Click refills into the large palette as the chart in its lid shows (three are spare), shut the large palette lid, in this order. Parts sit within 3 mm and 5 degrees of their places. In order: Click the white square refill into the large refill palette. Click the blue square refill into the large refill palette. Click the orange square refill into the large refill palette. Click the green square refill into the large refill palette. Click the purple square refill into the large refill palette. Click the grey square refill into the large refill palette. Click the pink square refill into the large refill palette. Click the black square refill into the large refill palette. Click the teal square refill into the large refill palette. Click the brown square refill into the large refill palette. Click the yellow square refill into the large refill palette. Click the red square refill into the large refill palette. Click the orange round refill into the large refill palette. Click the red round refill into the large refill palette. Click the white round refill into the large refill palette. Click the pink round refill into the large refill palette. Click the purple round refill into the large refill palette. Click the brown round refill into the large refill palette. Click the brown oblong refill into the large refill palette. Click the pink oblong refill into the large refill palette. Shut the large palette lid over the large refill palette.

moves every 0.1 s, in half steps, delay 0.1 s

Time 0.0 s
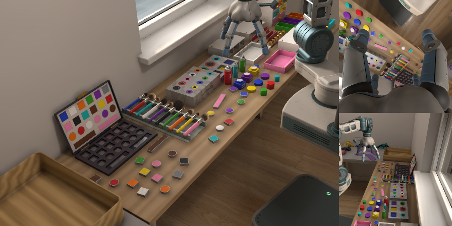C535 R551664581500600500426500433160t500407658i593500658m500593658r407500658e618608603

hold
B500500502
B500500507
B500500514
B500500522
B500500529
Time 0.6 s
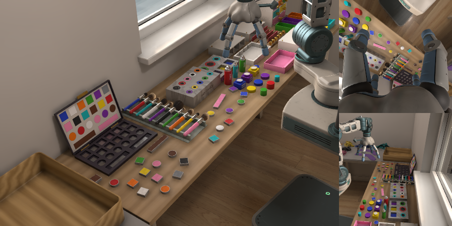C535 R551664579500600500427500431160t500407658i593500658m500593658r407500658e617608603

B500500535
R499500498 B500500541
B500500546
B500500552
B500500557
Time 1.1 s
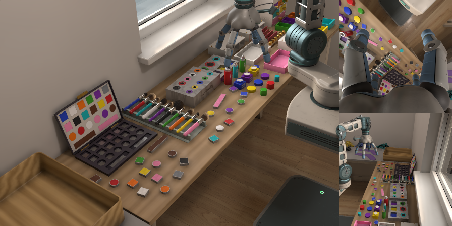C535 R548664565500600500439500421160t500407658i593500658m500593658r407500658e610608599

B500500562
B500500566
B500500571
B500500574
B500500577
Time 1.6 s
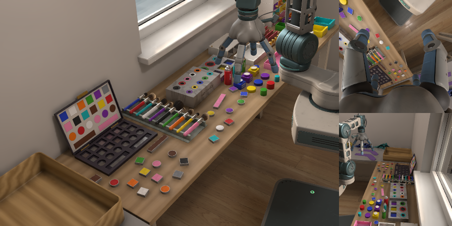C535 R548664540500600500461500408160t500407658i593500658m500593658r407500658e600608590

B500500579
B500500581
B500500583
B500500584
B500500583
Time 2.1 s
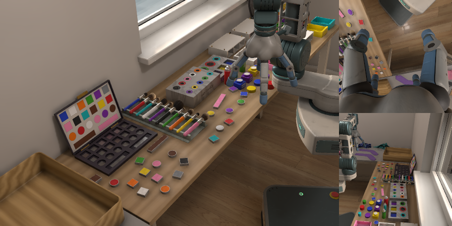C535 R556664512500600500491500400160t500407658i593500658m500593658r407500658e591608575

B500500582
B500500581
B500500580
B500500577
B500500574
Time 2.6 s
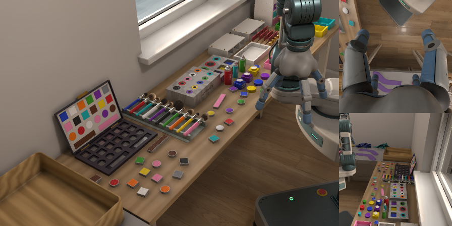C535 R573664488500600500522500402160t500407658i593500658m500593658r407500658e586608558

B500500571
B500500567
B500500562
B500500557
B500500552
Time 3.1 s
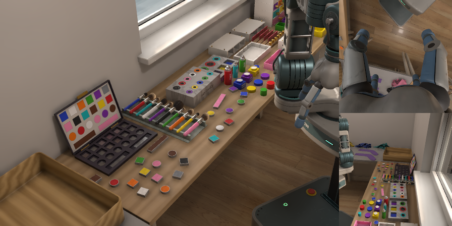C535 R592664472500600500546500411160t500407658i593500658m500593658r407500658e587608543

B500500547
B500500541
B500500534
B500500527
B500500521
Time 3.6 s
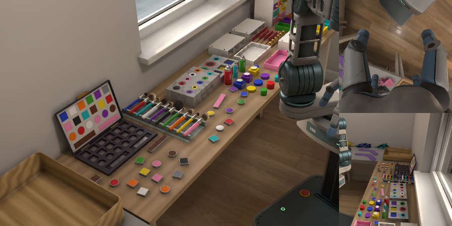C535 R606664465500600500560500420160t500407658i593500658m500593658r407500658e589608534

B500500514
R498500501 B500500507
B503500498
B513500486
B527499469
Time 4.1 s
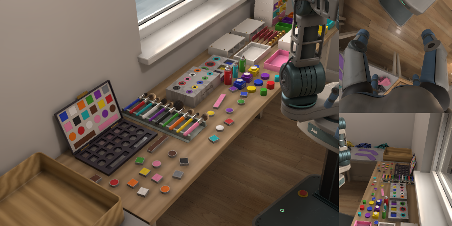C535 R607663464500600500562500422160t500407658i593500658m500593658r407500658e590608532

R494502497 B541498454
B550497445
B556497440
R498502501 B558497438
B557497439
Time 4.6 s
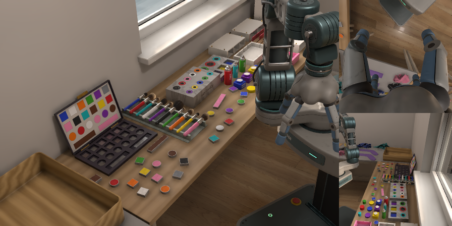C535 R569664458500600500546500411160t500407658i593500658m500593658r407500658e568608528

B552497444
B543498454
B531499468
B518499483
R506496499
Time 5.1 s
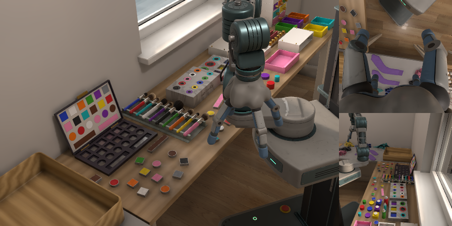C535 R533664459500600500529500404160t500407658i593500658m500593658r407500658e543608529

hold
hold
R500500500
hold
hold
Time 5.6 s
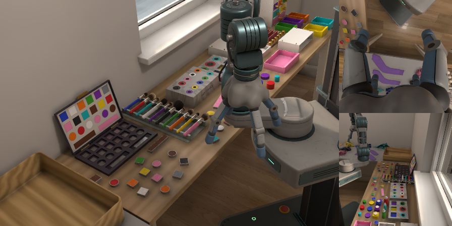C535 R533664459500600500529500404160t500407658i593500658m500593658r407500658e541608529

hold
hold
E494500
E475500
E445500
E411500
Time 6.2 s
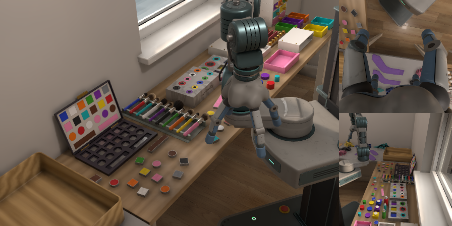C535 R533664459500600500529500404160t500407658i593500658m500593658r407500658e541608529

E382500
E363500
E356500
E362500
E379500
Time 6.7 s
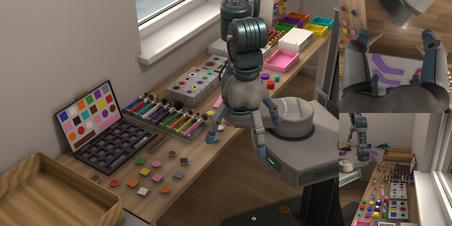C535 R533664459500600500529500404160t500407658i593500658m500593658r407500658e541608529

E406500
E441500
hold
hold
hold
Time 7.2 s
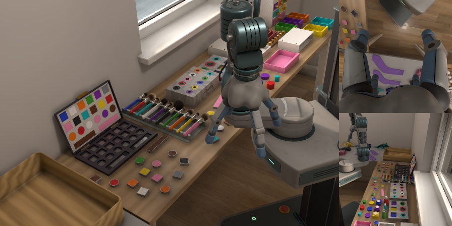C535 R533664459500600500529500404160t500407658i593500658m500593658r407500658e541608529

hold
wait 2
R491500505500508500500t500503500i497500500m500497500r503500500
R479500508500518500500t500512500i488500500m500488500r512500500
R466510513500530500500e513504516
R457520517500540500500t500511500i489500500m500489500r511500500e518504518
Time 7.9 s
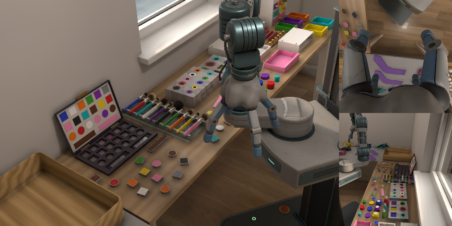C535 R531664460500600500523500403159t500411658i589500658m500589658r411500658e541608530

R450530521500548500500t500511499i490500499m500490499r510500499
R439534526500554500500t500511500i489500500m500489500r511500500
R437542530501556502500t500511500i489500500m500489500r511500500
R438544525501556502500t500512500i489500500m500489500r511500500
R438544525501556502500t500512500i489500500m500489500r511500500
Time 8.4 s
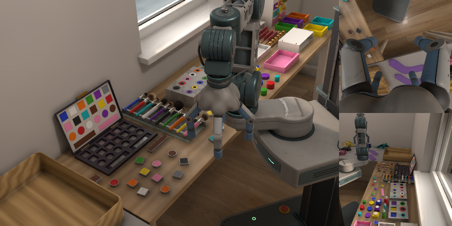C535 R517673466501600500479500402123t500430658i572500658m500572658r428500658e544608532

R438546527498556501500t500511500i489500500m500489500r511500500
R439546526498554501500t500512500i489500500m500489500r511500500
R441546525501554502500t500512500i489500500m500489500r511500500
R440548524501554502500t500512500i488500500m500488500r512500500
R440548524501554502500t500512500i488500500m500488500r512500500
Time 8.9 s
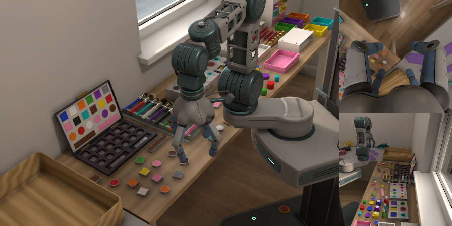C535 R500685473501600500433500426089t500448658i556500658m500556658r444500658e542608530

R441546525498554501500t500512500i488500500m500488500r512500500
R440548524498552501500t500513500i487500500m500487500r513500500
R441548525501552502500t500513500i487500500m500487500r513500500
R442548523501552502500t500513500i487500500m500487500r513500500
R442548523499554503500t500513500i487500500m500487500r513500500
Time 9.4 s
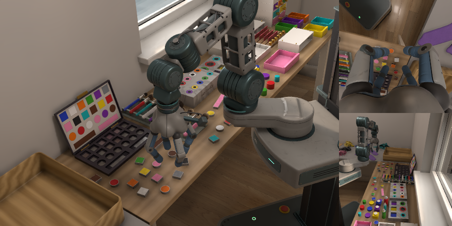C535 R484698479501600500405501468051t500468658i538500658m500538658r462500658e534608524

R440548524499554503500t500506500i487500500m500487500r513500500
R443548525500552500500t500504499i490500499m500490499r510500499
R445550524500550500500t500512494i483500492m500483492r517500492
R449544519499544503500t500502499i496500499m500496499r504500499
R459536516499538503500t500511495i482500491m500482491r518500491
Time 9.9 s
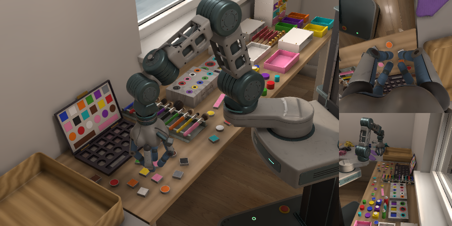C535 R469711486501600500401501516020t500481656i520500656m500520656r480500656e522612519

R471526513501528502500t500517489i472500481m500472481r528500481
R479520508501518502500t500497502i503500502m500503502r497500502
R486514507500512500500t500494504i507500504m500506504r494500504
R489508505500508500500t500491504i510500505m500510505r490500505
R495506503500504500500t500496502i506500503m500506503r494500503
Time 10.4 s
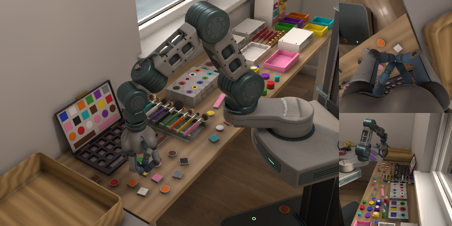C535 R461719489500600500408500540009t500485655i513500654m500514654r487500654e515615517

R498502501501502502500r496500502
Ri501500501m500501501
R500502500
hold
hold
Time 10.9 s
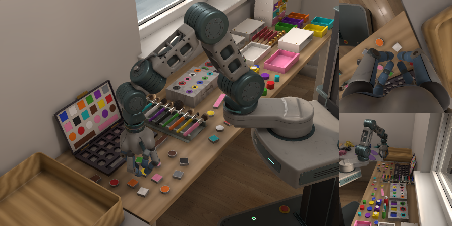C535 R460719489500600500409500542019t500481657i519500657m500519657r481500657e514615516

hold
R496520497498502501500
R495544496
R493562495499502498500
R495568494
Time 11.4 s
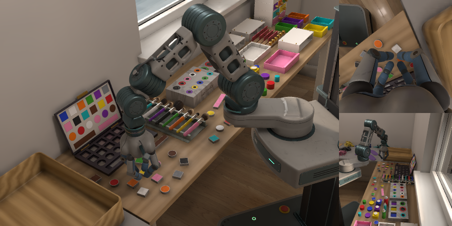C535 R460724489500600500409500542019t500481657i519500657m500519657r481500657e512617515

R495566496
R499558498
R500540500
R502524499t500504500i496500500m500495500r504500500
hold
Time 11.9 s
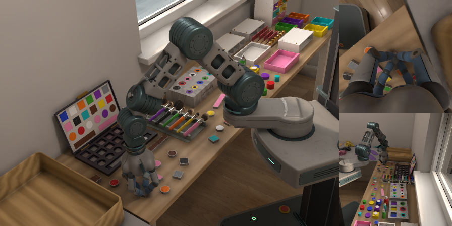C535 R459740488501600500410501543019t500481657i519500657m500519657r481500657e503623511

Rt500499500i501500500m500495500r504500500
Rm500494500r505500500
Rt500505498i494500497m500493497r506500497
Rt500510496i487500494m500488493r511500494
R500506500t500512495i483500492m500483490r516500491
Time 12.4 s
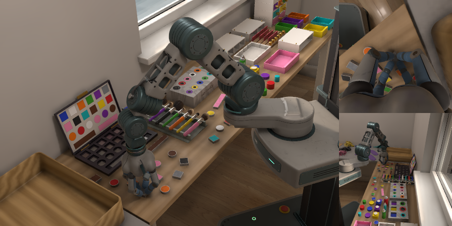C535 R459740488500600500410500543015t500483657i517500656m500517659r483500658e503623510

R492488511500502500500
R478468527501504502500
R455454557503506505500e507492541
R434456583504508507500e497498551
R422468598505510509500
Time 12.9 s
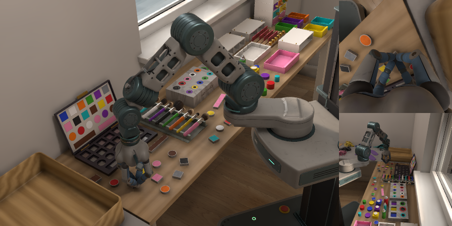C535 R452733496497600501411497546011t500485656i515500656m500515657r485500657e504622515

R420480599506512508500
R420488599506512508500
R419492602505510511500
R419496602505510511500
R422500598507510510500
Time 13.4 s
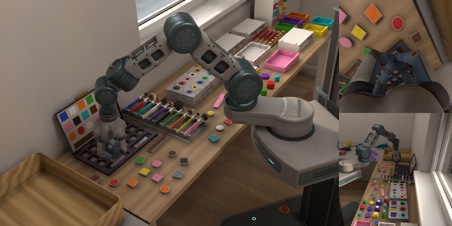C535 R430729524490599506417488554011t500485656i515500656m500515657r485500657e498626527

R426506592507510510500
R433510581505510509500
R451510558504506507500
R470510533503504505500
R484506513
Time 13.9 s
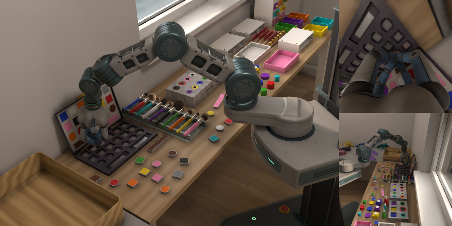C535 R413731545485598511422481560011t500485656i515500656m500515657r485500657e489636535

R493504504
R496504502
hold
hold
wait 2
R497516499503500501500
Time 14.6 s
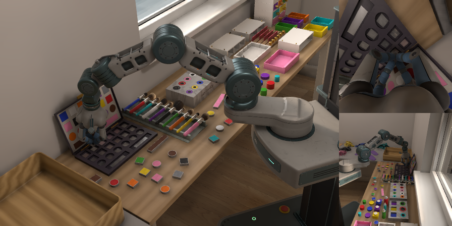C535 R411732546484598512423480560011t500485656i515500656m500515657r485500657e487638536

R495528498
R495528498
R500520500i487500494m500486493r513500493
R501510502t500506497i491500496m500491495r509500495
Rt500499499i499500499m500499498r501500498
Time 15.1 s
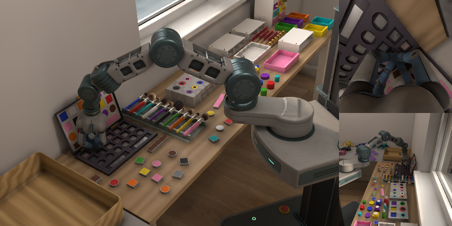C535 R411737546484598513423479560011t500485657i515500656m500515657r485500657e485641535

Rt500495501i505500501m500505500r495500501
R501500502t500494501i506500501m500506501
Rr495500502
R502500499499500498500t500498501
R506496495494500492500
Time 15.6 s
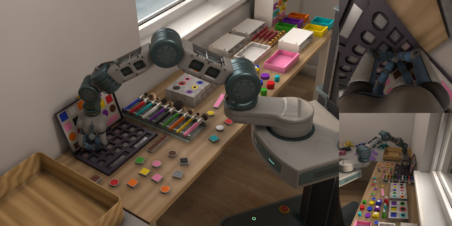C535 R411738546483598513423479560021t500479657i520500657m500519657r481500657e485641535

R512492489488500486500
R512498489486500482500t500501500
R512506492486500482500
R506518495490500489500
R501524497
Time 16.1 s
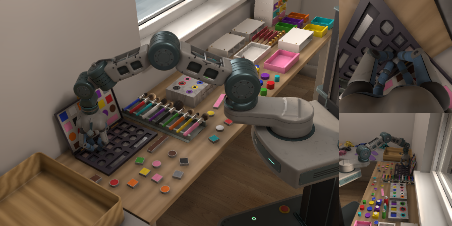C535 R414737544496600504421494562022t500480658i521500657m500520657r480500658e483645537

R503530496
R504536495
R506534495m500504503
R507532492m500505504
Rm500506505
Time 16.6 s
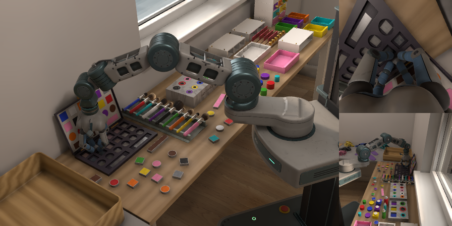C535 R413739544494600503422494562018t500480658i521500657m500517654r480500658e482646538

hold
R507528492m500507506
R507508492m500508507
R511486495m500509507
R530466510497498495500
R555452528499496498500t500501499i499500500m500499500r502500499
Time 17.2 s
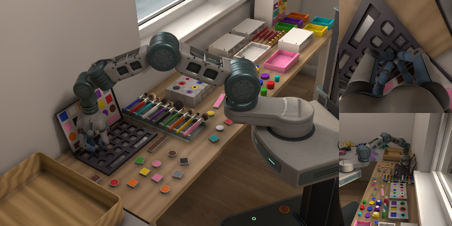C535 R414737543496600503421495562023t500480658i521500657m500522659r479500658e483645538

R589462551499494498500t500501500m500496497r501500500e563422544
R612486562499494498500m500495497
R623496570499494498500i499500500
R626494566499492498500
R627490568498492496500m500499499
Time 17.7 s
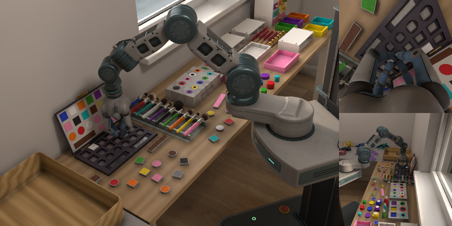C535 R438731557497600502418496558020t500481658i520500657m500520658r480500658e500626548

R627488568498494496500
R627488568499494498500
R627488568499492498500
R627490568500492496500
R626490566500494496500
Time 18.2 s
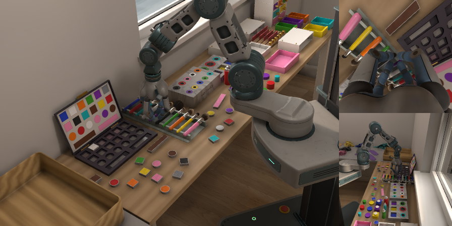C535 R472727575496600501415496552019t500481658i519500657m500519657r480500658e524613558

R626490566501494497500e596484530
R625490569499494498500
R626492571498492496500
R624492567498492496500
R624492567501494497500
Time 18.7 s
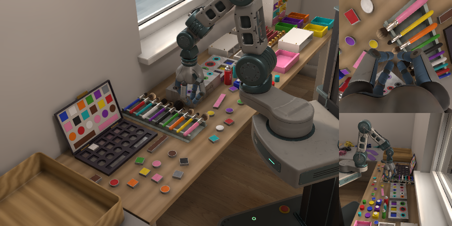C535 R506725593498600501411498546019t500481658i519500657m500519657r480500658e550609565

R627494568501494497500
R627494568499494498500
R624494567499494498500
R621496566501492497500
R612498562501492497500
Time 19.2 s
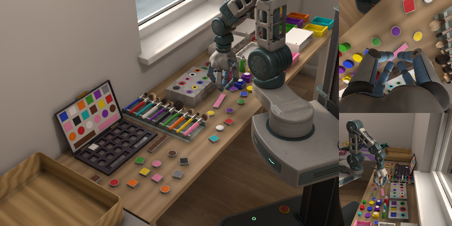C535 R540723611499600500409499541019t500481658i519500657m500519657r480500658e570608569

R584500547
R555500528500498500500
R528500515
R515500508
R505502504501500497500
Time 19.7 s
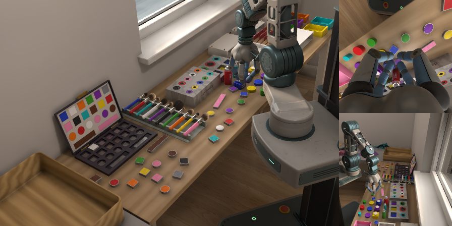C535 R560723622499600500407499537019t500481658i519500657m500519657r480500658e579608573

hold
hold
R500500500
hold
hold
R500538500
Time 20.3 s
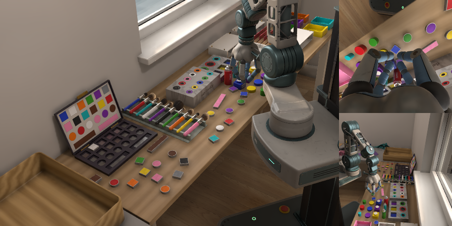C535 R560723622500600500407500537019t500481658i519500657m500519657r480500658e579608574

R499574503
R499580503
R500562500
R501540497
R499522498t500506500i495500500m500495500r505500500
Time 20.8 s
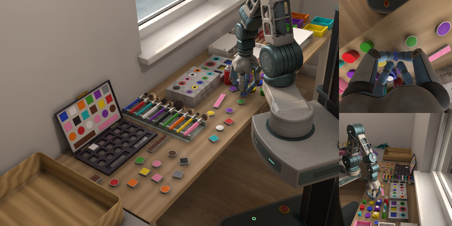C535 R560738623500600500407500537019t500481658i519500657m500519657r480500658e573612587

R499510498
R499506498500498500500t500500499r500500499
Rt500503498i498500499m500498499r503500498
Rt500508497i492500496m500492496r510500496
R500508500t500510497i490500495m500490495r512500495
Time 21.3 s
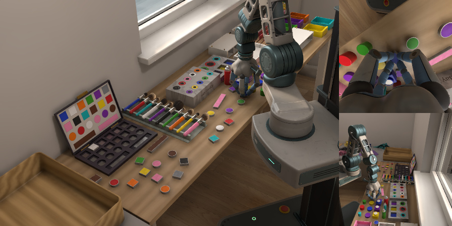C535 R560740623500600500407500536017t500482658i518500658m500518658r481500658e573612589

R497504499i489500495m500489495r511500495
R479486490500502500500t500508496i490500495m500489495r511500495
R457466477501504502500t500509496i489500495m500488495r512500495
R424458456502504504500t500509496i488500494m500487494r513500494e487482439
R396462441502506504500e479486441
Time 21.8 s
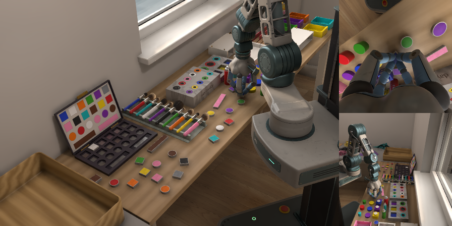C535 R556737620500600500407500537011t500486657i515500656m500516657r485500657e571611584

R381470433500506504500t500510495i486500493m500485492r515500492e470492450
R375478431500506504500e467496465
R377484430503506505500e466502481
R378490432503508505500e461504493
R378492432501508506500e451508496
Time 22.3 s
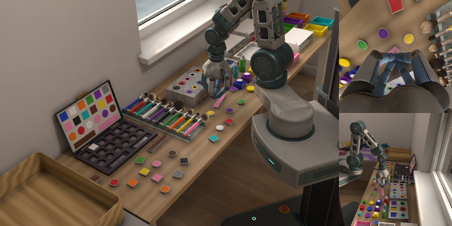C535 R525729603496600503409495542010t500486657i515500657m500515657r485500657e564609573

R375494431501506506500e438510489
R375494431501506506500e427512479
R375496431503506505500
R377498430503506505500
R377498430503506505500
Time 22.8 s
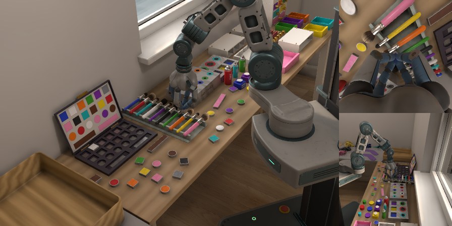C535 R492728585492600505413491548010t500486657i515500657m500515657r485500657e545611568

R375500431503506505500
R376502433503508505500
R376502433501508506500
R378502432501506506500
R376504433503506505500
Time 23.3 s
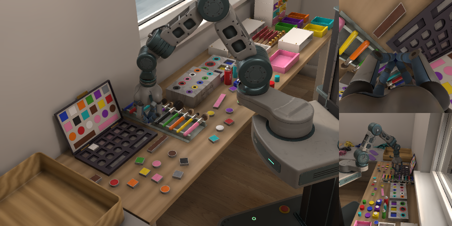C535 R458728566489599508416487553010t500486657i515500657m500515657r485500657e521618557

R376506433503506505500
R377508430504506507500
R378508432504506507500
R380510436503506505500e421574446
R388512443503506505500e426582448
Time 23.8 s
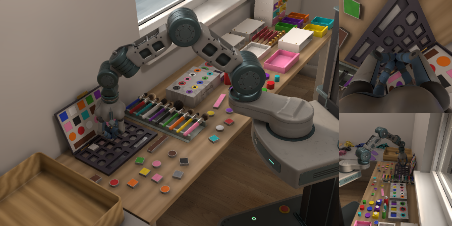C535 R425729548486598511420483558010t500486657i515500657m500515657r485500657e497631543

R417512459503504505500
R446510474
R470506490502500504500
R486504498
R495502498
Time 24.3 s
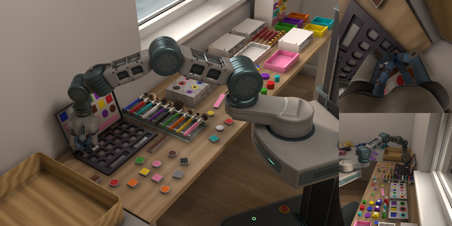C535 R405732538484598513423480560010t500486657i515500657m500515657r485500657e484647532

hold
R498500501
hold
R500502500
hold
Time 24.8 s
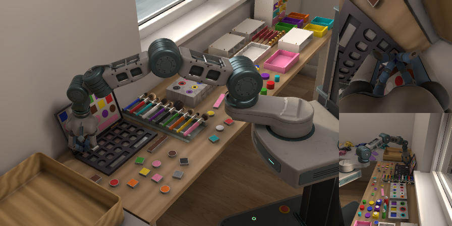C535 R404732537484598513423479560010t500486657i515500657m500515657r485500657e483648532

R502500499
hold
R500500500
R500512500
R502522499500502500500
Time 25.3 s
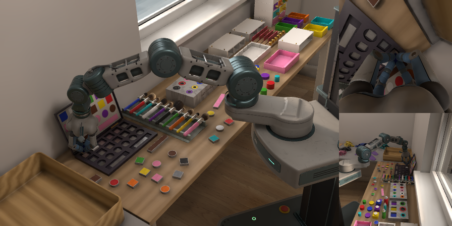C535 R404733537483598513423479560010t500486657i515500657m500515657r485500657e483648532

R502522499
R500518500m500486492
Rt500506496i490500495m500490494r510500494
R500506500t500500499i498500499m500497498r502500498
R500502500t500495500i504500501m500503500r496500500
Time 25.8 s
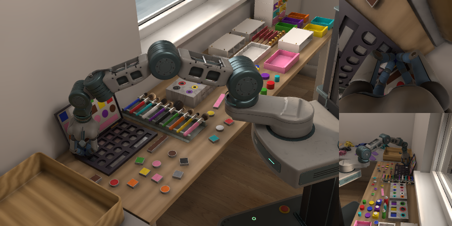C535 R405737537484598513423479561011t500486657i515500657m500516657r485500657e483649532

Rt500495501i505500501m500504501
Rt500495501m500504501r495500501
R500500500497500499500r498500500
R505496497494500492500t500499500m500501500r499500500
R511492495488500486500
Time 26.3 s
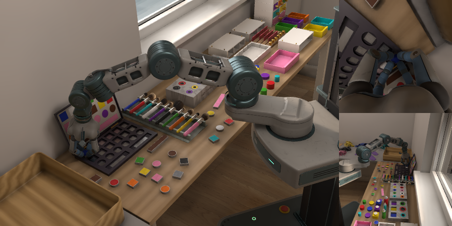C535 R405737537484598512423481561020t500480658i519500658m500519658r481500657e483649532

R511498490486500482500
R510506493486500482500
R506518495490500489500
R502524499i499500500
R504528498
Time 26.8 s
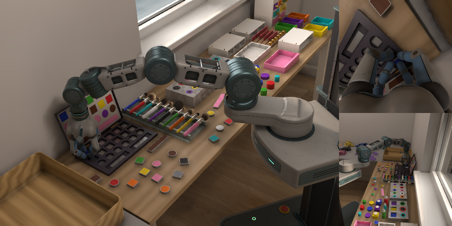C535 R407738535496600502422496562019t500480658i520500658m500518657r481500657e479655535

R504534495
R506534495500498496500
Rm500503504
Rm500504504r500500501
Rm500504505
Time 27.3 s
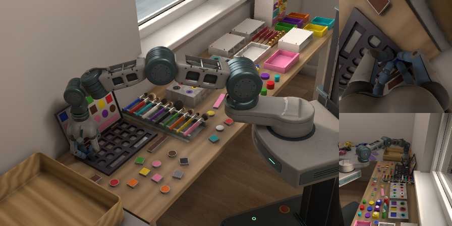C535 R406739536494600503422494562017t500480658i519500658m500517655r481500657e479656535

R508528494m500505505
R508508494m500506506
R510486493i500500499
R522468482497500495500m500505504
R541454466496502497500m500501501
R568454443497504499500m500498498e548416493
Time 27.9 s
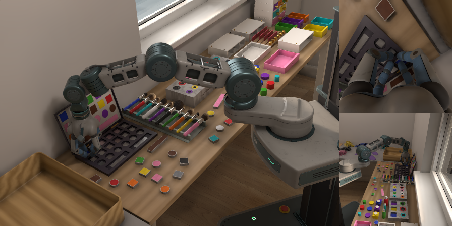C535 R410734532497600502421496562023t500480658i519500657m500523661r481500658e481652534

R591460423499504498500i500500501m500497497e563412484
R603466412498506496500m500497497
R606470408
R601476413498504496500
R595480418498506496500
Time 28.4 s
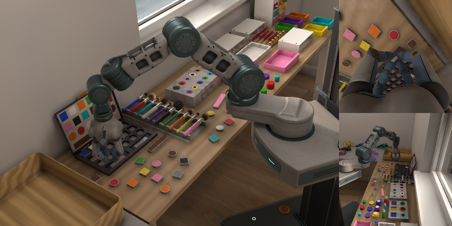C535 R435724511498600501424498565019t500480658i519500658m500519658r481500658e497630529

R571488437498504496500
R546496459498502496500
R525500478
R512502487
hold
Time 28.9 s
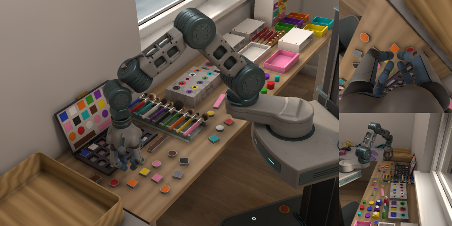C535 R449722499500600500426500567019t500480658i519500658m500519657r481500658e507622525

R501502497
hold
hold
hold
R500540500500494500500
R501576502500490500500
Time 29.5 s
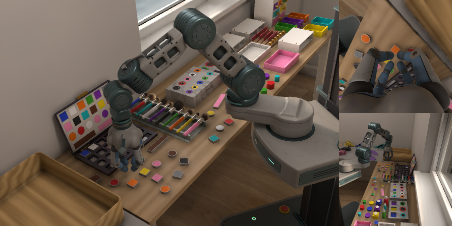C535 R449723498500600500425500567019t500480658i519500658m500519657r481500658e507622524

R501582502
R501564502
R503542501
R500522500t500505500i494500500m500495500r506500500
R500508500
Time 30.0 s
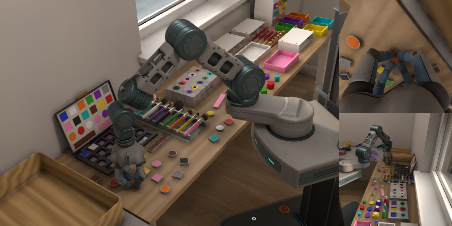C535 R450740499500600500423500564019t500481658i518500658m500519657r481500658e500629521

Rt500500499r501500499
R499508503t500504498i494500497m500495498r507500497
Rt500508497i488500494m500489495r513500494
R501508502t500511496i483500491m500484492r519500492
R499506503t500510495i484500491m500485492r517500491
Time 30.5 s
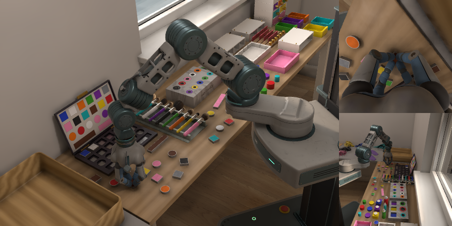C535 R450740499500600500423500564011t500485657i514500657m500515657r485500657e500629521

R491490518503500501500t500510495e505502515
R478474540504500503500e509496527
R460462572504498507500
R445464595506498508500
R437474610507500510500
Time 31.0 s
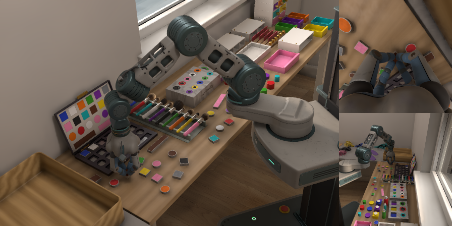C535 R443734510496600502422496563011t500485657i514500657m500515657r485500658e501628526

R435482614507500510500
R435488614509498509500
R435494610510498511500
R439498605508498512500
R443502596507498510500
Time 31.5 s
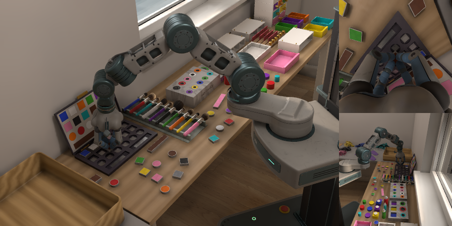C535 R426731540488599509422485561010t500485657i514500657m500515657r485500658e497631538

R459506570505500506500
R475510540505500504500
R487508518
R493504508
R497504504
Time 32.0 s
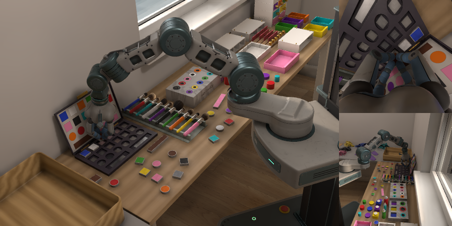C535 R417732554484598513423480560010t500485657i514500657m500515657r485500658e492636544

hold
hold
R500500500
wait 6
R499510498
R498520496
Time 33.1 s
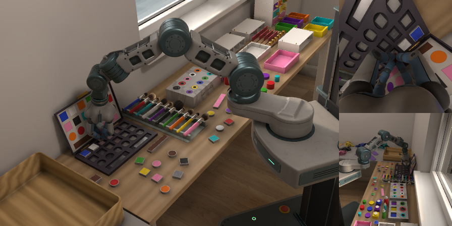C535 R417733554484598513423479560010t500485657i514500657m500515657r485500658e492637544

R499522498
R500518500m500486492r516500491
Rt500507497i489500494m500490495r512500494
Rt500501499i498500498m500498498r503500498
R500506500500500500500t500496500i504500500m500504500r497500500
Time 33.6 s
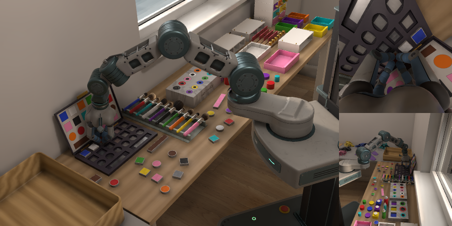C535 R417736554484598513423479560011t500485657i514500657m500515657r485500658e491639544

Ri505500501m500505501r496500500
Rt500495501i506500501m500505501r495500500
R501498497t500498501i503500501r497500500
R506494495495500494500i501500500m500501500r499500500
R512492492488500486500
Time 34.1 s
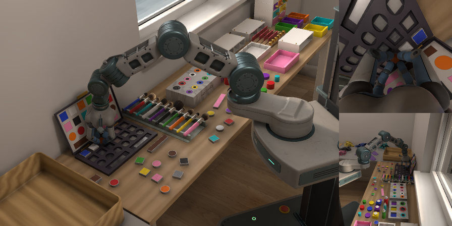C535 R417737553484598512423480560020t500480658i520500658m500520658r481500657e491639544

R512500492486500480500
R511508495486500482500
R507518496490500489500
R503522501e493520513
R504528498
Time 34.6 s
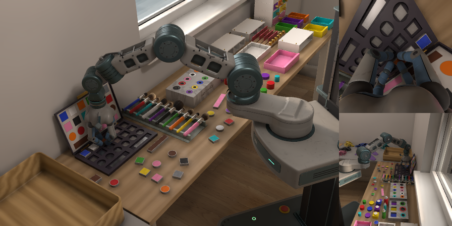C535 R420738552496600502421496562019t500480658i519500658m500519657r481500657e488643547

R504534498
R506532495
Rm500504504
hold
hold
R506508495m500505505
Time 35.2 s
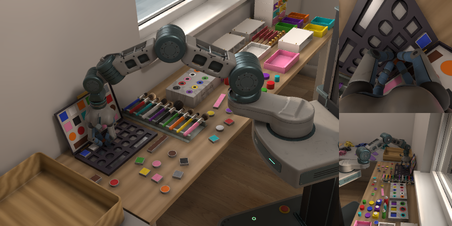C535 R419739552494600503422494562017t500480658i519500658m500517655r481500657e488644547

R509486491497498495500
R522466482497492495500m500505504
R542450468498486496500m500501501
R574448447498480496500m500498499
R598452428498474496500m500497498
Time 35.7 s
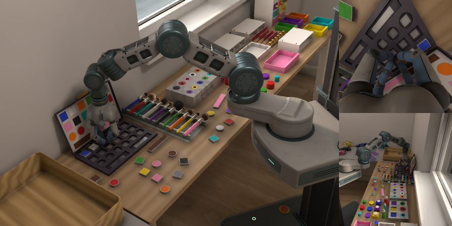C535 R424732548497600502418496558023t500480658i519500658m500522660r481500657e492637546

R608460421498470496500
R603468421498470496500
R581482439498476496500e555466490
R553492459498484496500
R529498478498492496500
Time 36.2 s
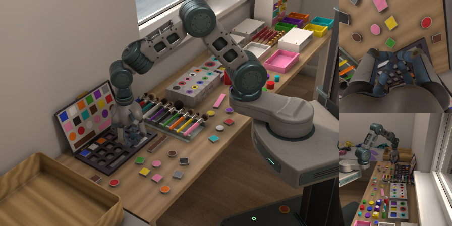C535 R450723529498600500407498536020t500480658i519500658m500519658r481500657e511620541

R514500488499496498500
R506502495
hold
R499502498
hold
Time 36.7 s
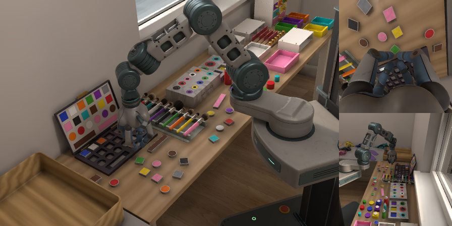C535 R454723526499600500405499532020t500480658i519500658m500519658r481500657e513619541

hold
hold
R500500500500498500500
R501506502
R502538504501492497500
R503570505501488497500
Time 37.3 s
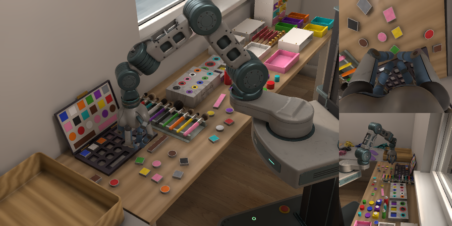C535 R454723526499600500405499531020t500480658i519500658m500519658r481500657e513619540

R502576504500490500500
R501562502
R500542500
R500524500t500506500i495500500m500494500r505500500
R501510502
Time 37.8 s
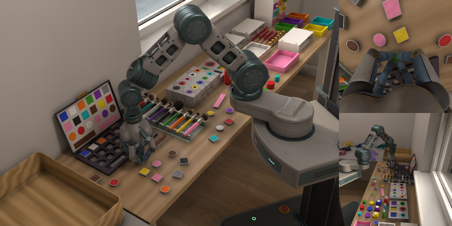C535 R454740526500600500403500525020t500480658i519500658m500519658r481500657e505625539

Rt500506500i495500500m500499500r499500500
Rt500505498i495500498m500493497r505500498
Rt500509496i488500495m500487494r512500495
Rt500513493i483500491m500481491r517500492
R499504503502502499500t500512494i484500491m500483491r515500492
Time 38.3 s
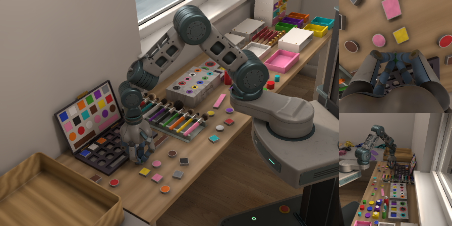C535 R454740526500600500403500525010t500485658i515500657m500515657r485500657e505626539

R492484511503504501500
R480462526502508504500
R456450554504518507500
R434454578505526511500
R420470594507530514500
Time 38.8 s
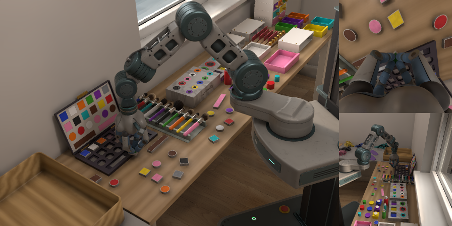C535 R447732535496600502406496534010t500485658i515500657m500515658r485500657e507624541

R418486595508532516500
R421500592508530516500
R429508581507526514500e465538524
R449512559505518511500
R469512536504512507500
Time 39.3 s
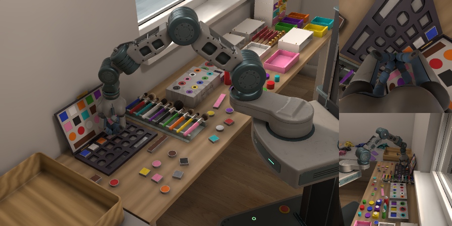C535 R427730559486598511420482557010t500485658i515500657m500515658r486500657e500630549

R484510517
R492508506
R497504504501500502500
R498502501
hold
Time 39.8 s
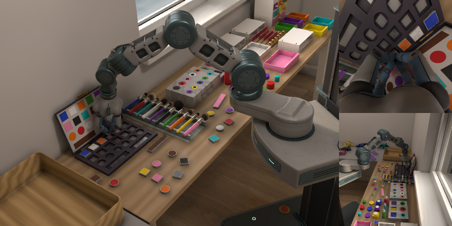C535 R424732562484598512422480560010t500485658i515500657m500515658r485500657e497634550

hold
hold
R501512502500502500500
R501522502
R500524500500502500500
R500518500i485500492
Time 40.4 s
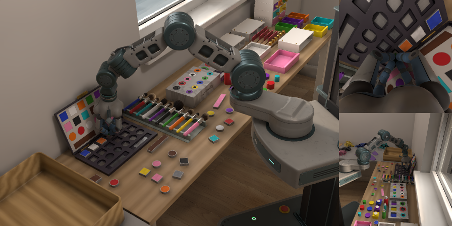C535 R424736563484598513423480560010t500485658i515500657m500515658r486500657e496635550

R499510498t500507496i489500494m500488494r510500495
Rt500501499i497500498m500497498r502500499
Rt500496500i503500500m500504500r496500501
R502500499t500495500i504500500m500505500r495500501
Ri505500500
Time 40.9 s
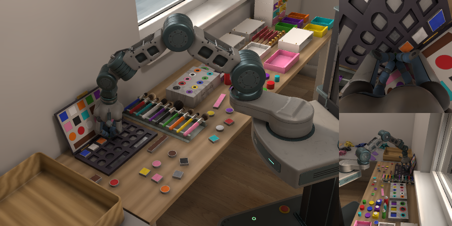C535 R423737562484598513423479561013t500484657i516500657m500516657r484500657e495636550

Ri503500500
Rm500501500r499500500
R500498500499500498500
R504494495494500492500
R511494490488500486500
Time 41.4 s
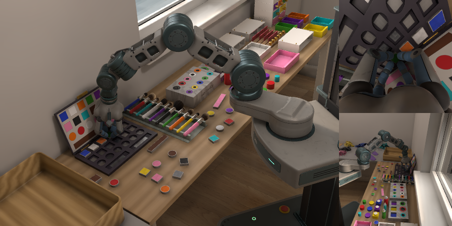C535 R424737562485598512423481561020t500480657i519500657m500519657r481500658e495636550

R512500489486500482500
R510506493486500482500
R505516497
R502524499t500501500
R504530498499500498500
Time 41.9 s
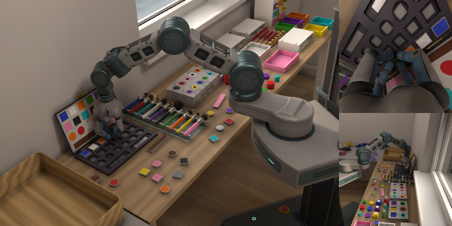C535 R426738561496600503422495562019t500480657i519500657m500518656r481500658e492639553

R504534495
R506534495m500504503
Rm500505505
Ri500500501
Rm500506506
R508528494m500507506
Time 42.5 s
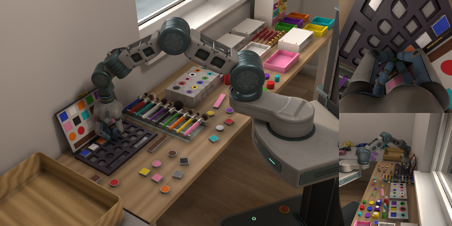C535 R425739561495600504422493562015t500481657i519500657m500515654r481500657e491640552

R508510494m500508506
R512488496m500509506
R529468508496498493500m500508505
R550454528497500495500t500494500i505500500m500509502r495500500
R583464548496500493500t500482500i517500500m500515498r483500500
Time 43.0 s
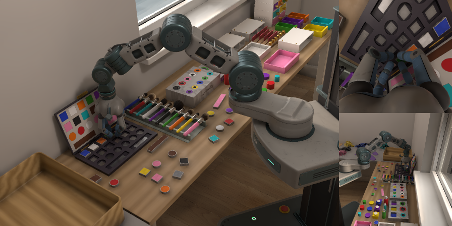C535 R430734562498600502421497562023t500481657i520500658m500524661r480500658e494637553

R607482560495500491500t500471500i528500500m500524497r472500500e568454551
R618488565495500489500t500470500i531500500m500527497r469500500
R621482566495500489500
R622480564495500489500i512500499
R623482565495500489500i505500499
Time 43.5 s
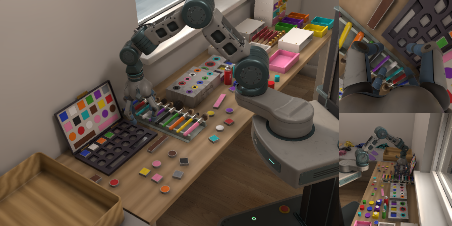C535 R459728578505600499421505562087t500446658i552500658m500553658r448500658e512624564

R621482566496500488500
R620484564495500487500t500499500
R620484564495500487500
R621486566496502488500e575484533
R623486565495502489500
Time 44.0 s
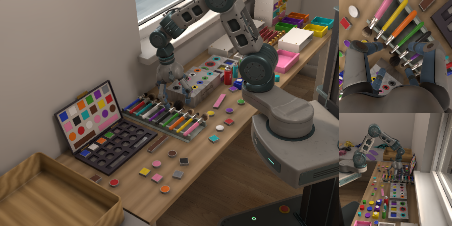C535 R492724595515599494422515561092t500444658i555500657m500555658r445500658e532616573

R623486565495500489500
R621486566496500488500
R620488564496500488500
R621490566496500488500
R620490564496500488500
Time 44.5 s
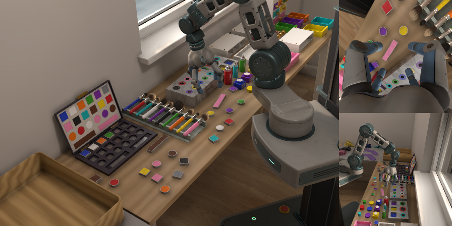C535 R525720612523597490424525561092t500444658i555500657m500555658r445500658e551613581

R617490562497500490500
R608492557497500490500
R581496544498500492500
R549500526499500494500
R525500514
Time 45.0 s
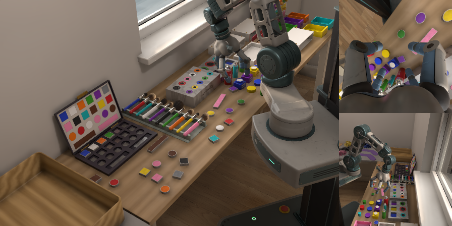C535 R552718626530594486426532560092t500444658i555500657m500555658r445500658e562613587

R513500507
hold
R500502500
hold
R500500500
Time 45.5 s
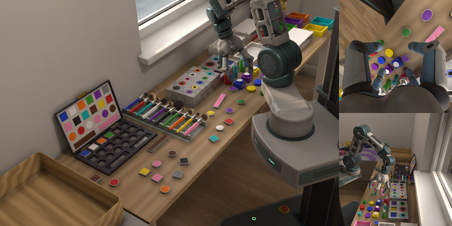C535 R555718628531594487427533560092t500444658i555500657m500555658r445500658e563613588

R501500502
hold
R500500500
hold
R502506499
R511534499e502510517
R519564497e498518530
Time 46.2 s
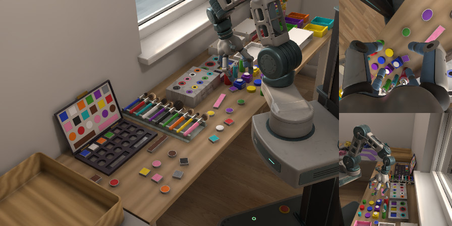C535 R555719628531594487427533560092t500444658i555500657m500555658r445500658e563614588

R520570495
R513560495500500500500
R507544496
R501528497
R493514490
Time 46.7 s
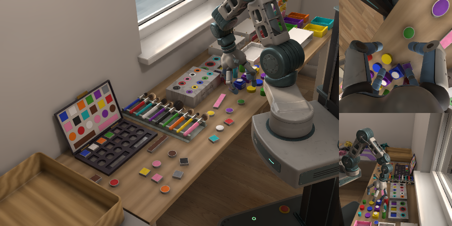C535 R559735627532594486427534560092t500444658i555500657m500555658r445500658e561619596

R489508479m500503501
R485506471497498499500m500506501
R483504466m500508502
R484504468m500509502
R485504471m500510502
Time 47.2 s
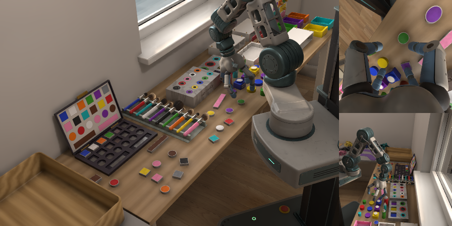C535 R556736622531594487426532560087t500444658i555500657m500550656r445500658e559617593

R491496482m500511502
R496486493m500512502
R499480498499500498500m500510501
R496474502501504502500m500502500
R491466509505510509500m500496499
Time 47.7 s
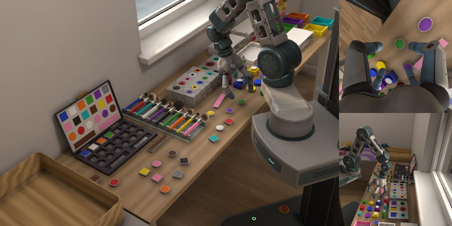C535 R554733619531594487427532560097t500444658i555500657m500561659r445500658e559616590

R486460516511518517500t500506500i494500500m500497499r506500500
R483462520514526522500t500512500i488500500m500490499r512500500
R480468522515528526500t500512500i488500500m500488500r512500500
R481478521514524524500t500512500i488500500m500488500r513500500
R485488514511518517500t500512500i488500500m500488500r513500500
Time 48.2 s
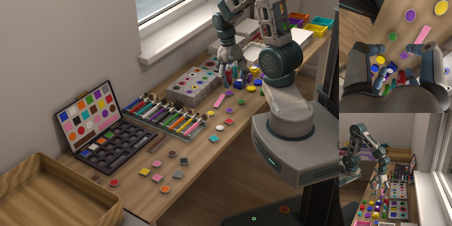C535 R549724623514599493435514574080t500454658i547500658m500553658r454500658e569611583

R489494510506512512500t500512500i488500500m500487500r513500500
R491498509505508509500t500512500i488500500m500487500r513500500
R496500506504506507500t500513500i488500500m500487500r513500500
R496502502503504505500t500512500i488500500m500487500r512500500
R498502501502502504500t500506500i489500500m500487500r506500500
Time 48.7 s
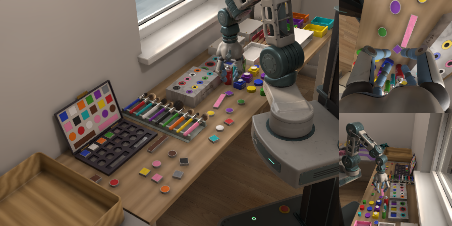C535 R546722626502600499443502582043t500473658i530500658m500535658r472500658e573610580

R498502501501502502500t500504500i494500500m500488500r505500500
Ri496500500m500494500
Rt500503499i497500499m500497499r504500499
R500500500t500501500i499500500m500498500r501500500
R501500502m500498500
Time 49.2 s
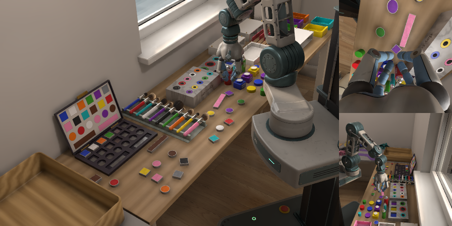C535 R546723626500600499444501583021t500481657i519500657m500521658r481500658e573610580

hold
hold
hold
R497538499502500499500
R496574500
R496580500e471524553
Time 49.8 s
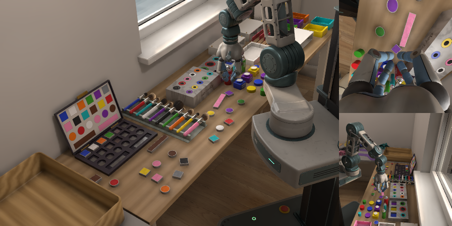C535 R546726626500600500444500583019t500481658i519500658m500519658r481500658e572610582

R499564498
R501542497501500502500
R499522498t500506500i495500500m500494500r506500500
R500510500
Ri498500502
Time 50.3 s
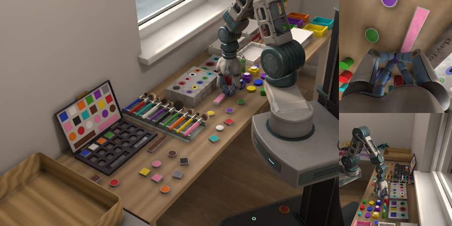C535 R545740626500600500444500583017t500482658i515500656m500518658r481500658e566615592

Rt500504497i498500498m500494496r507500496
Rt500508495i492500495m500488493r512500493
Rt500510494i488500492m500485491r516500490
R497502499
R490476494i487500493
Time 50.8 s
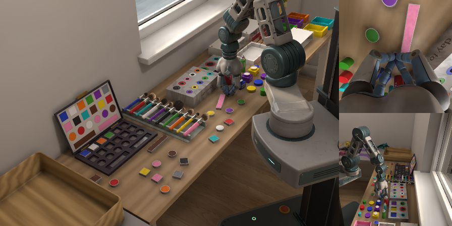C535 R545740626500600500444500583011t500485657i515500657m500515657r485500657e566615592

R476446488501498502500
R443428471504494503500
R408430455504492503500
R383448443504490503500
R374464438505490504500
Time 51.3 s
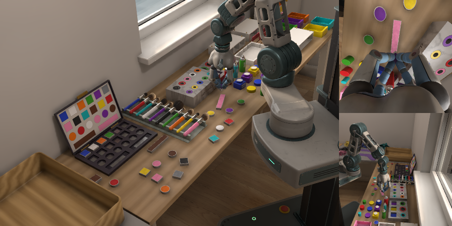C535 R533727621498600502441497581011t500485657i515500657m500515657r485500657e566610580

R372480437505490504500
R371490436505490504500e437504483
R372498437505490504500
R373502436505490506500
R371506436505490506500
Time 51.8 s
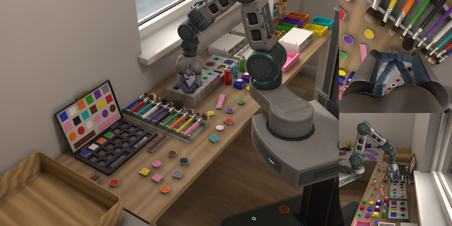C535 R499722604495600506434492575011t500485657i515500657m500515657r485500657e551610573

R371508436505490506500
R374512438503490505500
R374516438503490505500
R373520439505490506500
R372522437505488506500
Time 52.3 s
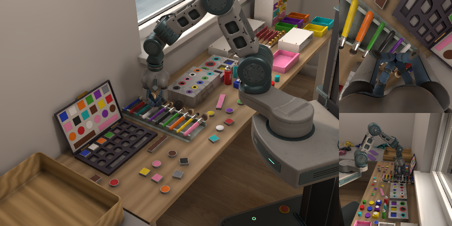C535 R465724587490599509428486568011t500485657i515500657m500515657r485500657e526616565

R378526441505490506500e415548465
R387528445505490506500e422552466
R415524460505492504500
R446516478503496505500
R473510491502498504500
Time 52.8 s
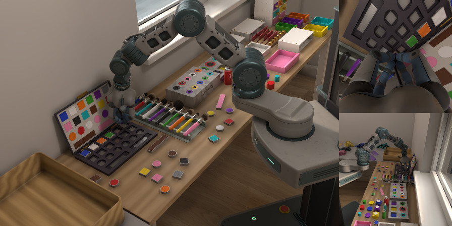C535 R434731572486598513423481561011t500485657i515500657m500515657r485500657e504628556

R488506499
R493504499
hold
R501500502
R502500499
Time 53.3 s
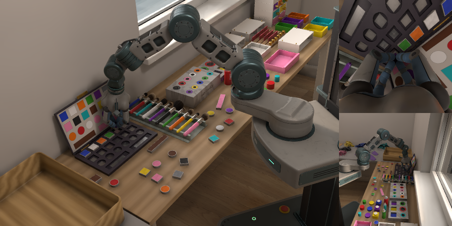C535 R430733571484598513423479560011t500485657i515500657m500515657r485500657e500631555

hold
hold
R500500500
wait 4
R499500503
hold
hold
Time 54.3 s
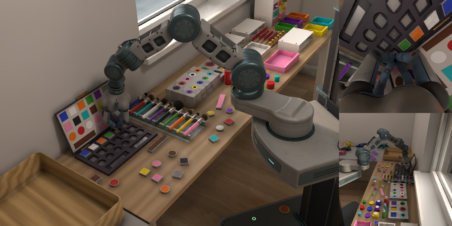C535 R430733571484598513423479560011t500485657i515500657m500515657r485500657e501631555

hold
R501510502
R501518502498500501500
R500522500
R502518499
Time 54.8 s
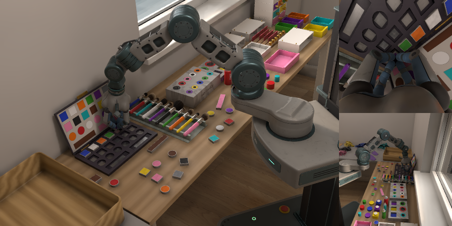C535 R430735571484598513423479560011t500485657i515500657m500515657r485500657e500631555

Rt500506497i491500495m500491495r510500495
R502506499t500500499i499500498m500499498r502500498
Rt500496500i504500500m500504500r496500500
Rt500495501i505500501m500505501r495500501
Rr494500502
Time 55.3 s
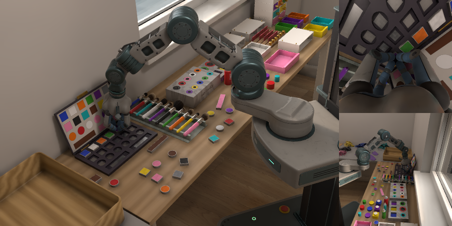C535 R430737571484598512423479560012t500484656i516500656m500515656r485500656e499632555

R500498500r497500501
R504494495495500494500
R512492492488500486500
R513498491486500482500
R511508490486500482500
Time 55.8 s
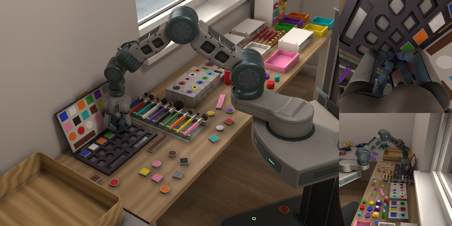C535 R431736570488599508422486561020t500480658i520500657m500520657r480500658e499633556

R506518495492500488500
R502524499
R502528499
R503534496
R506532495m500504503
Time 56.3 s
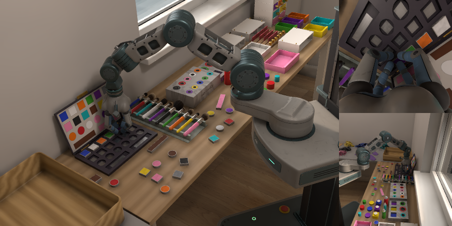C535 R432739569495600503422494562017t500480658i520500657m500516655r480500658e496636558

R508530494497498495500m500506505
Ri500500501m500507505
Rm500507506
R508526494m500508506
R506508495m500509507
R509488491m500510507
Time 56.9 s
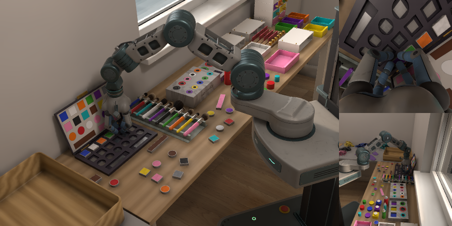C535 R432739569494600503421494562016t500480658i520500658m500516655r480500658e496636558

R520470477498498496500m500509506
R534456460499494498500i500500499m500505502
R560460433499492498500m500497498
R579472413499488498500m500495496
R588478399498486496500e563450466
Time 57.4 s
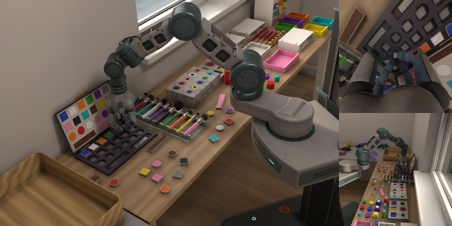C535 R440731560497600502419496558025t500480658i520500657m500524661r480500658e503627554

R590478398498486496500
R591480400498488496500m500499499
R591482396498488496500
R590484394498486496500
R590484398498486496500
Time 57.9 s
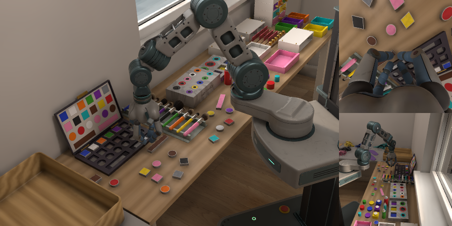C535 R464726533498600501412498548020t500480658i520500657m500520657r480500658e520615544

R584488401499486498500
R579490408499488498500
R559494432498492496500
R536498457498494496500
R520502477
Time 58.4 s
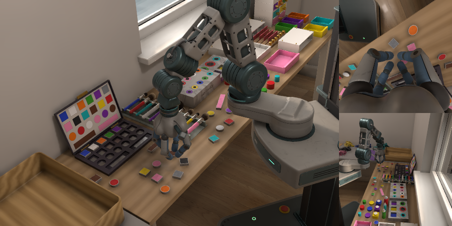C535 R485722509499600500408499538020t500480658i520500657m500520657r480500658e532610537

R510502488
R504502495
hold
hold
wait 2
R497538499500504500500
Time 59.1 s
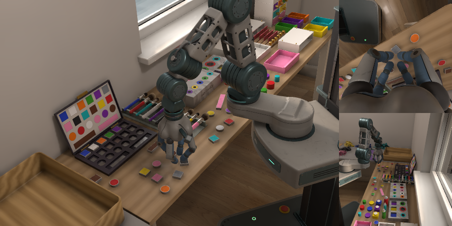C535 R488723506500600500407500537020t500480658i520500657m500520657r480500658e533610536

R496574500500508500500
R496580500e447526471
R498562501
R504540503
R500522500t500505500i496500500m500496500r505500500
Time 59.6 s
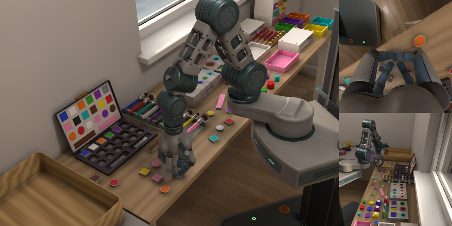C535 R487738506500600500408500540020t500480658i520500657m500520657r480500658e523614529

R500510500
Rt500500499i501500500m500496500r500500499
Rt500499499m500494500r499500499
Rt500506497i494500497m500494497r508500497
Rt500509497i490500496m500492496r511500496
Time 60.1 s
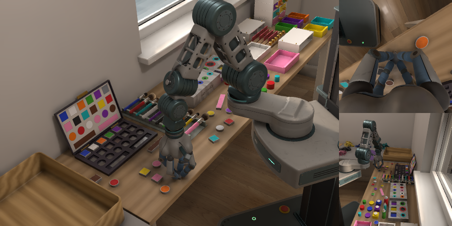C535 R487740506500600500408500540018t500480658i520500657m500518658r480500658e521615528

R499502503
R486488521503502501500t500506498i493500497m500492496r509500496
R468472548504506503500t500507498i492500497m500492496r509500496
R446464579503508505500t500507497i491500496m500491495r510500495
R429468603504510507500t500508496i489500495m500490494r511500494
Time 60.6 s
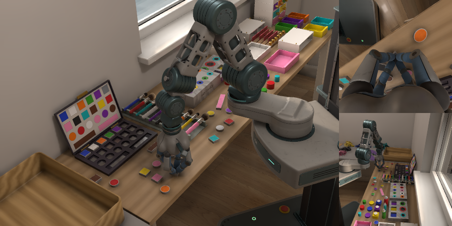C535 R484737511499600501409498542011t500485657i515500656m500515656r485500656e522614532

R420476617505512509500t500509496i488500494m500489494r513500494
R419484618505512509500t500510495i487500493m500487493r514500493
R419488618506510508500
R418490616506510508500
R418494616507512510500
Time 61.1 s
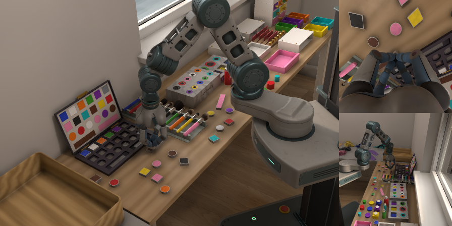C535 R463731541492600505414491550011t500485657i515500656m500515656r485500657e519616545

R418496616505512511500
R421500614505510511500e464534548
R426504607505510509500e463538546
R442506581504508507500e468534534
R463508550505506504500
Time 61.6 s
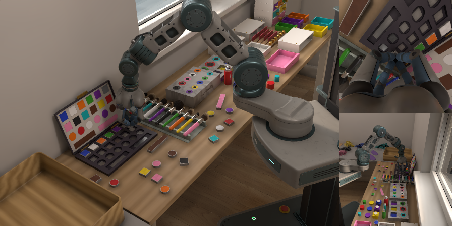C535 R442731572486598511421482558011t500485657i515500656m500515656r485500657e509624557

R479506524
R488506508502500504500
hold
R499502498
hold
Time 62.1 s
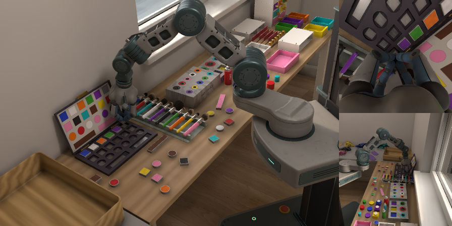C535 R436732579484598513423479560011t500485657i515500656m500515656r485500657e505628560

hold
hold
R502512499500502500500
R503524496
R503524496
R501518497t500509495
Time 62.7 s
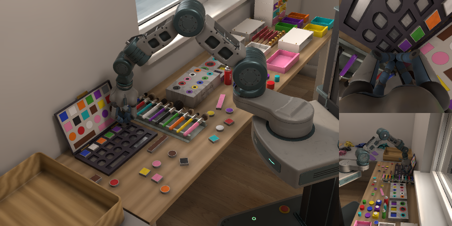C535 R436735579484598513423479560011t500485657i515500656m500515656r485500657e504629560

Rt500506496i491500495m500491495r509500495
Rt500500499i499500499m500499499r501500499
Rt500496500i504500501m500504501r496500500
Rt500495501i505500501m500505501r495500501
Rr495500501
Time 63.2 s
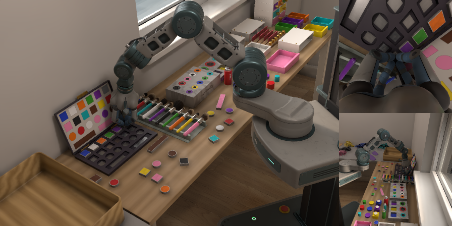C535 R437737579484598513423479560012t500484656i515500656m500515656r485500656e503630560

R500500500499500498500i502500501
R505496497494500492500
R512492492488500486500
R513498491486500482500
R511506495486500482500
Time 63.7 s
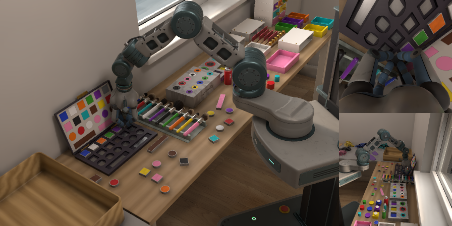C535 R438737578489599509422486561021t500480658i520500658m500520657r480500657e503630561

R505518497490500489500
R502524499
R504528498499500498500
R504534495
R506532495m500503503
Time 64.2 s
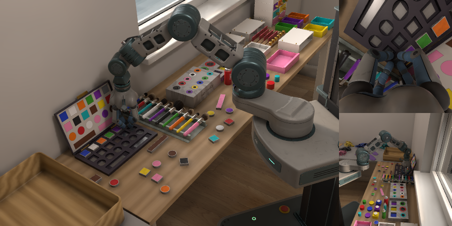C535 R439739577495600503422495562018t500480658i520500658m500517655r480500657e500634563

Rm500504505
Rm500505505r501500500
Rm500506506
R507528492
R507508492m500508506
R510488488m500508507
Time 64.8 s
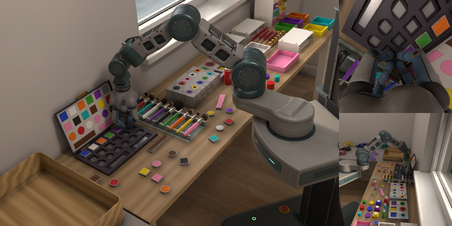C535 R438739577495600504422494562018t500480658i520500658m500517655r480500657e500634563

R513472473m500507505
R519460454m500503502
R532462421499502498500m500497498
R544470397m500496497
R548474382498502496500m500496497e538462451
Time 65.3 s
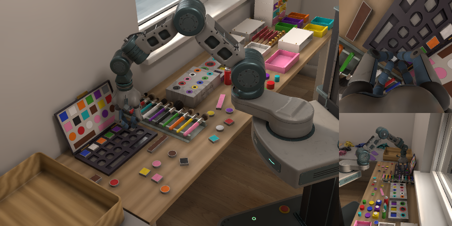C535 R445731564497600502422497562023t500480658i520500658m500522660r481500657e505627557

R548476379
R549480381498502496500
R549482376497502499500
R550482378497502499500
R549484381498502496500
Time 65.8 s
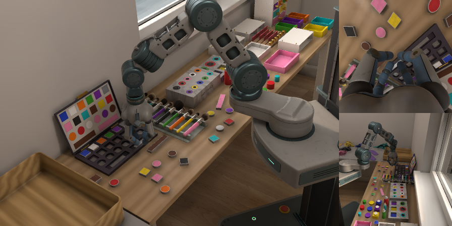C535 R458725531498600501423498564020t500480658i520500658m500519658r481500657e515617543

R547488384498502496500
R543492395499502498500
R532496426499502498500
R518500452
R510502475
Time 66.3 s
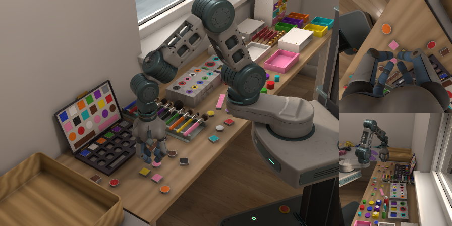C535 R468722506500600501424499565020t500480658i520500658m500519658r481500657e520614531

R504500487
R502500495
R500502500
R500502500
hold
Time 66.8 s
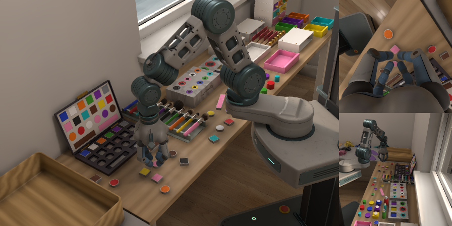C535 R470723503500600500424500565020t500480658i520500658m500519658r481500657e520613529

hold
R501538502
R504574503498498501500
R503580501e461530486
R501562502e468528490
R500540500
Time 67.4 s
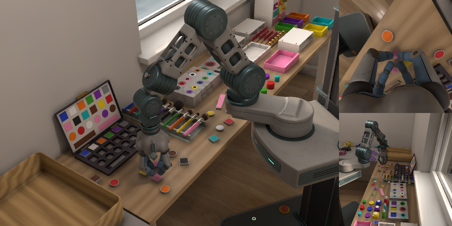C535 R470735503500600500424500564020t500480658i520500658m500519658r481500657e514617526

R500524500500500500500t500505500i495500500m500494500r505500500
hold
Rt500500499i500500499
Rt500503499i496500498m500495498r503500499
Rt500507497i490500495m500489494r510500495
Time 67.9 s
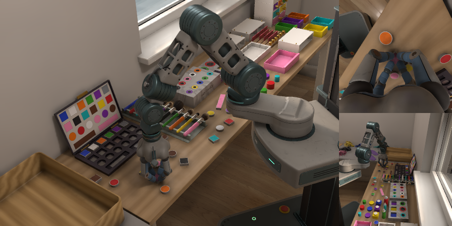C535 R470740503500600500424500564017t500482657i518500658m500518659r482500658e511620525

Rt500511496i484500493m500484491r515500492
R498504501t500510495i485500493m500483491r516500492
R486484507
R466462517
R432454534500498500500
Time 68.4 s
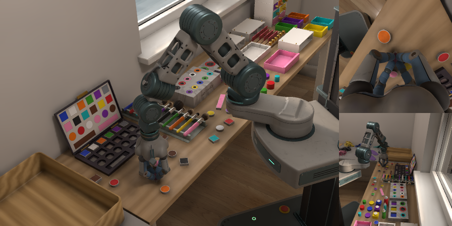C535 R468738504500600500424500564011t500485657i515500657m500514657r485500657e511620525

R399460549
R381474558500498500500
R378484560500498500500
R378492560500498500500
R379500557501498502500
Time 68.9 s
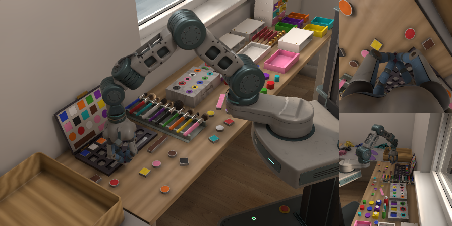C535 R440730518501600499422501563011t500485657i515500657m500514657r485500657e501625531

R383506557501498502500
R394510552
R422514537
R453514522502498504500
R475508508
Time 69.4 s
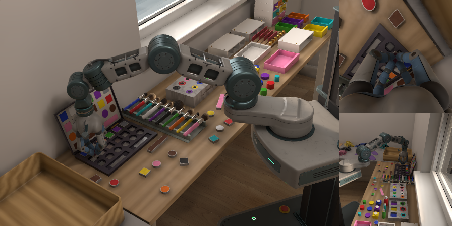C535 R414732531501600499422502562011t500485657i515500657m500514657r485500657e483646534

R487506505
R494504501
R497502499
hold
hold
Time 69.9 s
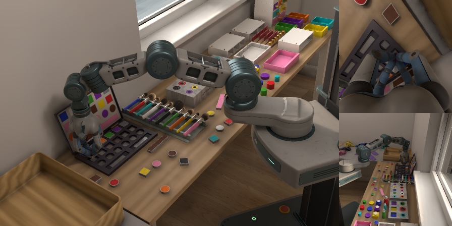C535 R411733532500600500421500562011t500485657i515500657m500514657r485500657e481650534

hold
R501510497
R501520497498500501500
R501524497
R500520500
R502522499
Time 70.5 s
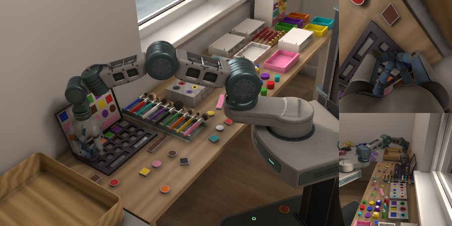C535 R411737532500600499421500562011t500485657i515500657m500514657r485500657e481651534

R499528498
R499534498
R498534496
hold
hold
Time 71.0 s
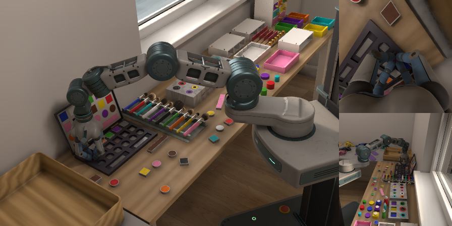C535 R412738532499600500421499562011t500485657i515500657m500514657r485500657e480652534

R499518498m500485492
R499506498t500506497i490500495m500490494r510500495
R499502498t500500499i498500498m500498498r502500498
R503498496t500496500i504500500m500504500r496500500
R522482495500494500500t500495501i505500501m500505501r495500501e518470509
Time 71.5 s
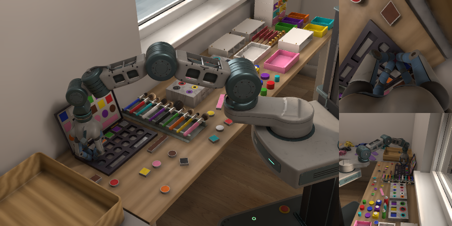C535 R412738532500600500421500562011t500485657i515500657m500515657r485500657e481651534

R550464492500486500500t500496501m500505501
R588460491500478500500t500499501r498500501
R615468489499472498500i501500500m500500499
R631472485499468498500m500499500
R634474486499466498500
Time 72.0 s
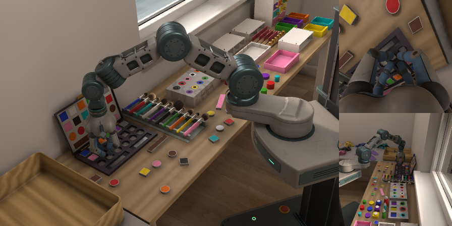C535 R429731529499600500413499549020t500481657i519500658m500520658r481500658e493634537

R636476485499466498500
R636478485499466498500
R634478486501466497500
R633482484501466497500e597460523
R627486485501468497500e594470526
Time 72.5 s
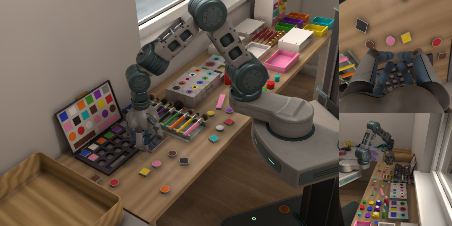C535 R465725525499600500402499519019t500481658i519500657m500519658r480500658e520615541

R617488488499470498500
R586492488498478496500
R554498491500486496500
R529500494501492497500
R514500497
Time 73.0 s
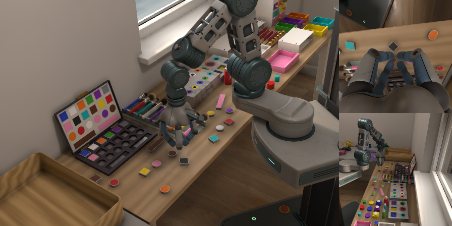C535 R491722522499600499400499497019t500481658i519500657m500519658r481500658e539609546

R506500499499498498500
hold
hold
hold
hold
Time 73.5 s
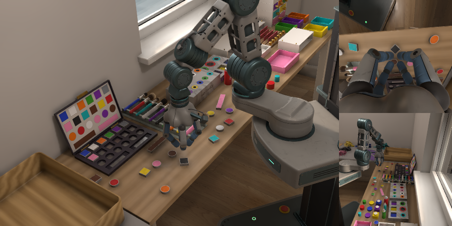C535 R493723522500600499400500494019t500481658i519500657m500519658r481500658e541609546

R500540500
R502576499503498501500
R502582499e443524471
R500564500
R502540504
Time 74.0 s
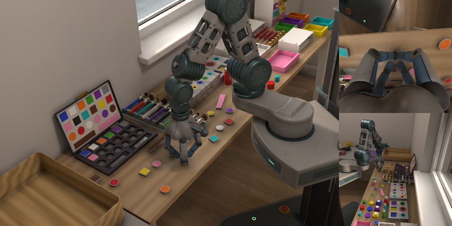C535 R493737522500600501400500493019t500481658i519500657m500519658r481500658e531612542

R500522500t500505500i495500500m500495500r505500500
R500510500
R501504502t500505500m500495500r500500499
Rt500503498i496500498m500495498r505500498
Rt500508496i490500495m500489495r511500495
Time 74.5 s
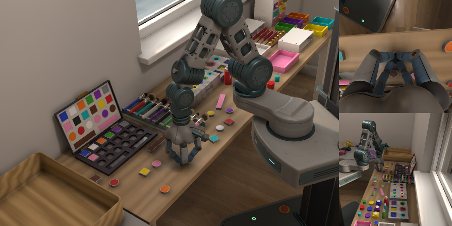C535 R493740522499600500400499493016t500482659i518500658m500518659r481500658e527614540

Rt500512494i484500492m500483491r517500493
R498504501t500511495i484500492m500482491r516500492
R484486504499504498500
R463466510499510498500
R426456518500520500500
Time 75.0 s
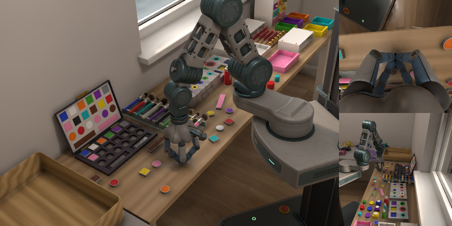C535 R491738522500600500400500495010t500485657i515500657m500514657r485500657e527614540

R396460524500530500500
R376474530500534500500
R372482531501536502500
R372490531501536502500
R371494530501536502500
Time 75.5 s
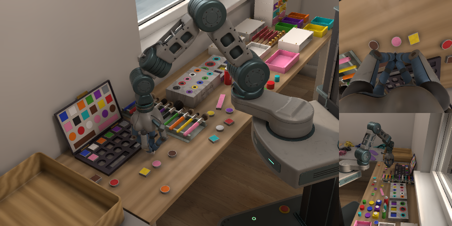C535 R461730530500600500403500524010t500485657i515500657m500514657r485500657e517618542

R370500530501536502500
R372504531501536502500
R379508530501534502500
R392512526501530502500
R421514518501522502500
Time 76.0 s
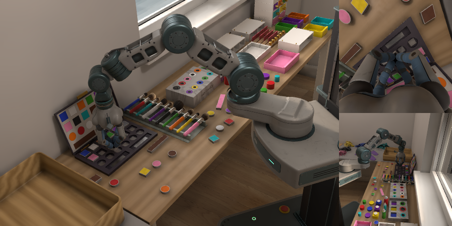C535 R428730538501600500416501554010t500485657i515500657m500514657r485500657e494633541

R451512509502514504500
R473508505
R487506502499502503500
hold
hold
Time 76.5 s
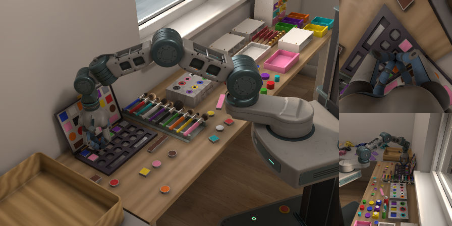C535 R418733540500600500421500562010t500485657i515500657m500514657r485500657e486643541

R500500500
hold
hold
R501500497
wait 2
R500510500
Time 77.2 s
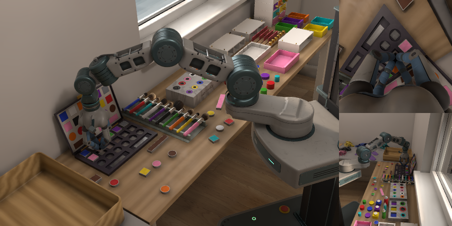C535 R418733540500600500421500561010t500485657i515500657m500514657r485500657e486643541

R503518501502500499500
R503522501e497516504
R500522500e497514504
R500522500e494512501
R499524498
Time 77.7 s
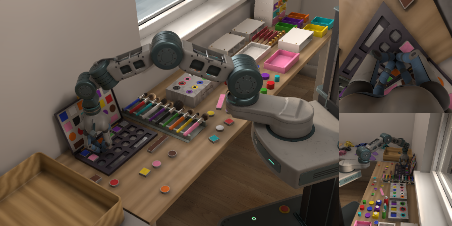C535 R418737540500600501421500562010t500485657i515500657m500514657r485500657e485646541

R500528500
R502534499
R502534499
hold
hold
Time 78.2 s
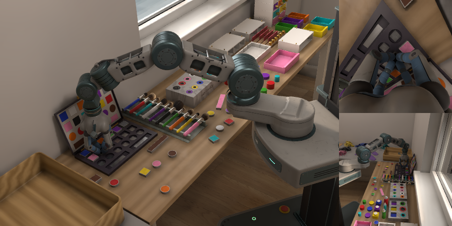C535 R418738540499600501421499562010t500485657i515500657m500514657r485500657e485646541

R500518500t500509495i487500493m500487492r513500493
R499506498t500504498i494500497m500494496r506500497
R502502499t500498500i501500500m500502499r499500500
R506498499t500496501i504500501m500505501r496500501
R528480502500504500500i505500501m500505501r495500501
R558462504500506500500i505500501m500505501
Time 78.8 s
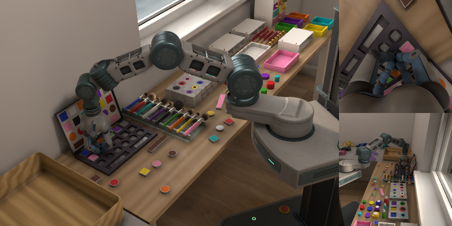C535 R419738540500600501421500561013t500483657i516500657m500516657r485500657e485646541

R595462510500508500500t500499500i502500500r498500500
R624474515499510498500m500500499
R639480517499512498500i499500500m500499500
R642478515499512498500e605428530
R643478512499512498500
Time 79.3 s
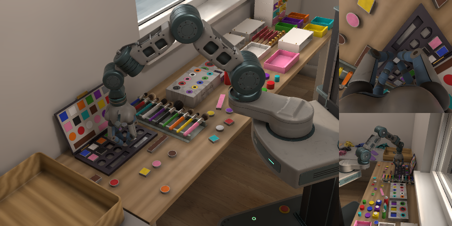C535 R445731543500600501426499568020t500481658i520500658m500520657r481500657e504625546

R642478515499514498500
R641480513499514498500
R641482513499512498500
R644484514499512498500e622474532
R641486513501512497500e628484545
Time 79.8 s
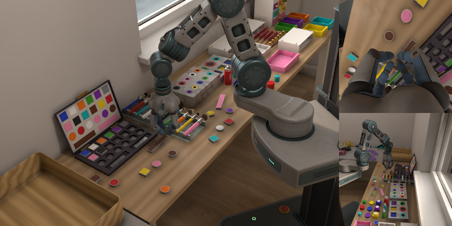C535 R483725547499600500435499576019t500481658i519500658m500519658r481500657e535610552

R638488515500512496500e628492549
R630490513498512496500e622496546
R598492508499510498500
R564496506
R532500502
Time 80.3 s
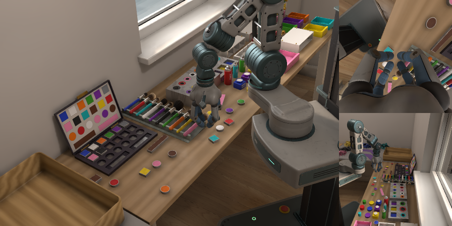C535 R517722550499600501443499582019t500481658i519500658m500519658r481500657e568608563

R518500500498502496500
R507500501
R500502500
hold
hold
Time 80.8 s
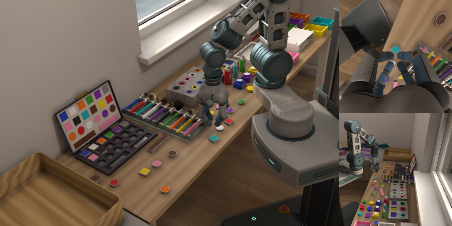C535 R522723550500600500444500583019t500481658i519500658m500519658r481500657e572608565

R501500502
hold
hold
hold
R501538502501500502500
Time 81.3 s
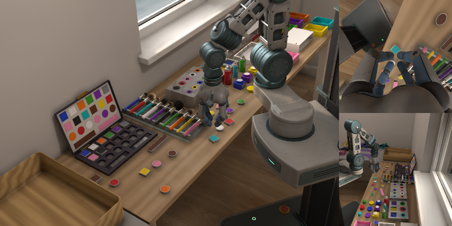C535 R522723550501600500444500583019t500481658i519500658m500519658r481500657e572608565

R502574504e446516478
R502580504e445526476
R503566501e457528482
R500544500e474520489
R500524500t500506500i494500500m500494500r505500500e488512495
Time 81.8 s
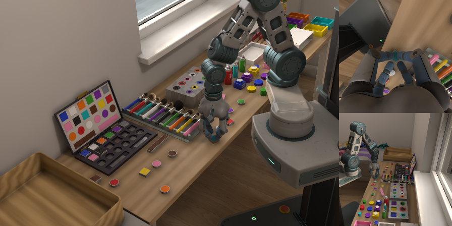C535 R522739551500600501444500583019t500481658i519500658m500519658r481500657e560612560

R502508499
Rm500499500r505500500
Rt500504498i495500498m500494498r504500499
Rt500508496i488500494m500488494r510500495
Rt500511494i483500491m500482491r515500492
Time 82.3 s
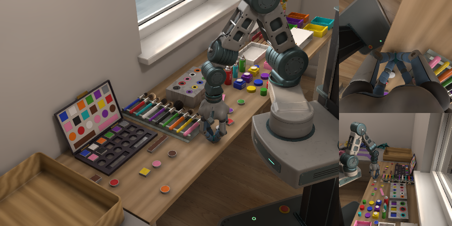C535 R522740551499600500444500583012t500485658i516500658m500516658r484500658e559614560

R497504499t500511494i483500491m500483491r515500492
R478490491500498500500
R450474481500494500500
R415466469500492500500
R384466462500490500500
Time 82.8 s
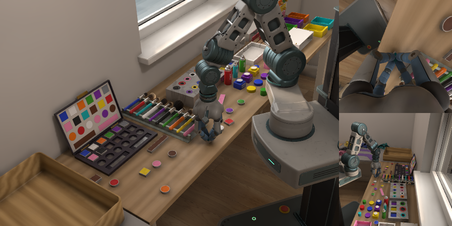C535 R515736548499600500442500581010t500485657i515500658m500515657r485500657e558614559

R366472463500488500500
R363478469500488500500
R363482478500488500500
R363486487501486502500e411542484
R361490496501486502500e410546487
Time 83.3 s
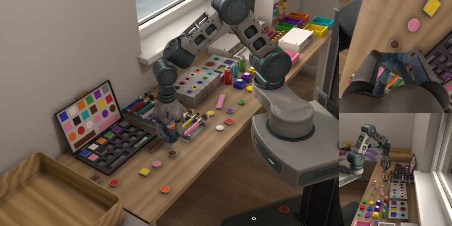C535 R479730540501600500433500574010t500485657i515500658m500515657r485500657e536619555

R361492505501488502500e404548488
R359496513501488502500e403554491
R361500522499488503500
R369504529499488503500
R379512530501490502500
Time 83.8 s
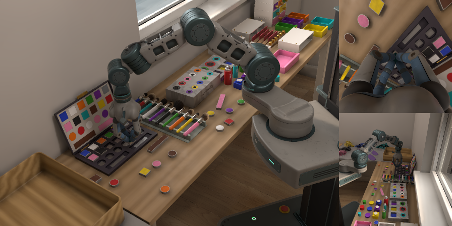C535 R442728543501600500425501566010t500485657i515500658m500515657r485500657e510633553

R412516525502492504500
R446516516502494504500
R474512511
R489510505
R496506502
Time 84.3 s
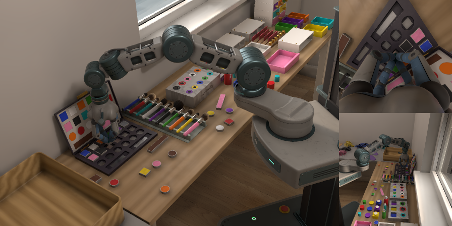C535 R425732548501600500421500562010t500485657i515500658m500515657r485500657e494646551

hold
hold
hold
R500500500
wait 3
R500512500498500501500
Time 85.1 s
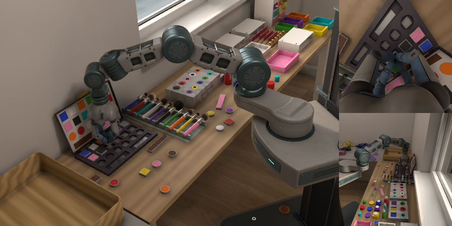C535 R425733548500600501421499562010t500485657i515500658m500515657r485500657e493646551

R500522500
R501526502
R501522502499500498500
R500522500
R500526500e496516502
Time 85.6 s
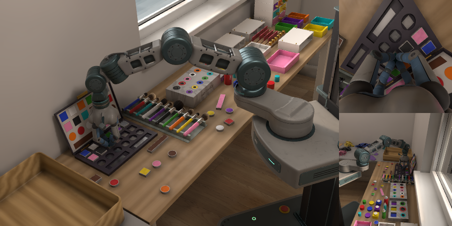C535 R425738548500600500421500562010t500485657i515500658m500515657r485500657e493648552

R499528498e498516501
R499534498e496518500
Re496518500
hold
hold
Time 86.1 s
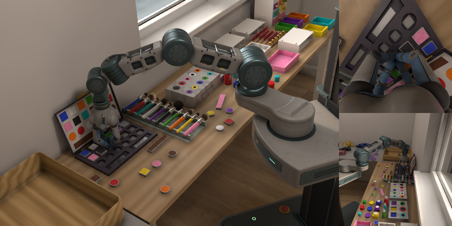C535 R425738548499600500421499562010t500485657i515500658m500515657r485500657e492650552

hold
R499518498t500511495i484500491m500484492
R499506498t500508496i489500494m500489494r511500494
R499502498t500501499i497500498m500497498r502500498
R500498496t500496500i504500500m500504500r496500500
R496480475498506501500t500495500i505500500m500505500r495500500
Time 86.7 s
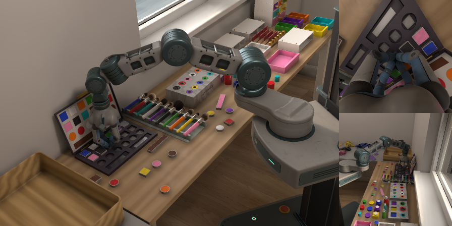C535 R425738548500600500421500562010t500485657i515500657m500515657r485500657e493649552

R492458448498514501500m500505501r495500501
R486446411498526501500t500498500
R481446384496534502500i501500500m500501500r500500501
R479454371496538502500e486494433
R481464375496536502500r501500500
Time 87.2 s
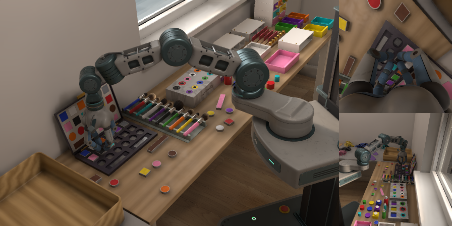C535 R422728531499600498433501574020t500481657i519500657m500520658r480500658e492645543

R486478402496528502500
R490490436496520502500
R494496467
R497500486498506501500
R499502494
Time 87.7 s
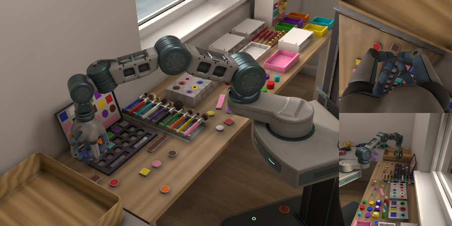C535 R418722508496600496452502587020t500480657i519500657m500520657r481500658e489645530

hold
hold
hold
hold
R500540496502492499500
R499576494502486499500
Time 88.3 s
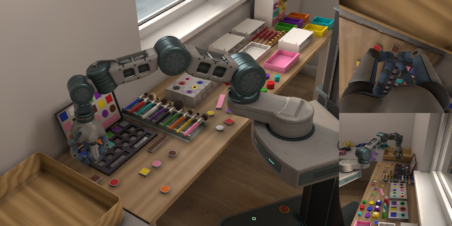C535 R418723507496600496452502588020t500481657i519500657m500520657r481500658e489645530

R497582495e487544496
R497564499500496500500e490536498
R500542500
R499524498t500504500i495500500m500495500r505500500
Rr503500500
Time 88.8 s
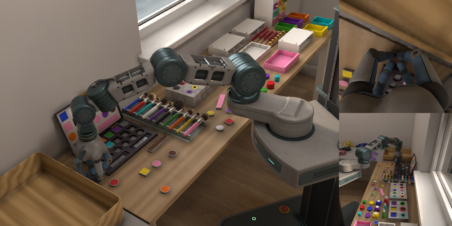C535 R418740506498600496447502585020t500481657i519500657m500519657r481500658e486654528

Rt500505500r501500500
Rt500501500i498500499m500498499r503500499
Rt500504498i493500496m500493496r509500496
Rt500507496i487500493m500487493r515500493
R500504500t500509495i484500492m500484492r518500491
R504480507r516500492
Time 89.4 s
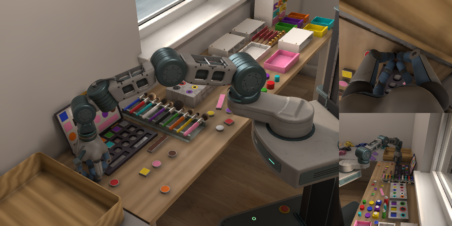C535 R418740506497600496447502585014t500484657i517500658m500517657r484500657e486654528

R508454525500496500500t500509495
R518446571500486500500i485500492
R529460615503478496500
R535478639503474496500e534474584
R537488638504472498500e537482582
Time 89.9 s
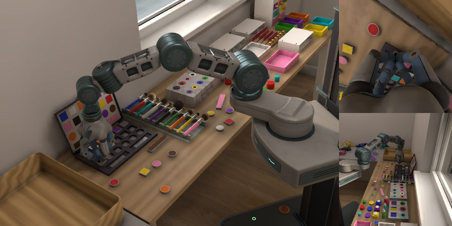C535 R422730524498600497437501578011t500485656i516500657m500515657r486500657e490646537

R537498634504472498500
R533504622504474498500
R523512589503480496500
R515514555504488498500
R506514524502494499500
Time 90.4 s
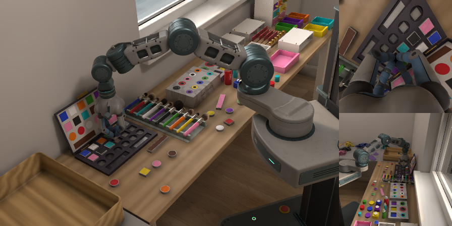C535 R430731555500600499422501562011t500485656i516500657m500515657r486500657e498642556

R501510506
R500506500
hold
hold
R501500502
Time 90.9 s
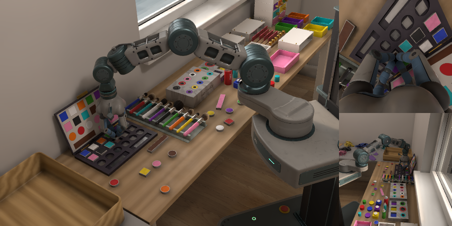C535 R431733557500600500421500561011t500485656i516500657m500515657r486500657e498643557

hold
hold
hold
R500510500500502500500
R499522503
R499524503
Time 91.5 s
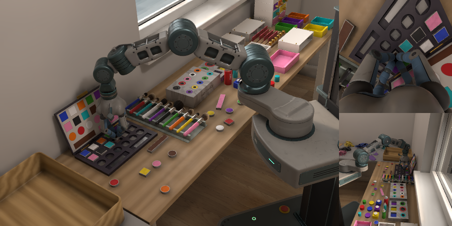C535 R431735557500600500421500562011t500485656i516500657m500515657r486500657e498643557

R500522500
R502522499
R502528499
R501536497
R501542497
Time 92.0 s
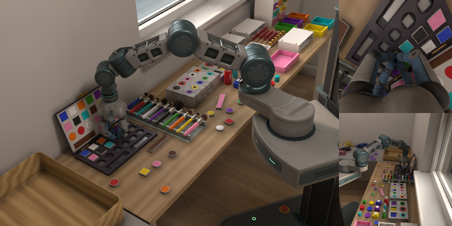C535 R431737557499600500421499562011t500485656i515500657m500515656r486500657e498645557

R500544500
Rm500489495
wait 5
Rt500501500i487500493m500490496r513500493
Rt500495503i496500499m500499501r504500499
Rr503500499
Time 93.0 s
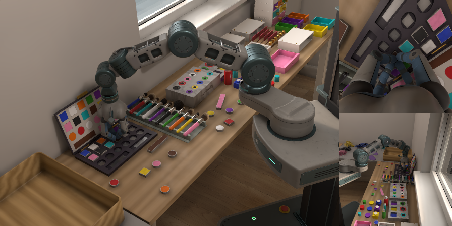C535 R431738557498600501422498562003t500491653i515500657m500513654r486500657e497645557

Rt500498501i493500497m500496500r507500497
Rt500504498i488500494m500491497r512500494
Rt500506497i486500493m500489496r514500493
hold
hold
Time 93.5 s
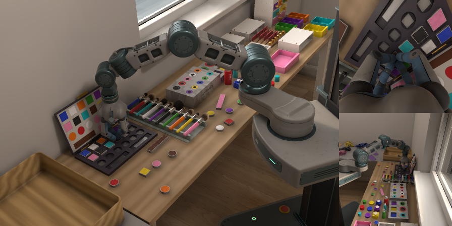C535 R431738557498600501422498562004t500490654i516500656m500513654r486500656e497645557

hold
Rt500496502i495500498m500498500r505500498
Rt500495502i496500499m500500501r503500499
Rt500495502
Rt500501499i491500496m500494498r509500496
Rt500506497i486500493m500489496r514500493
hold
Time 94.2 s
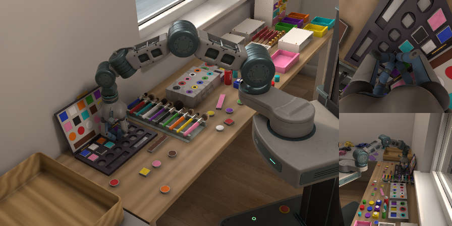C535 R431738557498600500422498562007t500487655i516500656m500513654r486500656e497645557

hold
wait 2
Rt500496502i495500498m500498500r505500498
Rt500495503i496500499m500499501r503500499
Rt500497502i494500498m500497500r506500498
Rt500503499i488500495m500491498r512500495
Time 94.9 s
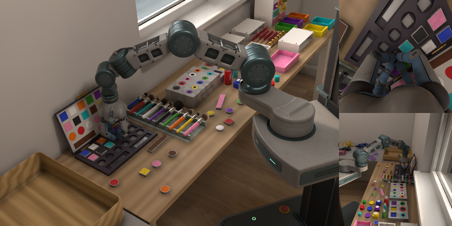C535 R431738557498600500422498562007t500487656i516500656m500513654r486500656e497645557

Rt500506497i486500493m500489496r514500493
Rt500505497
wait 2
Rt500495502i495500498m500498500r505500498
Rt500494503i496500499m500500501r503500499
hold
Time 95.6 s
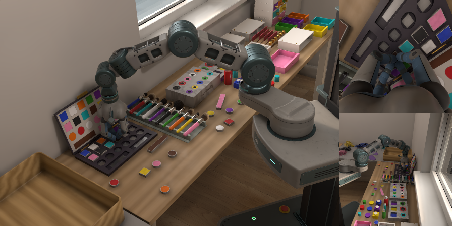C535 R431738557498600500422498562004t500491654i516500656m500513654r486500656e497645557

Rt500502499i491500496m500494499r509500496
Rt500507496i486500493m500489496r514500493
hold
hold
Rt500501499
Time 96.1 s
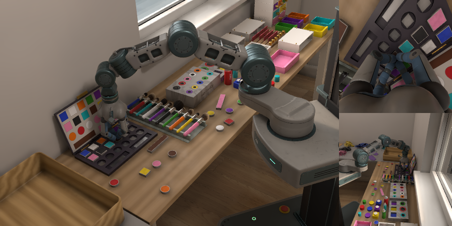C535 R431738557498600500422498562003t500491653i516500656m500513654r486500656e497645557

Rt500498501i490500496m500493498r510500496
Rt500494503i496500499m500499501r503500499
Rt500497502i494500498m500497500r506500498
Rt500502499i488500494m500491497r512500494
Rt500506497i486500493m500489496r514500493
hold
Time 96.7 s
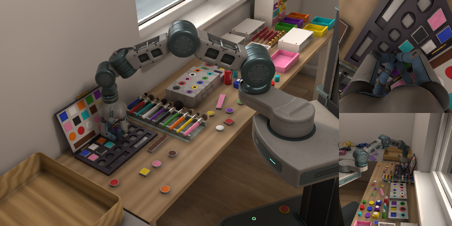C535 R431738557498600500422498562005t500489654i516500656m500513654r486500656e497645557

Rt500503499
hold
Rt500495502i495500498m500498500r505500498
Rt500494502i496500499m500499501r503500499
Rt500495502
Rt500502499i491500496m500494499r509500496
Rt500507497i486500493m500489496r514500493
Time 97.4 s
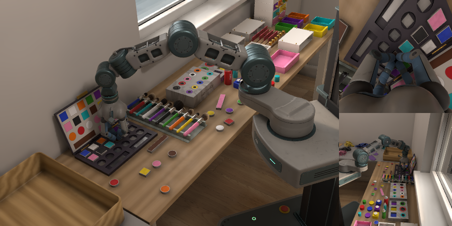C535 R431738557498600500422498562008t500486655i516500656m500513654r485500656e497645557

Rt500506497
hold
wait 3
R502522499t500499501i489500495m500492498r511500495
R501506497t500496502i494500497m500497500r506500497e501508502
R501502497t500491503i501500500m500503502r498500500
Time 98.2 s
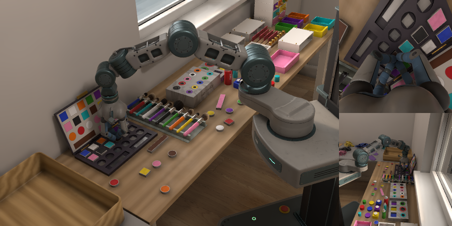C535 R431738557499600500421499562003t500491653i516500656m500513654r486500656e498645557

R504500498t500490503i505500501m500508503r494500501
R502478499500500500500i506500501r493500501
R501454502t500497501i503500501m500504502r496500501
R499436503t500500501r499500501
R500432500
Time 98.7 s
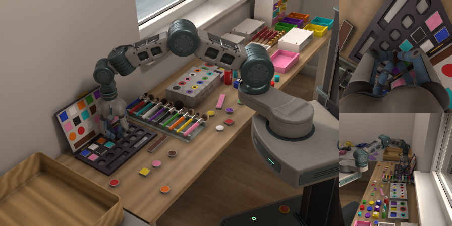C535 R431733557500600500421500562020t500480657i520500657m500520657r480500657e499643557

R499446498r501500500
R499466498
R500482500
R500492500
hold
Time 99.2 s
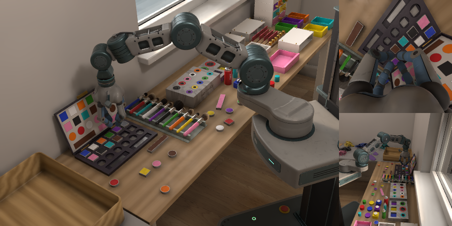C535 R431720557500600500421500562019t500481658i520500657m500519658r480500657e501638557

hold
hold
R500502500
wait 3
R501522497t500506500i495500500m500494500r505500500
R501542497
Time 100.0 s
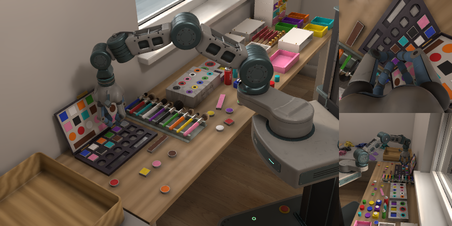C535 R431720557500600500421500562019t500481658i519500657m500519658r481500657e501638557

R502554499m500494500r505500500
R501554502t500502499i498500499m500497499r503500499e496526505
R500548500t500506497i493500497m500492496r507500497
R500538500t500501500i498500500m500499500r501500500
R500528500t500499501
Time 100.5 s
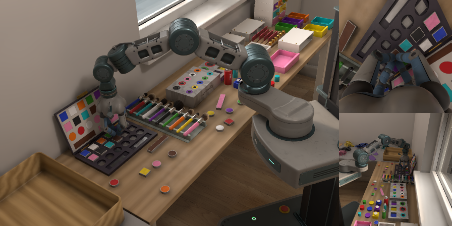C535 R431733557500600500421500562005t500488657i514500656m500512657r487500657e499643557

R500524500r500500501
R500522500
R502522499
R502532499m500501500
R502536499
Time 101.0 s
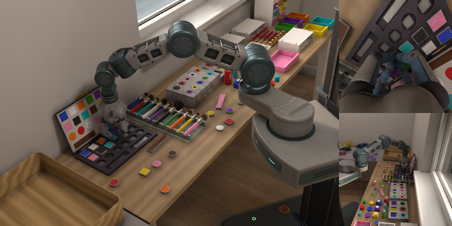C535 R431738557499600500421499562006t500487657i513500657m500512657r487500657e498645557

R502538499
hold
hold
R500512500i499500501
R503488496
R512468480
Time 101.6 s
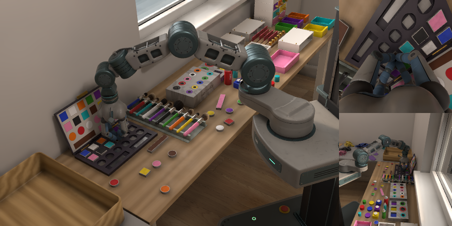C535 R431738557500600500421500562006t500487657i513500657m500513657r487500657e498645557

R527454457500498500500t500494500i505500500m500506500r495500500
R545454425500496500500i506500499r494500500e540458473
R560460402
R572466390500496500500
R572472385
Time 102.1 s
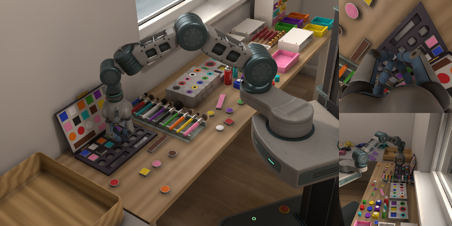C535 R440728542500600500420500560018t500482658i518500657m500518657r482500658e506636552

R567478390499496498500
R563482399499496498500e537478463
R547490425
R529498452
R513502473499498498500
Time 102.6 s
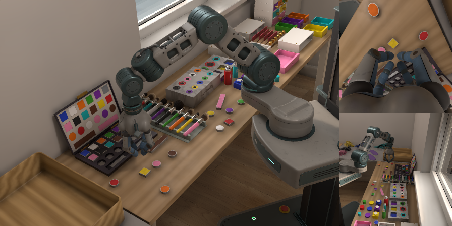C535 R457722515499600500418499558019t500481658i519500657m500519657r481500658e517627541

R507502487
R503500496
R500502500
R499502498
hold
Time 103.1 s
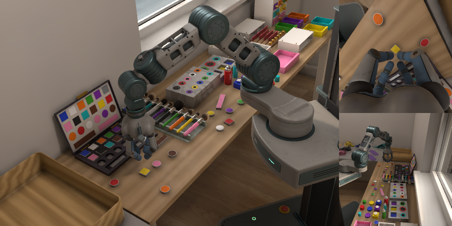C535 R459723511500600500418500557019t500481658i519500657m500519657r481500658e518627539

R500500500
hold
hold
R500538500
R500574500500498500500
R500580500
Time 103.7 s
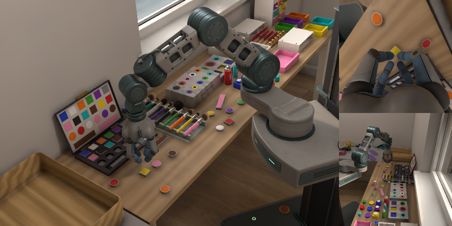C535 R459728511500600500418500557019t500481658i519500657m500519657r481500658e517628539

R501562502
R501540502
R500524500t500506500i496500500m500495500r505500500
hold
Ri496500500m500495500r501500500
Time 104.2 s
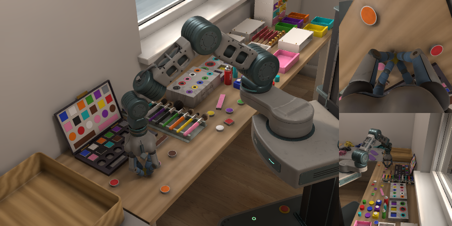C535 R459740511500600500417500556017t500482658i518500657m500518658r482500658e512633537

Rt500503498i498500499m500497498r503500498
Rt500508496i492500496m500490495r510500495
Rt500511494i487500493m500485492r516500492
R498504505t500511495i485500493m500484492r516500492
R490486525
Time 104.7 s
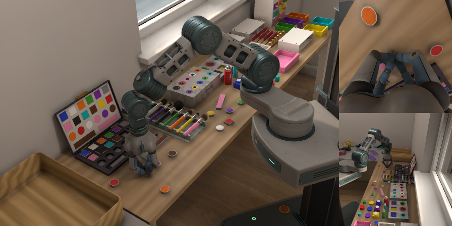C535 R459740511500600500417500556011t500486657i515500657m500515657r485500657e512633537

R479468551501502502500e512492532
R466460587
R455464615500504500500
R445476631499506498500
R445484635500506500500
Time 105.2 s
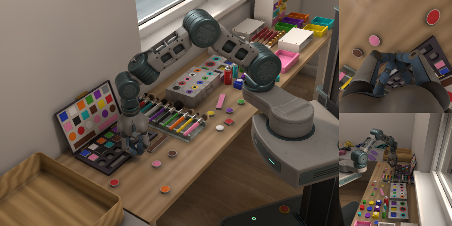C535 R451732532500600500419500558010t500486658i515500657m500515657r485500657e513632546

R447494630500504500500e476528559
R452500621500504500500e474536556
R464506592
R476508559501502502500
R487510527
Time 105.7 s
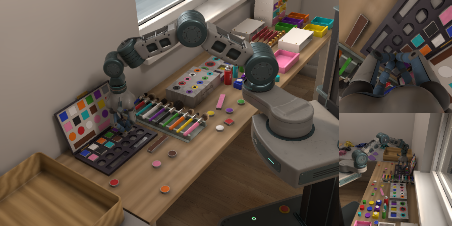C535 R439732562500600499421501561010t500486658i515500657m500515657r485500657e506638561

R495508512
hold
R500502500
R500502500
hold
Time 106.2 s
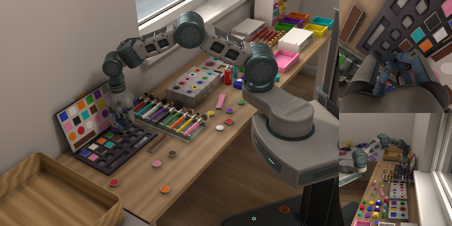C535 R438733565500600500421500561010t500486658i515500657m500515657r485500657e504640563

hold
R500510500502502499500
R499520498
R497524499
R500522500
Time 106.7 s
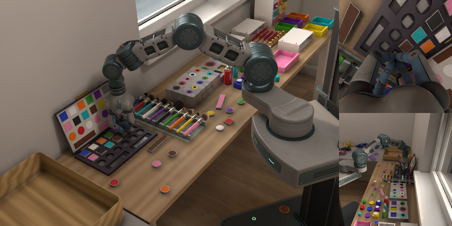C535 R437736565500600500422500562010t500486658i515500657m500515657r485500657e504641562

R500522500
R500528500
R498530501
R499534503
R499536503
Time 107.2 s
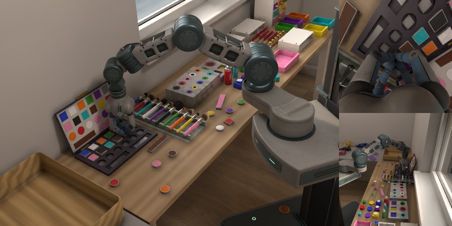C535 R438738565500600500422500562010t500486657i515500657m500515657r485500657e502643562

R498536501
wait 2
R498520501t500510495i487500493m500486493r514500493
R498504501t500504497i494500496m500493496r507500496
R500502500t500498499i502500499m500501499r499500499
R504498500t500495500i504500500m500504500r496500500
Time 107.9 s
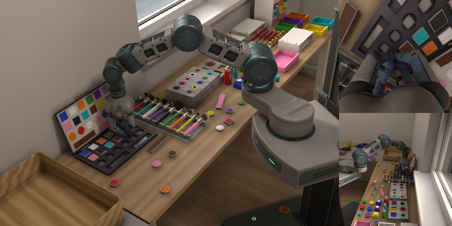C535 R437738565500600500422500562010t500486657i515500657m500515657r485500657e502643562

R526480503t500495501i505500501m500505501r495500501
R555460506500502500500
R595462510500506500500i502500501r498500501e582444516
R624476514500508500500m500501500
R638480515499510498500m500499500
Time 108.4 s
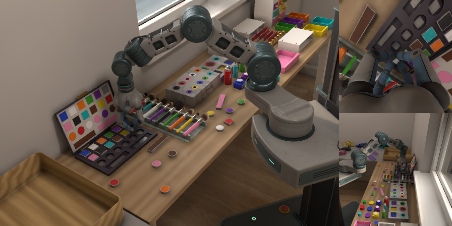C535 R449733566500600501423499563020t500481657i519500657m500520658r481500657e513634564

R639478513499508498500m500499500
R639478512499508498500i499500500
R640478514499508498500
R639480512499510498500e618460507
R641482512499510498500
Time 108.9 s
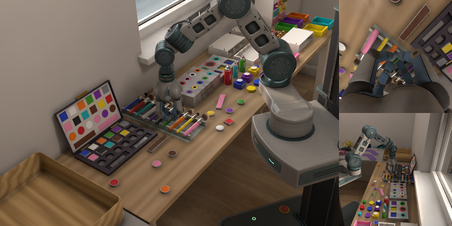C535 R486727570499600501428499570019t500480658i519500658m500519658r480500658e543618567

R641484513499508498500
R640486514498508496500
R634488512498508496500
R625490513499508498500
R595494510499506498500
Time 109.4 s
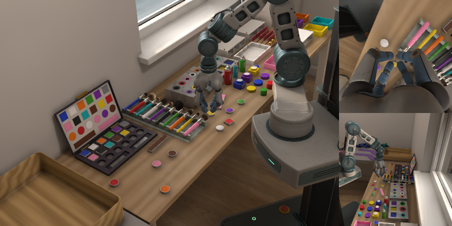C535 R523723573499600500434499575019t500480658i519500658m500519658r480500658e577609567

R561498505501504497500
R530500502
R517500503
R507502501
hold
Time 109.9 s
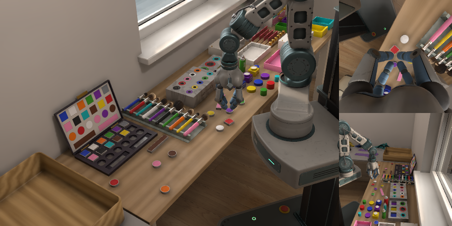C535 R538722575500600501436499577019t500480658i519500658m500519658r480500658e591608565

hold
hold
R501500502
hold
hold
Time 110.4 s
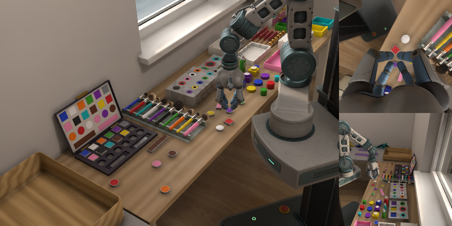C535 R539722575500600501436499577019t500480658i519500658m500519658r480500658e591608565

hold
R499540503498502501500
R500576504e434516511
R500580504e429526511
R503564501e445520510
R500542500e463514507
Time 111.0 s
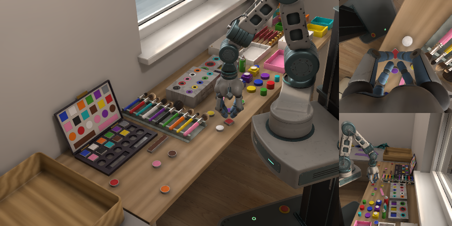C535 R539734576500600500437500578019t500480658i519500658m500519658r480500658e580611567

R498524501t500505500i495500500m500495500r506500500
R500508500
R502504499t500505500i495500500m500499500r506500500
R502506499499500498500t500504498i494500497m500494497r506500497
Rt500509496i487500494m500488494r513500494
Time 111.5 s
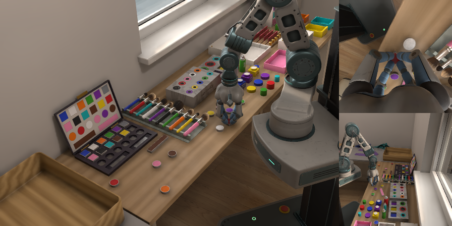C535 R539740576500600500437500578016t500482659i518500659m500518659r482500659e575613568

Rt500512494i482500491m500482492r518500490
R498502501t500510495i484500491m500484492r516500491
R488478499
R470450499500498500500
R434436498500496500500
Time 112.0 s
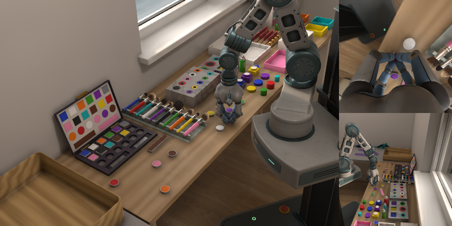C535 R538738576500600500437500578010t500485657i515500657m500514657r485500657e576612568

R395440497500492500500
R368458497500490500500
R361474497500490500500e407524507
R360488497500490500500e398532507
R360496497500490500500e391536506
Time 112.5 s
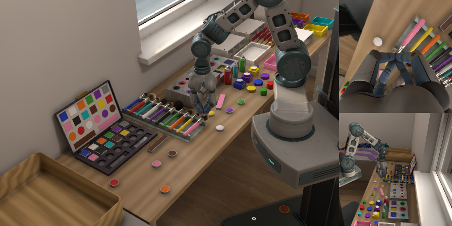C535 R510725575500600499432501573010t500485657i515500657m500514657r485500657e565613569

R359504496500490500500e386542504
R360510497501492502500
R362514498502492504500
R361518496501490502500
R366522496501490502500
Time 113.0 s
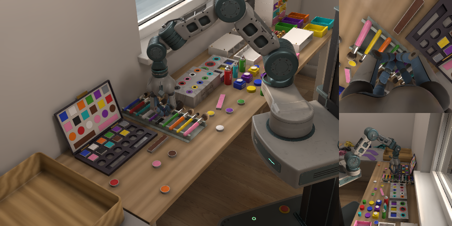C535 R473726575501600499426501567010t500485657i515500657m500514657r485500657e534625570

R377524497501492502500
R410522499502494504500e431552492
R443518498
R473512500499498503500
R487508500
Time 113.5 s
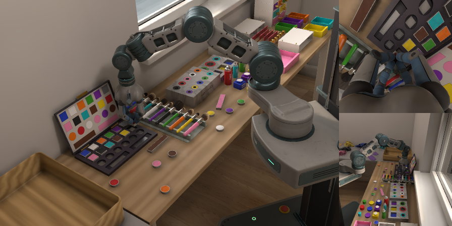C535 R446732574501600500422501562010t500485657i515500657m500514657r485500657e511639568

hold
R500502500501500502500
hold
R499500498
hold
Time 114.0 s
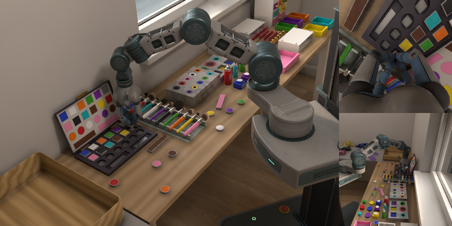C535 R444733574500600499421501562010t500485657i515500657m500514657r485500657e510640568

hold
hold
R501510497
R501520497
R501524497502498499500
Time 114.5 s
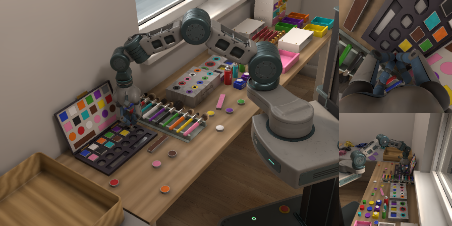C535 R444734574500600499421500562010t500485657i515500657m500514657r485500657e510640568

R500520500
R499520498501500502500
R500522500
R500528500
R500534500
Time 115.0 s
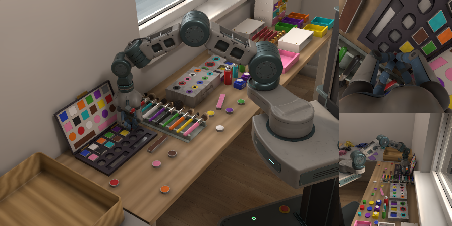C535 R444738573499600500421499562010t500485657i515500657m500514657r485500657e509642568

R500534500
hold
hold
R499518498t500509496i486500493m500486493r514500493
R499506498t500504498i493500496m500493496r507500496
R500504500t500498500i501500500m500502500r499500500
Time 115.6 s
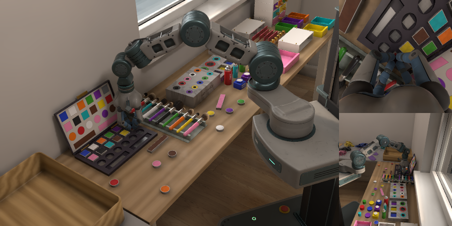C535 R444738573499600500421499562010t500485657i515500657m500514657r485500657e508642568

R502500495t500496500i504500500m500505500r496500500
R509480473t500495501i505500501r495500501
R521460444t500497501m500505501r495500501
R536460408r498500500e534462460
R546472383m500500501e540466451
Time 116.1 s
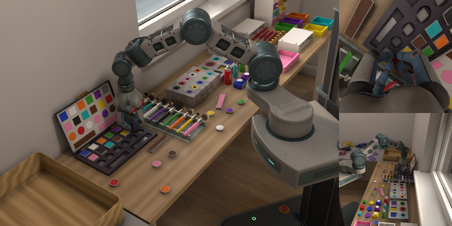C535 R446734567499600500421499561020t500481657i519500657m500519657r481500658e511637565

R551478371i500500499m500499500r501500500
R554476367499500498500i499500500
R554478367
R551480366
R553480365e522486446
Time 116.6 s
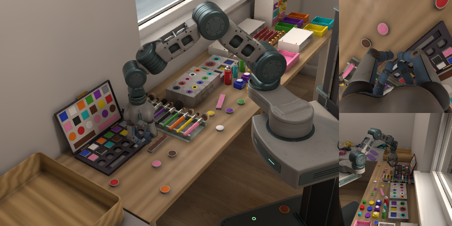C535 R459727534499600500421499561020t500481658i519500657m500519658r481500658e521628550

R553482365e518492444
R551484371i501500500e515494445
R547488377e511498447
R538494407
R523496439
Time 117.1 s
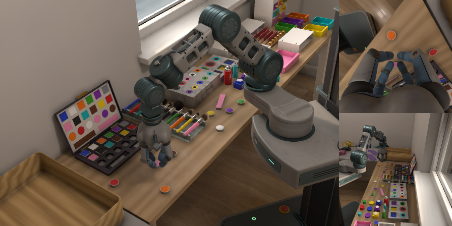C535 R473723499500600500421499562020t500481658i519500658m500519658r481500658e526625535

R511500468
R507502483
R504502494
hold
hold
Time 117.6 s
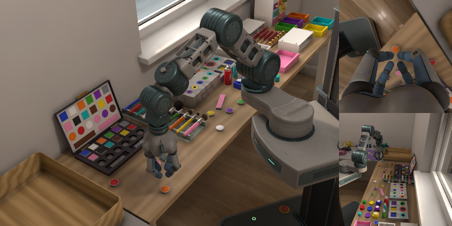C535 R477723489500600500421500561020t500481658i520500658m500519658r481500658e526625531

hold
R500500500
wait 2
R500538500
R499574503
R499580503
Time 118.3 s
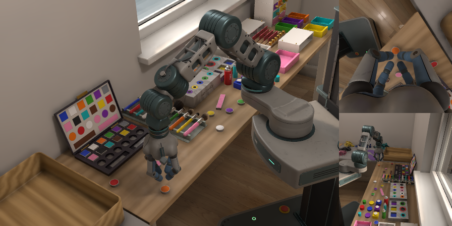C535 R477728489500600500421500561020t500481658i520500658m500519658r481500658e525626530

R500564500
R500542500
R500524500t500506500i495500500m500494500r505500500
hold
R501506502t500506500i499500500r505500500
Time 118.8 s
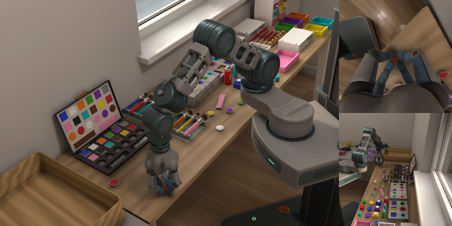C535 R477740489500600500421500561017t500482658i519500658m500518658r482500658e521632527

Rt500506497i493500497m500493497r507500497
Rt500510495i487500494m500486493r513500494
Rt500513493i482500491m500481490r519500490
R497506504m500483491
R482490514
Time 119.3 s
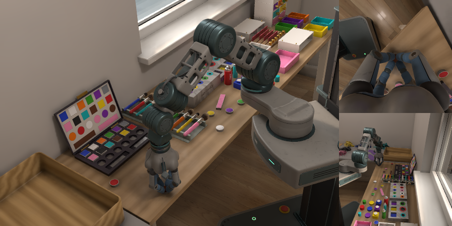C535 R477740489500600500421500561011t500485658i515500657m500515658r485500657e521632527

R458474528
R427464546
R401466562e457520531
R387476569
R384484572
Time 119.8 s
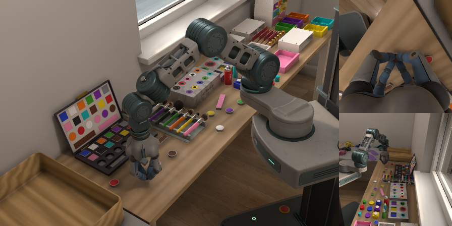C535 R459733500500600500421500561011t500485658i515500657m500515658r485500657e515633532

R386490571
R386494571
R391500569
R399504562
R426508544
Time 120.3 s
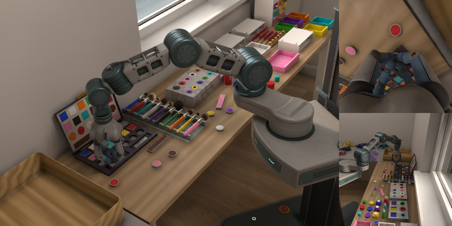C535 R429731519501600500421501561011t500485658i515500657m500515658r485500657e497643538

R455508530e471538506
R479508515e486524503
R488506508
R496504500
hold
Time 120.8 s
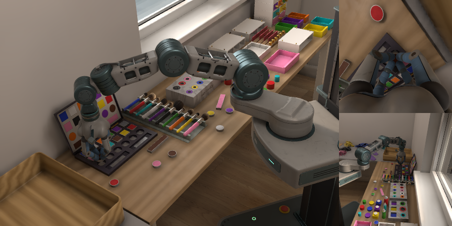C535 R420733525500600500421500561011t500485658i515500657m500515658r485500657e489651539

R500500500
hold
hold
R501500497
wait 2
R503510501
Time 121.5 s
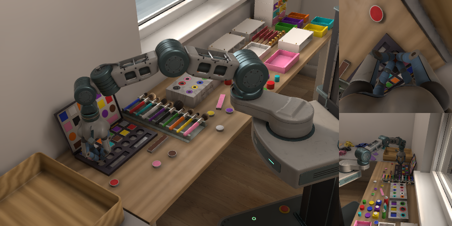C535 R420733525500600500421500561011t500485658i515500657m500515658r485500657e489651538

R503518501
R502522499
R502522499
R502522499
R502526499
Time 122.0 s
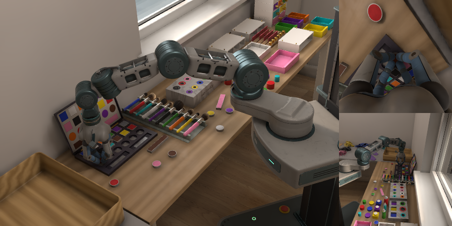C535 R420737525500600500421500562011t500485658i515500657m500515658r485500657e488653538

R499526498
R501532497
R501534497
hold
hold
R501518497t500510495i486500493m500485492r515500493
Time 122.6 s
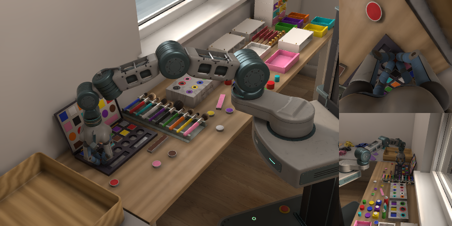C535 R420738525499600500421499562011t500485658i515500657m500515658r485500657e488653538

R501506497t500505497i493500496m500493496r507500496
R501504497t500498499i501500499m500501499r499500499
R502500495t500496500i504500500m500504500r496500500
R506482486t500496500m500505500r495500500
R515462472t500497501i504500501r495500501
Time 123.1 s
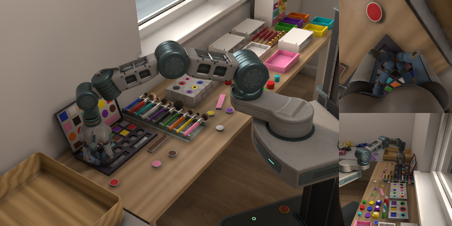C535 R420738525500600500421500562016t500482657i517500657m500518657r483500657e488653538

R531444446i502500501r498500501
R542440425e533460472
R547450416m500499500r501500500e533468468
R542464425
R531478446i499500500
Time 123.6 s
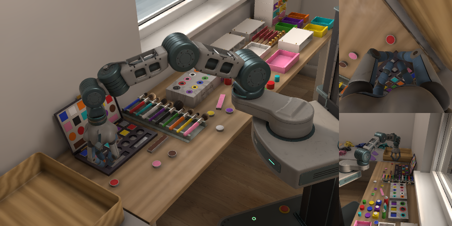C535 R430725508499600500421499561020t500480658i520500658m500520657r480500658e495644532

R520488465
R511498481
R504500489
R502502495
hold
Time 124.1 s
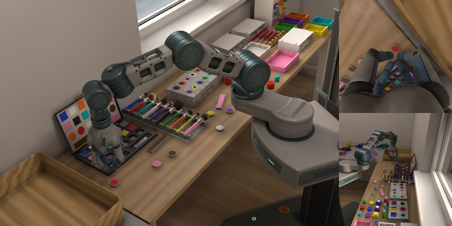C535 R434723500500600500421500561019t500480658i519500658m500519657r481500658e498641528

R500502500
hold
hold
hold
R502538499
R501572497
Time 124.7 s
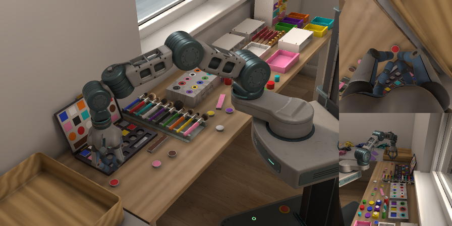C535 R434723500500600500421500561019t500480658i519500658m500519657r481500658e498641528

R502580499
R500562500e493532499
R500540500
R500524500t500505500i494500500m500495500r505500500
R500510500
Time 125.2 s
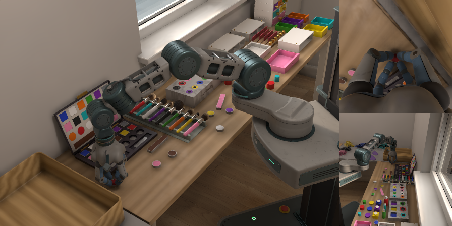C535 R434739500500600500421500561019t500480658i519500658m500519657r481500658e495648527

Rt500506500r505500500
Rt500504498i494500497m500496498r506500497
Rt500508496i489500494m500490495r511500494
R501508502t500510495i485500492m500485492r516500492
R500504504t500511495i483500492m500484492r517500492
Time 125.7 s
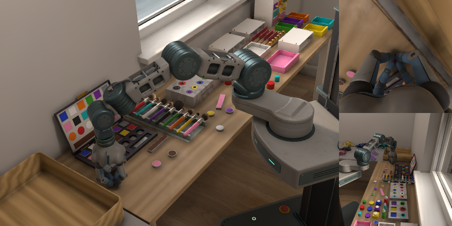C535 R434740500500600500421500561011t500485657i514500657m500515657r484500657e495648527

R497486520
R493466539
R483454573i484500491r517500491
R477460604
R474478616
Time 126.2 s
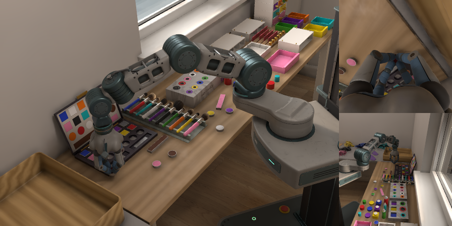C535 R432733511500600500421500561011t500486657i514500658m500516658r484500658e496645532

R477492608e492510556
R484502578
R490508546
R494510519
R496508506
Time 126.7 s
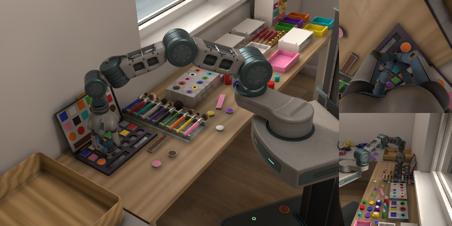C535 R427732533500600500421500561011t500486657i514500658m500516658r484500658e495646545

hold
R500502500
hold
hold
R501500502
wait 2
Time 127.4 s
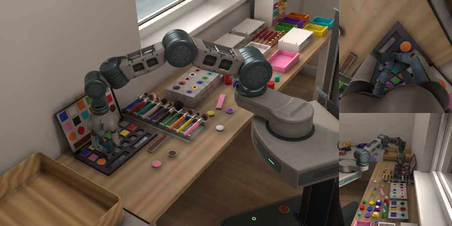C535 R427733533500600500421500561011t500486657i514500658m500516658r484500658e495647545

hold
hold
R500510500
R500520500
R500522500
R500520500
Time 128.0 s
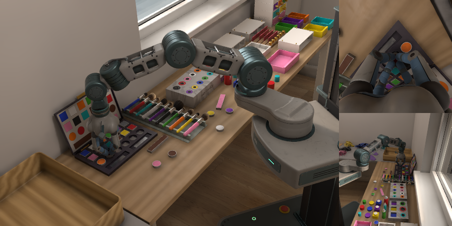C535 R427736533500600500421500561011t500486657i514500658m500516658r484500658e494648545

R500522500
R500524500
R500526500
R500534500
R500534500
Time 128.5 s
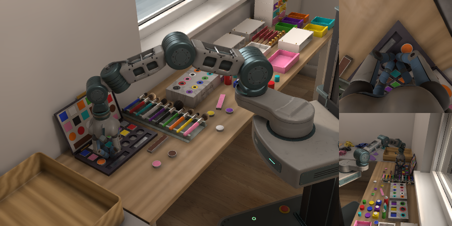C535 R427738533499600500421499561011t500486657i514500658m500516658r484500658e493649545

R500534500
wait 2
R500518500t500509495i486500492m500485492r515500492
R500506500t500503498i493500496m500492496r508500496
R500502500t500497500i502500499m500500499r500500499
R504500500t500495500i505500500m500503500r497500500
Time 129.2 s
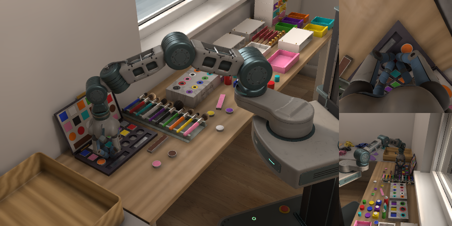C535 R427738533500600500421500561011t500486657i514500657m500516658r484500658e494649544

R523482506499504498500t500494500i506500500m500504500r496500500
R548466516499508498500t500497500m500504500
R582466530500512500500i502500500r498500500e574446534
R609476539500516500500m500500499
R622480541500518500500m500499500
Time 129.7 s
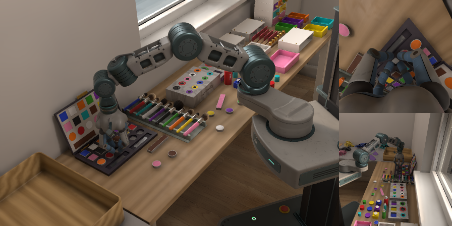C535 R436733536500600500424500565020t500481657i520500657m500520657r481500658e502641548

R625478538499518498500
R625480538499518498500
R626480539499518498500e604452532
R626482541499520498500
R625482539499520498500
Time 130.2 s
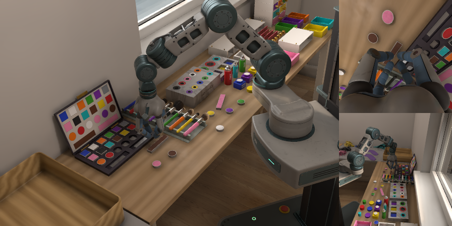C535 R470728547499600500436499577019t500481657i520500657m500519657r480500657e530625558

R624484540501518497500
R624486540501518497500
R626488541499518498500
R624488540499518498500
R616490538499518498500
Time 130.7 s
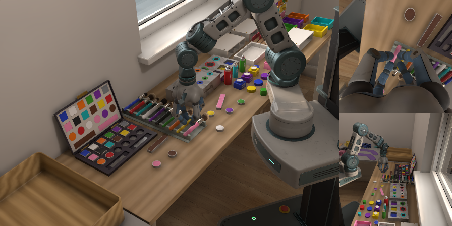C535 R503724558499600500451499587019t500481657i520500657m500519657r480500657e560613563

R605492534501516497500
R578496525500512496500
R548498516
R525500510499504498500
R512500505
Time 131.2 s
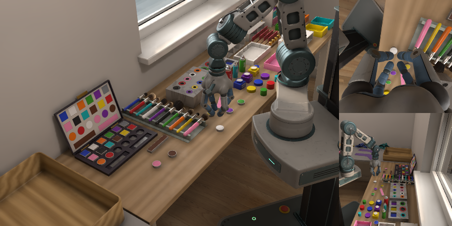C535 R527722566500600500462500592019t500481657i520500657m500519657r480500657e581609565

R505502502
hold
hold
R498500501
hold
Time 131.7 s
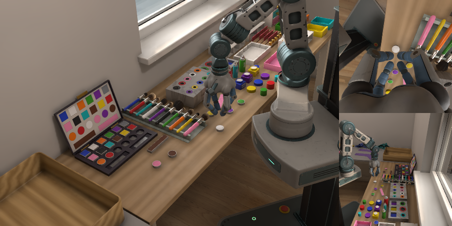C535 R529722566500600500463500593019t500481657i520500657m500519657r480500657e582609565

hold
hold
R500540500e473512496
R500576500
R500580500
R498564501e454524499
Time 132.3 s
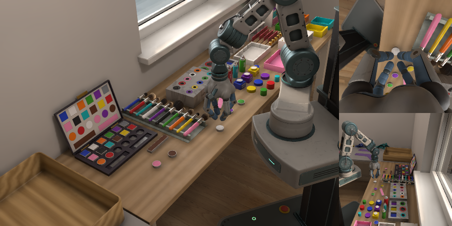C535 R529730566501600500463500593019t500481657i520500657m500519657r480500657e576611565

R502542499501500502500
R502522499t500504500i496500500m500495500r505500500
R498510501
Rt500504500i496500500m500495500r505500500
Rt500505500i495500500r505500500
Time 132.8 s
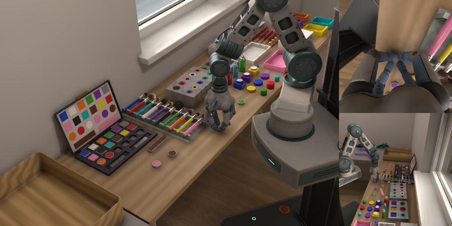C535 R529740566500600500462500593016t500482658i518500658m500517658r482500658e568615565

Rt500505498i493500497m500493496r508500496
Rt500509496i487500494m500486493r515500493
R497502499t500511494i484500491m500482491r519500490
R484480495500498500500
R461456490500494500500
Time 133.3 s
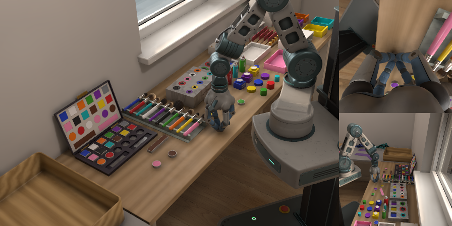C535 R529740566500600500463500593011t500485657i515500657m500515657r485500658e569615565

R423446481500488500500
R389452471500482500500
R366464467501480497500
R364474466502478499500
R363484464500478500500e402532487
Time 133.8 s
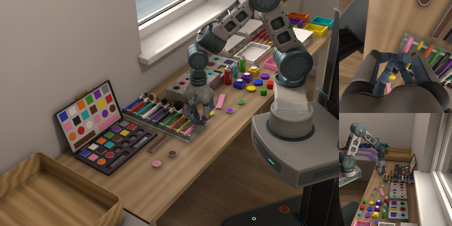C535 R506728561500600500452500587011t500485657i515500657m500515658r485500658e559615564

R363490464498478501500e399540486
R362496467501478502500e394542482
R359502466501478502500e393546478
R360506463501480502500e388552474
R363510464499480503500e392556474
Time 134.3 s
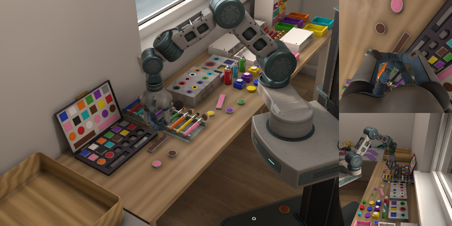C535 R469726551501600500435501576011t500485657i515500657m500515658r485500658e531625560

R367516467499480503500e396560472
R377522470501480502500e403562468
R409524476502486504500e426554473
R445524485500492504500
R473516496499496503500
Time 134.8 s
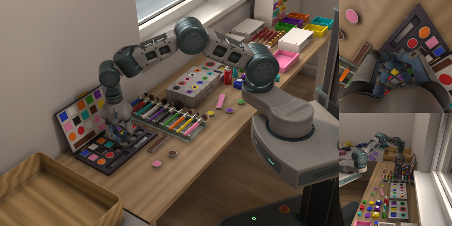C535 R437730543502600500423501563011t500485657i515500657m500515658r485500658e503642552

R488510499
R496506500
R501502502501500502500
R501502502501500502500
R501500497
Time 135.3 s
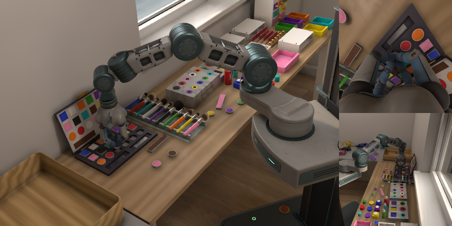C535 R433733542501600500421500562011t500485657i515500657m500515658r485500658e500645551

R501500497
hold
hold
R499508498
R501518497
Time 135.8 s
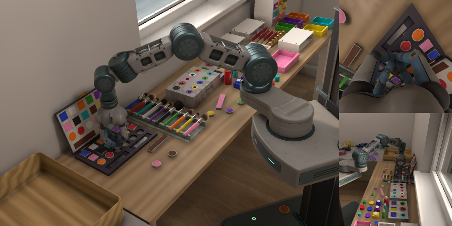C535 R433733542500600500421500562011t500485657i515500657m500515658r485500658e500644551

R501522497
R500522500
R500522500
R499524498
R502528499499498498500
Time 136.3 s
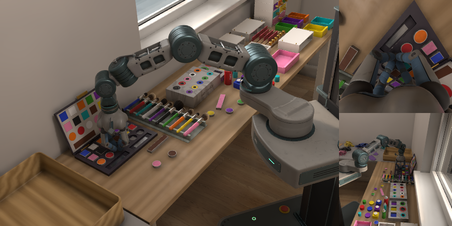C535 R433738542500600500421500562011t500485657i515500657m500515658r485500658e499646551

R502534499499498498500
R501534497
hold
hold
R501518497t500509495i486500492m500485492r515500492
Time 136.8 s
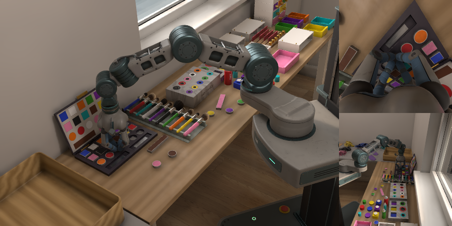C535 R433738542499600501421499562011t500485657i515500657m500515657r485500658e499647551

R501506497t500504497i493500496m500493496r507500496
R501502497t500498499i501500499m500501499r499500499
R504498495t500496500i504500500m500504500r496500500
R522480486t500496501i505500500m500505500r495500500
R545458473i504500501m500504500
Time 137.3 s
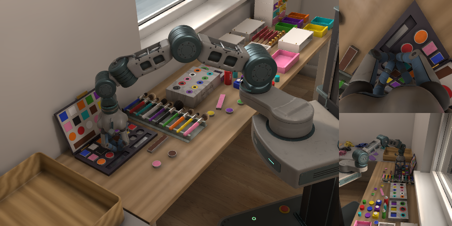C535 R433738542500600500421500561014t500483656i516500656m500516657r484500657e499646551

R578444454r498500501e565442492
R602444441m500499500e587436490
R615452435m500499500r501500500e592436487
R613462436e587446490
R587478451
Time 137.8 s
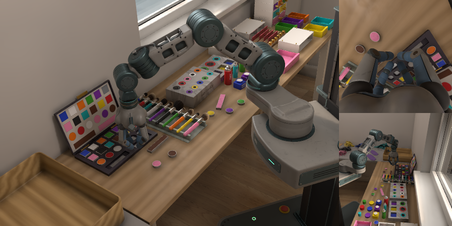C535 R454726529499600500421499561020t500481657i520500657m500519657r480500658e518631548

R558488468
R531498482
R515500490
hold
R499502498
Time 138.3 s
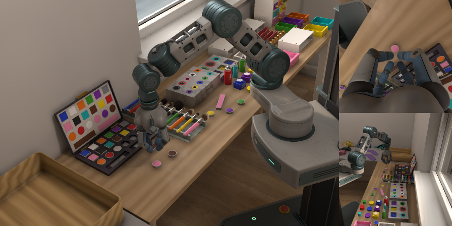C535 R469722521500600500421500561019t500481657i520500657m500519657r481500658e528625546

hold
hold
hold
R502538499
R501574497
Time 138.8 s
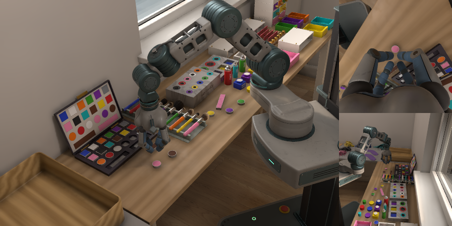C535 R469723520500600500421500561019t500481657i520500657m500519657r481500658e528625546

R499580498
R500564500
R503542501
R502522499t500505500i495500500m500496500r505500500
R500510500
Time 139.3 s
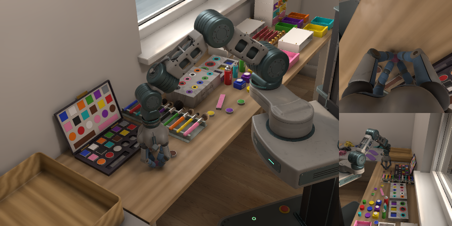C535 R469740520500600500421500561019t500481657i519500657m500519657r481500657e522632544

Rt500505500i495500500m500495500r505500500
Rt500502499i498500499m500498499r502500499
Rt500507497i491500496m500492496r509500496
Rt500510495i486500493m500486493r515500492
R496502502t500511495i483500491m500484492r518500491
R483484515
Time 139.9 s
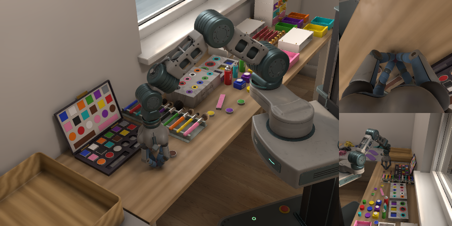C535 R469740520500600500421500561011t500485657i515500657m500516657r485500657e522632543

R464464536
R436454564e484508535
R414462586
R403480601500502500500
R407494595
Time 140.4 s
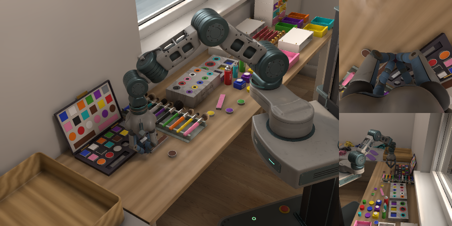C535 R456732533500600500421500561011t500485657i515500657m500516657r485500657e518633550

R428502570
R456508545
R478510523
R489508510
hold
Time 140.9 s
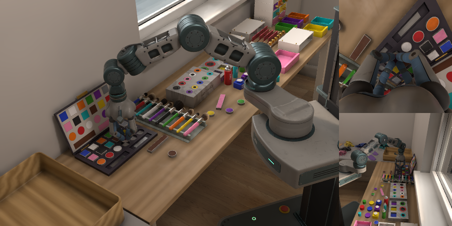C535 R440732550500600500421501562011t500485657i515500657m500516657r485500657e506640556

R500502500
hold
hold
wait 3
R499500498
hold
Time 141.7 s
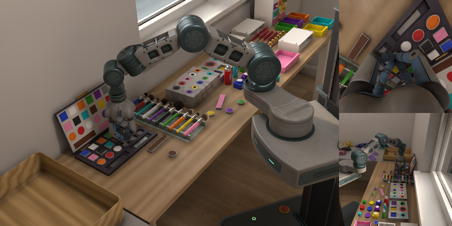C535 R440733550500600500421500562011t500485657i515500657m500516657r485500657e506640556

R499500498
hold
hold
R500510500
R498520501
R498524501
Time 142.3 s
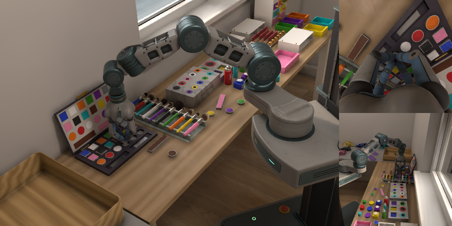C535 R440734550500600500421500562011t500485657i515500657m500516657r485500657e506641556

R500522500500498500500
R500522500
R500522500
R500528500
R499534498e496520500
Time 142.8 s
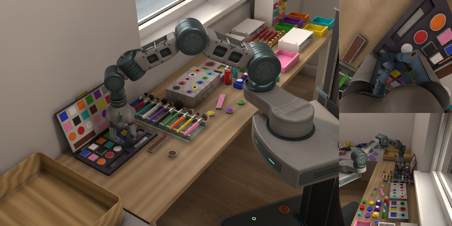C535 R439738550500600500421500561011t500485657i515500657m500516657r485500658e504643556

R499534498e498522501
hold
hold
hold
R499518498i485500492m500485492
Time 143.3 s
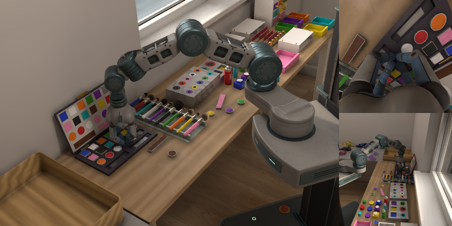C535 R439738550500600500421499561011t500485657i515500657m500516657r485500657e504644556

R499506498t500507496i489500494m500489494r511500494
R499502498t500500499i498500498m500497498r503500498
R504500500t500496500i504500500m500503500r497500500
R522482509t500495501i505500501m500504501r496500501
R548464520t500496501m500504501
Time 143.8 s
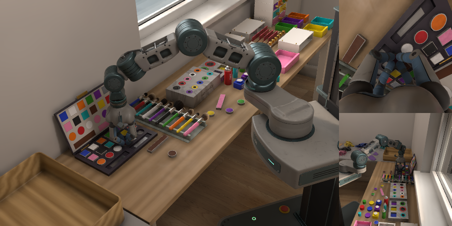C535 R440738550500600500421500561015t500483657i516500657m500518657r484500657e505643556

R583464539r498500500
R609478548r499500500
R621482553m500499500
R623480552m500499500e606450532
R623480552e607460529
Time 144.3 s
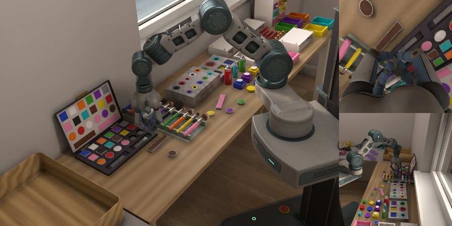C535 R465731561499600500421499561020t500481658i519500658m500519658r481500657e525630563

R624480554
R624482554
R624484554
R623484552
R621486553
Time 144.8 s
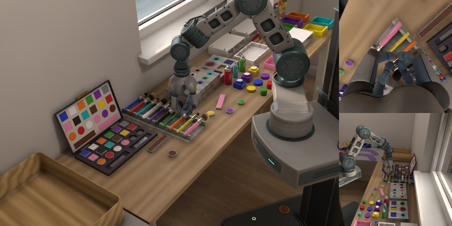C535 R499726576499600500421499561019t500481658i519500658m500519658r481500657e554618569

R622488555
R622488555
R618490552
R500500500500500500500
hold
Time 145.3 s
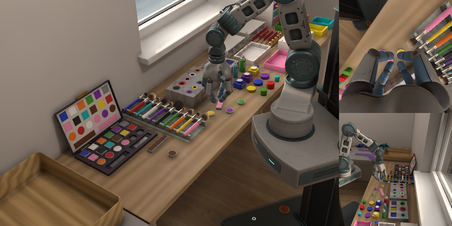C535 R530723589499600500421499562019t500481658i519500658m500519658r481500657e580611570

hold
hold
hold
hold
R504500503
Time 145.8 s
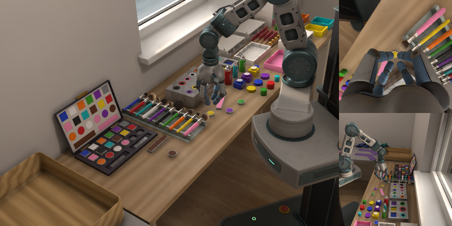C535 R522723586499600500421499561019t500481658i520500658m500519658r481500658e576612570

R529496517
R559496533
R500500500
hold
hold
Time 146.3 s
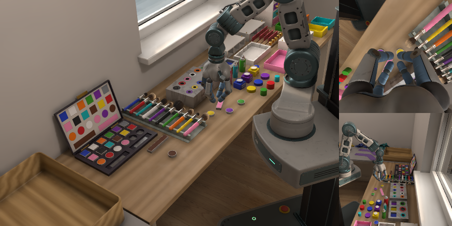C535 R525723588498600500421499561019t500481658i520500658m500519658r481500658e579611570

hold
hold
R497500499
hold
R499500498 B500500498
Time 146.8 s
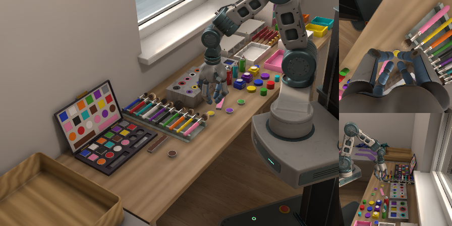C535 R524723587499600500421499561019t500481658i520500658m500519658r481500658e577611570

B500500496
R498500496500498500500 B500500493
R497500495 B500500491
R495500494500498500500 B500500489
R494500492500496500500 B500500488
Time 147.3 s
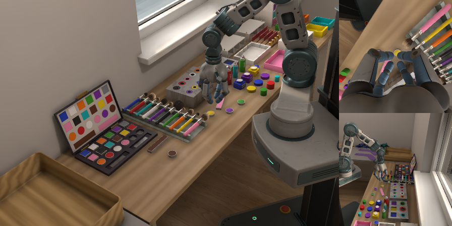C535 R525723588499600500422499562019t500481658i520500658m500519658r481500658e578611571

R493500490500496500500 B500500487
R490500487500496500500 B500500485
R488500486500494500500 B500500483
R486500485500492500500 B500500482
R487500482500492500500 B500500481
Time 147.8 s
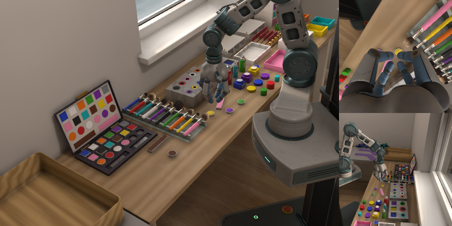C535 R526723589499600500422499563019t500481658i520500658m500519658r481500658e578611571

R486500481500494500500 B500500480
R483498480500494500500 B499500479
R482498481500492500500 B499500478
R484500480500490500500 B500500477
R482500478500490500500 B500500476
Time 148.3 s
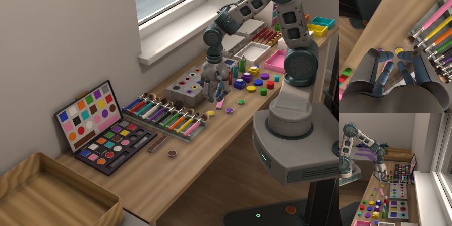C535 R527723590499600500423499564019t500481658i520500658m500519658r481500658e579611572

R479500476500492500500 B500500477
R480500475498492501500 B500500477
R480500475498490501500 B500500477
R480500475500490500500 B499500477
R479500476500490500500 B499500477
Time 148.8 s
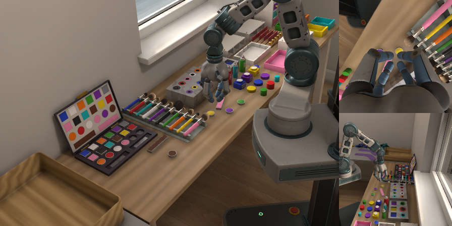C535 R526723590499600500423499564019t500481658i520500658m500519658r481500658e579611573

R481500476500490500500 B500500477
R481500477500490500500 B500500478
R481500477500490500500 B500500480
R483500477500492500500 B500500481
R483500478500492500500 B500500481
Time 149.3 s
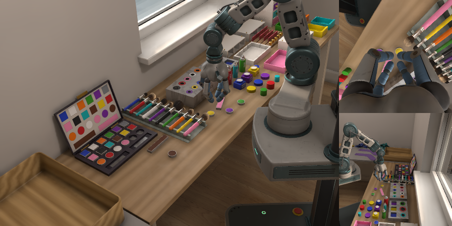C535 R526723589499600500423499563019t500481658i520500658m500519658r481500658e579611573

R484500479500492500500 B499500483
R485500481500492500500 B499500484
R486500482500492500500 B500500485
R486500485500494500500 B500500487
R486500485499494502500 B500500489
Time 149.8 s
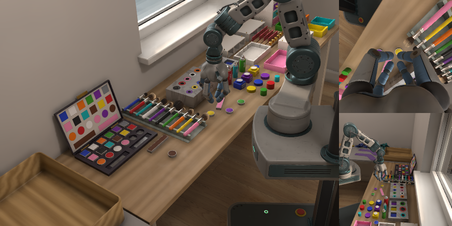C535 R526723589499600501422499563019t500481658i520500658m500519658r481500658e579612574

R489500485499494502500 B500500491
R490500487500496500500 B500500493
R490500490500496500500 B500500495
R493500492500496500500 B500500497
R495500493e498506496
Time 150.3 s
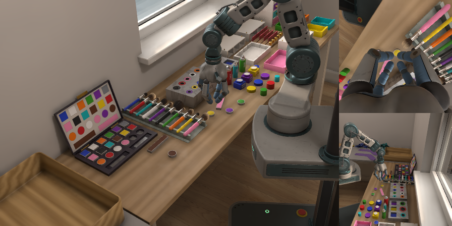C535 R525723588499600500421499561019t500481658i520500658m500519658r481500658e579612574

R497500495500498500500
hold
R498500499
R498500499
hold
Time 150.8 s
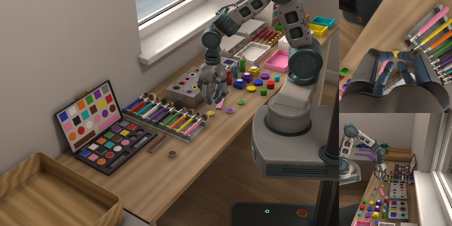C535 R524723587499600500420499561019t500481658i520500658m500519658r481500658e579612573

hold
R521496509
R546494519
R566492527500502500500
R569494529500502497500
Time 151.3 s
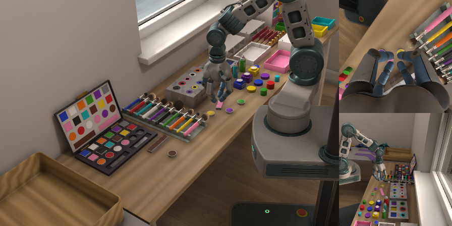C535 R530722589499600500420499561019t500481658i520500658m500519658r481500658e583611573

R554498525500502497500
R536502516
R519504508
R508504503
hold
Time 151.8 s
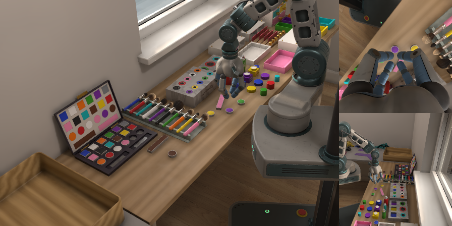C535 R541722594500600500421500561019t500481658i520500658m500519658r481500658e591610572

R500502500
hold
hold
R500500500
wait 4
R502500501
hold
hold
hold
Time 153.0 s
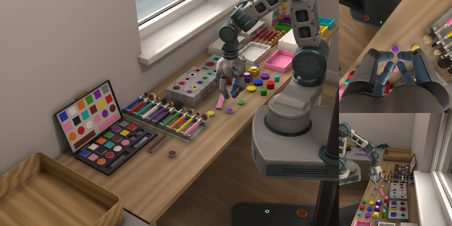C535 R542723594500600500421500561019t500481658i520500658m500519658r481500658e591610572

R500538503
R500574503
R502580501
R501562498
R501540498e474518510
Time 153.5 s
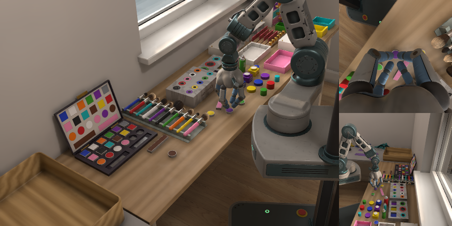C535 R542736594500600500421500561019t500481658i520500658m500519658r481500658e582613576

R499522502t500506500i494500500m500494500r505500500
R500510500
Rr503500500
Rt500505498i494500497m500493497r505500498
Rt500510496i487500494m500487494r511500495
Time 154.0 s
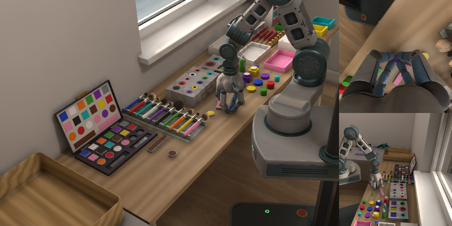C535 R541740594500600500421500561015t500483659i518500659m500517659r484500658e579615577

Rt500512494i482500491m500482491r516500492
R500502500i483500491m500483491r516500492
R491480498
R476456491
R442440477
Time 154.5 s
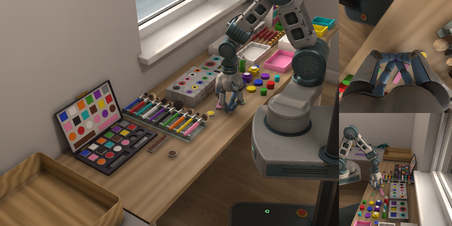C535 R540737594500600500421500562011t500485658i515500658m500515658r485500657e580615577

R408440465
R387456459
R378472457
R375486454e414520498
R374492453e410528495
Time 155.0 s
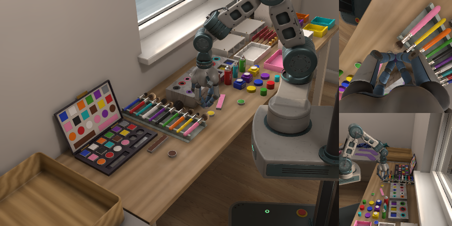C535 R514725584500600500421500561011t500485658i515500658m500515658r485500657e571614575

R377498453e407532492
R377504453
R375508454
R375512454
R378516454
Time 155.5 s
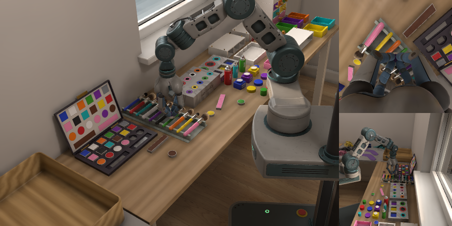C535 R480726572501600500421501562011t500485658i515500658m500515658r485500657e544622573

R380518455
R386520457e406556476
R397522462
R426520474
R454516484
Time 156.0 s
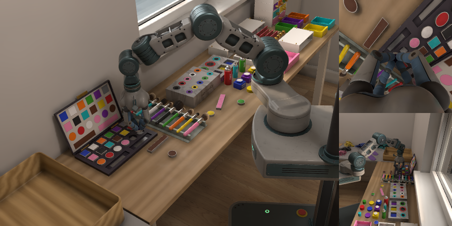C535 R450731560501600500421501561011t500485658i515500658m500515658r485500657e518636567

R478510493
R490506497
hold
R499502502
hold
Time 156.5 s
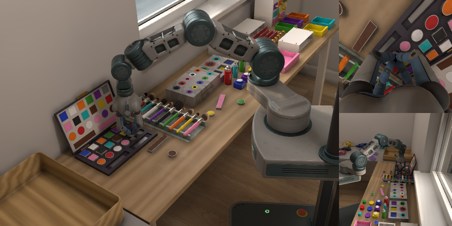C535 R445733558500600500421500561011t500485658i515500658m500515658r485500657e511640565

hold
hold
R502510501
R503522502
R503526502
R500522500
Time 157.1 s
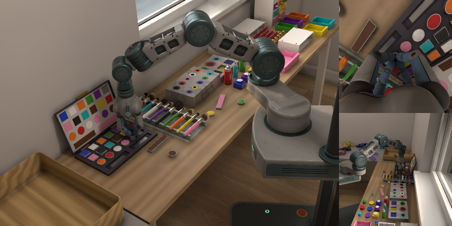C535 R446735559500600500421500561011t500485658i515500658m500515658r485500657e511641565

R500520500
R500524500
R499528502
R499534502
R499536502
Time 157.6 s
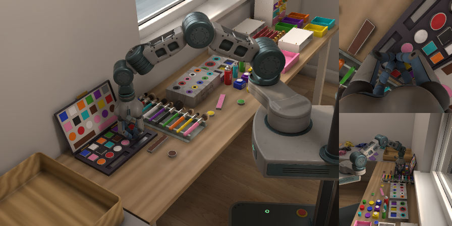C535 R446738559499600500421499561011t500485658i515500658m500515658r485500657e510642565

hold
hold
R499520502t500510495i485500493m500485492r514500493
R499506502t500505497i493500496m500493495r507500496
R500502503t500498499i501500499m500501499r499500499
R503500500t500496500i504500500m500504500r496500500
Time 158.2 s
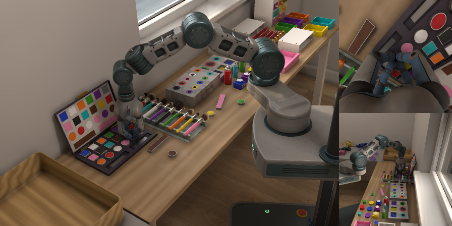C535 R446738559500600500421500561011t500485658i515500658m500515658r485500657e510642565

R515484491t500495500i504500500m500505500r495500500
R530466478i504500501r496500501
R559452458t500499500i502500500e554458487
R583452441e572448480
R598456432m500499500e581450478
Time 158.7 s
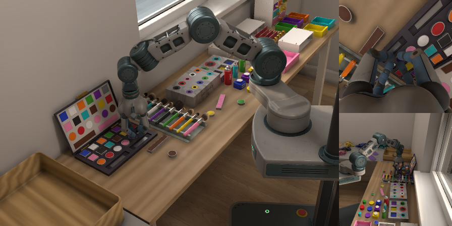C535 R453732554500600500421500561020t500480657i519500658m500520657r481500657e517636563

R599462430
R592470435i499500500
R582478442
R559488458
R538494474
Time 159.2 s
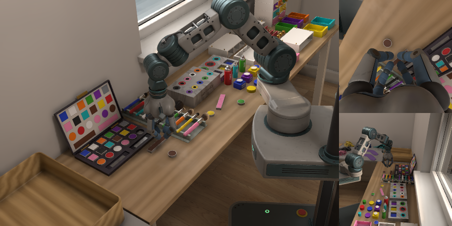C535 R477723537499600500421499561019t500481657i519500657m500519657r481500658e537623558

R520500485
R509502492
hold
hold
R500502500
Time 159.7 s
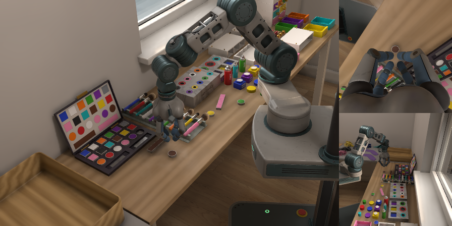C535 R483723533500600500421500561019t500481657i519500657m500519657r481500658e541621557

hold
hold
hold
R502538501
R502572501
R500578500
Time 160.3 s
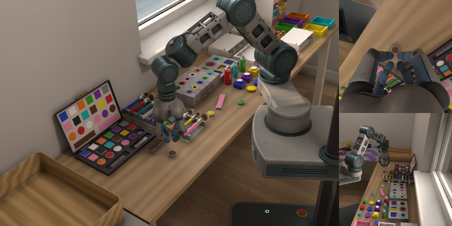C535 R483726533500600500421500561019t500481657i519500657m500519657r481500658e539622556

R500562500
R502542501
R500524500t500505500i495500500m500495500r505500500
hold
R500504500t500505500r501500500
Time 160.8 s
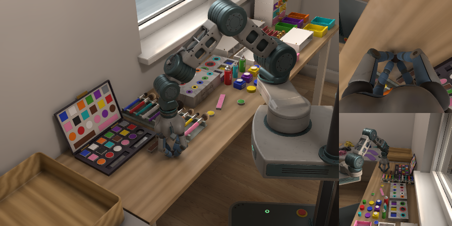C535 R483740533500600500421500561018t500481658i518500657m500518657r481500658e533628554

Rt500503499i496500498m500496498r505500498
Rt500507497i491500496m500490496r512500495
Rt500509495i486500492m500485492r517500491
R498504503t500510495i485500492m500484492r516500492
R489488514e504502508
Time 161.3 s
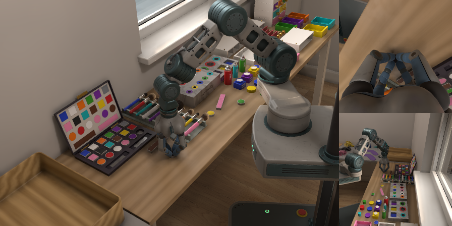C535 R483740533500600500421500561011t500485657i515500657m500515657r485500657e534628554

R475470528e502500517
R454460555e492500529
R429462579
R418474593
R416484592
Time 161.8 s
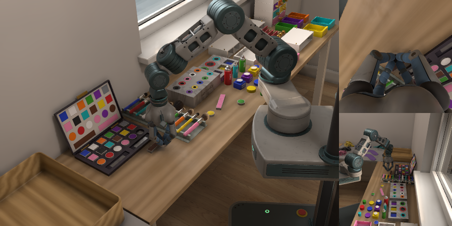C535 R473733544500600500421500561011t500485657i515500657m500515658r485500657e532628560

R421494586
R432502576
R451508555
R471510533
R486508514
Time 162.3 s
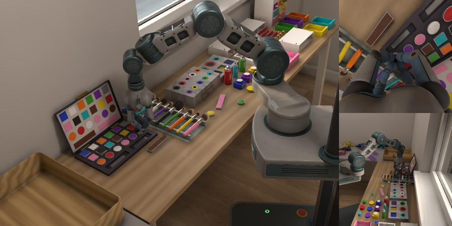C535 R454731565500600499421501561011t500485657i515500657m500515658r485500657e519635569

R493506505
R499504502
hold
hold
R500502500
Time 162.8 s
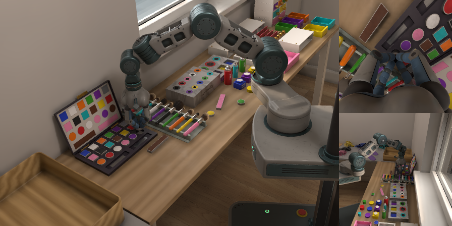C535 R452733567500600500421500561011t500485657i515500657m500515658r485500657e517636570

hold
R500500500
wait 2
R501510498
R500520497
R500524497
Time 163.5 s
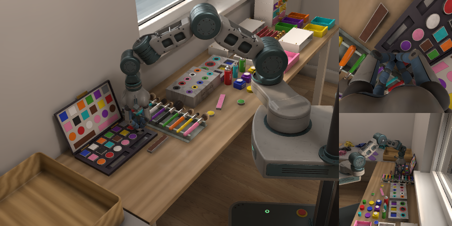C535 R452734567500600500421500562011t500485657i515500657m500515658r485500657e517637569

R500522500e494516501
R500522500e497514500
R500522500e497514500
R500528500
R500534500
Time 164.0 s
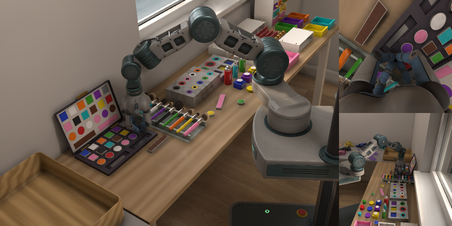C535 R452738567499600500421499562011t500485657i515500657m500515658r485500657e516639569

hold
R500534500
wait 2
R500518500t500509496i486500493m500486493r514500493
R500506500t500503498i493500496m500493496r507500496
R500502500t500498499i501500499m500501499r499500499
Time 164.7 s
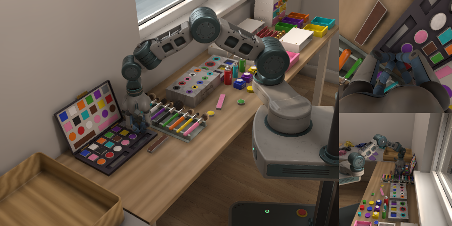C535 R452738567499600500421499562011t500485657i515500657m500515658r485500657e516640569

R501498498500504500500t500495500i504500500m500504500r496500500
R514474486500518500500t500495501i505500501r495500501
R529448467500538500500t500492501i508500501m500508501r492500501
R555432441500570500500i507500500m500507500r493500500
R571434424498592499500i505500500m500505500r495500500
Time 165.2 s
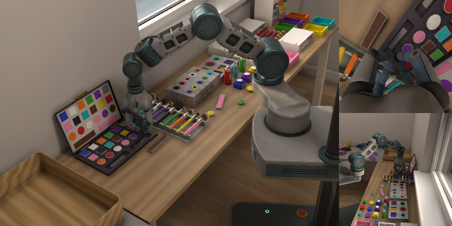C535 R455733564500600500431500572021t500480657i520500657m500520657r480500657e520635568

R564452433498582499500t500498500
R545476454500556497500e537482483
R523492475500532497500
R511498486500516500500
R504502495500506500500
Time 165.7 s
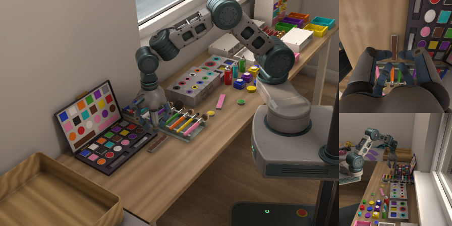C535 R469722549500600500484500599030t500475657i524500657m500524658r476500657e532626563

hold
R500502500
hold
hold
hold
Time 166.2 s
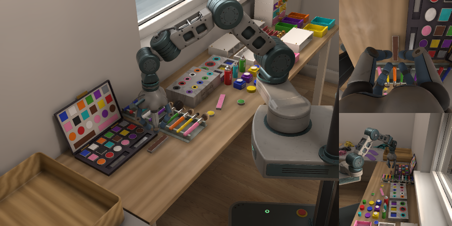C535 R469723548500600500487500599030t500475657i524500657m500524658r476500657e532626562

R502538501
R503574502500502500500
R503580502
R500564500499500502500
R501542498
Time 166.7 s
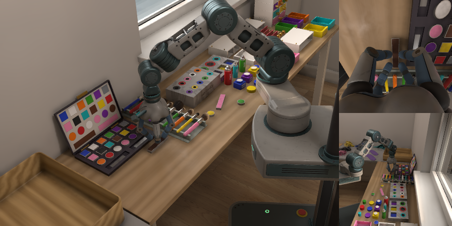C535 R470736549501600500488500599030t500475657i524500657m500524658r476500657e528630562

R500522500t500506500i494500500m500495500r505500500
R500508500t500510500i490500500
Rt500505500i495500500m500495500r505500500
Rt500507499i493500499m500494499r506500499
Rm500493499r506500499
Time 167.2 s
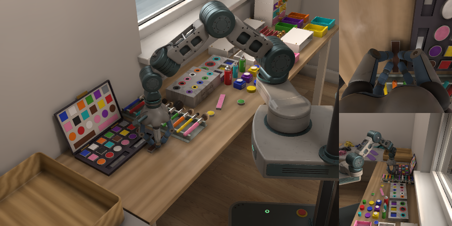C535 R470740548500600500487500599023t500480659i521500659m500522658r480500658e526632561

Rm500493499r506500499
Rt500506497i491500496m500493497r506500497
Rt500510495i486500493m500487493r512500494
R498502499t500513493i481500490m500482490r517500491
R482484491
R457462476
R422454456
R393462438e426534464
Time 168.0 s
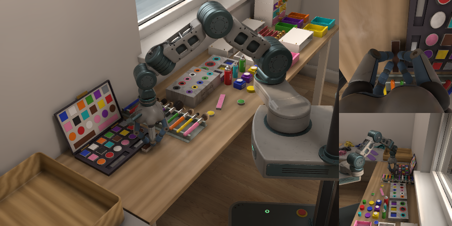C535 R463735545500600500487500599022t500480659i521500659m500521658r480500658e524632560

R381480431e412550456
R387492433
R415502450
R445510466
R473510486500502503500
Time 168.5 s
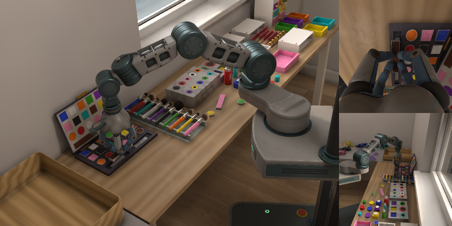C535 R436731529501600500487500599022t500480659i521500659m500521658r480500658e503643550

R488508496
R496504499
hold
R500502500
hold
hold
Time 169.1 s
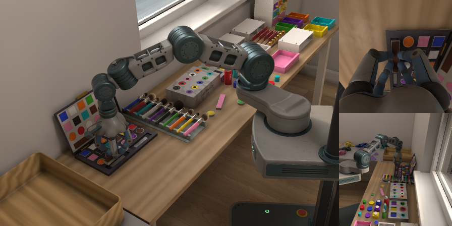C535 R434733528500600500488500599022t500480659i521500659m500521658r480500658e500645547

hold
R502510497
R504522495501498498500
R504526495
R500522497
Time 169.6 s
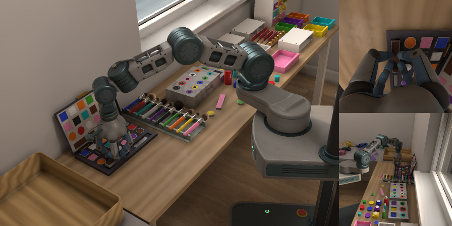C535 R434736527500600500487500599022t500480659i521500659m500521658r480500658e499646547

R500522500
R500524500
R502526501
R500534500
hold
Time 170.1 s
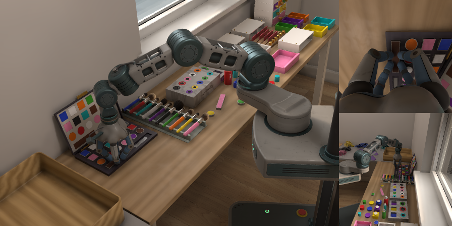C535 R434738527499600500487500599022t500480658i521500659m500521658r480500658e498648546

hold
R500518500500500497500m500483492r516500492
R500504500t500509495i487500493m500488494r512500494
R502502501t500501498i496500497m500497498r503500498
R505498504t500496499i503500499m500503499r496500499
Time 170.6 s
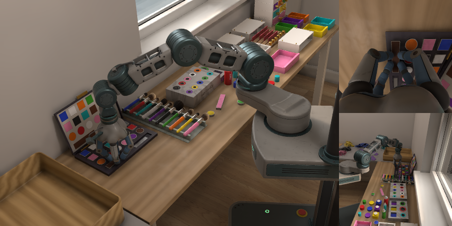C535 R434738527500600500487500599022t500480658i521500658m500521658r480500658e498647547

R522480517500498500500t500495500i504500500m500504500r495500500e525486517
R545462536500496500500i504500500m500504500r494500500
R574464561500492500500r497500500
R593482579498490499500
R604486588498490499500
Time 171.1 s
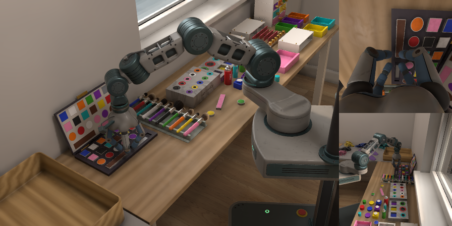C535 R446733537500600500483499599031t500475658i525500658m500525657r475500657e508641552

R607482590498488499500
R607480588501488498500i499500500m500499500
R605482589501490498500
R605482589500490497500e596462543
R605484589500488497500e594468539
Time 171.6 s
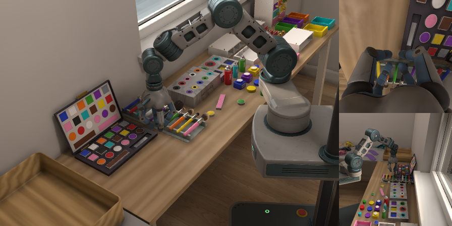C535 R474728561499600500473500596030t500475658i525500658m500525657r475500657e533626567

R605486589500488497500e592468535
R605486589500488497500e588468531
R605486589501490498500e588476524
R605488589501490498500
R605488589501488498500
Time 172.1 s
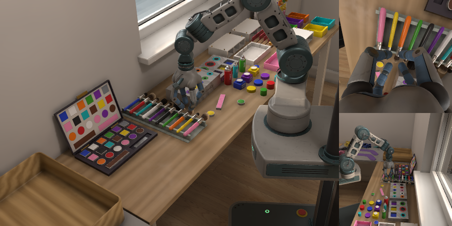C535 R503724585500600500463500593030t500475658i524500658m500524657r475500657e559618575

R604490588498488499500
R602492587498490499500
R594492578501492498500
R569496558501492498500
R544500538
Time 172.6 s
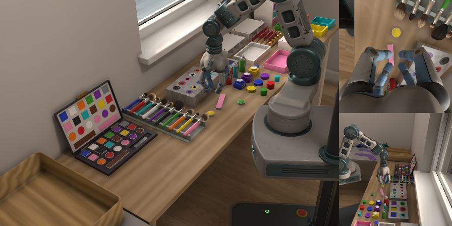C535 R530722607500600500454500589030t500475658i524500658m500524657r475500657e579614579

R524500521501498498500
R511500512
hold
hold
R498502499
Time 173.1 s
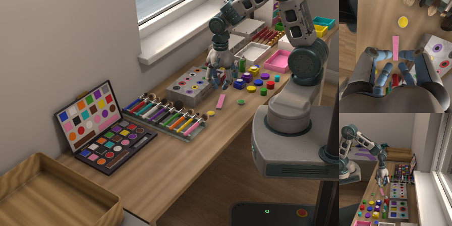C535 R534722611500600500452500588030t500475658i524500658m500524657r475500657e583613580

hold
hold
R500500500
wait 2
R502538501
R503576502
R502582504
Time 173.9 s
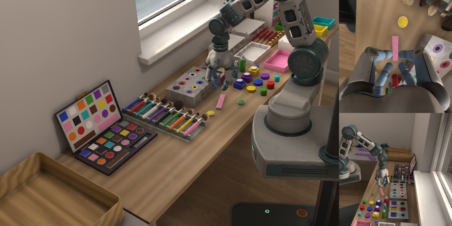C535 R535725611500600500453500588030t500475658i524500658m500524657r475500657e581614581

R502564501e473528522
R501540498
R500522497t500506500i495500500m500495500r505500500
R498510499t500510500r511500501
Rt500506500i495500500m500495500
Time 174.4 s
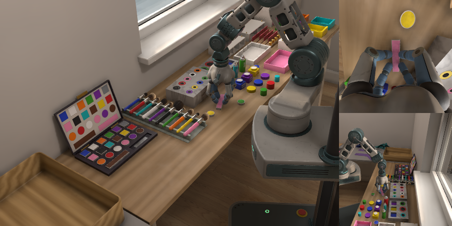C535 R535740612500600500453500588028t500476658i524500658m500524657r476500657e573620586

Rt500507499i494500500m500494500r505500500
Ri493500499m500493499r506500498
Rt500504498i496500498m500497498
Rt500507496i491500495m500491495r512500495
Rt500511494i485500492m500485492r517500492
R498500499t500513494i481500491m500482491r520500490
R485478490499502502500
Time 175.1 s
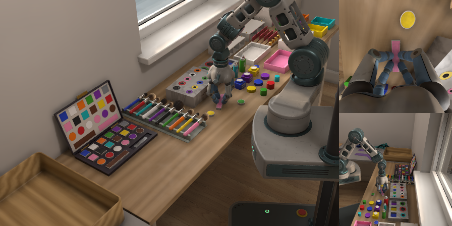C535 R535740611500600500453500588022t500481658i522500658m500522658r481500659e573620586

R466454475499506502500
R433444452500510500500
R404450431500512500500
R389464422500514500500
R387474417498514499500
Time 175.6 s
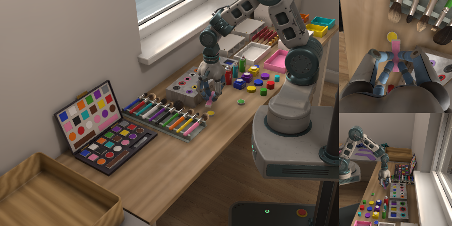C535 R521730602500600500458500591022t500481658i522500658m500522658r481500659e571616581

R385484416498514499500
R384490415500514500500e419522476
R384496415500516500500e416530474
R384500415500516500500
R384506415500514503500
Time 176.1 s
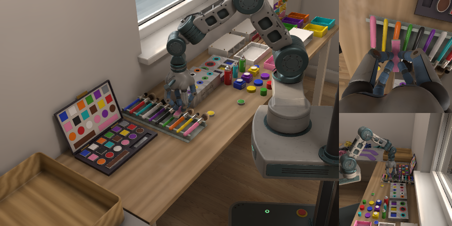C535 R491725579501600500471500596022t500481658i522500658m500522658r481500659e550621575

R385510416500514503500
R388516419499514502500
R396522425499514502500
R424524445500510503500
R455522467500506503500
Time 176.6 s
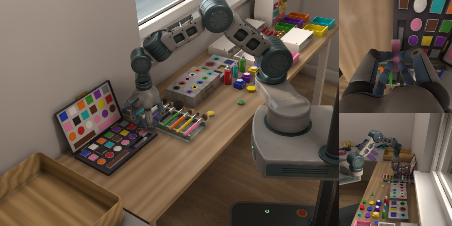C535 R460729557501600500485501599022t500481658i522500658m500522658r481500659e524631566

R477516487
R490510497
R497506500e502508501
Re502510501
hold
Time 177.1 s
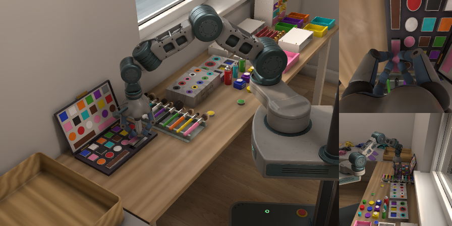C535 R454733553500600500487500599022t500481658i522500658m500522658r481500659e517635563

hold
hold
R501512498
R503524500
R503526500
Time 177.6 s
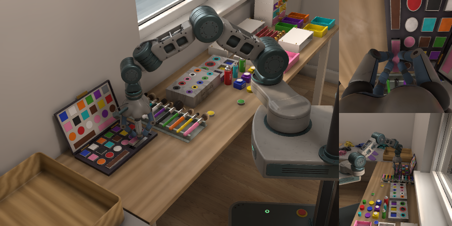C535 R454734553500600500487500599022t500481658i522500658m500522658r481500659e517636563

R500522500
R500522500
R500524500
R500528500
R500536500501500498500
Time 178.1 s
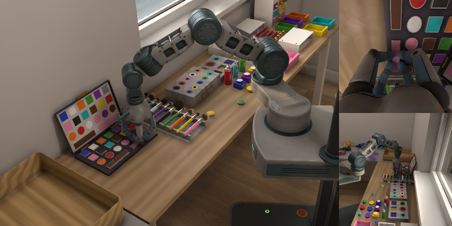C535 R454738553499600500487500599021t500481658i522500659m500522658r481500659e516638563

hold
hold
R500520500i482500491
R500506500t500508496i486500493m500487494r514500493
R500504500t500500498i496500497m500496497r503500497
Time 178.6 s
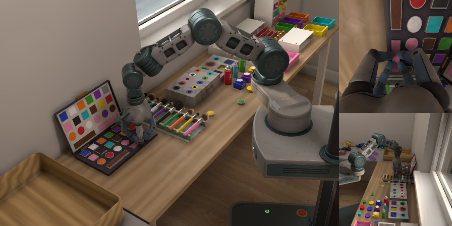C535 R454738553499600500487500599021t500481658i522500659m500522658r481500659e516638562

R499498502502498501500t500495499i502500499m500502499r495500499
R490476510511492506500t500494500i503500499m500503500r494500499
R477446523521482512500t500493500i505500499m500505500r492500499
R455422541540466524500t500487500i512500500m500512500r487500499
R440410557556454532500t500490500r489500500
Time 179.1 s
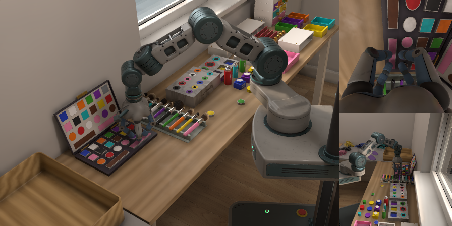C535 R451733555495600507481492598030t500475657i524500657m500524657r475500658e517635560

R432406566565446537500m500508500r493500500
R427410572568446536500
R425418575567448535500
R427430572561452533500e513508503
R444452558546466526500
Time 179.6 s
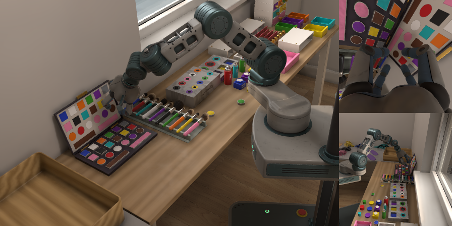C535 R432710574454576545454436561050t500465657i534500657m500534657r465500657e523629553

R462474538528480517500
R475490518514490508500
R487496510
R495498506502498501500
hold
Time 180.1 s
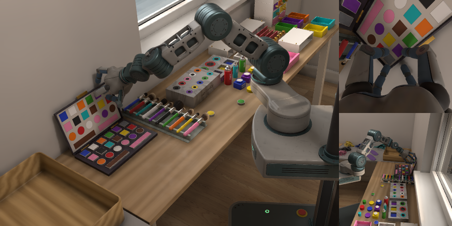C535 R422702583436558551455418536050t500465657i535500657m500535657r465500657e523631556

R499502502
hold
hold
hold
R501510498
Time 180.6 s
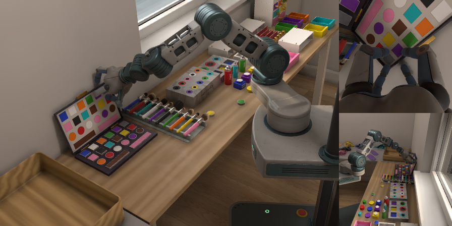C535 R421702583436558551455418536050t500465657i535500657m500535657r465500657e522631556

R500520497500500503500
R500522497
R504516498500500500500
R512506492498500496500
R520496485495500493500
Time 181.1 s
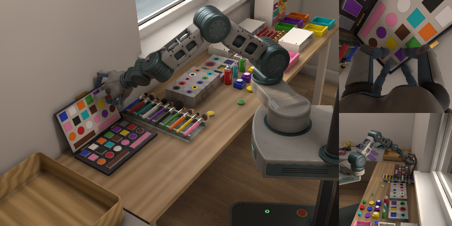C535 R422706583435557551455418535053t500465657i535500657m500537658r465500657e521633555

R533490475490500487500m500496499
R546486465487500482500m500495499
R558488456483500479500m500494499
R564494451480500474500m500493498
R568500447477500469500m500492498
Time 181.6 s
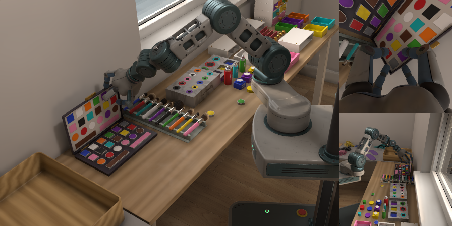C535 R434703574444571543445429544054t500465657i535500657m500538658r465500657e529626555

R563504450473500466500
R541494468471500462500m500493499
R514482488470500461500
R500486497470500464500m500499500
R504498495473500466500m500503501
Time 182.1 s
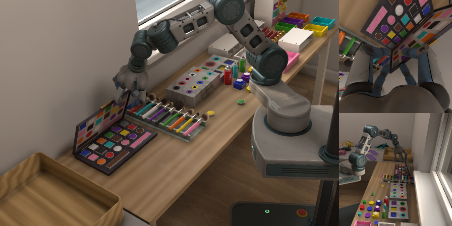C535 R445702564470593523427462557046t500465657i535500657m500531656r465500657e532620559

R521522473478500470500m500504501e470520512
R537544450480500474500e485522506
R540560437483500479500m500505502
R535564431487500484500
R526574432487500487500m500501500
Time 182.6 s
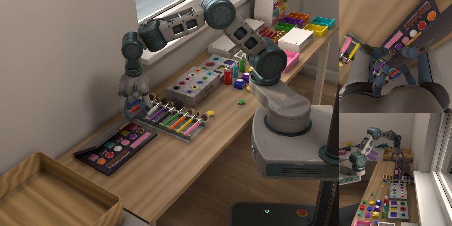C535 R454711553493600506421491561050t500465657i535500657m500534658r465500657e526625561

R516582438489500488500
R507582452
R501576460
R501560473
R500544484
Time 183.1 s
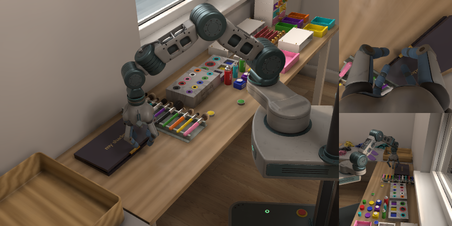C535 R457732539500600501421499561050t500465657i535500657m500535657r465500657e519631556

R499534494
R498530499
R501534498
R503534500
R505534497m500505504
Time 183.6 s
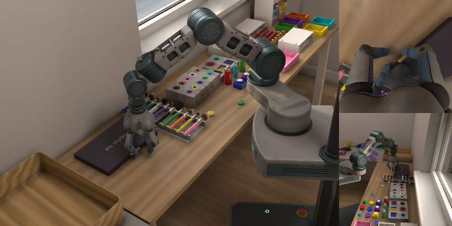C535 R456737538497600501422497562046t500465657i535500657m500531654r465500657e516634555

Re493524502
Rm500508506
Rm500509507
R507528495m500509508
R507510495m500510508
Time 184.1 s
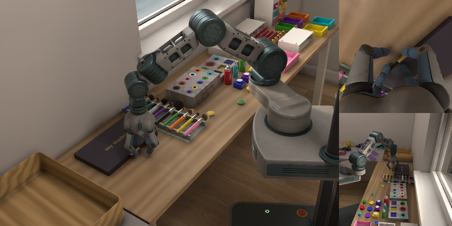C535 R456738538496600503422495562046t500465657i535500657m500530654r465500657e517636554

R505492497m500511508
R504474498m500510506
R504452498t500494500i506500500m500515503r494500500
R512420492t500482500i518500500m500517498r482500500
R521398486t500472500i529500500m500523496r471500500
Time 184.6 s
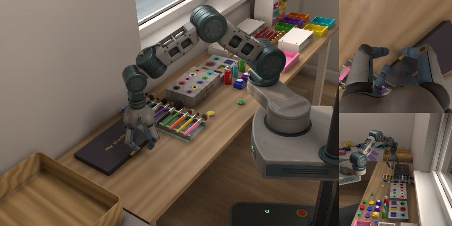C535 R458730537499600501421499562063t500462657i537500657m500544662r463500657e519632555

R529390480t500465500i536500500m500529496r464500500
R533392475t500463500i539500500m500534498r461500500
R534404473t500471500i532500500m500531499r468500500
R530424475i521500499m500521499r479500499
R518458487t500492499i510500499r490500499
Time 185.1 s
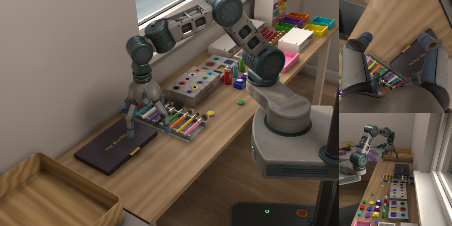C535 R465702531499600500421499561157t500412658i587500659m500587659r413500658e530620556

R505486494
hold
hold
hold
hold
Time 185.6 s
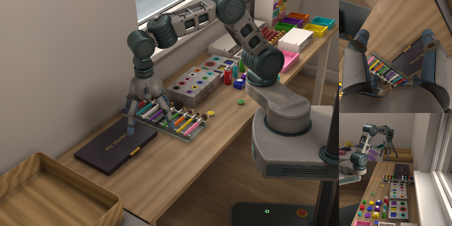C535 R467699530499600500421499562160t500407657i593500658m500594658r407500658e533619556

hold
hold
hold
hold
hold
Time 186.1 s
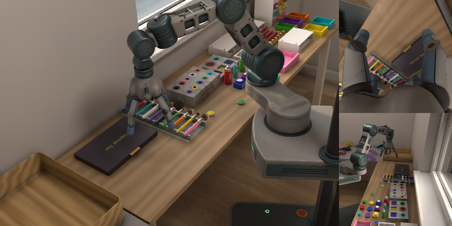C535 R467699530499600500421499561160t500407657i593500658m500594658r407500658e533619556

done
